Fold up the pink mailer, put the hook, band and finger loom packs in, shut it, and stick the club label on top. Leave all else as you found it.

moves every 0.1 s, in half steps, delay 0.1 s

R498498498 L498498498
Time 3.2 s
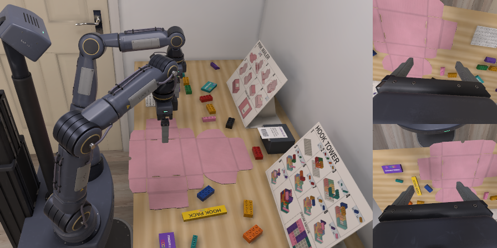C538 R485679469500600500485500599110e435635411 L493691554500600500485500599110e416639545

R498496498 L498494498
R498486498e500488500 L498486498e502488500
R498472500e500472500 L498472498e500472500
R498458500e500458500 L498460498e500458500
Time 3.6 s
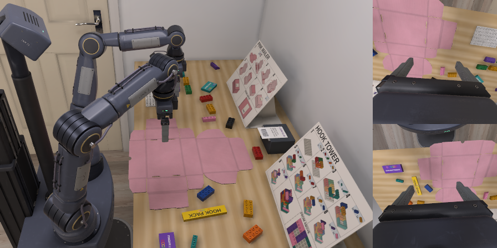C538 R485677469500600500485500599110e435635411 L493689553500600500485500599110e416639545

R498450498e500456502 L498450500e502456500
R498444498e502456502 L498442500e504456499
R498450498e502458502 L498448498e502458500
R498454498e500458502 L500454498e502458500
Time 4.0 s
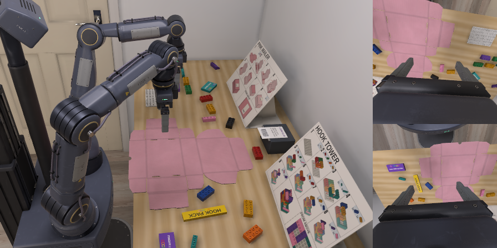C538 R485666469500600500485500599110e435626412 L493679554500600500485500599110e416630545

R498458498e500458502 L500456498e502458500
R498456498e500456500 L498454498e502456500
R500456498e502458500 L498456498e500458500
R500456498e502458500 L498456498e500458500
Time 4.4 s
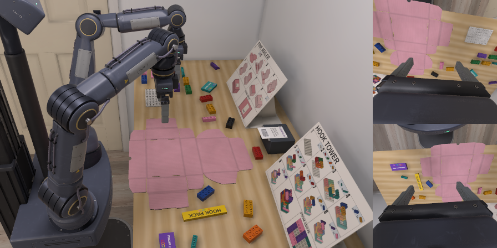C538 R485657469500600500485500599110e435617412 L493670554500600500485500599110e416621545

R498456498e500456500 L498456498e500456500
R498456498e500456500 L498456498e500456500
R498456498e500456500 L498456498e502456500
R498456498e500456500 L498456498e502456500
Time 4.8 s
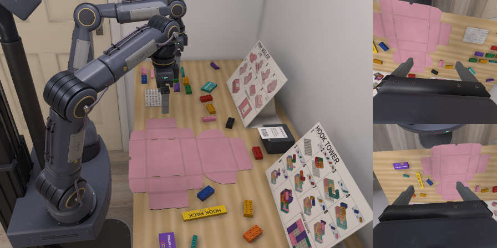C538 R485648469500600500485500599110e435608412 L493661554500600500485500599110e416612545

R498458498e500456500 L498456498e500456500
R498462498e500456500 L498462498e500456502
R498474498e500462498 L498474498e500462502
L498486500
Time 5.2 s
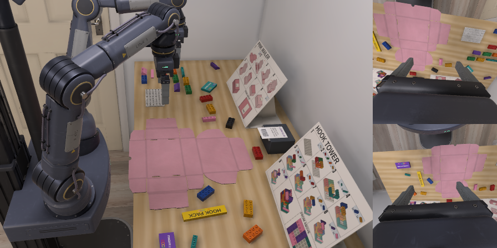C538 R485640469500600500485500599110e435599411 L493653553500600500485500599110e416603545

hold
L498498498
hold
hold
hold
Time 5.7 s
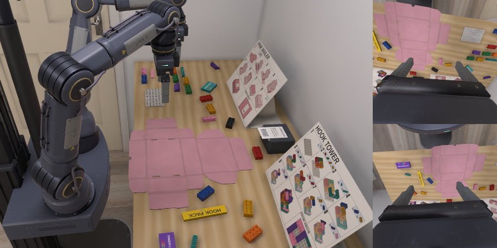C538 R485640469500600500485500599110e435596411 L493652554500600500485500599110e416600545

B494505498
B483515495
B471526492
B464533491
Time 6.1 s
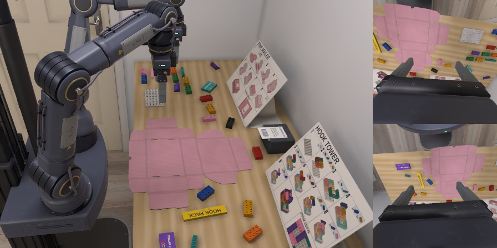C538 R481640471499600500486500599110e431596413 L490652555499600500486500599110e413600547

B461536490
B462534490
B470527491
B482516495
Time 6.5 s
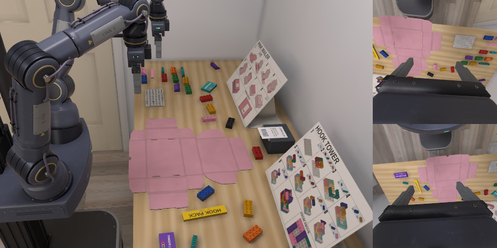C538 R463640481500600500489500599110e413596423 L474652565500600500489500599110e398600558

R505500493
hold
hold
hold
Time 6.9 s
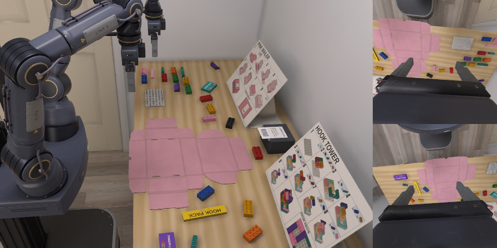C538 R460640482500600500490500599110e407596427 L472652566500600500490500599110e394600561

hold
hold
hold
hold
R496518502500490500460 L506514487498510500460
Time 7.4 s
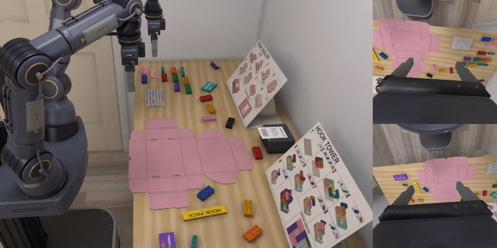C538 R460640483500600500489500599110e407596427 L472652566500600500490500599110e394600561

R493538505500480500460 L515530476494520501460
R493558507500470498460 L524546465492530501460
R491570509500464498500 L529556456490536499500
R490586513500456498500 L535570445486546498500
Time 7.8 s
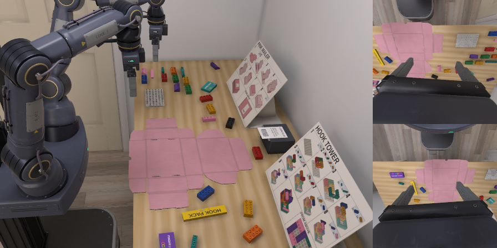C538 R459647484500600500477500597110e407596426 L475658562499600497502503600109e397601561

R488598518502448498464 L541580440484552498460
R488610520502442498500 L546590434481558496460
R486622520500436498500 L551598427481562492460
R484628520500434498500 L553602425479564491460
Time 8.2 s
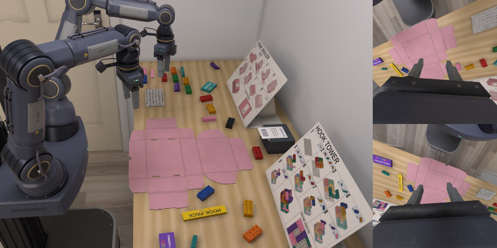C538 R457667488501600500444501583060e409597426 L483674550497599486538514592051e408605562

R484628520499434496500 L553602425478564489463
R485628522499434496500 L553602425478564485500
R485624522498434496500 L551600425478562483500
R486618520498438498500 L550594429480558482500
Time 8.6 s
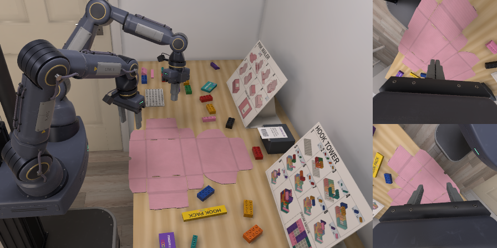C538 R455694492503600500412503548060e417599432 L495696535494596473575522562000e424616563

R488608518500444498500 L546588434480552482500
R490592515500452498500 L541574442482546482500
R489576511500460498500 L532562454486538484500
R491562509500466498500 L526550463488530487500
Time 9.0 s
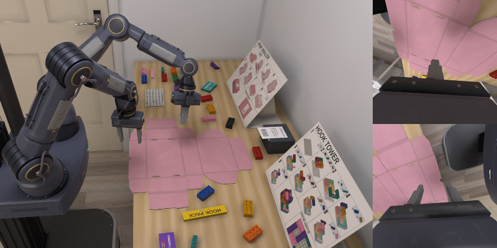C538 R453717496504600500400504509060e428605442 L504714521492592462595519526000e438631563

R493548507500474498500 L520540469491524489500
R497526504500486498500 L512520482
hold
L498498498500500500500
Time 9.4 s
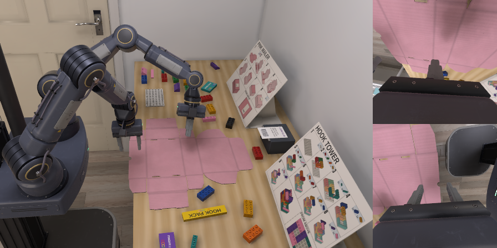C538 R452728498505600501401505490060e433610448 L509723515492590457599513507000e445640562

R498498498
hold
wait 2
R498498498 L498496498
hold
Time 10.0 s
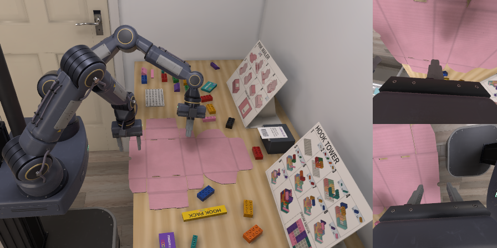C538 R451728498505600501401505490060e433610449 L509723515491590457599513507000e445640562

R498498498 L496496499
R498498498
L498498498
hold
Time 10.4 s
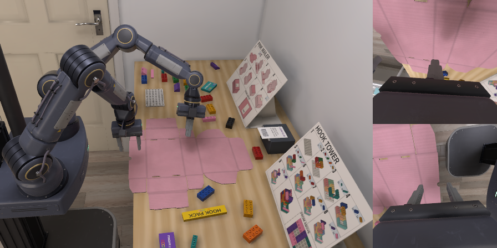C538 R451727498505600501401505490060e433610448 L508723515491590457599513507000e445639562

R498506498501500496500 L501508494500500502500
R500518498502500488500 L506526487501502506500
R499532496501500480500 L511546478499502510500
R499540496502500471500 L517560472498502512500
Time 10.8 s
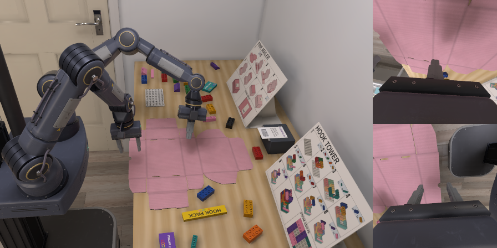C538 R452730498511599502401511490060e432609450 L510726513488590457599516507000e446642561

R498544496502500469500 L517564472500502514500
R496544499504498469500 L515564472500504514500
R498544498503498473500 L513558476499502510500
R502540498503500479500 L508548483499500506500
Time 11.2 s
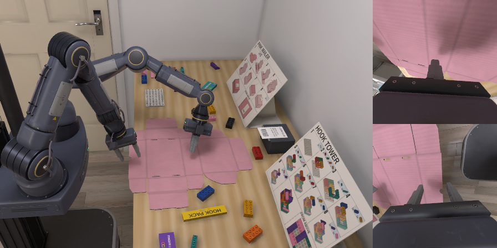C538 R451740497531595504406531489060e418610471 L513740508478588457596526504000e455657553

R504540498502502484500 L504538487501500504500
R506538499502500484500 L503534492
R508528499502500488500 L501524496
R506512499501500494500 L500516498
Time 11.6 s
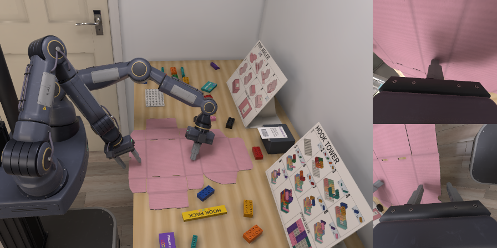C538 R452748497542590505410543490060e391625498 L514747506476587457596529504000e458667548

hold
hold
hold
R512494500501500496500
R525486503501500492500
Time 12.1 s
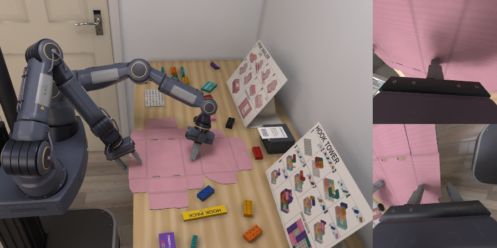C538 R453749497543590505411544490060e387630502 L514747506476587456596529504000e458668548

R523468503
R514450500
R512436498
R516430500
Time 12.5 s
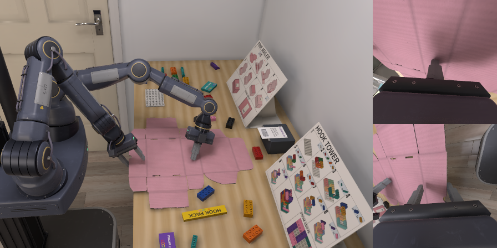C538 R457743498546589505412547490060e389625498 L515747506476587456596529504000e458668548

R522422501
R533414504
R545408504
R557404505
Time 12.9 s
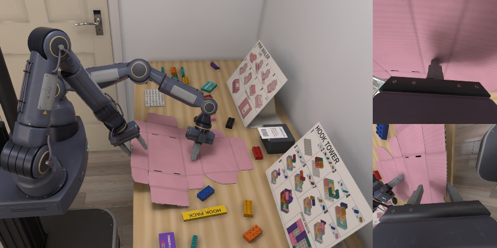C538 R460728498546589505412546490060e406606473 L515747506476587457596528504000e458668548

R571402507
R586402509
R594412510
R598424510
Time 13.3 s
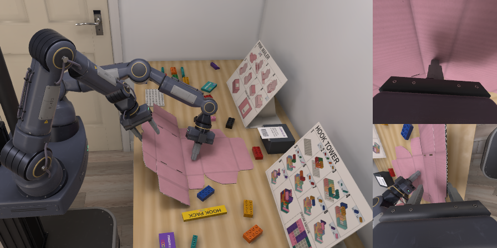C538 R474709499546589505412546490060e415601452 L515747506476587457596528504000e458667548

R592444509
R584458508
R569470507
R555478505
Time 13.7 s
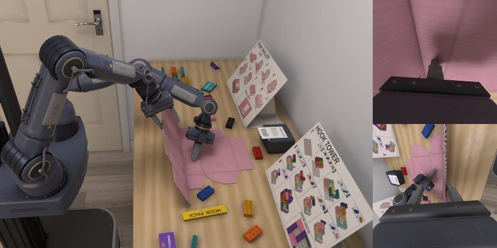C538 R493696501546589505412546490060e423603447 L515747506476587456596528504000e458667548

R531488502
hold
R500498500
hold
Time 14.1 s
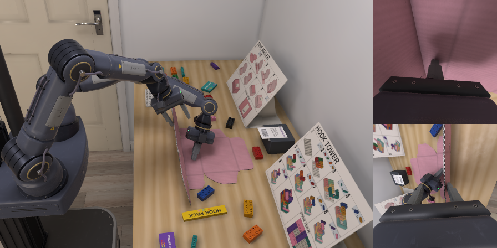C538 R500694502546589505412546491060e427605447 L515747506476587457596528504000e458667548

R496500499500500498470
R481506496
R461514495
R443522493
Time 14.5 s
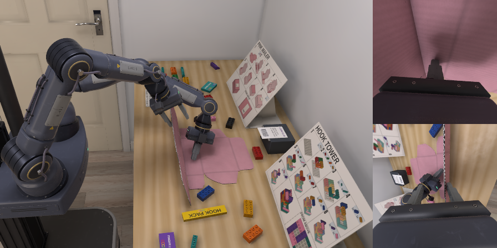C538 R498694502547588505412547490060e426605447 L515747506476587456596528504000e458667548

R431528493
R420536490
R412546489
R414556489
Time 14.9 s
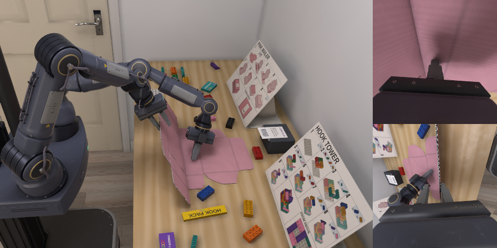C538 R483701500547588505413547490030e419602447 L515747506476587457596528504000e458667548

R416566490 L492510499500500498500
R424576491 L482480504495498495500
R433580492 L469450510489496489500
R443574493e464520585 L447442509484494486500
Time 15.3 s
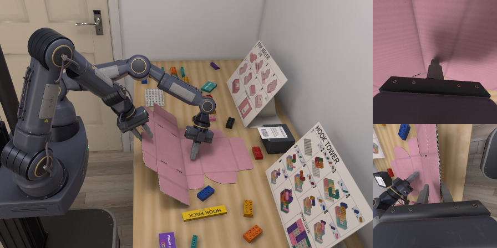C538 R467716499547588505412547490030e412601455 L513745506479586454596526505000e457665550

R455564494e460524586 L428462503482494484500
R467560494e458532586 L427488497484496486500
R473556497e453540589 L441508495486496488500
R479554497e439552594 L457526493489498493500
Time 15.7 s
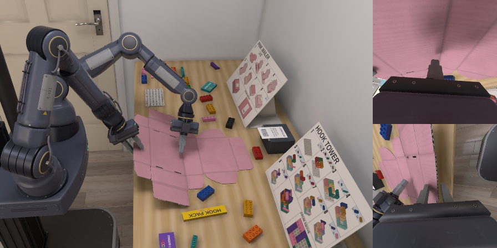C538 R459729498547588505412547490030e404606473 L500739507490582444599516506000e447649567

R483552496e428564598 L471536494492498497500
R485550496 L481542492494500499500
R490540497 L485540492494500499500
R504508499 L489530495
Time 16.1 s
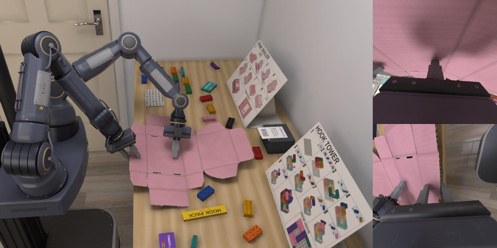C538 R455740497547588505412547490030e389619493 L495745506493579439599514506000e445651573

R522476501
R541458503502500502500
R553456505504498503500
R561464506511496511500
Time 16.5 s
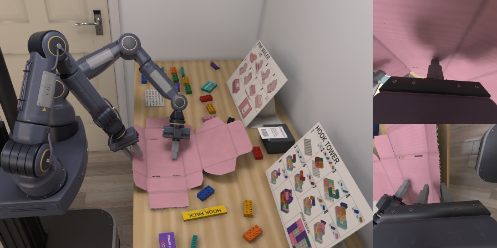C538 R460736498546589505412546490031e398615488 L495746506494578437599513506000e445654574

R561476506520496518500
R565490504525494521500
R565504504525494521500
R565516504525494521500
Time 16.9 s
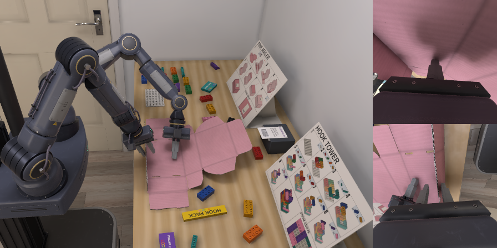C538 R471733499533593519407535492030e427610461 L495747506494578437599513506000e445654574

R557526503523494519500
R548530500516494518500
R536530499508496515500 L492512497
R526522499 L493496505504500499500
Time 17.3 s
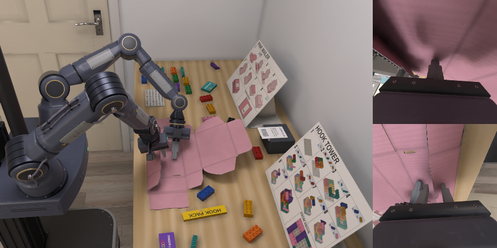C538 R480738500518593532403521492032e449622437 L495747506494578438599513506000e445654574

L490474515506498497500
L483452528509496489500
L472442536512494480500
L450452537517492474500
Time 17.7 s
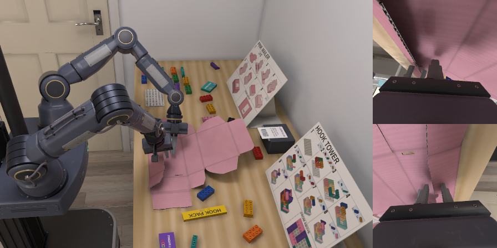C538 R483739501515593533402519492030e454627432 L492740510500581441599507509000e441647576

R503512496500500498500 L434472533518490469500
L437492524517492472500
L452508516511494478500
L472524505507496489500
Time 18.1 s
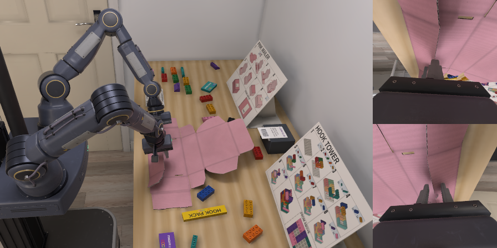C538 R483739501515593533402519492030e454628432 L481736516520585451598485515000e428630578

L486534498
L493528495
hold
hold
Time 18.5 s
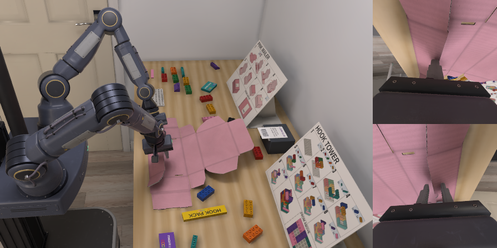C538 R483740501516593533402519492030e454628432 L479739517526585453597480516000e427629578

hold
hold
R501486494498500498540 L489520495
R503462490498500498540
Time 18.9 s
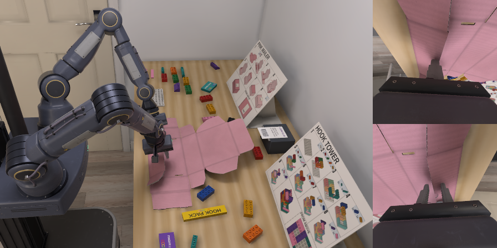C538 R483740501516593533402519493030e454628432 L479739517526585453596479516000e427629578

R509432489502502498540
R514420486504506499540
R541418487510518497529
R569426489516528496500
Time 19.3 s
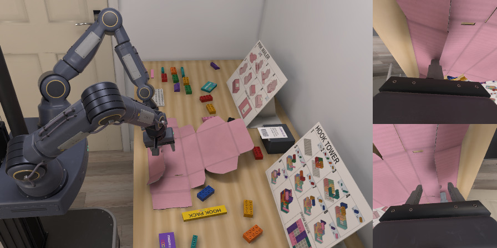C538 R486727498517593534402520496073e450623426 L479739517526585453596479516000e427629578

R592438490522538495500
R600450491526544495500
R608452492527548493500
R606454493528548495500
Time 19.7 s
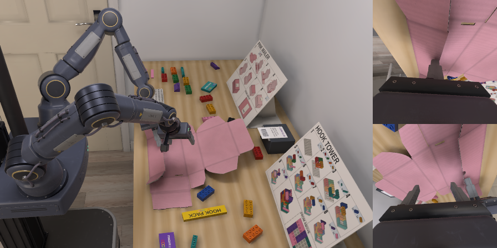C538 R505715497531586541406521527080e447621421 L479739517526585453596479516000e427629578

R608456492530548498500
R604464495532548502500
R600474497538546511500
R591484501545544519500
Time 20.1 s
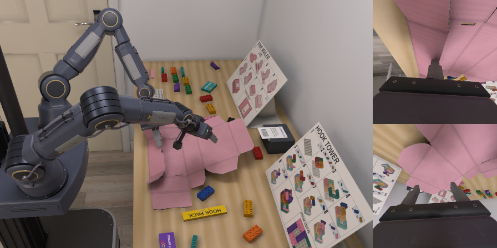C538 R527707495546576545422511561080e449623422 L479739517526585453596479516000e427629578

R583494500552544526500
R571496503556544527500
R565496502556544529500
R561496502556544529500
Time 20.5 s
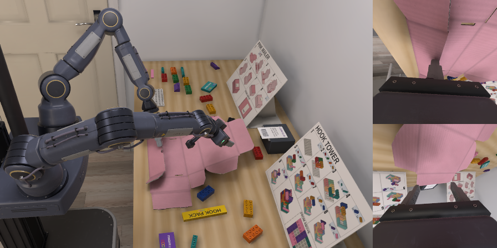C538 R544705496549566557446472579080e457635418 L479739517526585454596479516000e427629578

R563496502556542529500
R565496502556542529500
R567496502554542527500
R565500504547538524500
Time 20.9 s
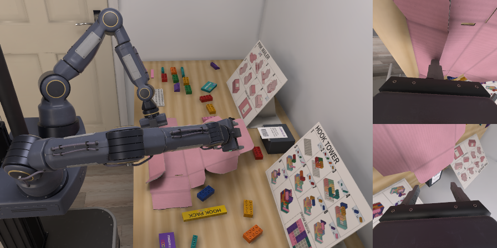C538 R558705496555553565481432571080e463648416 L479739517526585454596479516000e427629578

R559518503539530519500
R547538504530522514500
R527560505515514506500
R509572509506506501500
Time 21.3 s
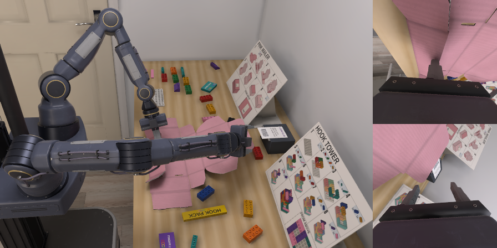C538 R569710497561544566504415553080e468661420 L479739517526585454596479516000e427629578

R499564524
R495536539499498496500
R477496543500494486500
R461460525503490473500
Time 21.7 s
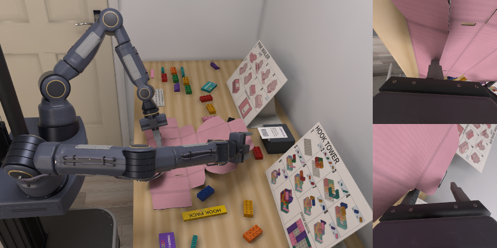C538 R570721503562542566503415552080e470671424 L479739517526585454596479516000e427629578

R444432507503484463500
R432420501504478455500
R425422495502472451500
R420432492498466452500
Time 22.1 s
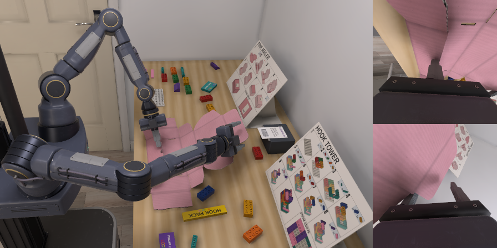C538 R558707504563523574473417549080e467675410 L479740516525585453597480516000e428629578

R416444488490460453500
R412454487484454452500
R409466485478448452500e475542459
R411474485474448457500e482518470
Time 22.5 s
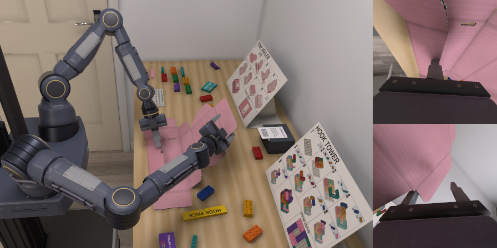C538 R541697502545512589434437542080e461686395 L479740516525585453597480516000e428629578

R413484483467448462500e489484477
R415492482461448465500e496454484
R417496482459450465500
R417498482459452465500
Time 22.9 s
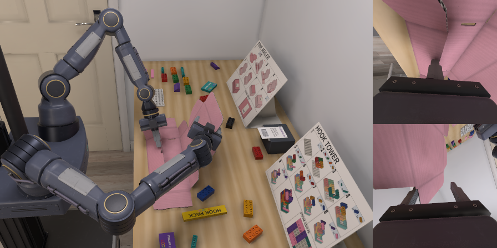C538 R524694499516526595409467525080e458684389 L479740516525585453597480516000e428629578

R417500482456454467500
R420504486456460473500
R426508485457468475500
R436510486461474479500
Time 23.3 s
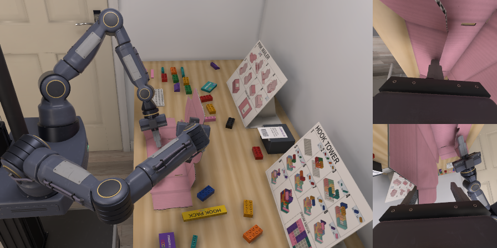C538 R508694495497553585400493501080e457670388 L479740516525585453597480516000e428629578

R448508488468480484500
R459506491476484487500
R475504495485490492500
hold
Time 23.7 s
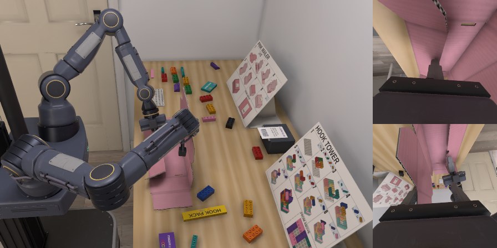C538 R498696493494570571401503489080e455657388 L479740516525585453597480516000e428630578

hold
hold
R506498501501500496460e504510501
R516498502501500492460e506512503
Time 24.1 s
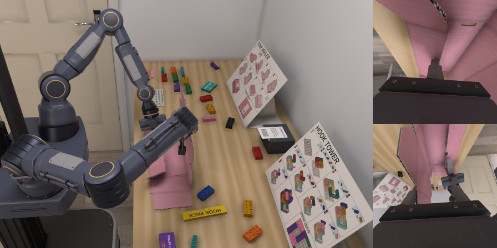C538 R498696493494571570401504488080e455656389 L479740516525585453597480516000e428630578

R520498501501500492460
R518498502501500492460
R512500502501500494460
R504500501502500498460
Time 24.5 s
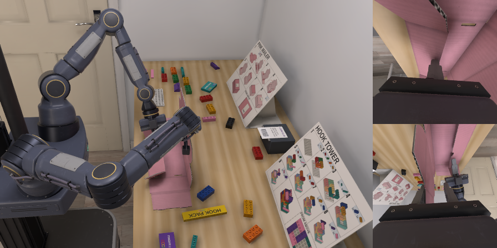C538 R502696493498571571401510487040e456657389 L479740516525585453597480516000e428629578

R498500500500500500460
R498498498 L494506497
R498500498500500498500 L490488497
L488468498
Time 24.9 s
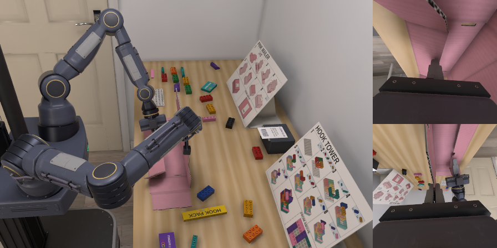C538 R503696493498571571401510487003e456658390 L478740516524585453597481516000e428629578

R498502500 L490444497
R500504502502500498500 L492428499
L486428504500494502500
R500504500 L477434511499486504500
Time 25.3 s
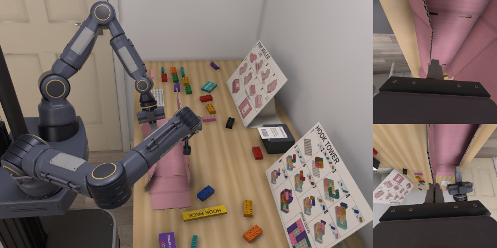C538 R503696493499570571401512488002e456657389 L476728516524585454597482516000e421622577

R500506500 L467458522499470510500
L460484533498454514500
L456498538498442518500
L457500540498436518500
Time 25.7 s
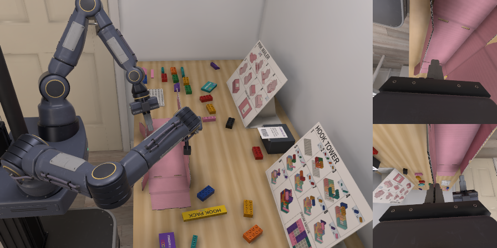C538 R503696493500570571402512488002e456658389 L469721522528587459591489541000e410612574

L459498539501430520500
L458498538499428522500
L462498535499428522500
L462498535499430522500
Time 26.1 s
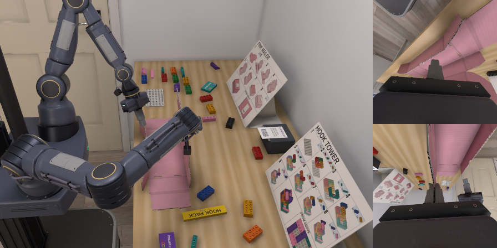C538 R503696493500570571402512488002e456658389 L461721530531591474561502579000e402604564

L462496535501434520500
L462498535500438518500
L462498535500444516500
L464500533500450516500
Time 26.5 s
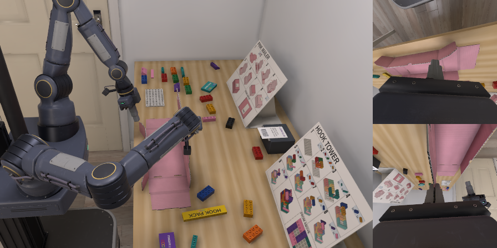C538 R503696493500570571402512488002e456658390 L453721537528595487518508598000e397599554

L466500531500458512500
L471500526499468510500
L480498517501482506500
hold
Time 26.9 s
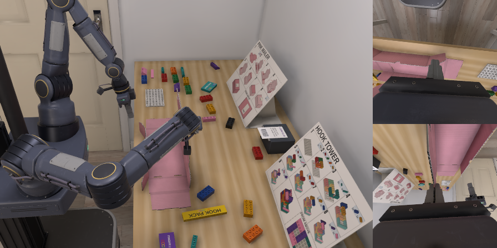C538 R503696493500570571402512488002e456658390 L447721543522597494489509599000e393597550

L498500500
L498500500500500500500
L500502500
L499518496506498499500
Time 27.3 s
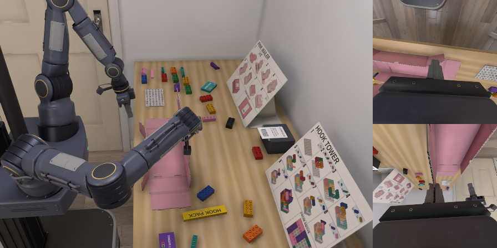C538 R503696493500570571402512488002e456658390 L447721543522597494489508599000e393597550

L503538490512498498500
L504556483516498498500
L506568481520498496500
L504574483518500496500
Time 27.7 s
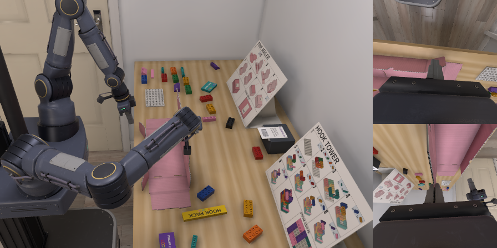C538 R503696493500570571402512488002e456658390 L448729541523597503487500599000e404598540

L505576491512500497500
R498506502500500500500 L512558519496500499500
L521536542482502500500
L535514550476502501500
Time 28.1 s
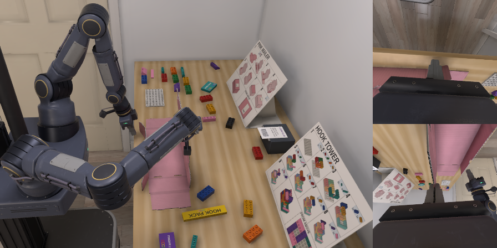C538 R504696493500570571402512488002e456658390 L450743541524597507487496599000e424609527

L546504545476504501500
L557498533476504499500
L569498520472502502500
L578496498474502503500e490550600
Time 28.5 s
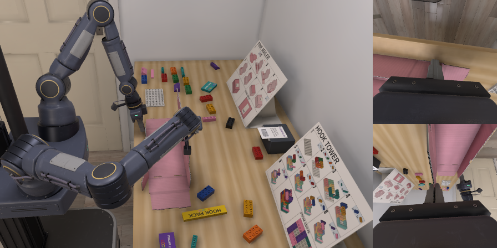C538 R503696493500570571402512488002e456658389 L460745549523597489490514599000e422613560

L575496472483502508500e522538531
L562496446492502515500e545524476
L543498428499502520500
L522500421503502526500
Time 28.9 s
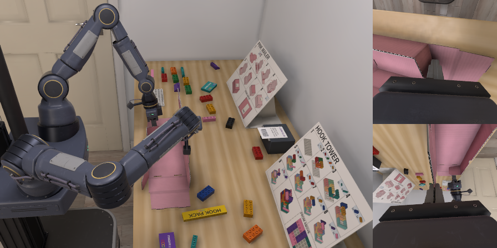C538 R504696494501570571401512489002e456657389 L475744542514597479489523597000e425621570

L498500424506502530500
L481500432508502529500
L469500447507504525500
L476498473504502516500
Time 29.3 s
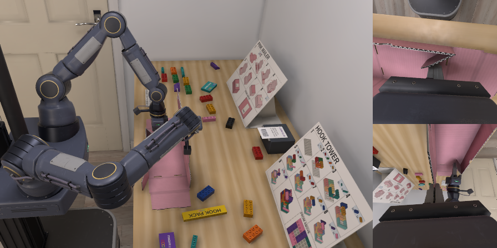C538 R504696493500570571402512488002e456658390 L474744528494598483487516598000e435623556

L499498508500500498500
L515500540494498481500
L518500562490496471500
L511498573490502467500
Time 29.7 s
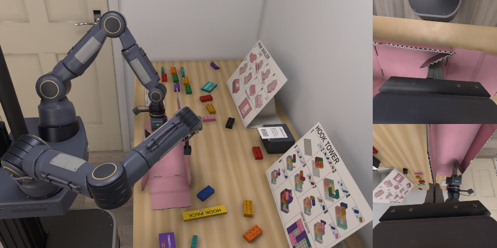C538 R503696493500570571402512487002e456658390 L474744531499598482488518598000e434622556

L504494578492516469500
L500492579495530472500
L501490572497544476500
L510490563497552478500
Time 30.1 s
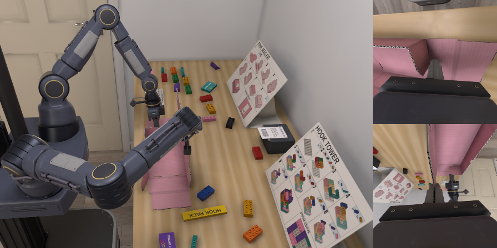C538 R503696493500570571402512487002e456658390 L476743546516596475506525597000e425623573

L523490554497556478500
L536492542497558476500
L543492537496562472500
L545490537494564470500
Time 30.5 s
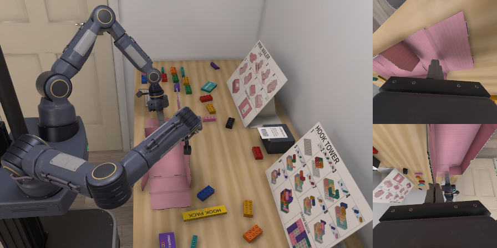C538 R503696493500570571402512487002e456658390 L482742557519592465548522585000e417630589

L545490535495562472500
L548492530497556474500
L555494519497550476500
L564496508497542478500
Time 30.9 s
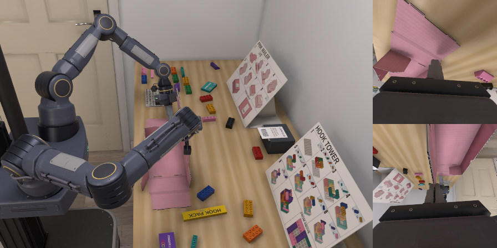C538 R503696493500570571402512487002e456658390 L492740564519587454582512556000e415644599

L570500497498532482500
L564506480498522486500
L543516456499514490500
L512518452501498494500
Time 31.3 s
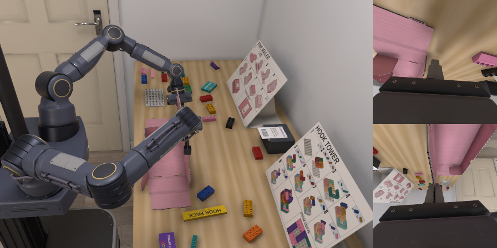C538 R504696494500570571402512487002e456658390 L505741562518584448593503537000e423656599

L483510474506478497500
L471502492506470499500
L480498501504480499500
hold
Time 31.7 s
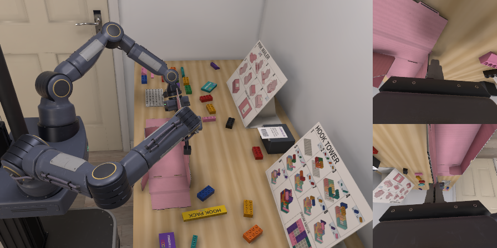C538 R503696494500570571402512487002e456658390 L502743557526585454587500549000e423652598

L498500500
hold
hold
L477498497504478501500
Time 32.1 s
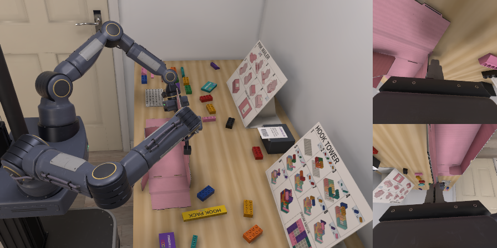C538 R503696494500570571402512487002e456658390 L502743557526585454587500549000e422651598

L457500491506454503500
L445498481505438509500
L446498471501434520500
L455496459498434529500
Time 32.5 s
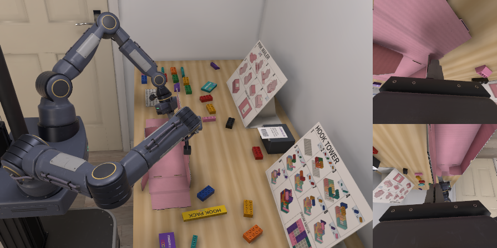C538 R503696494500570571402512487002e456658390 L494743554535588467566502575000e420639593

L466498452496438535500
L475498445499438536500
L481498442502438534500
L492498438511442521500
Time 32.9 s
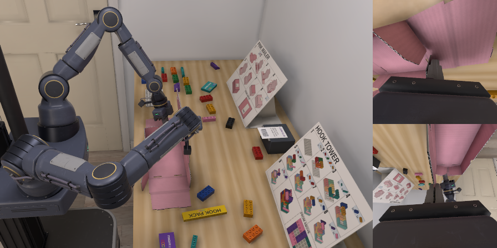C538 R503696494500570571402512487002e456658390 L487743545525595480525514596000e428625573

L504500437517450506500
L519500439519464490500
L530498448517478476500
L537498459513486472500
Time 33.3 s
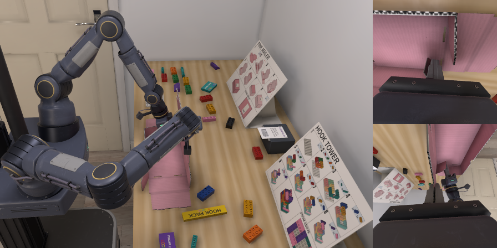C538 R503696494500570571402512487002e456658390 L489743533529596498492504600000e435618542

L533498474509492477500
L510500497503500496500
L480500519496506513500
L465500541487512526500
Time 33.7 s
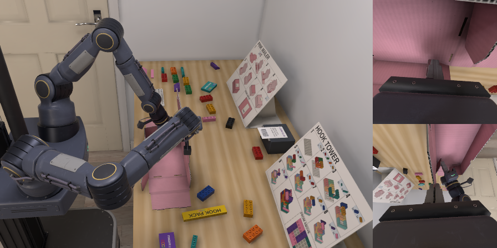C538 R503696493500570571402512487002e456658390 L493743529538593504489500599000e435619524

L464500553484518530500
L475498558482532520500
L485496556480538503500
L490484566480514484500
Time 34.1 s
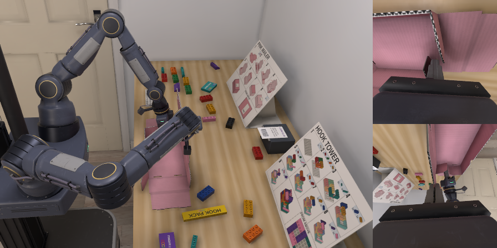C538 R503696494500570571402512488002e456658390 L488743539522597489505510599000e434620552

L492470580479486476500
L493456586483474476500
R498504498 L494450597487478479500
L496446595492484483500
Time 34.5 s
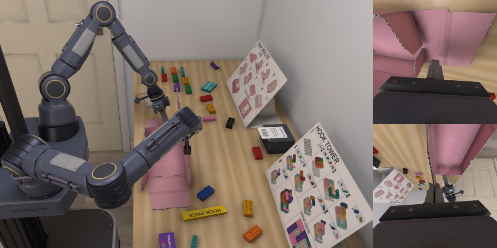C538 R503696494500570571402512487002e456658390 L486737556537590479500523597000e420621576

R498504496 L496450597492488485500
R499500492504500501500 L495468589495492489500
R500496484508500501500 L492490582497494494500
R501492476512500502500 L492516562
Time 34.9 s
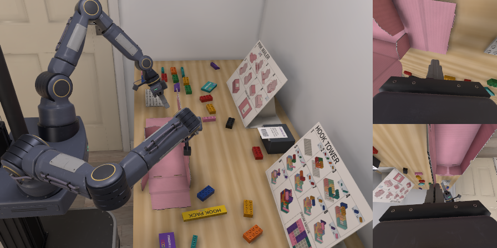C538 R503696493499569572402512488002e455658389 L486728575547585478495527596000e404622589

R502490469516500502500 L493534539500500498500
R504494467518502502500 L496548519
R502498471516502502500 L500548500
R501504480 L502540484496500501500
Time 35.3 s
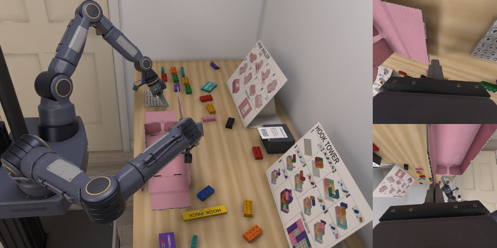C538 R504693487499561579401513489002e453663383 L485736583548585478495528596000e402628595

R500508488506500501500 L502528471494500501500
R500510498 L504510465496500499500
R498510502500500502500 L503498459
R497512510494500501500 L503482461
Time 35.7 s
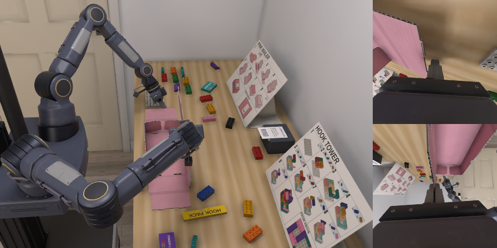C538 R504693485499560580401513489002e452665381 L486741577548584475495531595000e406633597

R495508521492500499500 L503470459
R494504529492500499500 L503464461
R494502529492500499500 L501464462
R495504527494500499500 L503464459
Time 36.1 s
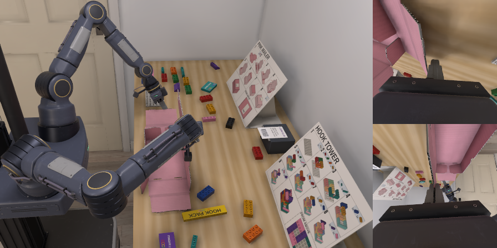C538 R504695489499567575401512488002e453661385 L487735570548584475495531595000e407628593

R495506521496500499500 L503462457
R496506515496500499500 L504462453502500502500
R495508511 L506462449506500501500
R497510506 L507466445508500501500
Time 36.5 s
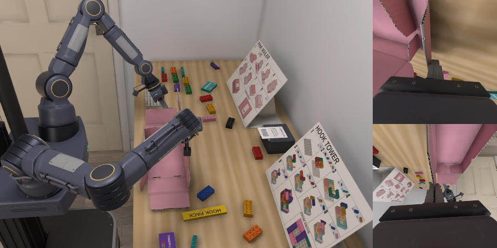C538 R504695493500569573401512488002e455658388 L487728561548584476495530595000e408621586

L507470443508498501500
L505476445506498501500
L506480451506498499500
L502490471
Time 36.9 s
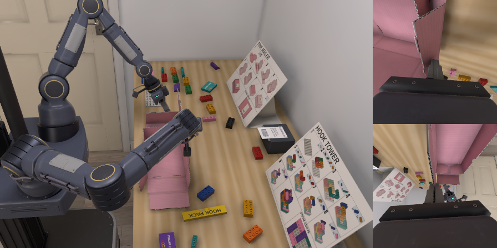C538 R504696493500568573401512489002e455658389 L489722550548586481494524597000e411612572

L500496488502500500500
hold
hold
L500500498504498501540
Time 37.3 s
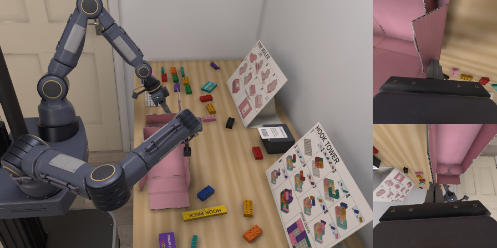C538 R504696493500568573401512489002e455658389 L489721547548586483494523597000e412610567

L499498494508498501540
L499498492510498501540
L499500494510498501540
L500504486510498501536
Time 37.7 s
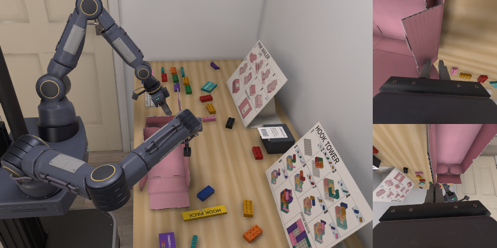C538 R504696493500568573401512488002e455658389 L489721546548587488492517598026e413608562

L501508480512498500500
L501510476514496500500
L501512476512496502500
L501518476512496502500
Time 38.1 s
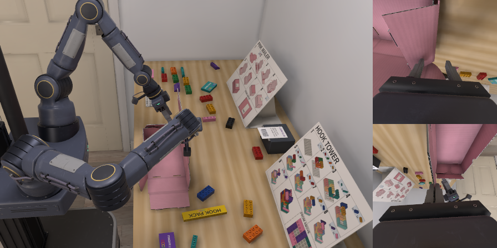C538 R504696493500568573401512488002e455658389 L490722542548588497490509599055e417606549

L501524480514498502500
L502528482512498500500
L502530486508498501500
L501532490
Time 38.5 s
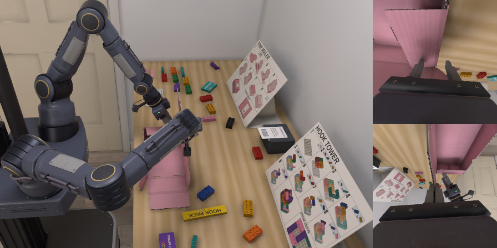C538 R504696493500568573401512488002e455658389 L490727538547588505488501599054e422607533

L499534494
L498536502
L497538506
L497538508
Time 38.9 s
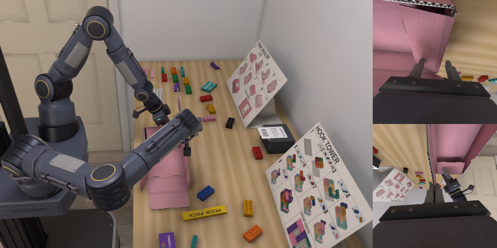C538 R504696493500568573401512488002e455658389 L491733537547588506488500599055e427611529

L495540511
L497536510
L497534510
L497522508
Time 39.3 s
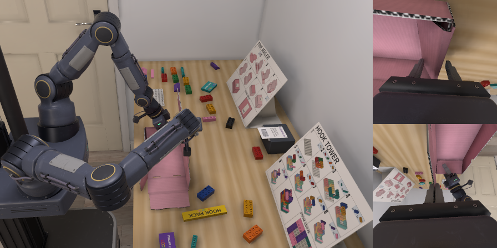C538 R503696493500568573401512488002e455658389 L490741538547588505488500599055e433616530

hold
L498502502
hold
L498500502500500500460
L498500502500500500460
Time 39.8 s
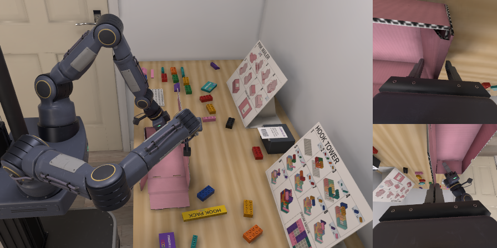C538 R503696493500568573401512488002e455658389 L490743539547588505488500599055e435618530

L498500502502500500460
L498498502502500500461
hold
hold
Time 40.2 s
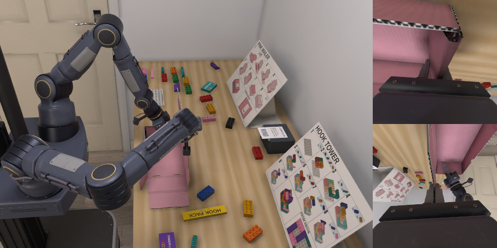C538 R503696494500568573401512488002e456658389 L490743539547588505488501599022e435618530

hold
hold
hold
hold
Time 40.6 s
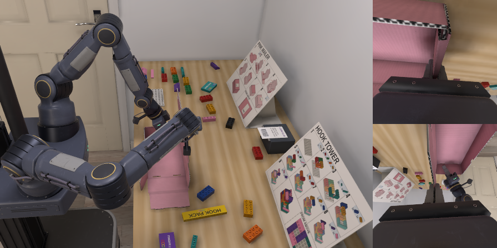C538 R503696494500569572401512488002e456658389 L490743540547588506488500599009e435618530

L501502496500500500497
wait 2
L501512496
L499522496
L499532496
L499540496500500500505
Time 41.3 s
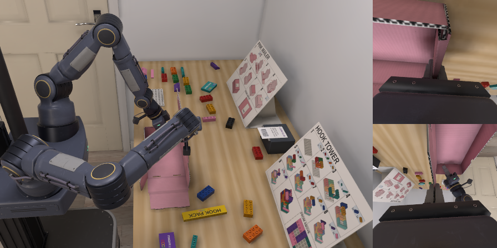C538 R503696494500569572401512488002e456658389 L490743540547588506488500599009e435618530

L500538498
hold
hold
hold
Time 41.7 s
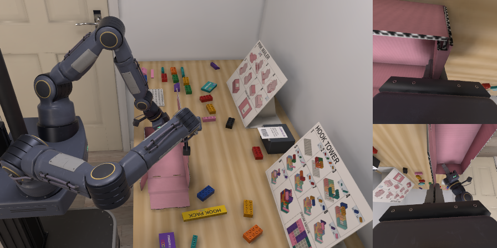C538 R503696494500569572401512488002e456658389 L490746540547588506488500599009e437620530

hold
hold
L500518498498500502510
L500518498498500502505
hold
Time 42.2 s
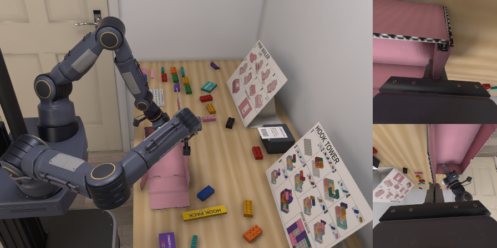C538 R503696494500569572401512488002e456658389 L490746540547588506488500599009e437620530

hold
hold
hold
hold
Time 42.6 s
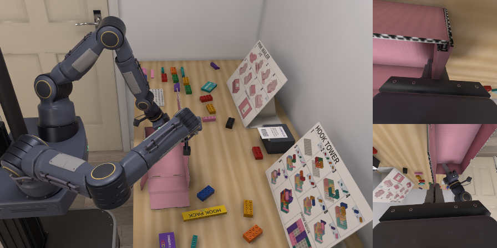C538 R503696494500569572401512488002e456658389 L490746540545589505488500599014e437621531

hold
L502514500
L502516500
L502520500
L502524500
hold
L504524499
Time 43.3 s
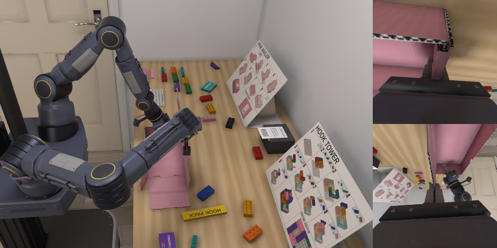C538 R503696494500569572401512488002e456658389 L490747540544589505488500599014e438621532

hold
hold
L504514499
L504502499
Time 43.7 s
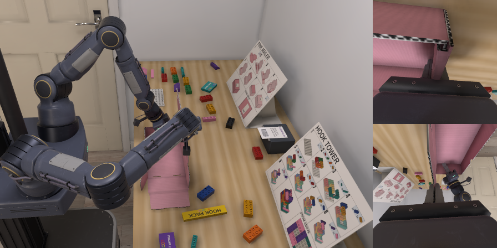C538 R503696494500569572401512488002e456658389 L490747540543590505488500599014e438621532

L504488499
L504476499
L502474500
hold
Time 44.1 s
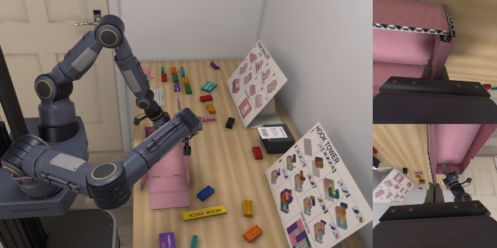C538 R503696494499569572401512488002e456658389 L490744539545589505488500599014e436619531

hold
hold
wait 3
L498500502
hold
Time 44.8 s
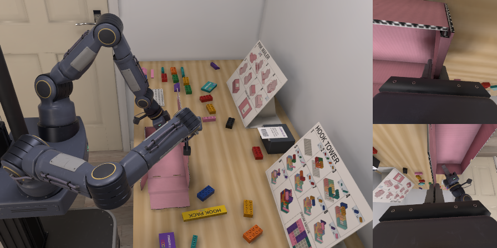C538 R503696494500569572401512488002e456657389 L490743539546588506488500599014e435618531

hold
hold
R500506498498500498518 L500500500500500500486
hold
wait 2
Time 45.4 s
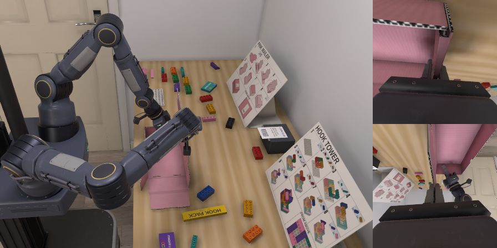C538 R503696494500569572401512488002e456657389 L490743540546589506488500599014e435618531

hold
hold
hold
hold
R497490492
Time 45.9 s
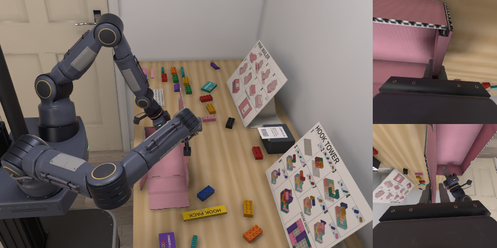C538 R503697493500570572402512488020e456657389 L490743540546588505488500599009e435618531

R497476476
R497460460
R498448450e479486474
R492452438496506502500e470478470
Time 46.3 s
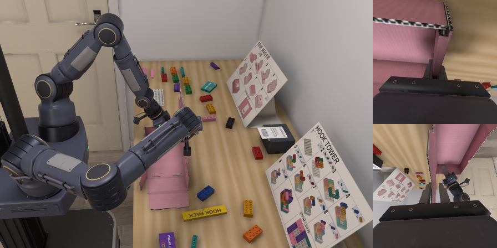C538 R503691488500570572402512488020e453655387 L490743540546589505488500599009e435618531

R481470432491516509500e457466463
R467496432484530516500e445450463
R455516431479542523500
R447534428473552528500
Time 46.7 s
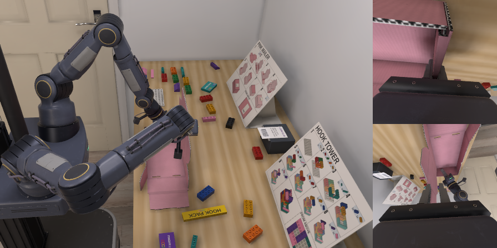C538 R499687474505576565400504503020e444648379 L490743540546589505488500599009e435618531

R442540425470560530500
R436544425468564532500
R429548430470566532500
R424554457473568528500e445426531
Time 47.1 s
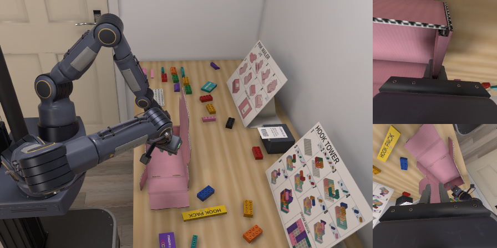C538 R487695459511589545411488545020e428631377 L490743540546589505488500599009e435618531

R419560496480568519500
R419562530485566512500
R423560542489564509500
R429554543491560507500
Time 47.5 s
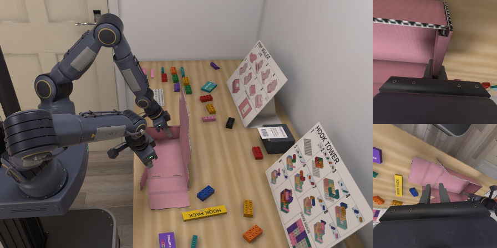C538 R471708459516595526445487582020e420616387 L490743540546589505488500599009e435618531

R434548539493554505500
R444542533495548505500
R451536528495538505500e542500549
R464526521496528502500
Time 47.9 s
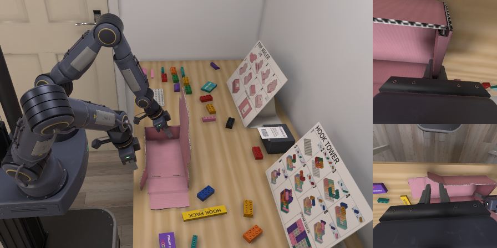C538 R458718466520597514478490597020e425610401 L490743540546589505488500599009e435618531

R483512510
hold
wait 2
R498498500
R498498502
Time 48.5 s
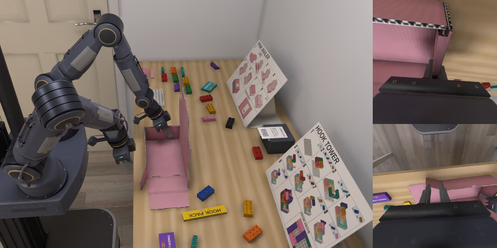C538 R455721468520597511487491599020e430611406 L490743540546589505488500599009e435618531

hold
R498498502500500502500
hold
hold
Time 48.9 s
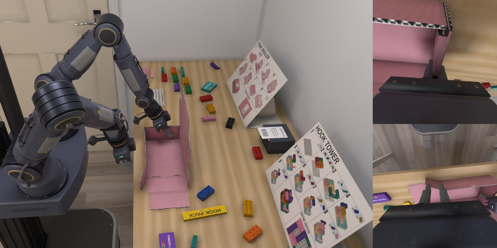C538 R455721469519597511487491599020e430611406 L490743540546589505488500599009e435618531

hold
R497518506494500497480
R498540512489502493500
R498560518485502492500
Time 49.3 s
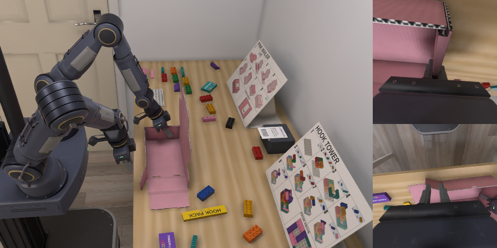C538 R455723469520598509487494599020e431611407 L490743540546589506488500599009e435618531

R498566518483502492500
R498574516483502492500e575554581 L498498500
R501576508489502493500e567558564
R516556484504500499500
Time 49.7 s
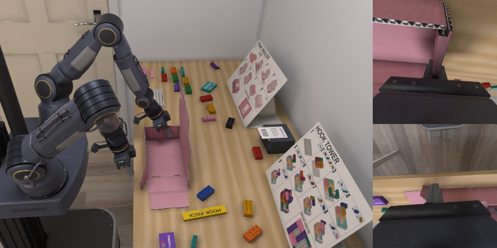C538 R455738473525597497488506599000e446619423 L490743540546589505488500599009e435618531

R534532463517498504500
R553514457525496507500
R568504467527496509500
R577498490530496510500
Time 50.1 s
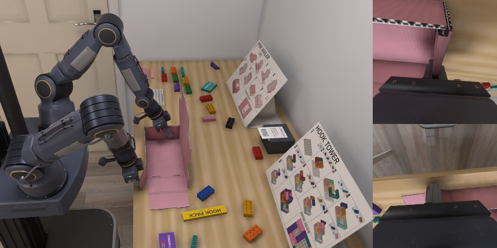C538 R464745466522597509487494599000e450625416 L490743540546589505488500599009e435618531

R582498512530496510500
R571498539519498510500
R556498559508498513500
R532496579498496518500
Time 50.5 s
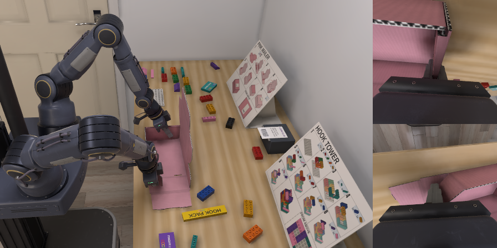C538 R479745470514596525487477596000e450631405 L491743540546588506487500599009e435618530

R511498583493496523500e548552546
R486498578487498526500e542544561
R468498569483498526500e535538566
R458498552485496524500e526528559
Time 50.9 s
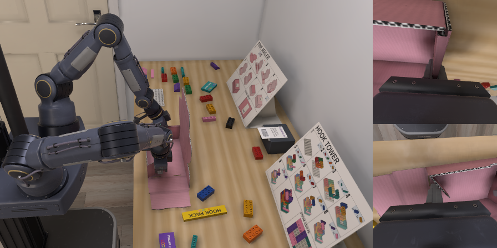C538 R481745486496598519489481597000e459641413 L490743540546589506488500599009e435618531

R460498531490498519500
R488498502499500504500
R517500478507502489500
R534500451513502476500
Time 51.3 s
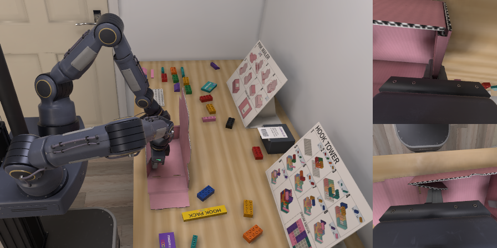C538 R476744491488598514489485598000e463644421 L490743540546589505488500599009e435618531

R534500437518500469500
R525496428518490469500
R517492425515476474500e463488416
R517490429509462479500e467508411
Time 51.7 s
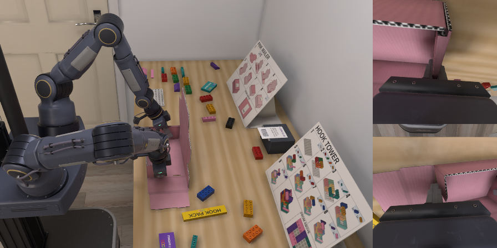C538 R482744478506596526481476595000e457639408 L490743540546589506488500599009e435618531

R522490435508452481500
R532490450507446479500
R540488465509444479500
R549486474511438476500
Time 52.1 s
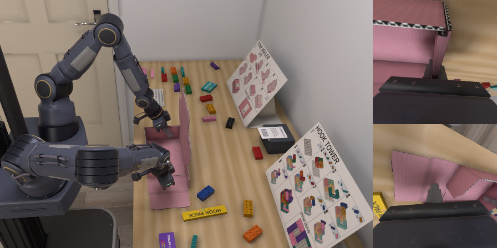C538 R488742466510593534446476581000e450642391 L490743540546589506488500599009e435618531

R554486477511434472500
R554486481511434472500e492580451
R552486483511440474500e497582464
R554490493511448478500
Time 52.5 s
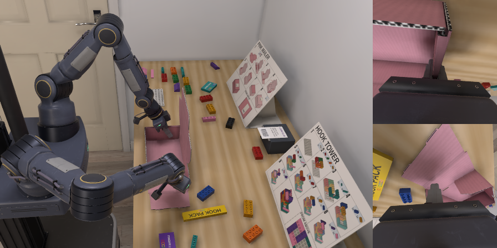C538 R499739461508588546413484546000e448656379 L490743540546589506488500599009e435618531

R559494505509456479500
R565498520508464481500
R564502530506472483500
R542516543503482490500
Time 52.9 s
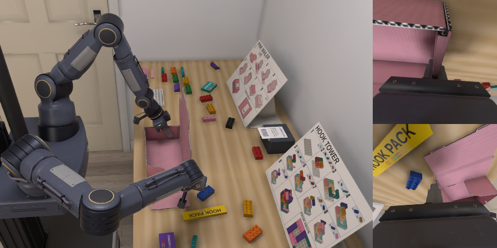C538 R512739462505584554402495518000e451670379 L490743539546589506488500599009e435618531

R512528547501496494500
R484522530496514497500e505498507
R470510504494528497500e488466487
R475500495496524497500e488464487
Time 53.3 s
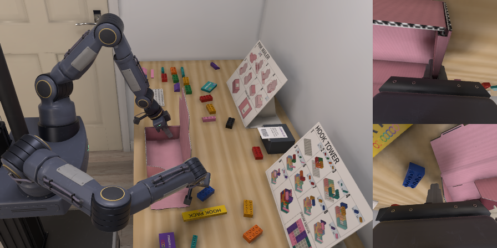C538 R514743469509584553402499519000e456674385 L490743540546589505488500599009e435618531

R488498498
hold
R498500500
R496498501498504500500
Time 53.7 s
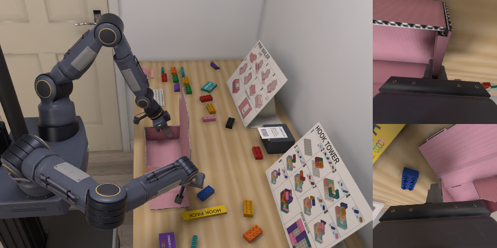C538 R512743469514585551404500526000e454669383 L490743540546589505489500599009e435618531

R479498497496524501500
R457498495492546501500
R442498503493560509500e495392537
R439496516494564519500e504402560
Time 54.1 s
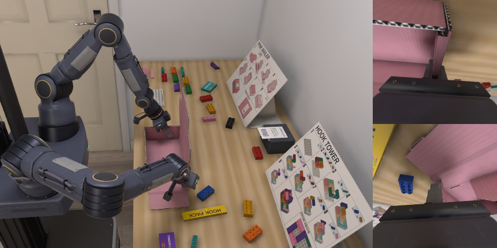C538 R507743468523587544411500546000e453660384 L490743539546589505489500599009e435618531

R445498529496566529500e512430567
R453496540496566535500
R461498545492564535500
R468498550488562532500
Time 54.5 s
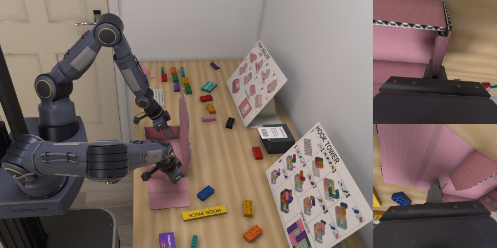C538 R496743474522593530443487581000e455644397 L490743540546589506488500599009e435618531

R477498557484556518500
R489500560484548500500
R504498562486536484500e510480610
R516498561490524471500e505488600
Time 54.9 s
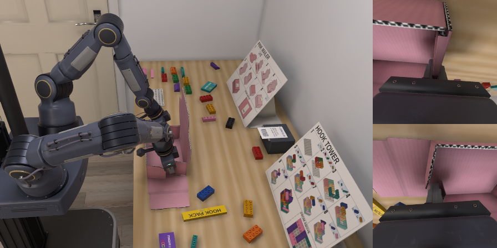C538 R493743486522597512478493597000e459639418 L490743540546589505488500599009e435618531

R522498548496514470500
R522498531499508476500
R506498501499502496500
R487498475502496514500
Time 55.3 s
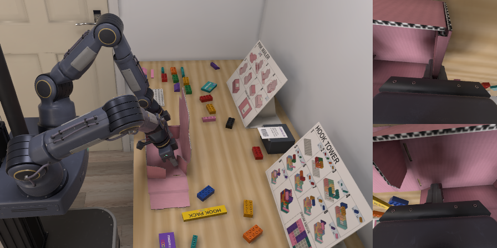C538 R497743495540592505487500599000e460637434 L490743540546589506488500599009e435618531

R478498452505490528500
R477500442508482533500
R489500441513468523500
R501496441519462506500
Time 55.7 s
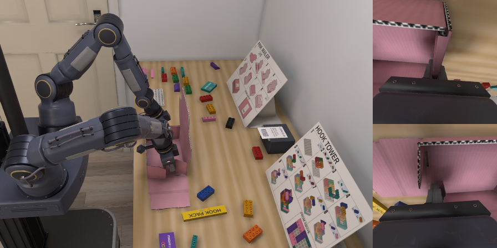C538 R494743485521597512478493597000e460638423 L490743540546589506488500599009e435618531

R508486433523486491500
R511472424526516483500e451470415
R513458414522526481500
R517450409518520484500
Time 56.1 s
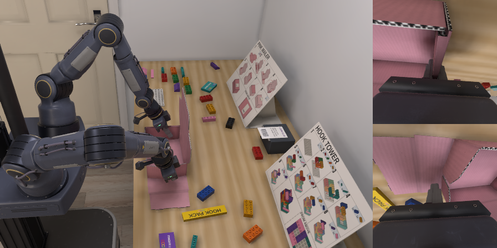C538 R495740470528592529473479594000e453636402 L490743540546589506488500599009e435618531

R521446409512516486500
R520450407509512489500 L498498500500500498500
R517468411505508491500 L498498502496500499500
R514490418503506494500e458514439 L498498502494500499500
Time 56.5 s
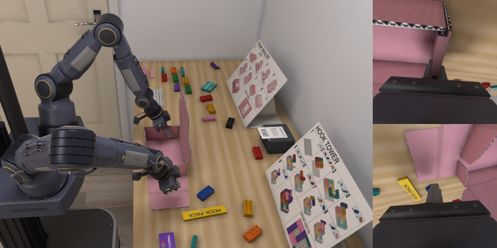C538 R500729451539586533480473594000e439628389 L490743540547588505488500599009e435618531

R510514438e480528452 L499496504488500498500
R505532459502500500500e501530474 L498496502484500498500
R500546484e517526494 L497498506482500498500
R498548500502500500500 L499498504484500498500
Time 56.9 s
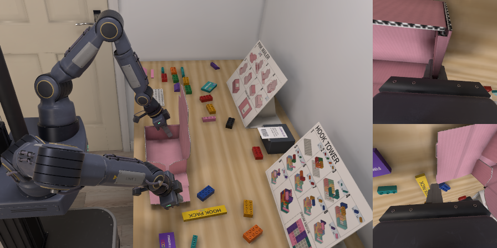C538 R502733439541585533481472594000e433632380 L490743540547588498488509599009e434618540

R496540519504500499500 L498496502490500497500
R496526529504498501500
R494510533
R494498535 L498498500502500500500
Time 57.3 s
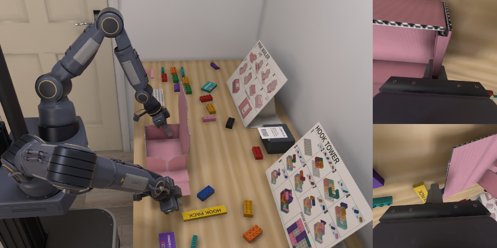C538 R501741443540584536481469593000e439635382 L490742540548587493488515598009e433618550

R493482537 L498500500506500501500
R491470541 L499498492508500501500
R491466543502500500500 L500498484508500501500
R491466543e500484518 L500498486508500501500
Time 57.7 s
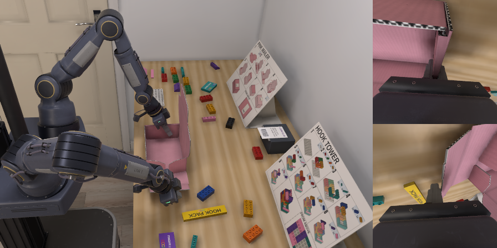C538 R500737450540584535481470593000e441631388 L490743541547588500487507599009e434618543

R492464545e500484518 L501498490506500501500
R492462545e499482520 L499498494506500499500
R492460549498500498500e500478528 L499500496504500499500
R492460551494500499500 L498500498504500499500
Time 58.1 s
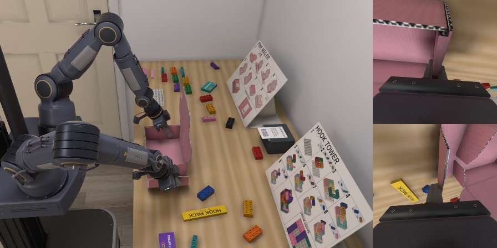C538 R499730458540584536481469593000e440627392 L490743540547588505487501599009e435618533

R491462558492502499500
R489468558494502499500
R491474556494502497500
R490480548494502497500
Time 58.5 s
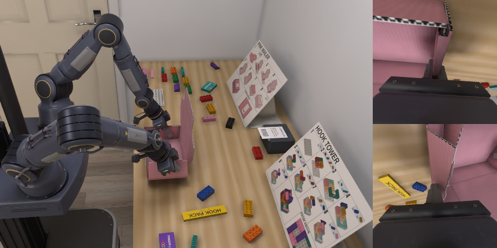C538 R498723469542585531482474595000e441622401 L490743540546588506487500599009e435618530

R494488531
hold
hold
hold
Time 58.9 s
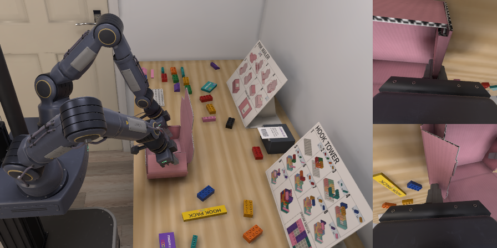C538 R497721475543586529483477596000e442620406 L490743540546588506488500599009e435618530

R498500502496500501540
R499498506492502499540
R497498508490502497540
R497498508490502497540
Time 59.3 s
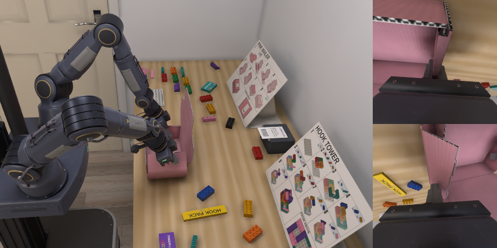C538 R497721475543587525483480597003e442620407 L490743540546588506488500599009e435618531

R496502513488502500540
R495506521488504500530
R495512527488504498500 L500500500500500500500
R495514527488504498500e525514537
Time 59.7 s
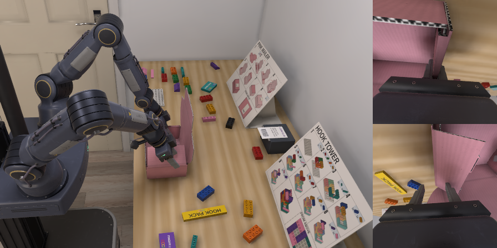C538 R497722479545588517485488598055e444620413 L490743540546588506488500599009e435618531

R495518523488502498500
R495522521488502498500 L498498500
R496526519488502500500
R496530517492502499500
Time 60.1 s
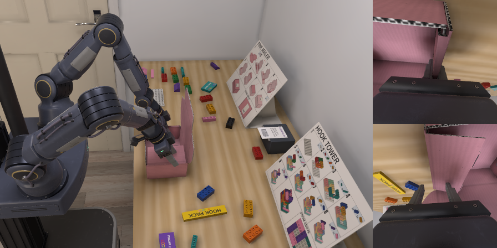C538 R496726483547588509487497599054e449622421 L490743540546588506488500599009e435618531

R497532510496500501500
R497534504498500500500
R498536498
R499536494
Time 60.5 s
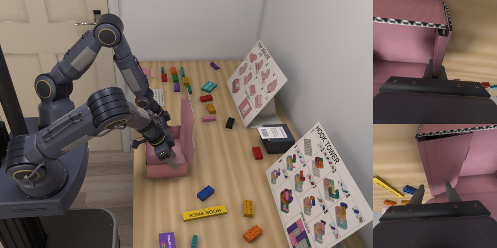C538 R496732485547588506488500599054e453626426 L490743540546588506488500599009e435618530

R499536490
R499536490
R499538490
R500534488
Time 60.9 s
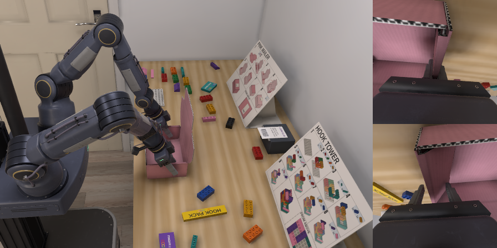C538 R496739484547588506488500599055e456630428 L490743540546588506488500599009e435618531

R499522490
R499506496
hold
hold
R498500498500500500460
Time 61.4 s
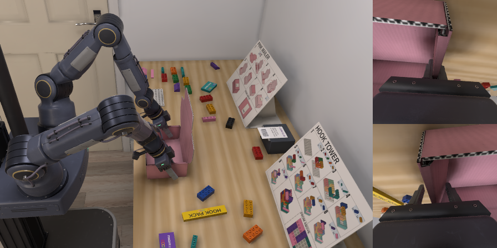C538 R496743483546588506488500599055e457633428 L490743540546588505488500599009e435618531

R498500498500500500460
R498500500500500500460
R498498500500500500460
R500498498498500500469
hold
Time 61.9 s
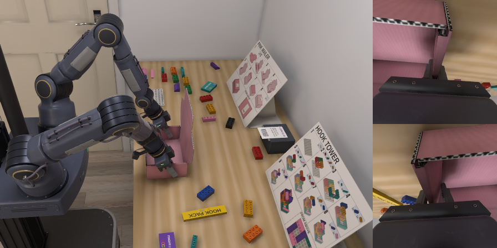C538 R496743484546588507487499599026e458633428 L491743539546588505488500599009e435618530

hold
hold
hold
hold
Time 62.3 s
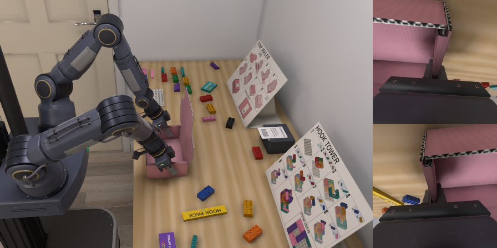C538 R496743483546588506488500599009e457633428 L490743540546588506488500599009e435618530

R498512500
R498522500
R498530498
R498536498500500500500
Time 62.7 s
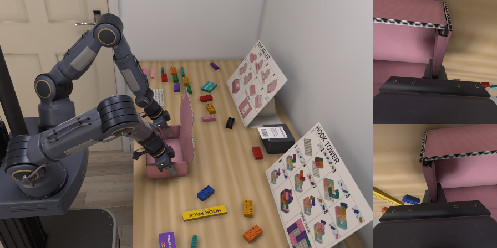C538 R496743483547588506487500599009e458633428 L490743540546588506488500599009e435618530

R498532498
hold
hold
hold
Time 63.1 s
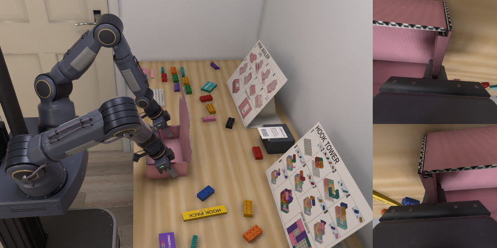C538 R496746483547588506488500599009e459635429 L490743540546588506488500599009e435618530

R498518498500500500511 L500498498500500500511
hold
hold
hold
hold
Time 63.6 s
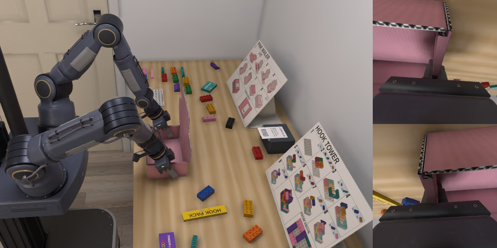C538 R496746483546589506488500599020e459635429 L490743540546588506488500599013e435618530

hold
R500514498
R502518498
R502522498
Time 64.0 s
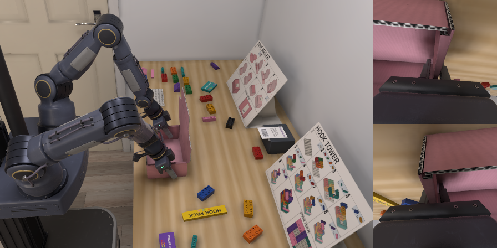C538 R496746483545589506487500599020e459635429 L490743540546588506488500599020e435618530

R502524498
R502526498
hold
hold
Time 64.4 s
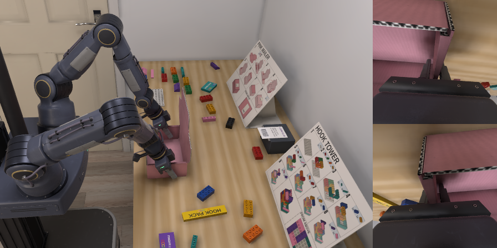C538 R496747483544590506487499599020e459636429 L490743540546588506488500599020e435618530

hold
R503516496
R503502496
R504490498
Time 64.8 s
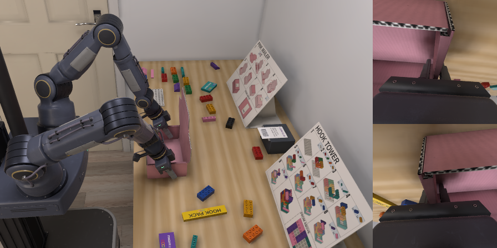C538 R496747483543590506487499599020e459635429 L490743540546588506488500599020e435618530

R504476499
R502474500501500494500
R498482500
hold
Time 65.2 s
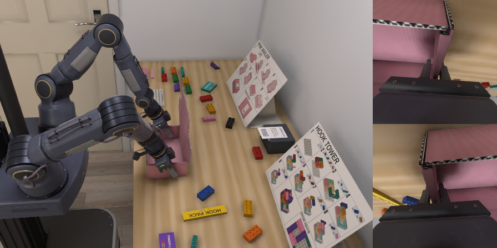C538 R496744483546589506488500599020e457633428 L490743540546589506488500599020e435618530

hold
hold
R498478500500500500540 L496478499500500498540
R498452500500500500540 L494454499500500500540
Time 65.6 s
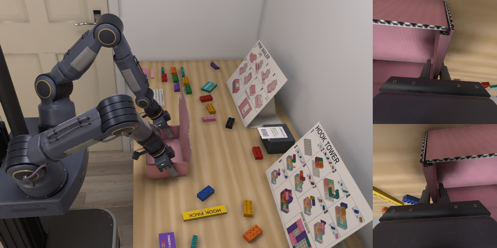C538 R496743483546588506488500599020e457633428 L490743540546588506488500599020e435618530

R498428500500500500540 L494432499500500500540
R498420496500502500540e464458472 L492422503500500500540
R489416479506512503534 L484420520496496502540
R478422454511524511500 L472428546491492505533
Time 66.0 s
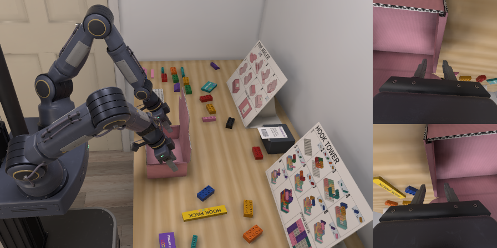C538 R496730483546588506488500599054e451625425 L490731540547588506488500599047e425610532

R468436421518540518500 L460448580485486510500
R460456394523554521500 L451470609481480512500
R464476376523562523500 L453486625481474512500
R473488366521566524500 L460492630485470512500
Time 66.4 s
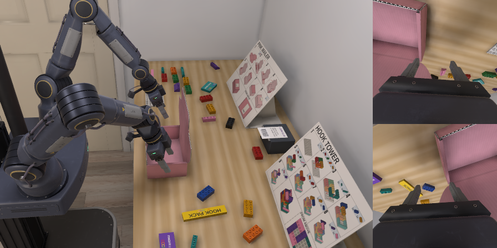C538 R490717468538592506515488598074e437615410 L482719555540591501478508597080e411603551

R484500359517570524500e444490439 L468498633487466512500
R494510358515570522500e461500446 L477504636492462513500
R505522364513570523500e480510456 L485508637496460513500
R511528366511568523500e497518464 L491512640497458510500
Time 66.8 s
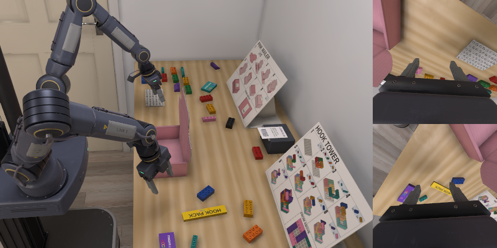C538 R486716440525597503561482577074e425611397 L476719582532595501455514588080e406606564

R515530377507564523500e510526468 L493514640499458510500
R515528391504556520500e519528473 L497514639501458510500
R513524412502548518500e522528479 L501514635503458510500
R510518422500540516500e520526483 L503514635503458510500
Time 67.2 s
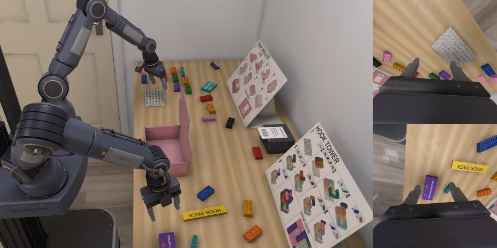C538 R489722415510599501591490541074e425616391 L475722611523597508430511570080e414613570

R506514439500532512500 L502512625503462508500
R504510451499526510500 L501508617505464507500
R501504474 L498506599505470505500
L499504587505474505500
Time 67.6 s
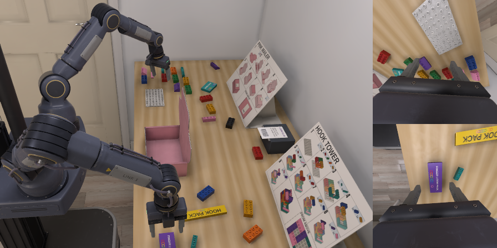C538 R491725401501600501599499517074e428620388 L476724638513598515412504548080e425626577

L497502569504480503500
L497500553504486503500
L498500529502492502500
L499498510
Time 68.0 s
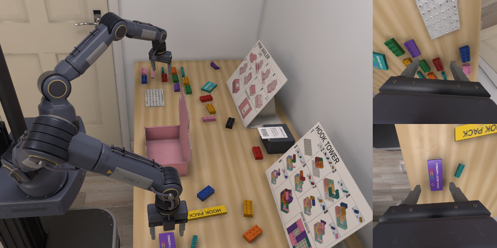C538 R491725400500600500599500515074e429621387 L475725653507598519406500534080e429637583

R498500498500502500500
hold
R498500500500500500500
hold
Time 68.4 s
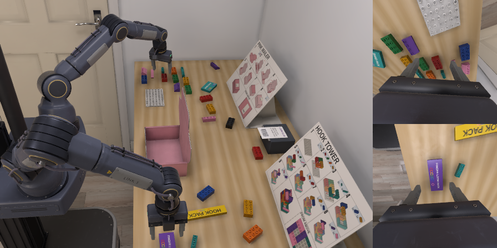C538 R491726400500600500599500514074e429621388 L475725654506598520405500533080e429638584

hold
hold
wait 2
R500520500
R500542500
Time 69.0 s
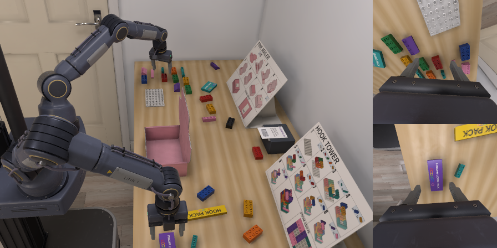C538 R491726400500600500599500515074e429621388 L476725654506598520406500533080e430638584

R500560502
R500562502500502500500
R500560502
R500552500
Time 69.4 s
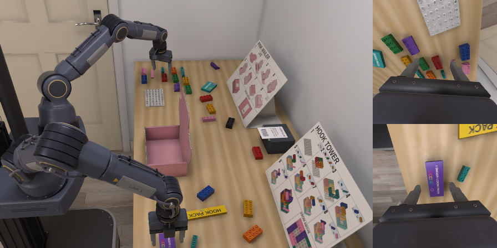C538 R492737401499600500599501514074e434626387 L476725654506598520406500533080e430638584

R498546500e521530491
R498540500
R498526500
hold
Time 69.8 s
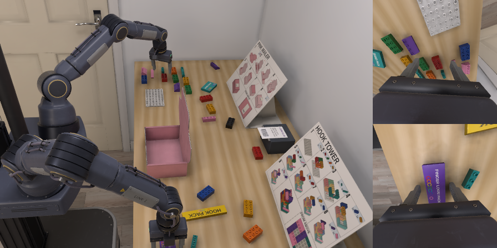C538 R492747401499600500599501514074e439632386 L476725654506598520406500533080e429638584

R498500498
hold
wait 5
R500498498500500500468
hold
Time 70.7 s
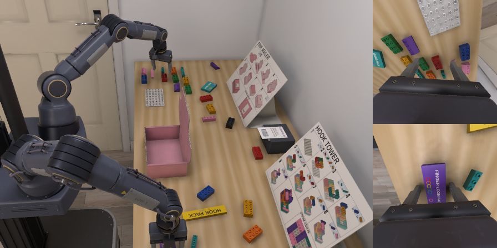C538 R492748401500600500599500514074e440633386 L476725654506598520406500533080e429638584

hold
R498500500
hold
hold
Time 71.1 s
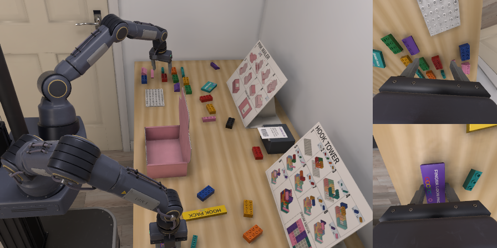C538 R492748400500600500599500514049e440633386 L476725654506598520406500533080e429638584

hold
hold
R498500498500500498493
hold
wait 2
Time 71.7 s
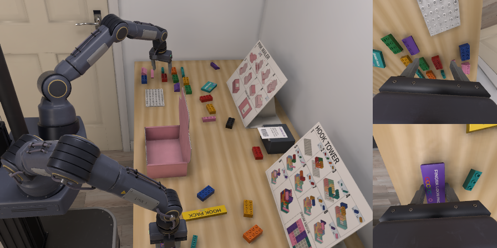C538 R492748400500600500599500514048e439632386 L476725654506598520406500533080e429638584

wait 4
R498490500
R498470500
R498446502500498500500
R499430504
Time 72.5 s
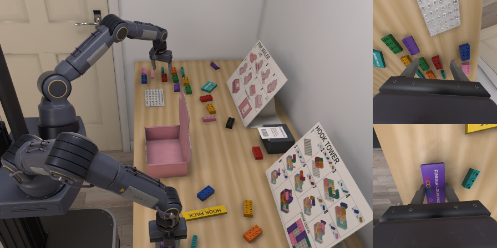C538 R492744400500600500599500514048e438631386 L476725654506598520406500533080e429638584

R495428521502490502500
R488430548504478501500
R480434579504464499500e478468515
R474442600504454499500
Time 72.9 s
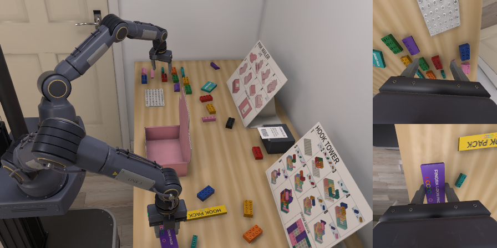C538 R490730407500600501597500525048e432623388 L476725654506598520406500533080e430638584

R470448615506446497500
R467454623505442493500
R465460625503440492500
R467468625503440490500e509492527
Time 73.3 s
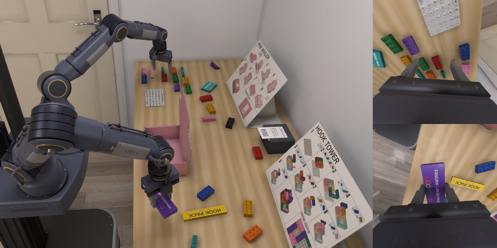C538 R484720431502600504580496560048e429617393 L476725654506598520406500533080e430638584

R472476627501440490500e524500531
R476482632498438488500e538506542
R484490631497440488500e549512552
R488498632497440490500e560522563
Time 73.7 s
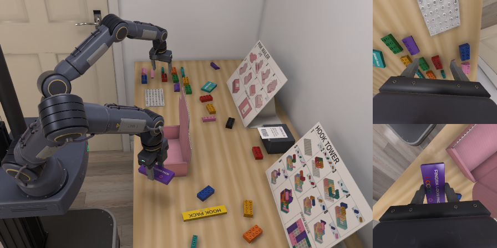C538 R479715459508600505546492588048e433615400 L476725654506598520406500533080e430638584

R495504624495446493500e565530570
R502510615493450495500
R507516602492456499500
R510520581492464501500
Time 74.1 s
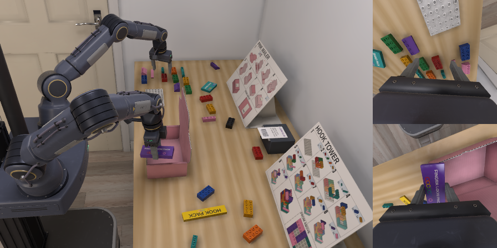C538 R479717484510599504509495600048e446621415 L476725654506598520406500533080e430638584

R510518565494472503500
R508516549496478502500
R506510533498486502500
R502504514498494500500
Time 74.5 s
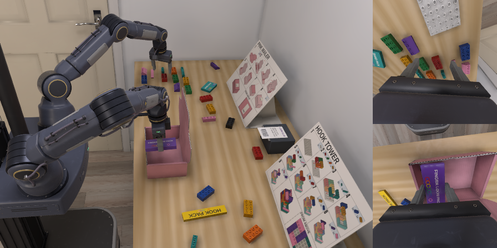C538 R482721497507600501489500599048e454628428 L476725654506598520406500533080e430638584

R500500502
hold
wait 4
R499498496
hold
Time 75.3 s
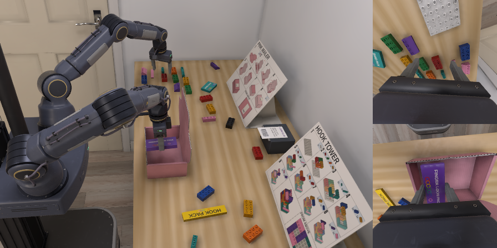C538 R482721498507600501488500599048e455630430 L476725654506598520406500533080e429638584

hold
R498498498
R498500498
R500516500
R504538499e519528506
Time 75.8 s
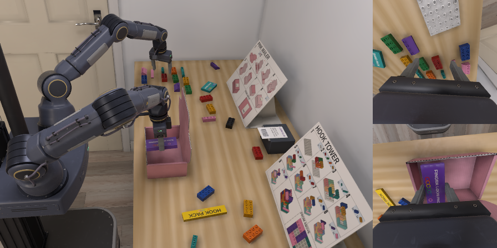C538 R482721498507600501488500599048e455629430 L476725654506598520406500533080e430638584

R508558499
R510564499
R510562499
R508556499502498500500 L498496498
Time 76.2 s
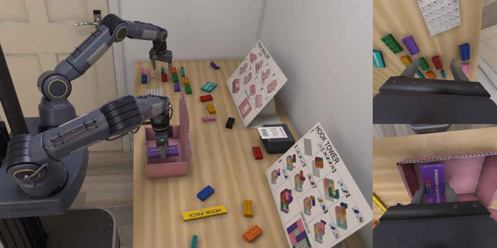C538 R484733499507600501488500599048e459636432 L476725654506598520406500533080e430638584

R504548498
R502542498
R500536500
R498534500
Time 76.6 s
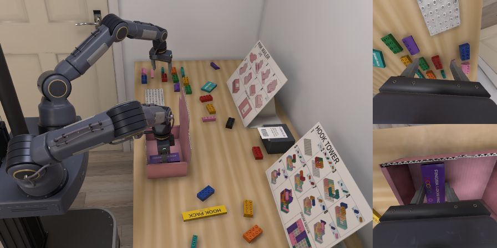C538 R485744498506600501487500599048e462641434 L476725654506598520406500533080e429637584

R498520498
hold
hold
R498502496500500498514
hold
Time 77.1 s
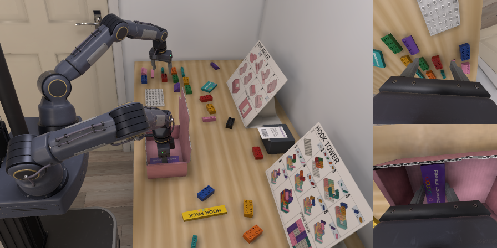C538 R485747499506600501487500599048e463644436 L476725654506598520406500533080e429637584

hold
hold
hold
hold
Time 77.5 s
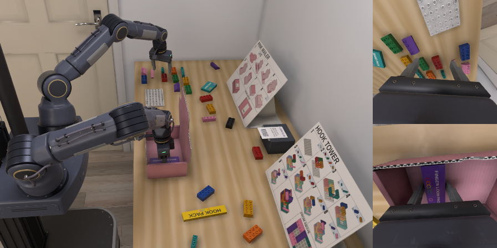C538 R485747498506600501487500599062e463644436 L476725654506598520406500533080e429638584

hold
hold
R498486498
R498466498e495488491
R496442499e490478483
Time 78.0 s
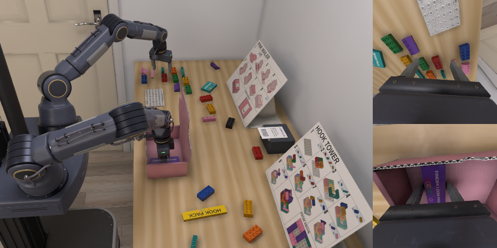C538 R485747498507600501487500599062e463643436 L476725654506598520406500533080e429637584

R496426499
R497416492502498500500
R496408480504496499500
R497418448508488497500
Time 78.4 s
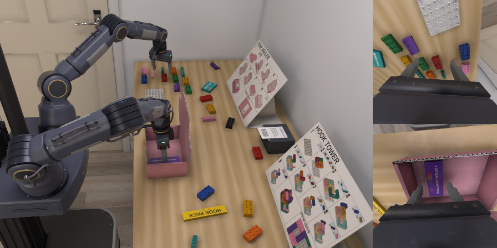C538 R485733498507600501487500599062e459636432 L476725654506598520406500533080e429638584

R499442409513480494500e460462390
R507462380515476492500e449472367
R518468371515478488500e435476371
R532470373512486486500e432480390
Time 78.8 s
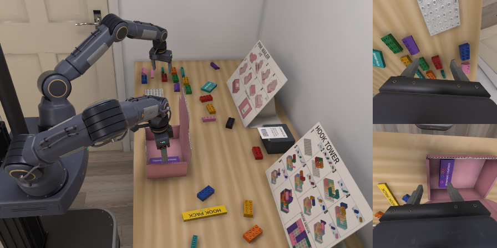C538 R485720482510599510475493596062e450627411 L476725654506598520406500533080e430637584

R545474377506494487500e441488415
R562486383501502490500e462502440
R577500390495506495500e489518463
R583514407490510503500e522536485
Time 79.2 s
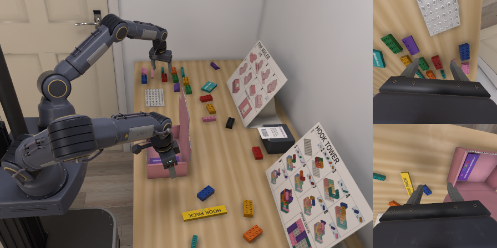C538 R494714456519597516468490594062e438624392 L475725654506598520406500533080e429638584

R584526427485510512500e549550506
R580534448484508516500e565560522
R572536465486506520500
R558532479488506520500
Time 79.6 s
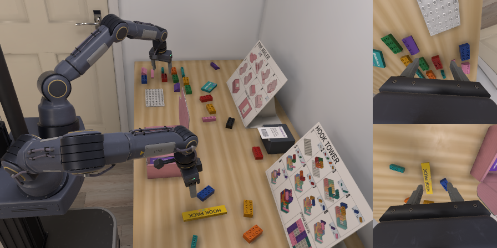C538 R512719440513599507474496597062e445634392 L476725654506598520406500533080e429638584

R547528490490504517500
R530518496493500511500
R512510498497500504500 L498498498
hold
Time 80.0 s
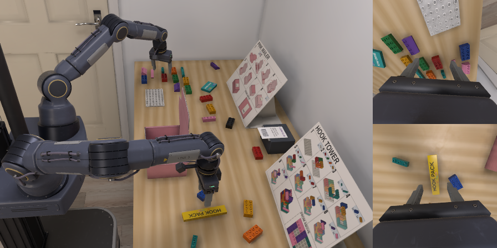C538 R522725437500600501477499597062e456644399 L476725654506598520406500533080e429637584

hold
hold
hold
R500520498500500500494
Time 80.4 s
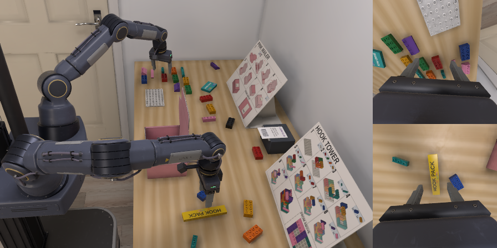C538 R522726437500600500477500597062e457645400 L476725654506598520406500533080e429637584

R500542498
R499560496
R499564496
R498558498
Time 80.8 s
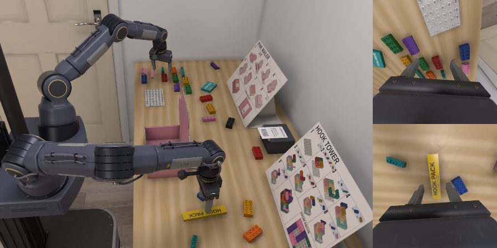C538 R523735437500600500477500597056e458648400 L476725654506598520406500533080e429638584

R498552498e512534500
R498544498e510532499
R500542500e510530503
R500524498e509518505
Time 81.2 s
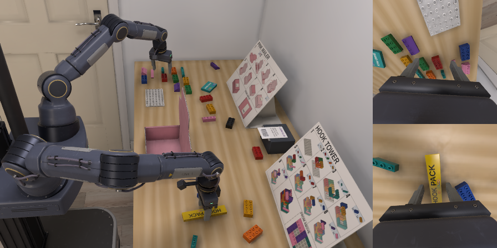C538 R523746437500600500477500597056e460655400 L476725654506598520406500533080e429638584

R498510498e504510501
hold
hold
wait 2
R498498500
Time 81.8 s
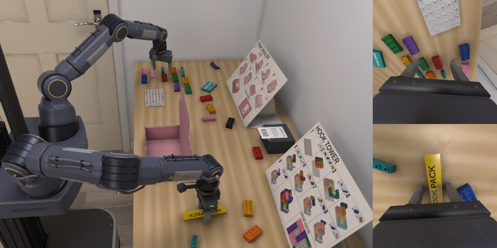C538 R523748437500600500477500597056e461657400 L476725654506598520406500533080e429637584

hold
R498498500
hold
hold
R498498500500500500468
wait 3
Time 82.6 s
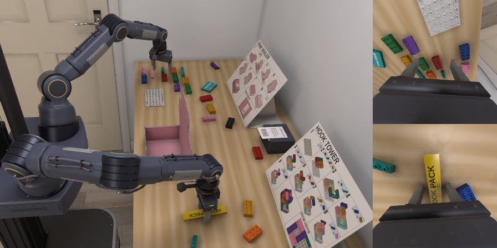C538 R523748437500600500477500597050e461656400 L476725654506598520406500533080e429637584

hold
hold
hold
R500500498500500500492
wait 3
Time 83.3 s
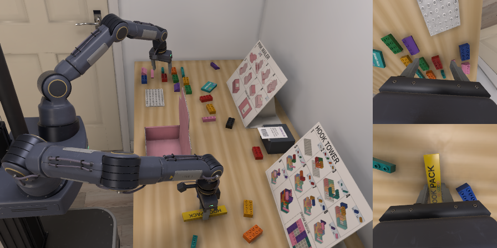C538 R523748437500600500477500597030e461657401 L476725654506598520406500533080e429637584

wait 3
R498488498
R498470498
R498448500
R498434500
R498426498
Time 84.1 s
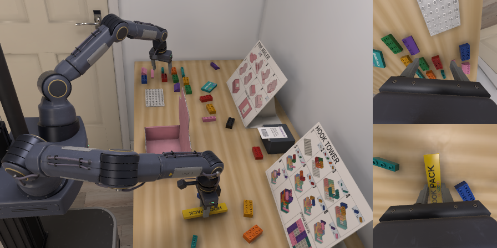C538 R523743437500600500477500597030e460653400 L476725654506598520406500533080e429637584

R498426498
R498432500
R500442500e492482501
R498460498
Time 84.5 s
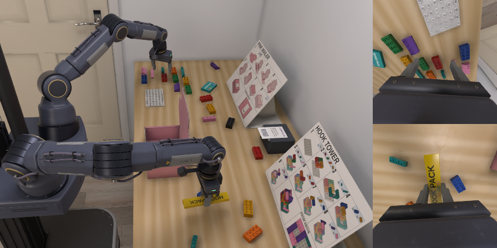C538 R523728437500600500477500597030e457645401 L476725654506598520406500533080e429637584

R498482496
hold
hold
hold
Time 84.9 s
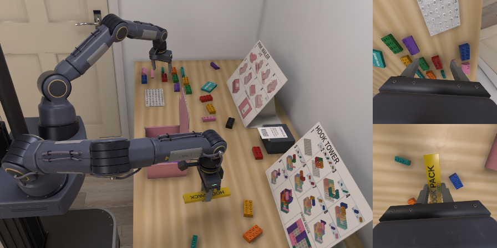C538 R523723437500600500477500597030e456644400 L476725654506598520406500533080e429637584

hold
B501501499
B507505493
B519513481
B532522468
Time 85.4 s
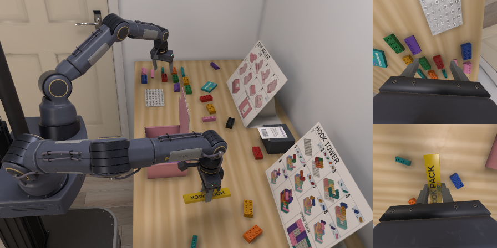C538 R523723436500600500478500598030e457644400 L479725654507598520406500534080e431637584

B542528459
B547532453
B547532453
R496496499 B542528458
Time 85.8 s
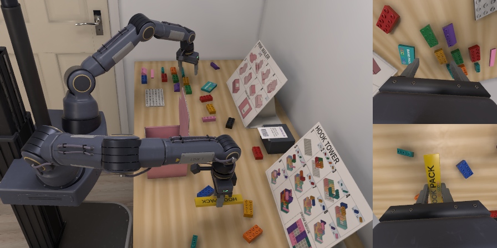C538 R534723431499600500490500600030e462644403 L516725653509598519411500545080e457638588

B533522468
B519513480
hold
hold
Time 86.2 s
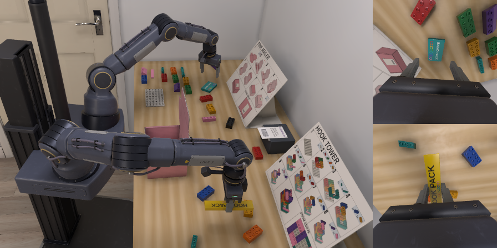C538 R540723427499600500498500600030e467644405 L540726649510598518415499552080e479637590

hold
hold
hold
hold
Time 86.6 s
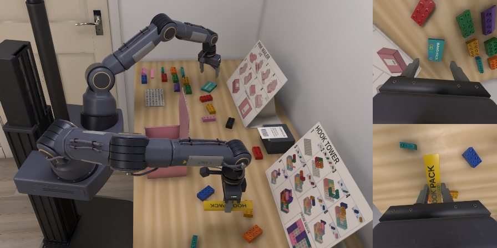C538 R540723426500600500498500600030e467644405 L540725649510598518415500552080e480637589

hold
L498518502
L501542506
L501560510
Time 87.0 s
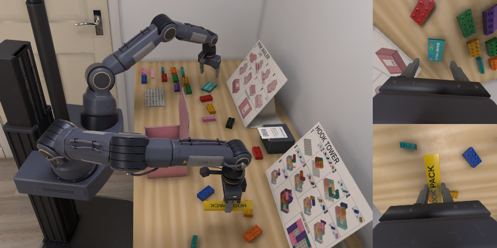C538 R540723426500600500498500600030e467644405 L540728649510598518415500552080e480638590

L502562512500498498500
L501560508
L501550506
L500544502
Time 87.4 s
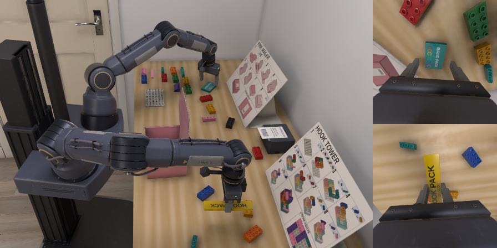C538 R540723426500600500498500600030e467644405 L541740651511598518414500551080e483647593

L498540502
L500526500
hold
hold
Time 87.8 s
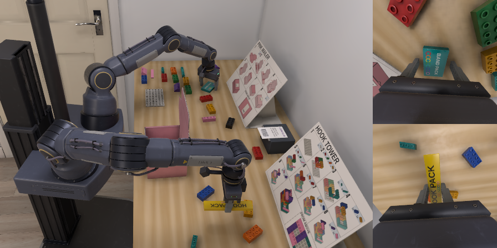C538 R540723426500600500498500600030e467644405 L541748652511598518414500551080e484652594

hold
hold
hold
L498496498
hold
hold
hold
L498498498500500500468
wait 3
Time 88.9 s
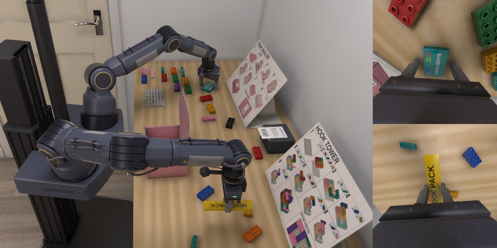C538 R540723426500600500498500600030e467644405 L541747652511598518414500551080e484652594

hold
hold
hold
hold
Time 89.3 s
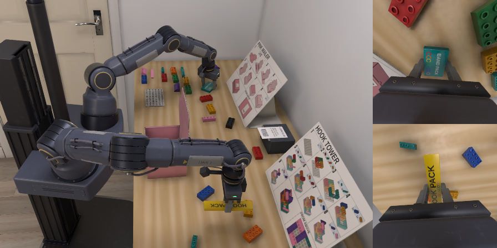C538 R540723426500600500498500600030e467644405 L541747652511598518414500551054e484652594

L500498500500500500492
hold
L498498498
hold
hold
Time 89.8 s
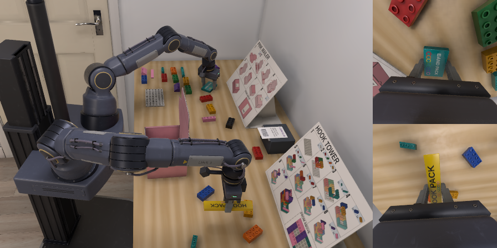C538 R540723426500600500498500600030e467644405 L541747652511598518414500551054e484652594

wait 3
L498486498
L498466498
L498440496
L495422493500502500500
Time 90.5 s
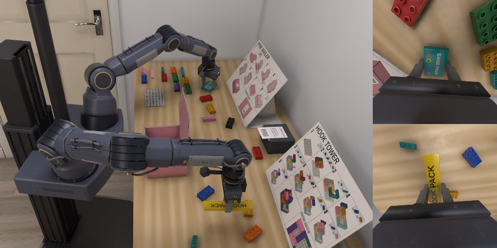C538 R540723426500600500498500600030e467644405 L541745651511598518414500551054e484650594

L488422469500508500500
L477436432498518500500
L467448397498526502500
L458458378498530502500
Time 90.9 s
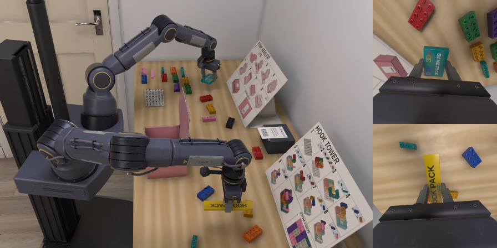C538 R540723427500600500498500600030e467644405 L539730645512598517418501557054e479636589

L453468367500534502500
L449478365501536504500
L449488367501536504500
L454496379498534502500
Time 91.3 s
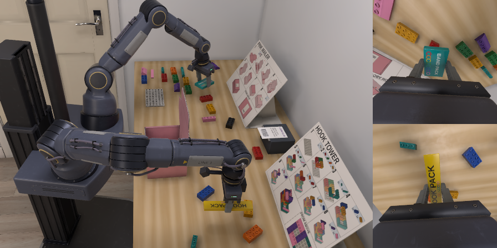C538 R540723426500600500498500600030e467644405 L530724618514598514433499575054e469617578

L460502390498530500500
L468506403498524500500
L476506420498518500500
L484504436498512502500
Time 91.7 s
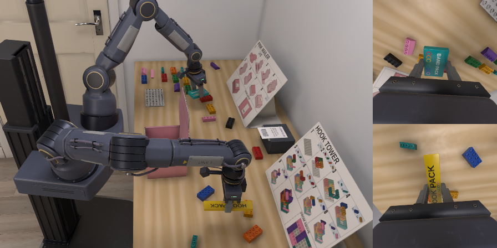C538 R540723426500600500498500600030e467644405 L521724595516598510451499587054e461609571

L489502457498508502500
hold
L498500496
hold
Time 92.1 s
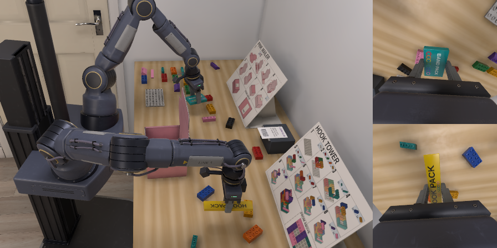C538 R540723426500600500498500600030e467644405 L519725586516598508457499590054e460608568

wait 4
L498500500
hold
hold
L498498500
B499499501
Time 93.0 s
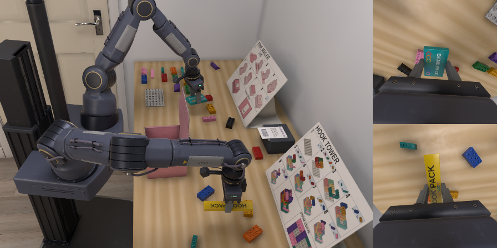C538 R540723426500600500498500600030e467644405 L519725586516598508457500590054e460608568

B493495507
B482487518
B469477531
L492494497500500498500 B459470541
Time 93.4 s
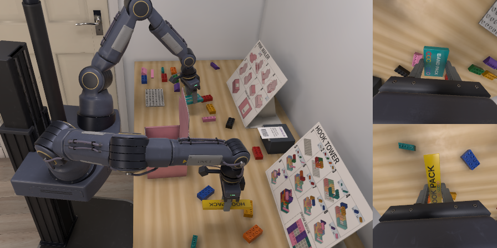C538 R538723429499600500495500600030e466644404 L512726588515599508454500589054e455608568

B454466546
L500498498 B456467545
L504502501 B459469543
B468476534
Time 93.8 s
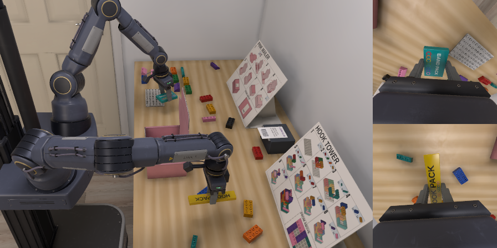C538 R526723435500600500482500598030e459644402 L480725589515598510443500582054e428608563

B479485521
hold
hold
hold
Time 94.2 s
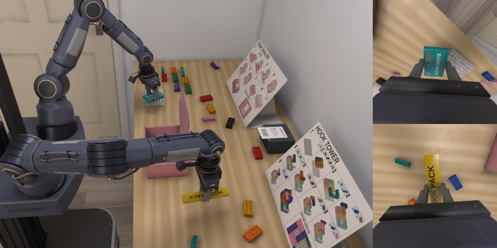C538 R522723437500600500477500597030e455644401 L468725589514598511439500579054e414608559

hold
hold
hold
hold
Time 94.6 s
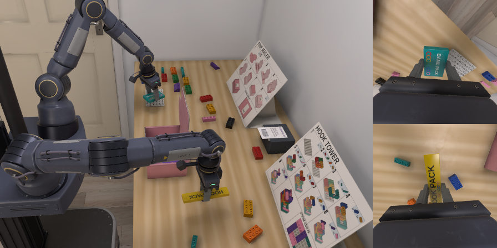C538 R522723437500600500477500597030e455644401 L468725589514598511439500579054e414608560

L500492482498504500500
L499486464498508500500
L501480445498512500500
L502476433496514501500
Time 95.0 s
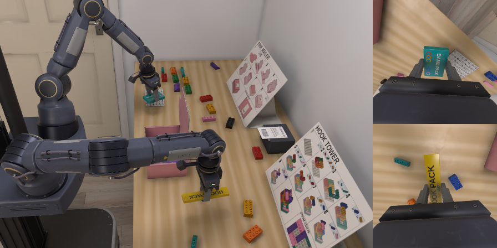C538 R522723437500600500477500597030e455644401 L468723585514599509442501581054e413607558

L504474417496518499500
L504474405496522499500
L508476390498526500500
L511480382500528500500
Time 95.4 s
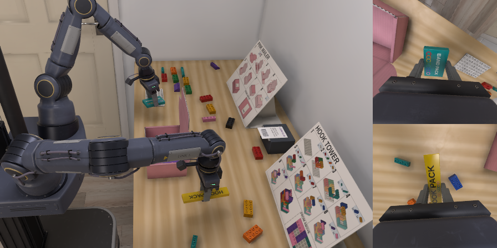C538 R522723437500600500477500597030e455644401 L469718567516599505453503588054e408603554

L516488375504530498500
L516498375506530497500
L518508389506526497500
L519514397504522498500
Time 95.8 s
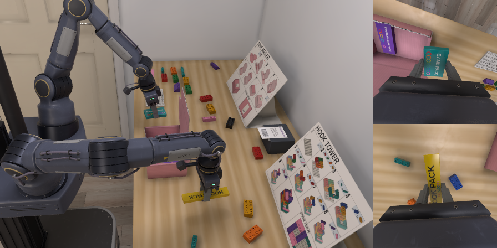C538 R522723437500600500477500597030e455644401 L473717541518598505473500596054e409601544

L520516415502518498500
L517518427499514496500
L513516444498510496500
L511512456498508498500
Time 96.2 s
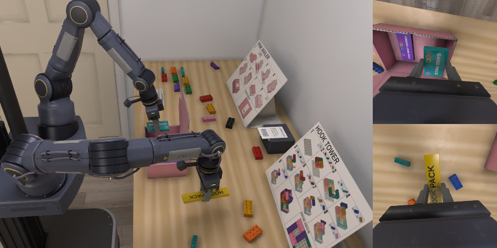C538 R522723437500600500477500597030e455644401 L477721524520598504485499599054e415603534

L507506475
hold
hold
hold
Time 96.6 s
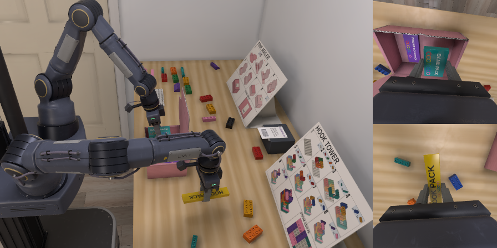C538 R522723437500600500477500597030e455644401 L478722519520598503487500599054e417605531

hold
hold
L496498502
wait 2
L498500502
hold
L498502502
L500516502
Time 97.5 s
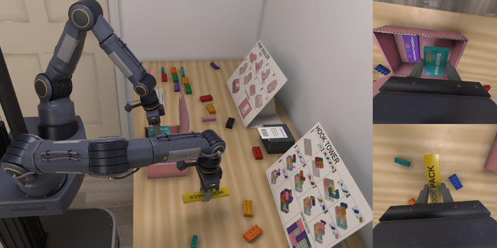C538 R522723437500600500477500597030e455644401 L478722520520598503487500599054e417605531

L504536503
L508552503
L510558503500502498500
L508558503
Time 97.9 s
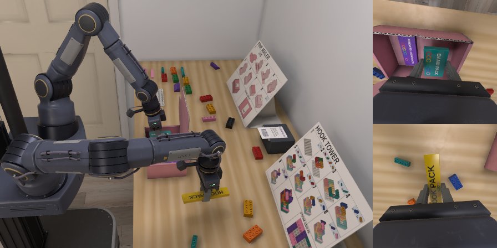C538 R522723437500600500477500597030e455644401 L480731520520598503487500599054e422608529

L506552503
L504546503
L500538502
L498534500
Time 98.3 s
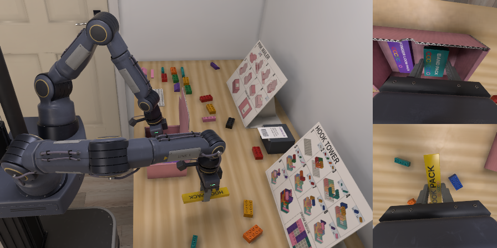C538 R522723437500600500477500597030e455644401 L481741521521598502488500599054e431615527

L498532500
L498520500
hold
hold
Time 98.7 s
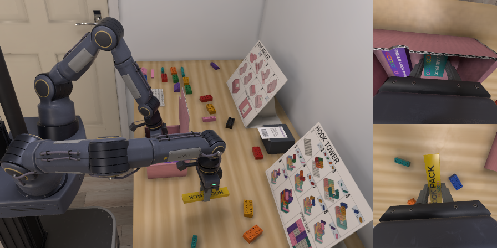C538 R522723437500600500477500597030e455644401 L481747521521598502488500599054e435619525

R478494503500494498500 L498500502500500500514
R458490505499488496500
R438484508501482496500
R427482511501478496500 L498496500
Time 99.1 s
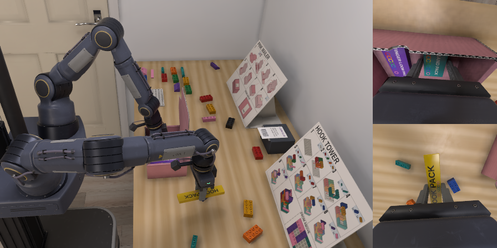C538 R516722438502600500472500596030e453641399 L481747521521598502488500599068e435619525

R411478517499472494500 L496478501
R399474527497466492500e447448478 L494456501
R390474540493460493500e450450490 L492436501
R386474555489454493500e458450505 L490422501
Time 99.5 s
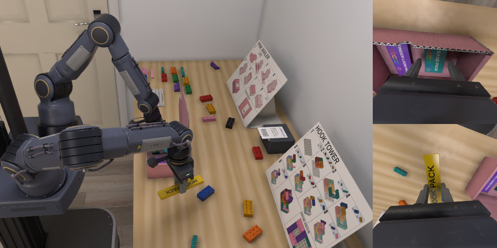C538 R498718442507600500452503588030e442630394 L481741521521598502488500599068e432616526

R397478576487448494500e481460529 L487412508498506500500
R409484594485444494500e508476547 L485410522494512501500
R435494609483444496500e538500564 L476426553488528500500
R455500621486444498500e558518579 L472442584482544498500
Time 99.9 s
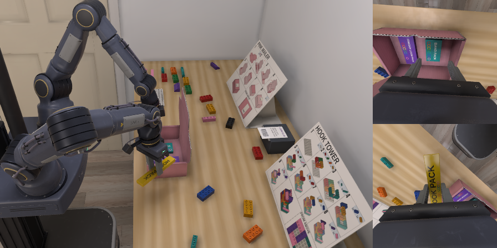C538 R478714458513599493423514563030e437621398 L478723524521598498494503600068e420606534

R477508622490448501500 L476458600479552497500
R491512618492450503500 L483466603479554495500
R502518609497452504500 L499474601481556492500
R510520608501452506500 L516478609480562488500
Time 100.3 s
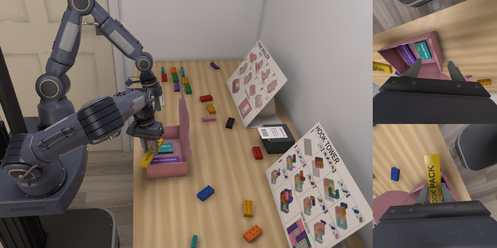C538 R474716483515599491406517529030e450626415 L474715544519595477531517594068e407605562

R516520599503456506500e543552567 L536486606480566484500
R517518587505460505500e535552554 L553492598479566480500
R515516571507466505500 L568496576481564478500
R513514559506472503500 L582496556483562474500
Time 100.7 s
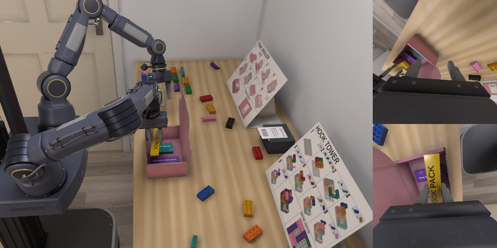C538 R477720503512599497401512499030e458636430 L483712565514588455571522566068e408615579

R509508537506482501500 L584498530482556472500
L582496512482548472500
R500500500 L572496497482540472500
L567494488485534474500
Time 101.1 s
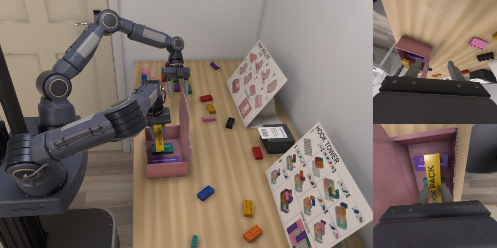C538 R479722510511599501401511488030e461641435 L500712571509579440594513532068e422634588

L556496483485526478500
R498498498 L546494482488520483500
L529496486492514487500
hold
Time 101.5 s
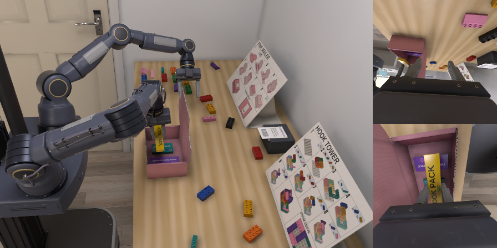C538 R479722510511599501401511488030e461641435 L511711568508571430599502513068e432649588

L501498496
hold
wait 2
L498498496
L499496494
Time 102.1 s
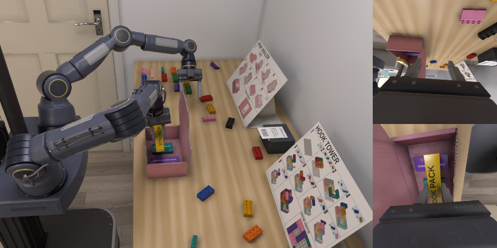C538 R479722510511599501401511488030e461641435 L512711568509571430599500512068e434651588

hold
hold
hold
R502518498
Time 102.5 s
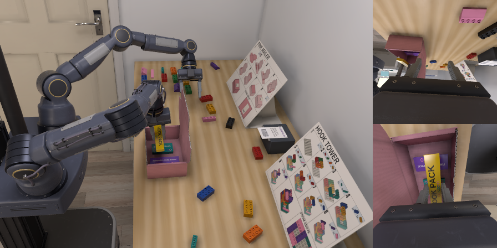C538 R479722510511599501401511488030e461641435 L512711567509571430599500512068e434651587

R508540499
R512558500
R512558500500500500500e518542512
R508554499
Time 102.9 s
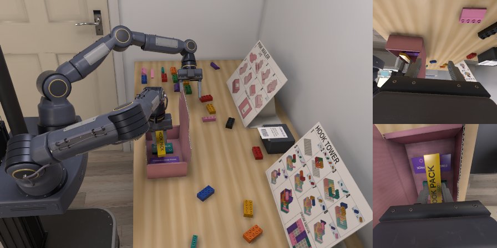C538 R481731510510599501401510488030e463645436 L512711567509571430599500512068e434651587

R504546498
R500540498
R498536498
R498522498
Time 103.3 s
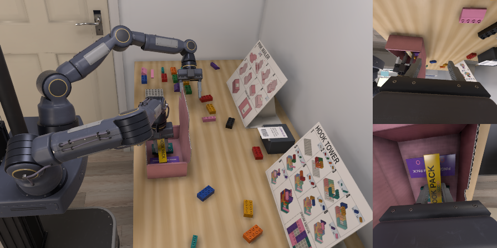C538 R482741510510599501401510488030e465651438 L512711567509571430599500512068e434651587

hold
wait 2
R500502498500500500514
hold
hold
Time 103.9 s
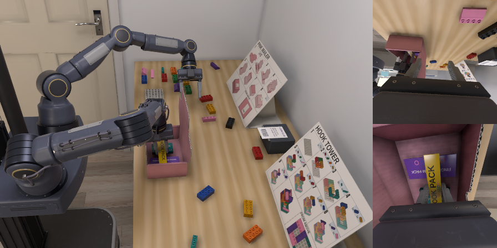C538 R482742510510599501401510488030e465652439 L512711567509571430599500512068e434651587

hold
hold
hold
hold
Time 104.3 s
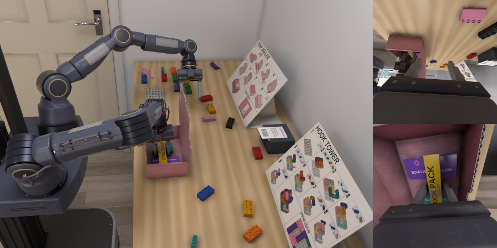C538 R482743510510599501401510488044e465652439 L512711567509571430599500512068e434651587

R498498498
R498486498
R496466499
R494442499
R494424497e488466485
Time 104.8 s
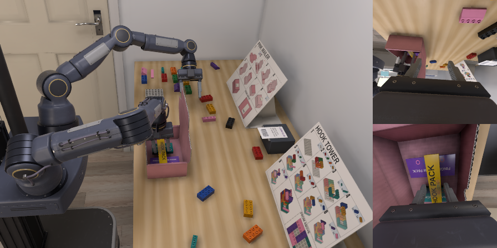C538 R482739510510599501401510488044e465650439 L512711567509571430599500512068e434651587

R490410487502498498500e484458470
R484400472505494493500e475444449
R481396448513492490500
R485394425519490490500
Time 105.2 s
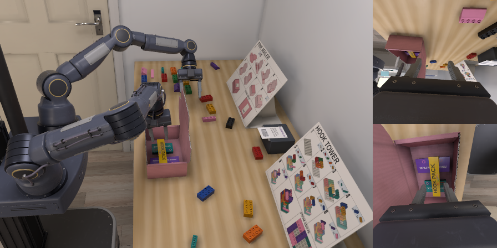C538 R480720507514599504402514486044e461641432 L513711567508571430599500512068e434651587

R497400410528490495500
R512404404536492499500e430474344
R532410403541496505500e432506345
R551414409545500508500e443534364
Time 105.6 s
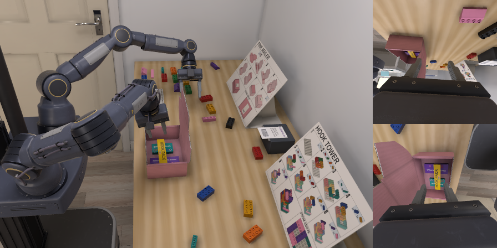C538 R480699489516595525404521484044e448629405 L512711567508571430599500512068e434651587

R569420423548502514500
R580428444549500520500
R583444471543500525500
R581466500537498526500
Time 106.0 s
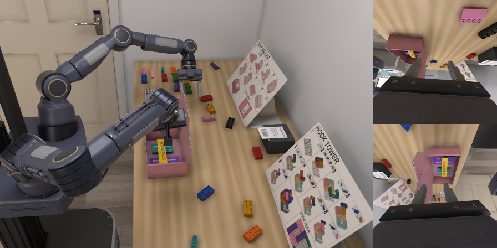C538 R494683475507583555402514490044e440639383 L512711567509571430599500512068e434651587

R565486522529496523500
R546504532521494520500
R526508529512496513500
R510506515
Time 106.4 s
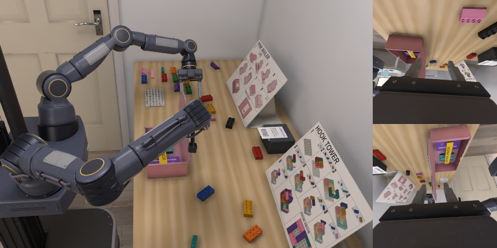C538 R507681479492571570401501488044e451652387 L513711567509571430599500512068e434651587

hold
hold
R500498498500500500500
hold
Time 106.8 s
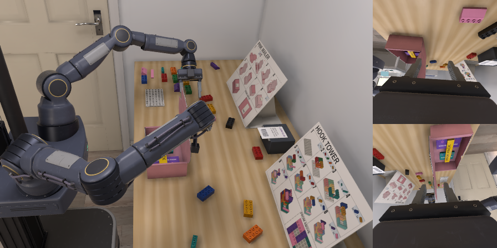C538 R507682480492571570401500488044e453653389 L512711567509571430599500512068e434651587

hold
R495510509500500498506 L500500488500500500503
R493522521 L505500475
R494532529500500498500e513522510 L507500463
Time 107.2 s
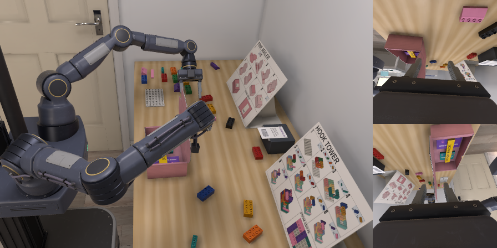C538 R507683482492571570401500488044e453654389 L513711566508571430599500512068e434651587

R492538535 L511500456
R493538537502500498500 L510502452
R493538537 L512502452
R494532533 L511502456
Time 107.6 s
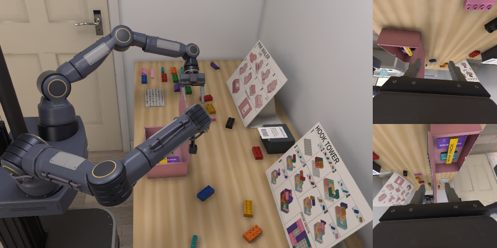C538 R506691489493571570401501488050e456658391 L515712557508571430599500512071e435649585

R495526527 L509500463
R496514517 L503500479
R497504506 L499498492
hold
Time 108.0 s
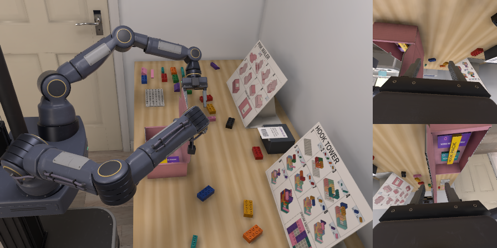C538 R506696494493571570401502488050e458660394 L517712551508571430599500512071e437649583

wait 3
L498500500
L496500501
hold
hold
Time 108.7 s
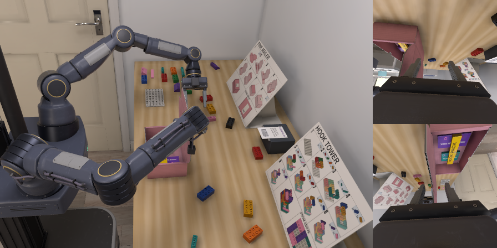C538 R506696494493571570401502488050e458660394 L517712551508571430599500512071e437649583

hold
R498500498500500500460 L498498500
R498500498500500500460
R498498498500500500460
R498498500
R498498500500500500461
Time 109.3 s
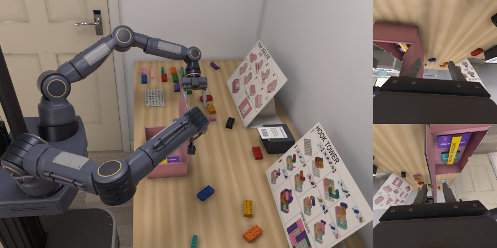C538 R506696494493571570401501488032e458660394 L517712551509571430599500512071e437649583

hold
hold
hold
L494498499
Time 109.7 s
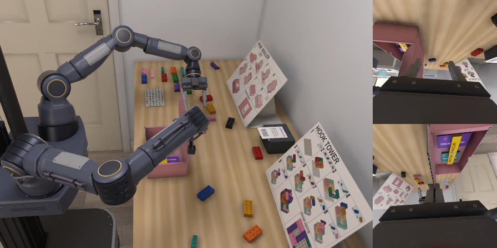C538 R506696494493571570401501488002e458660394 L517712551508571430599500512071e437649583

R500498500 L488498498
R500498500500500502500 L484498498
R502498500 L482498498
R500498500500500502500 L486498498
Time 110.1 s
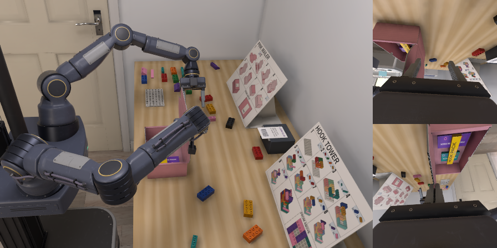C538 R506696494492571570401501488002e458660395 L515712551509571430599500512071e435647584

L492498497
R498498498500500500500
hold
hold
L479498497
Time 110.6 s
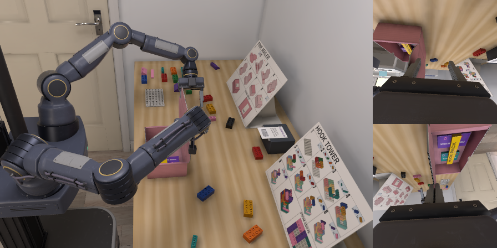C538 R506696494491571570401500488002e458660395 L514712551509571430599500512071e434646584

L459498493
L448498488e469464510
L449502482
L456502471
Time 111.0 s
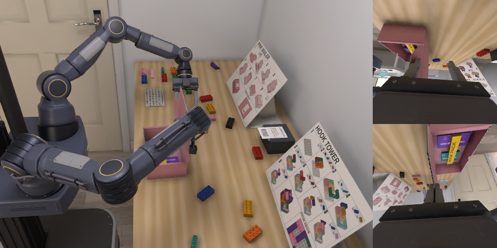C538 R506696494489571570401499485002e458660395 L506712549509571430599499512070e429641586

L465504460
L476504451
L487504445
L501502447
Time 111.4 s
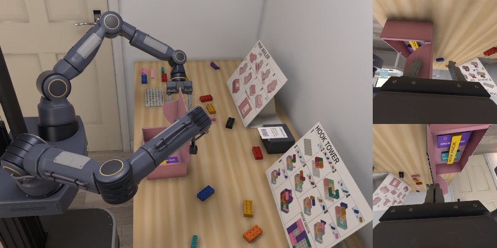C538 R506696494489571570401499485002e459660396 L500713541509571430599500512071e425635586

R500498502 L514498454
L514498470
hold
hold
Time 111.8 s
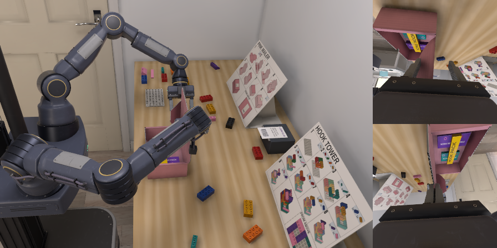C538 R507696494491571570401500488002e458660395 L502713534508571430599500512071e428635583

L498498498
L498498498500498500460
L496496497500498498460
L491496493499500496460
L489496493499500494460
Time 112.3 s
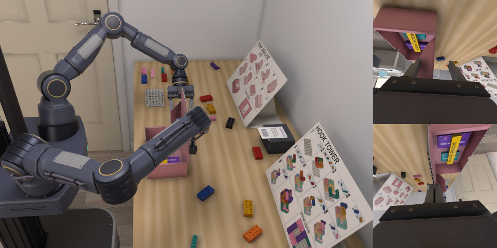C538 R507696494491571570401500488002e458660395 L502713534509571430599500512069e428635583

L491496493501500494460
L494496497502498498460
L498498498500500500500
L500498500
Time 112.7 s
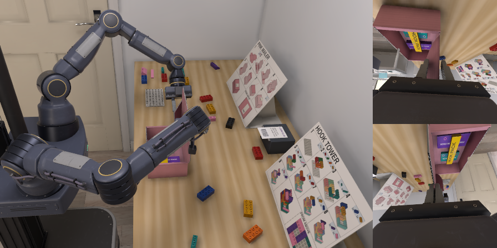C538 R507696494492571570401500489002e458660395 L500713533511571430599497512026e426633584

hold
hold
L498498498500498498500
hold
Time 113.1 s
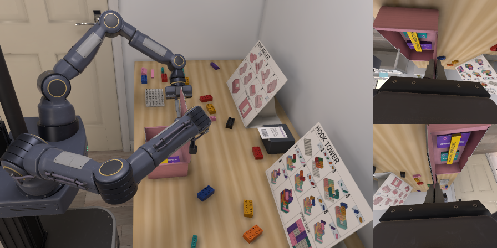C538 R506696494491571570401500487002e458660395 L500713533510571430599497511006e426634584

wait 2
R498498500500502500540
R498498500500502500540
R498498500500502500540
R500498500500502502540
R498500498500502500540
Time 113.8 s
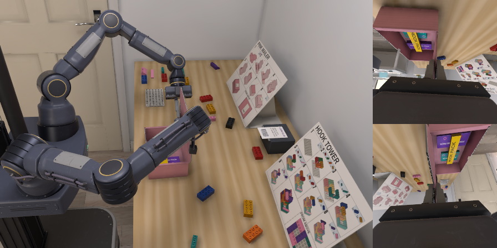C538 R506696494491571570401501487013e458660395 L500713533511571430599497512006e426633584

R498500498500502500540
R498500498500500500528
R498498500500500500500
R498498500
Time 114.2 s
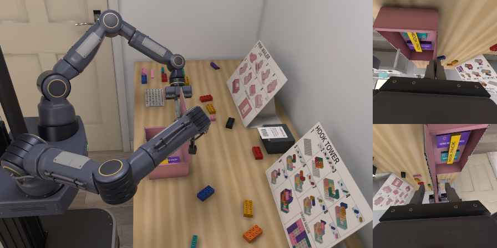C538 R506696494491571570401500488059e458660395 L500713533511571430599497512005e426633584

hold
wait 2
R499490490
R501476478
R503462461
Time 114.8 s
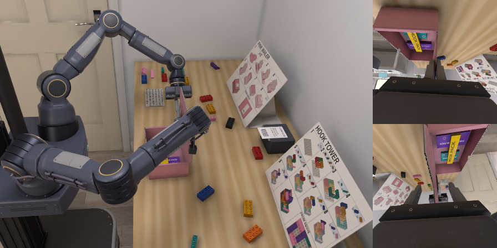C538 R506695494491571570401500488070e458660395 L500713533511571430599497512005e426633584

R504452453
R509452446e488490483
R523466443
R539490445
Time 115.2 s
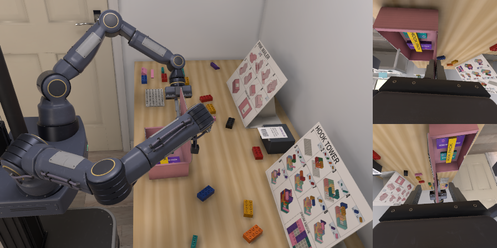C538 R508687484492571570401500488070e455656391 L500713533511571430599497512005e426633584

R554514449
R561534454
R561544460
R548552478
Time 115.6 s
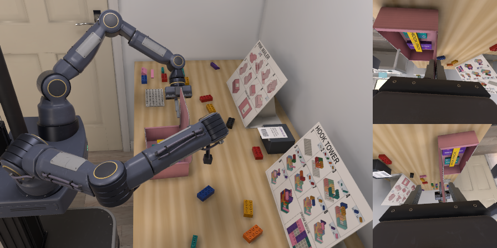C538 R518688473491570570401500488070e457659393 L500713533511571430599497512005e426633584

R527562505
R509570525
R500570532e514540514
R492564529e509538507
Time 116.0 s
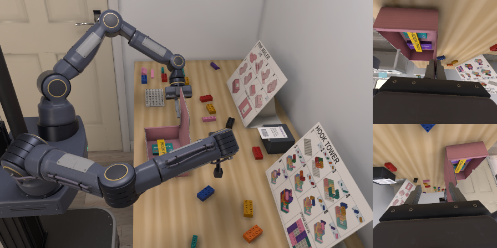C538 R526701473491570570401500487070e460666397 L500713533511571430599497512005e426633584

R480550521e499530492
R467528510e491518477
R456512500e484504466
R449502498e479496462
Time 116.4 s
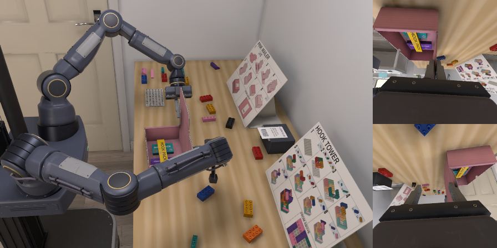C538 R522712477491571570401500488070e460672395 L500713533511571430599497512005e426633584

R448504501
R449502512
R453502524
R460502537
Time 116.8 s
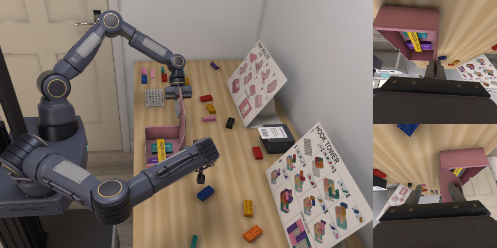C538 R513713478492571570401500488069e456671388 L500713533509571430599497510006e426634584

R471502544
R482502549
R496500549
R503496540
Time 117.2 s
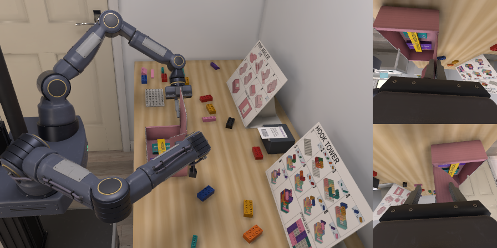C538 R507713486491571570401500488070e457670389 L500713533511571430599496512006e426633584

R504498520
hold
hold
R498498500
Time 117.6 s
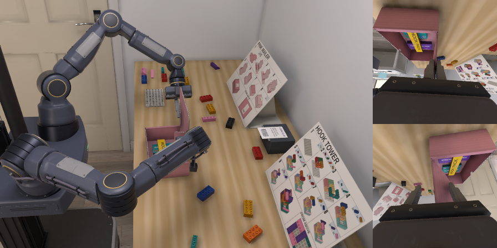C538 R508713491491571570401500487070e459669393 L501713533511571430599496512005e426633584

R496498501500500500460
R494498501500500498460
R492498503499500496460
R492496503
R492496501502502498500
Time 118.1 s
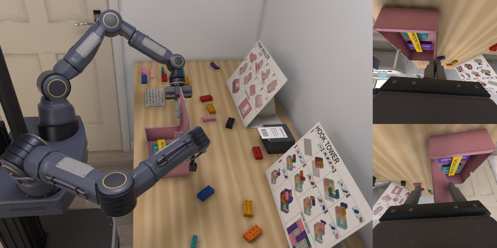C538 R507713491492571570401501487070e459669393 L500713533511571430599496512005e426633584

R492498501501502496460
R492498501501500496460
R494498503500500498490
R496498501500500500492
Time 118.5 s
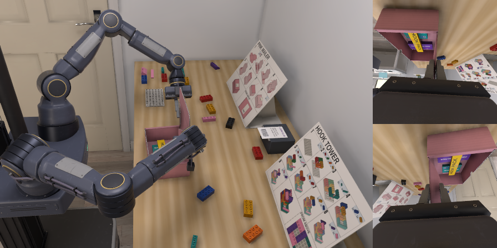C538 R506713492494571570401504488015e458668391 L500713533511571430599496512005e426633584

hold
R494498501501502494493e497510492 L496500499501498494500
R488500500502500484480e490506481 L488500498502500484500
R480502499504500471500 L482502498504498471500
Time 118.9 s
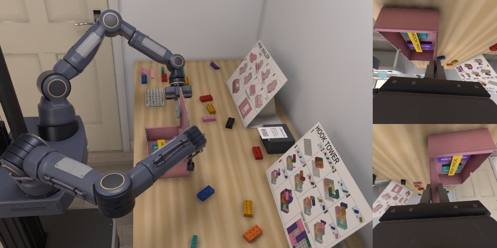C538 R506713492495571570401505488011e457669391 L500713533511571430599495511005e425633584

R475504497505502463500 L475504497503496463500
R473508497507502457500 L473506497505498457500
R473510497506502453500 L473508495504498455500
R473512495508502451500 L473512495504498453500
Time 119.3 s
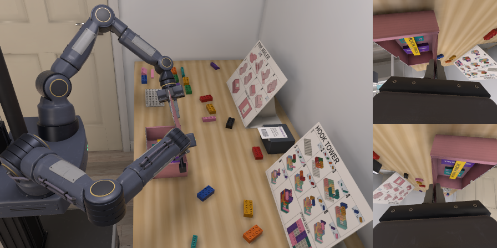C538 R501714491511568572405529487005e452667383 L496714532529568433595470511006e416630590

R475514495506502453500e473456481 L471514496502498453500
R479514497507502457500e481444496 L475514497503498457500
R482512498506502467500e490466499 L482510498500500468500
R484510498505502475500e495520489 L488508498499500476500
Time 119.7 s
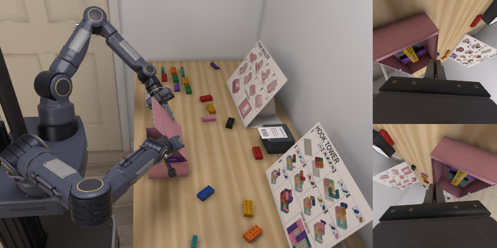C538 R496717491533557575420559489005e447659379 L491717532551558436579440509005e405638602

R488510498505500477500 L488508498499500478500
R490512497505500477500 L488510498499498476500
R490512497507500475500 L488510498499498474500
R494508497506502481500 L492506497499498480500
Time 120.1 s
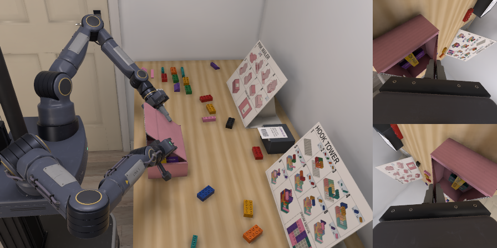C538 R493719490542550576432573490005e445669374 L488719531560549437568427507005e399651610

R498502498505502491500
hold
hold
hold
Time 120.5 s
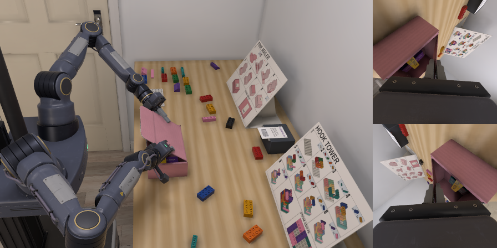C538 R492720490546545577439578491005e443681371 L487720531564545437561421506005e396658613

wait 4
R500500498502502500523
hold
hold
hold
R500498500
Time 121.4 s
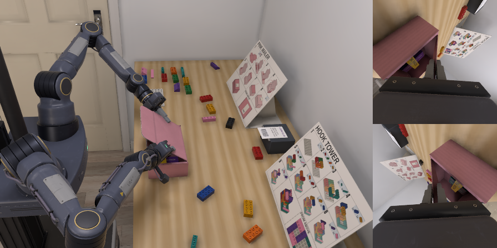C538 R493720490546545577438578491018e442681371 L488720531564545437561421507005e396658613

hold
R498498502502500498500
R498498500
R497498494
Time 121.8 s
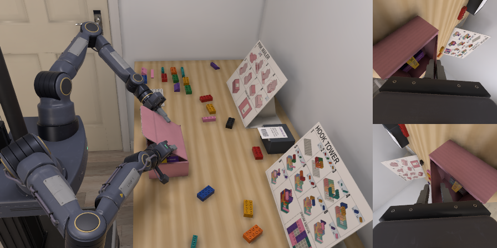C538 R493720490547544577439579492028e442682371 L488720531564544437561421507005e396658613

R497496474
R496496452
R496494436
R494490436501502504500
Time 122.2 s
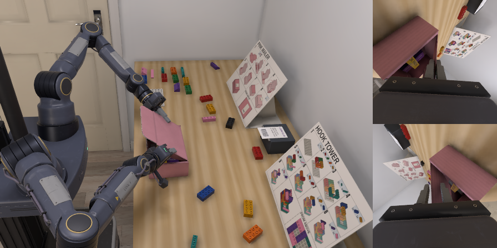C538 R492720484547543577439579493028e439679368 L488720531564544437561421507005e396659613

R490480453504510516500
R487470473506520530500
R485462490507530539500
R484458500510534545500
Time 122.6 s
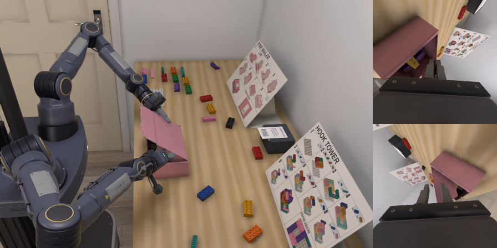C538 R491715475548548573428569501028e431666364 L488720531564544437561421507005e396659613

R482456502511540553500e504448516
R482452502512544561500
R482450502512546563500
R480450504514546563500e501442526
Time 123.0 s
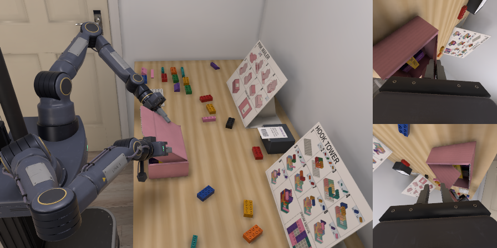C538 R487706475546561564411536530028e431655366 L488720531564544437561421507005e396659613

R477450509513546559500e503450526
R475456523511542553500
R473466558509540541500
R469480589508536529500e549440587
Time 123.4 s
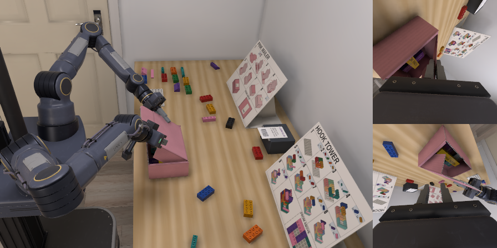C538 R483696479538574556420496559028e432643372 L488720531564544437561421507005e396659613

R467490605507536521500e558446606
R469496603506534517500e558462610
R469496605504534516500e557472618
R469496605504532516500e553484620
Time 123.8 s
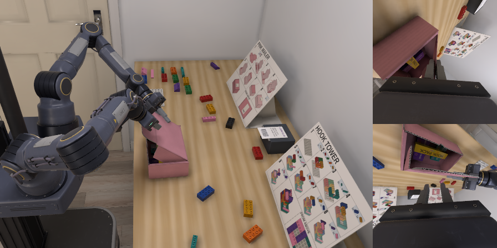C538 R477695500540577550439482577028e443632392 L488720531564544437561421507005e396659613

R468496601506530515500e543492620
R471498588506528513500e532498607
R475498572503522510500e521502590
R481496557503516508500
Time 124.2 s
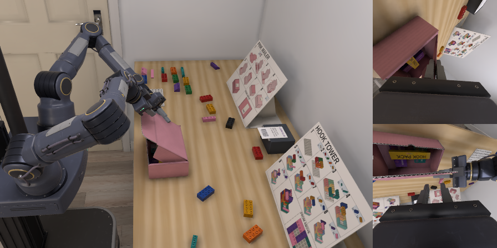C538 R471694520542580543459474587028e452630416 L488720531564544437561421507005e396659613

R490496530502510504500
hold
R498500498500500500500
hold
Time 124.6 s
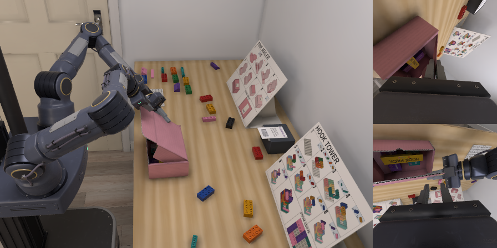C538 R469694526542581541465473590028e454630426 L488720531564544437561421507005e396659613

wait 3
R498498496
hold
hold
R487512496500500500472
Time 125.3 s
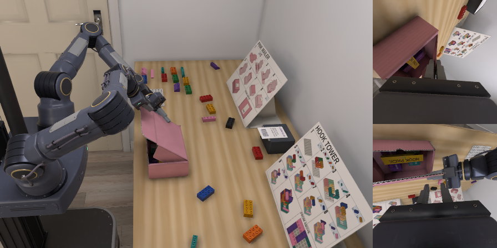C538 R469694526542581541464473589028e454630426 L488720531564544437561421507005e396659613

R475528495
R467538494
R467538494
R473546495
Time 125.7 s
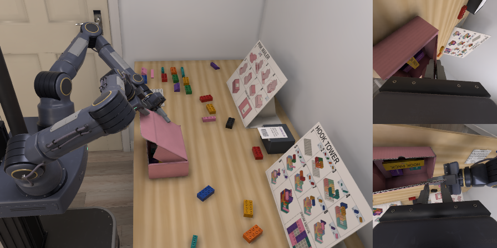C538 R465700525542581541465473590025e454630427 L487720531564544437561421507005e396659613

R478550499e518526516
R488552502 L501496496498496500500
R498554500 L501496494498496498500
R508554503 L499496492496498499500
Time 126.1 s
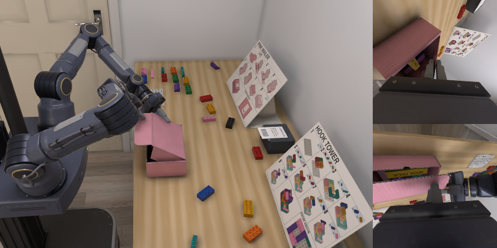C538 R463709525543581541465474590000e457633430 L487721532564543437559419505006e395661614

R517550504 L497496492496498497500
R527544505 L497496492496498497500
R533540504 L493494489495500495500
R520538501 L488498487497502488500
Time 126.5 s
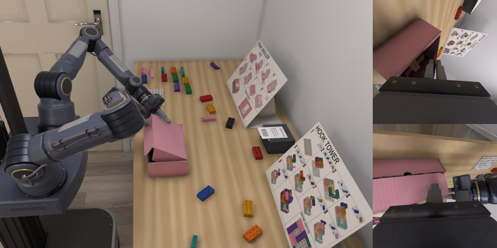C538 R467718525543581541464473590000e460639432 L488722533567541438555417505006e394665615

R504540499 L484504486497502478500
R494540497 L482508488497502474500
R490534497 L482508488497504474500
R483516494 L487504490498504482500
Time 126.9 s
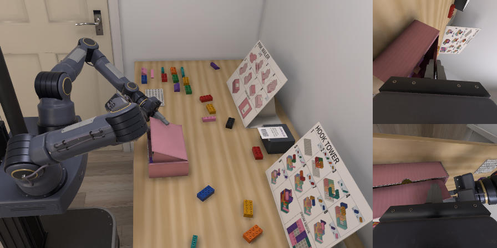C538 R466725525542581541464473589000e462643433 L486724532573531439541409504006e389679617

R474496489 L491500493497502492500
R475478481 L493498495498502496500
R479466474e491478475 L496502497499502494500
R482456470 L498504496499500490500
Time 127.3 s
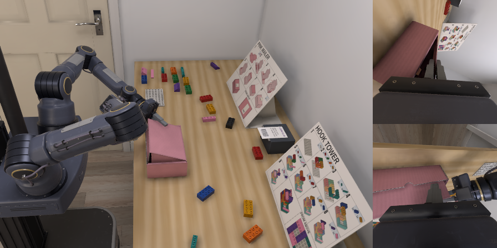C538 R462724523542581541464473589000e462643433 L485724531574525438535406504005e384689617

R488452465 L498504496499500490500
R509460463495500505500 L498502498499500492500
R531474462489500509500 L498502498
R546486466486500514500
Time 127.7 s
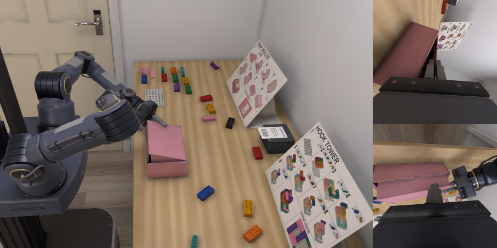C538 R462715516540583539465474590000e458636425 L485725531576522438530405503005e382695616

R549494470486500516500
R545500474486500514500
R537504475487500510500e506516487
R518516484493500505500
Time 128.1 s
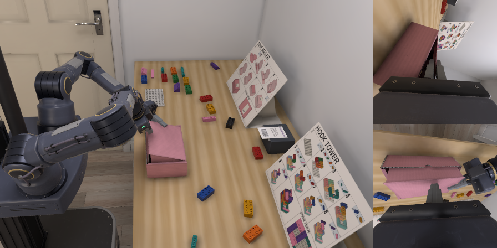C538 R472715510531590530467480592000e456635419 L485725531576521438529404503005e381696616

R501524492
R494518497
R496506499500500500500
hold
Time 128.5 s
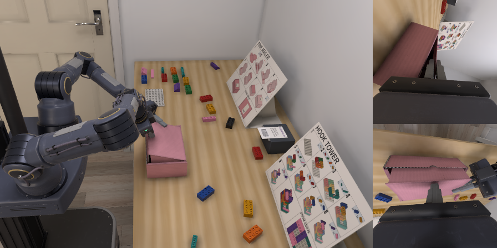C538 R473718508530591528467482593000e458637418 L485725531576521438529404503005e381696616

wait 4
R498500500
hold
hold
L498498498498500500510
hold
hold
hold
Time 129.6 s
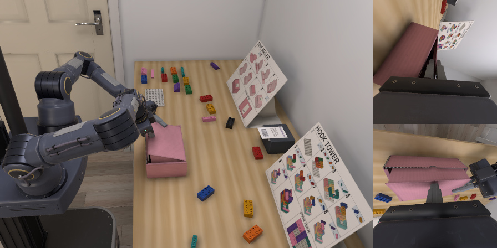C538 R473718509530591528468482593000e458637419 L485725531576521438529404503009e381696616

hold
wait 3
L493498507
L483494524
L475492543
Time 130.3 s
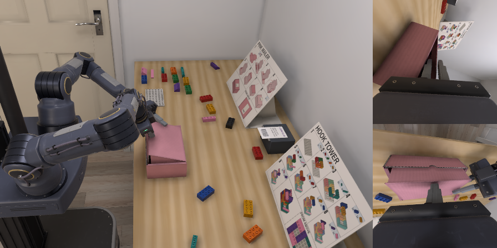C538 R473718509530591528468482593000e458637419 L484725532575521438529404503015e380697616

L470492552e433504498
R498502498 L470488552e431510495
R498506496 L472482550e436514490
R496512497 L474472546
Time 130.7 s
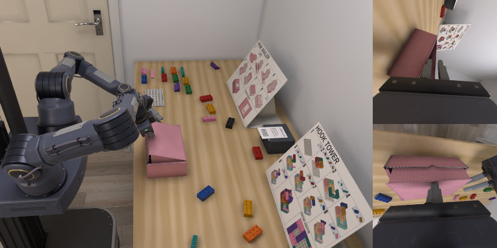C538 R473718509530591528468482593000e458637419 L479724542576521438529404504015e368696616

R494516497 L479466539e455496494
R494520497 L483468526e467498494
R494522497 L490478515e481498496
R494524497 L495488505e492498499
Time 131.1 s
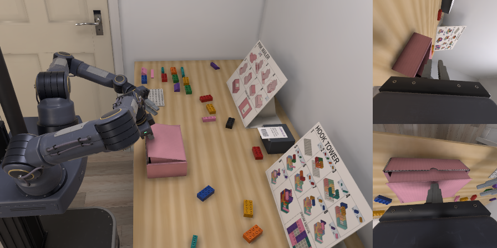C538 R472721509530591528468482593000e459639419 L475718550576521438529404503015e358696614

R494524497 Le498500500
R494526497 L498498498
R494526497
R496520499
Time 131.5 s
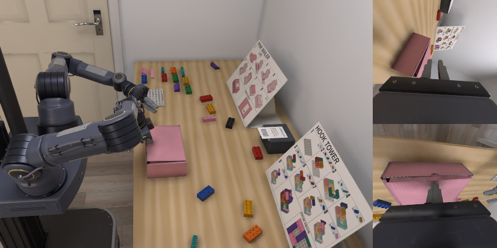C538 R471727508530591528468482593000e460641421 L474717551576521438529404504015e357696614

hold
R498494498
R498476498
R500460498
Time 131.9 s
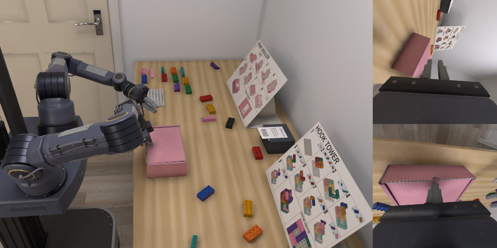C538 R471729508530591528468482593000e461642421 L474717551576521438529404504015e356696614

R500448498
R500448498
R500452498e489482489
R500466498
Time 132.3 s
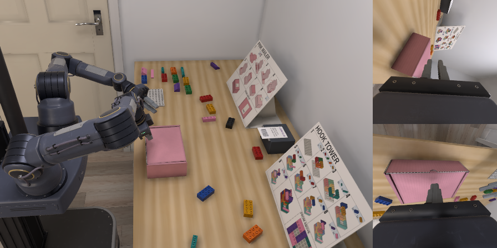C538 R471720508530591528468482593000e457637419 L474717551576521438529404504015e356696614

hold
R500496498
hold
hold
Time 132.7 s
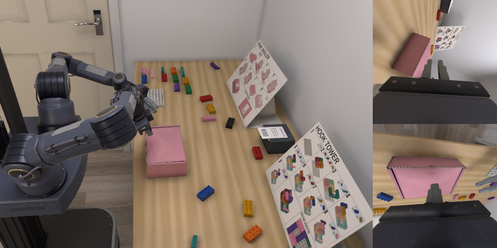C538 R471716508530591528468482593000e457635418 L474717551576521438529404504015e356696614

hold
hold
L499498496
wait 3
L517498504503494508517
L536498512506486515500
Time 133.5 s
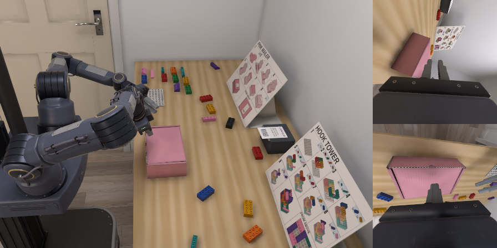C538 R471716508530591528468482593000e457635418 L474717551576521438529404504015e357696614

L555498517509478525500
L565500522510472529500
R498498498 L580498524512466531500
L586498527514460530500
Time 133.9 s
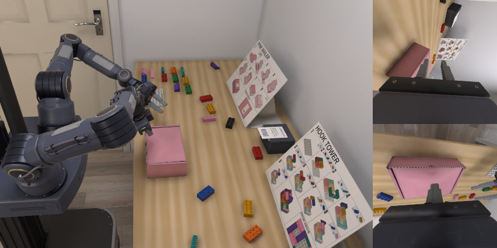C538 R471716508530591528468482593000e457635418 L485717554579536450544410504032e373670618

L584494530515458526500e642324410
L574492529512460519500e618368400
L566498526512462517500e604400396
L564498524512464515500e599418387
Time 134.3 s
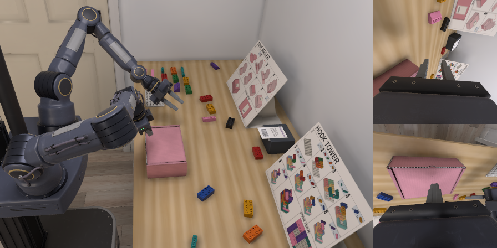C538 R471716508530591528468482593000e456635418 L502717560581554476557419511032e400636602

L569498523512462513500e598436379
L571498523511458511500e595456375
L571500523513458508500e592472367
L574504525515456504500e593492359
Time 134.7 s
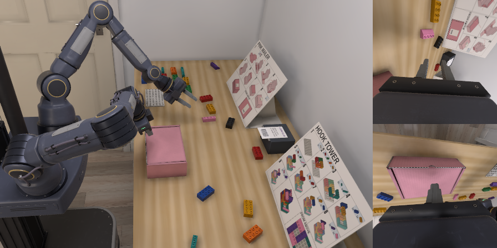C538 R471715508530591528468482593000e456635418 L517716566579561503559422521032e419622579

L580504528516452500500e594514351
L584502528518452498500
L580500524519456494500
L569502520517462492500
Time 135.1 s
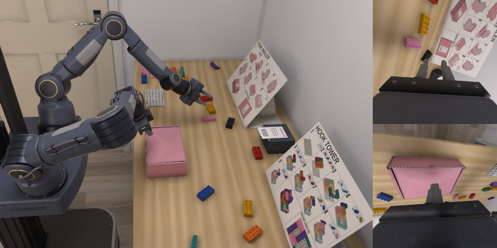C538 R471716508530591528468482593000e456635418 L534716572573559535550420532032e437624550

L554508515513468492500
L538508511509478495500
L517508506506490497500
hold
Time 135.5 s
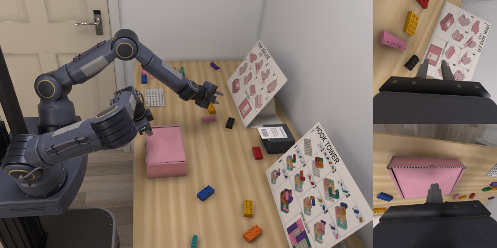C538 R471716508530591528468482593000e456635418 L547715576565551556538414534032e448635538

hold
hold
hold
hold
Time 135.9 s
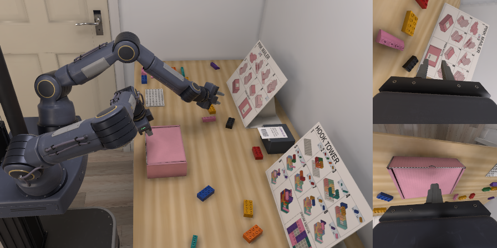C538 R471715508530591528468482593000e456635418 L547716576565550557537413533032e448637538

L496502501
hold
hold
hold
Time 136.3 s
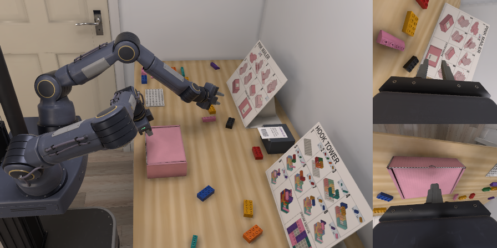C538 R471715508530591528468482593000e456635418 L547716576565550557537413533032e448637538

B500502498
B499508491
B497519479
B496531466
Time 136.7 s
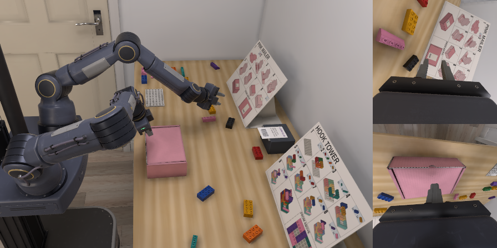C538 R471716508530591528469481593000e456635418 L548716575566550556538413533032e449637538

B495542454
B495552443
B495558436
B494564429
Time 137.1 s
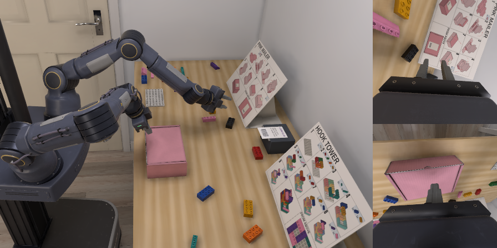C538 R470715512534591524482482597000e444635424 L556716567573550547542413527032e452637543

B494568424
B494570422
B495569424
B495565428
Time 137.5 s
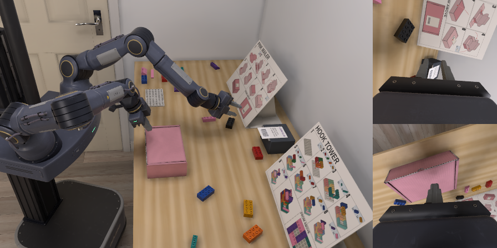C538 R470715516538591516504482598000e426635436 L566716551581550529547413517032e459637551

B495559435
B495553441
B495543452
B496534461
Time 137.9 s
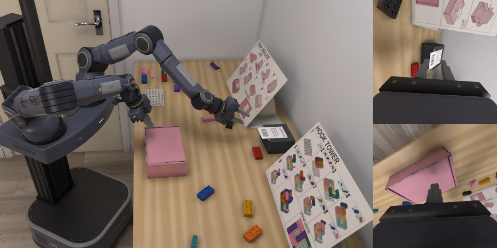C538 R471715520540591508522482596000e412635450 L572716537585550514549413509032e467637556

B497523475
B498511488
hold
hold
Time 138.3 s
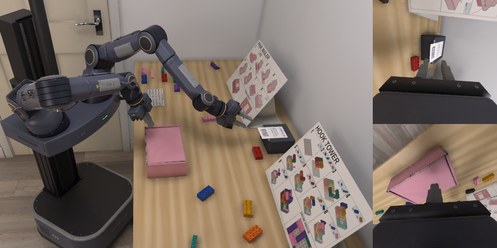C538 R471716521541591506528482594000e407635456 L573717532586550509550413506032e470637558

hold
hold
hold
hold
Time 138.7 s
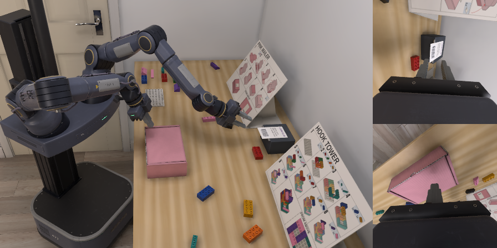C538 R471715521541591506528482594000e407635456 L573716532586550509550413505032e470637558

hold
L508516501501500492500
L520534499502500486500
L528550496502500482500
L532548498501500480500
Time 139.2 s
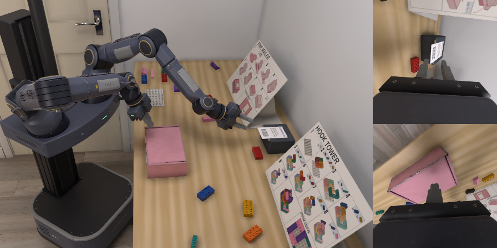C538 R471715521541591506528482594000e407635456 L575720532588546509545411505032e471642555

L530540500502500484500
L532526502502500488500
L535514504
L535506504
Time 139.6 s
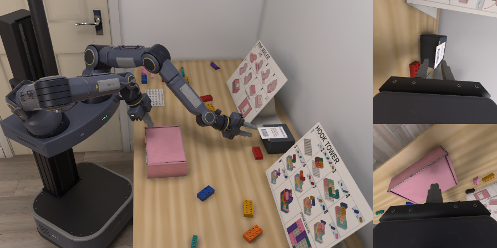C538 R471715521541591506528482594000e407635456 L582729532593535510535406504032e474655551

L535502506
L533502504
L519500504
hold
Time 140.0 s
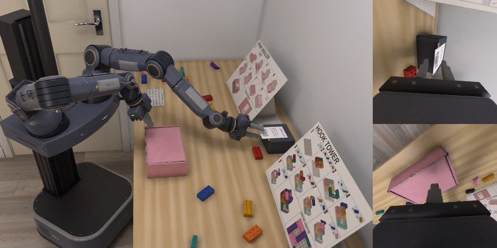C538 R471715521541591506528482594000e407635456 L590730532593534510534406503032e478663553

L498496500
hold
L498498500500500500467
L498496500
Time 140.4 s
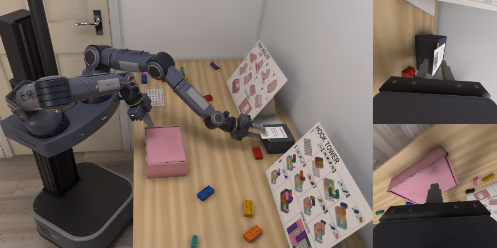C538 R471715521541591506528482594000e407635456 L590730532593534510534406503032e478663554

L498494500
L498490500
L498492500
L498492500
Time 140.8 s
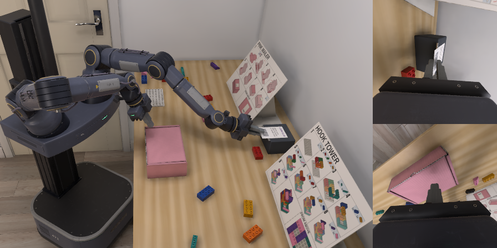C538 R471715521541591506528482594000e407635456 L591729532593534510534406503003e478663554

L496502501
hold
hold
hold
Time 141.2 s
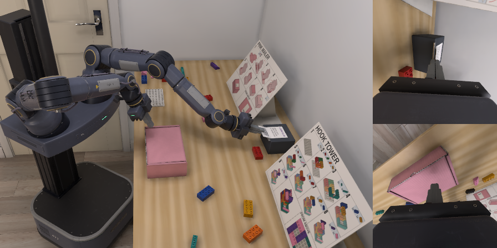C538 R471716521541591506528482594000e407635456 L591728532594534510534406503000e478662554

L496500501
L498488500
L500476502
L504464501498500502500
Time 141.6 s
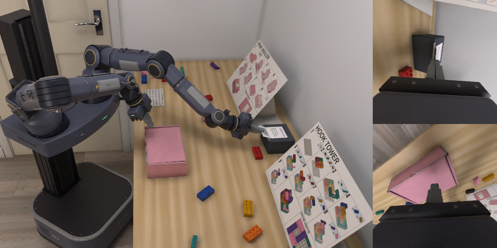C538 R471716521541591506528482594000e407635456 L591728532593534510534406503000e478662554

L506462501499500504500
L506458503
L508458503500502502500
L508456503
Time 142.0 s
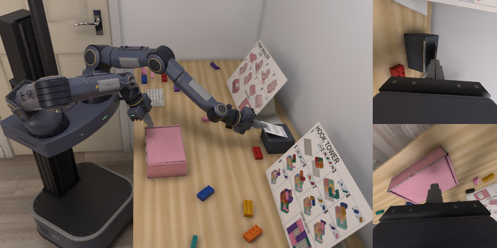C538 R471715521541591506528482594000e407635456 L592720533593536510536407504000e478657557

L506454503500500502500
L502448500
L498440500
L494440501
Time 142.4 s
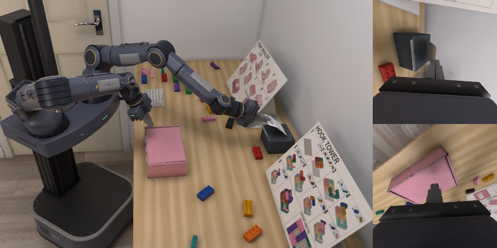C538 R471716521541591506528482594000e407635456 L594711533592537510537407504000e478652560

L494450501
L496470501
hold
hold
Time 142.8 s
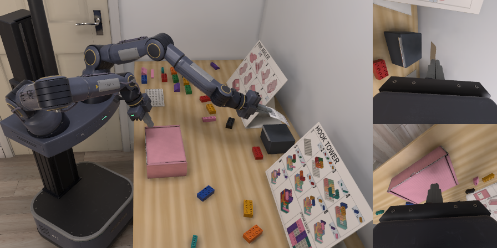C538 R471715521541591506528482594000e407635456 L594701533592537510537407504000e477646562

hold
hold
hold
L498496500
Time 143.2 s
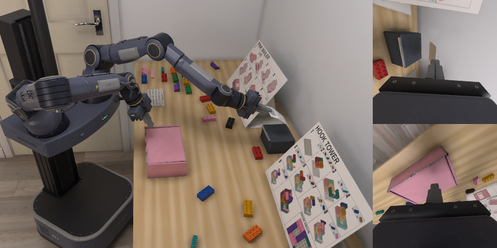C538 R471715521541591506528482594000e407635456 L594701533592537510537407504000e477646562

hold
hold
hold
R510498483500486500500
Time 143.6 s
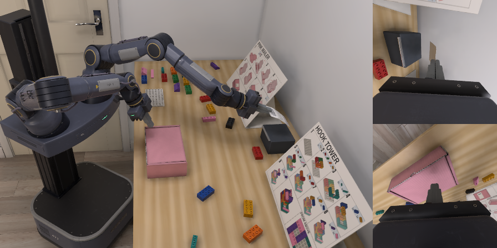C538 R471715521541591506528482594000e407635456 L594701533592538510537407504000e477646562

R522498465502472502500 L494496501
R530498450504462503500 L473496497
R532496448504456503500 L451494494
R533496443502448504500e488568453 L429492493e459448479
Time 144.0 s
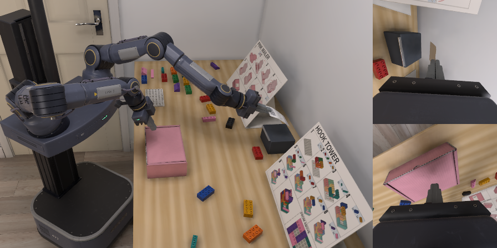C538 R475715515538592514512481597000e403639450 L592701532592537510537407504000e476644562

R535496441503442506500e499578462 L414490493
R537498441505438505500e511578474 L398490489
R537496441505436505500e523570491 L386490488500498500500
R537498441504436503500e533558506 L377492487
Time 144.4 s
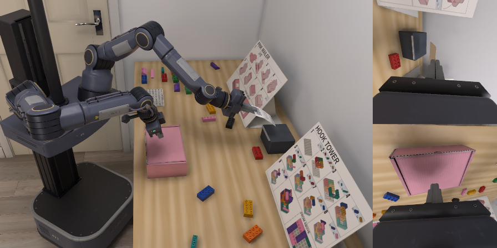C538 R483715503525592530474477594000e402654442 L575699530592537509537407504000e466631558

R537496443504438503500e547550522 L375494485
R537496443502442504500 L370494480
R536498447502450504500 L370496478
R532498452502458502500 L374500474
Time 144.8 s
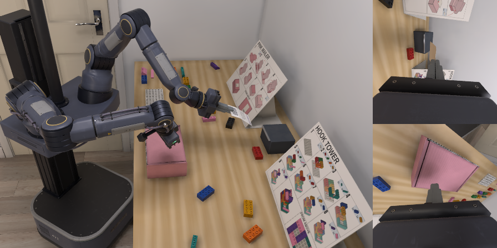C538 R490714490507591540438472573000e411664446 L550698527592537509537407504000e453620557

R527498458500466502500 L375504471
R515498476498480500500 L381506469500498500500
R505498493498492500500 L383508466
L380512463
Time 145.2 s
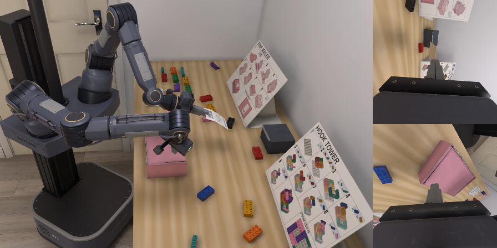C538 R496714482495590543423469556000e420667455 L525699521592537509537407504000e442614554

L384514460
L390516459
L392516459500498500500
L401514464
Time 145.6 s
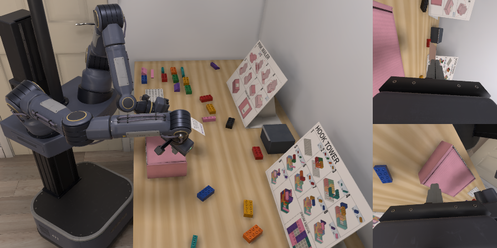C538 R496714482495590542422470555000e421667455 L501701513592537510537407504000e431614548

L411512469
L428510475
L441508479
L466504488
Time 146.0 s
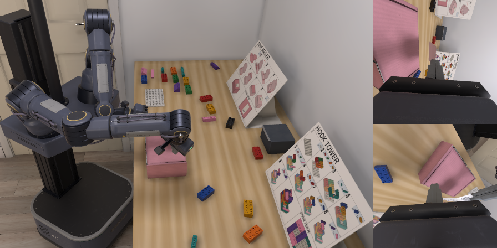C538 R496714482495591542422470555000e421667455 L482704506592537510537407504000e423616542

hold
hold
hold
hold
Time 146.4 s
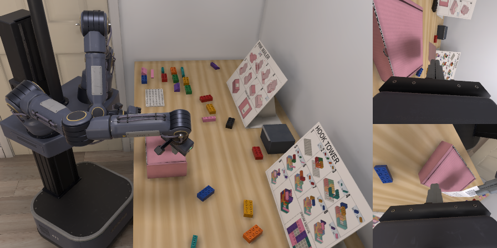C538 R496714482495591542422470555000e421667455 L478705505592537511537407504000e421617541

hold
L500498502
hold
hold
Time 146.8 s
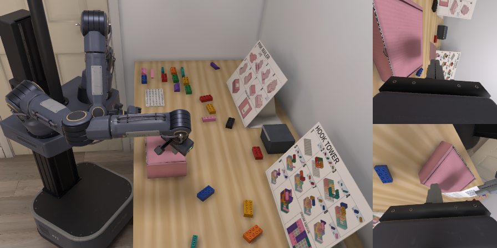C538 R496714482495591542422470555000e421667455 L478705505592537511537407504000e421617541

R499498522 L501518504
R499498542 L501538504
R501498554 L501550504502500498500
R499498555 L498548502
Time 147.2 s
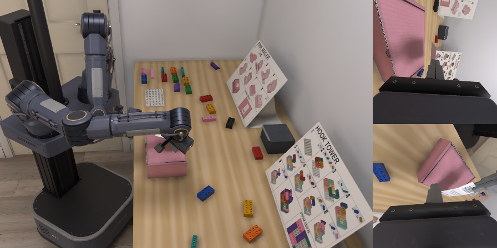C538 R496714485495591542422470555000e421666455 L479709505592537511537407504000e421619538

R499498553e505504507 L496540502500500498500
R498500551e505508507 L492532503
R498502549 L490524503
R498502547 L490520501
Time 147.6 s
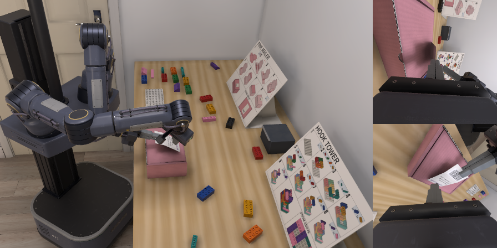C538 R496714496495591542422470555000e422667457 L478717505593536511535407504000e421626532

R496504545 L490518501
R495508543 L490520499
R496520531 L490522499
R498532518 L492524501
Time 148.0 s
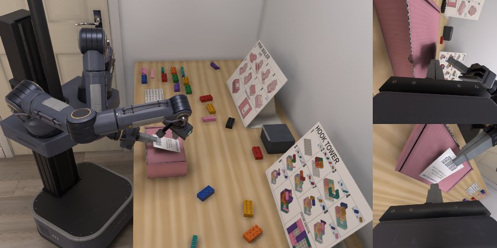C538 R496715505495591542422470555000e424667459 L476722505593536511535407504000e420629530

R499538506 L494522501
R498534502 L496516501
R498532502e504524499
R498530502e500524498
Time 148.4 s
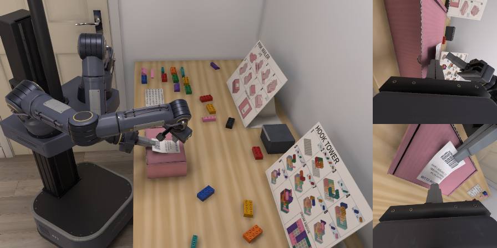C538 R496722507495591542422470556000e424670459 L475726504593536511535407504000e420633527

R500530502e500522500 L498498502
R500528502
R498518502
R498508502
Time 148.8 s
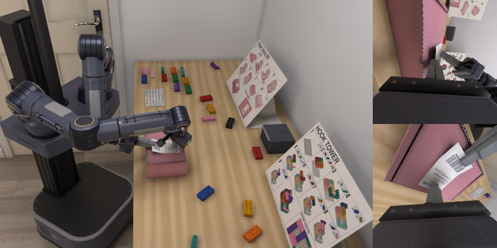C538 R496729507495591542422470555000e424674458 L475727505593536511536407504000e420633528

hold
hold
L498498502500500500512
L498496502
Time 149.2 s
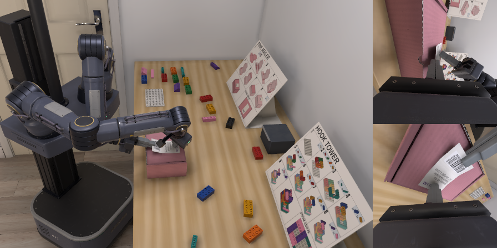C538 R496729507495591542422470555000e424674458 L475727505593536511535407504000e420633528

hold
L498496502
hold
L496498502
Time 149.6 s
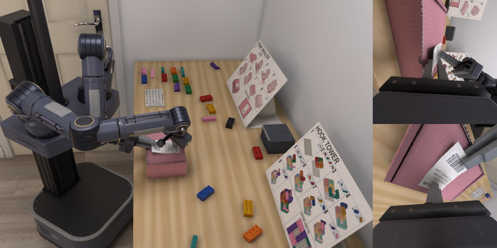C538 R496729507495591542422470555000e424674458 L475726505593536511535407504012e420633528

L480496499
L459494497
L445498495499500504500
L443506495499500508500
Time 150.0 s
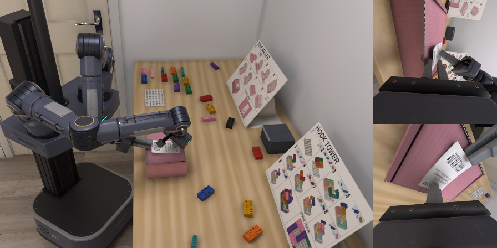C538 R496729507495591542422470555000e424674458 L471726504593536511535407504012e417632528

L455520496498500512500
L471534498498500516500
L496540502498500516500
R496506502 L513538504500500512500
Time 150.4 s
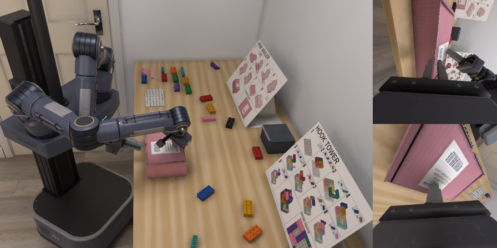C538 R496729507495591542422470555000e424674458 L462729503590543510543410505012e416632527

R486508500 L515522504499500506500
R474508499 L506508501
R464508499 L500498502
R459510497
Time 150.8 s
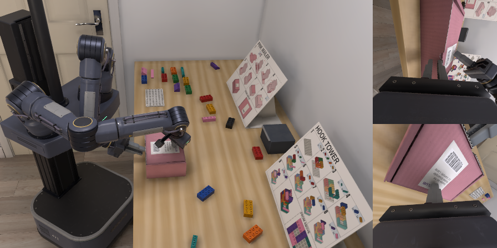C538 R494729507496591542422471556000e423674456 L463735503587548510548413505012e419634527

R459510495
R459510495
R457510497
R457510497
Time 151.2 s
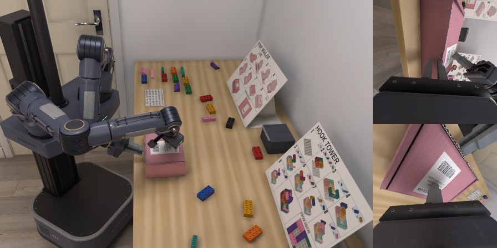C538 R488729506497590543422471555000e418673451 L463735503587549510548413505012e419634527

R459510497
R459510495
R459510495e475504479
R459510495e475508479
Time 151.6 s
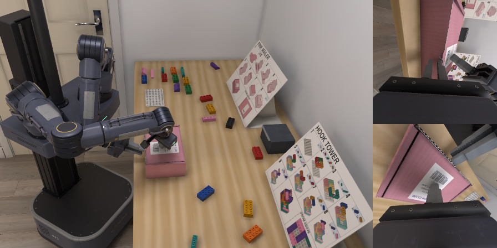C538 R482729506497590543422471555000e413672447 L463735503587549510548413505012e419634527

R459508497
R461506497 L502498502
R472494500 L494492501500498498500
R484482500 L484484500501500496500
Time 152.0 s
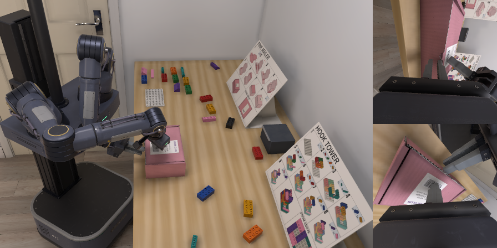C538 R475729505497590542422471556000e408672443 L463735503587549510548413505012e419634527

R496468502 L476480499501500494500
R498466502 L474480499
R498478502 L484488500499500496500
hold
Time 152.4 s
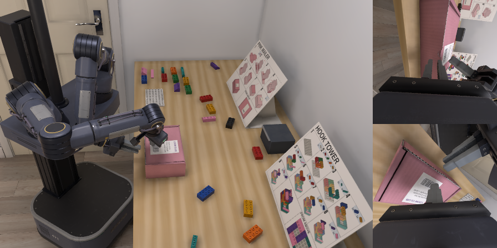C538 R473724504495591542422470555000e407668443 L459731503588546511546411505012e416633527

hold
hold
hold
R504480485500500500540 L494482515500500500538
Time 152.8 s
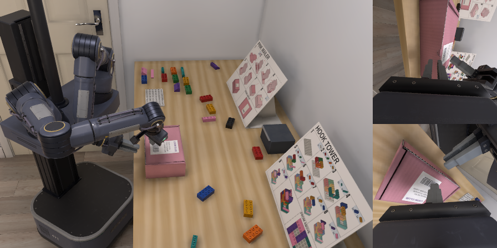C538 R473723504495591542422470555000e407668443 L458731503589545510545411505012e415633527

R508460465500500500540e491492495 L489462526
R509440446500500498540 L482444536500500498500
R510432438500500500540 L481438541
R512428436500500500540 L479436543499500496500
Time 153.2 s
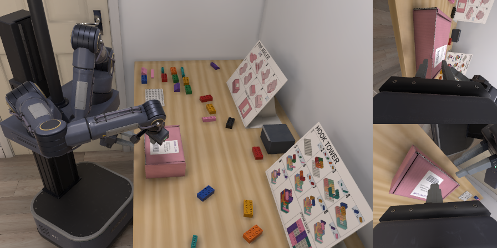C538 R475715496495591542422470555000e406665442 L456723508589544510544410505042e414627531

R514430436498500500540 L481436543
R511440444498500500528 L483444538502498498500
R509450457e505486507 L486454532502498498500e488466536
R505472475 L492474519
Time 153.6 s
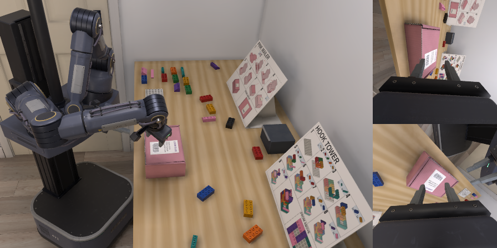C538 R477701483495591542422470556050e404659443 L452710516590543510543410505050e413616541

hold
hold
hold
R499498504
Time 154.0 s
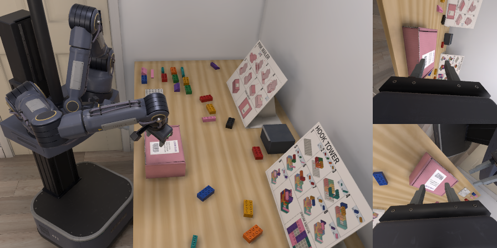C538 R478699481495591542422470556050e405658443 L452708517590542511542409505050e412614544

hold
R498498502
L498500502
hold
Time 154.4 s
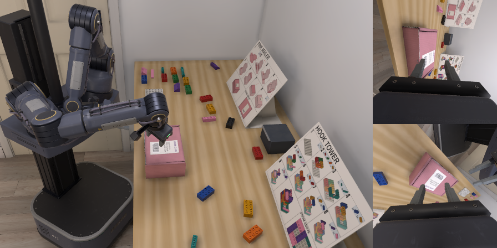C538 R478699481495591542422470556050e405658443 L452708517590542511542409505050e412614544

hold
hold
hold
hold
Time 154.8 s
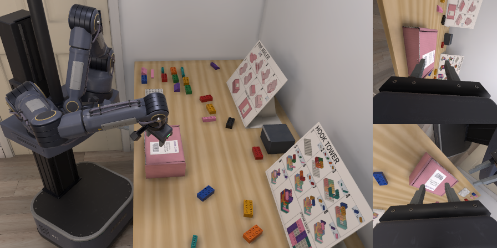C538 R478699481495591542422470556050e404658443 L451709517590542511542409505050e412614544

done
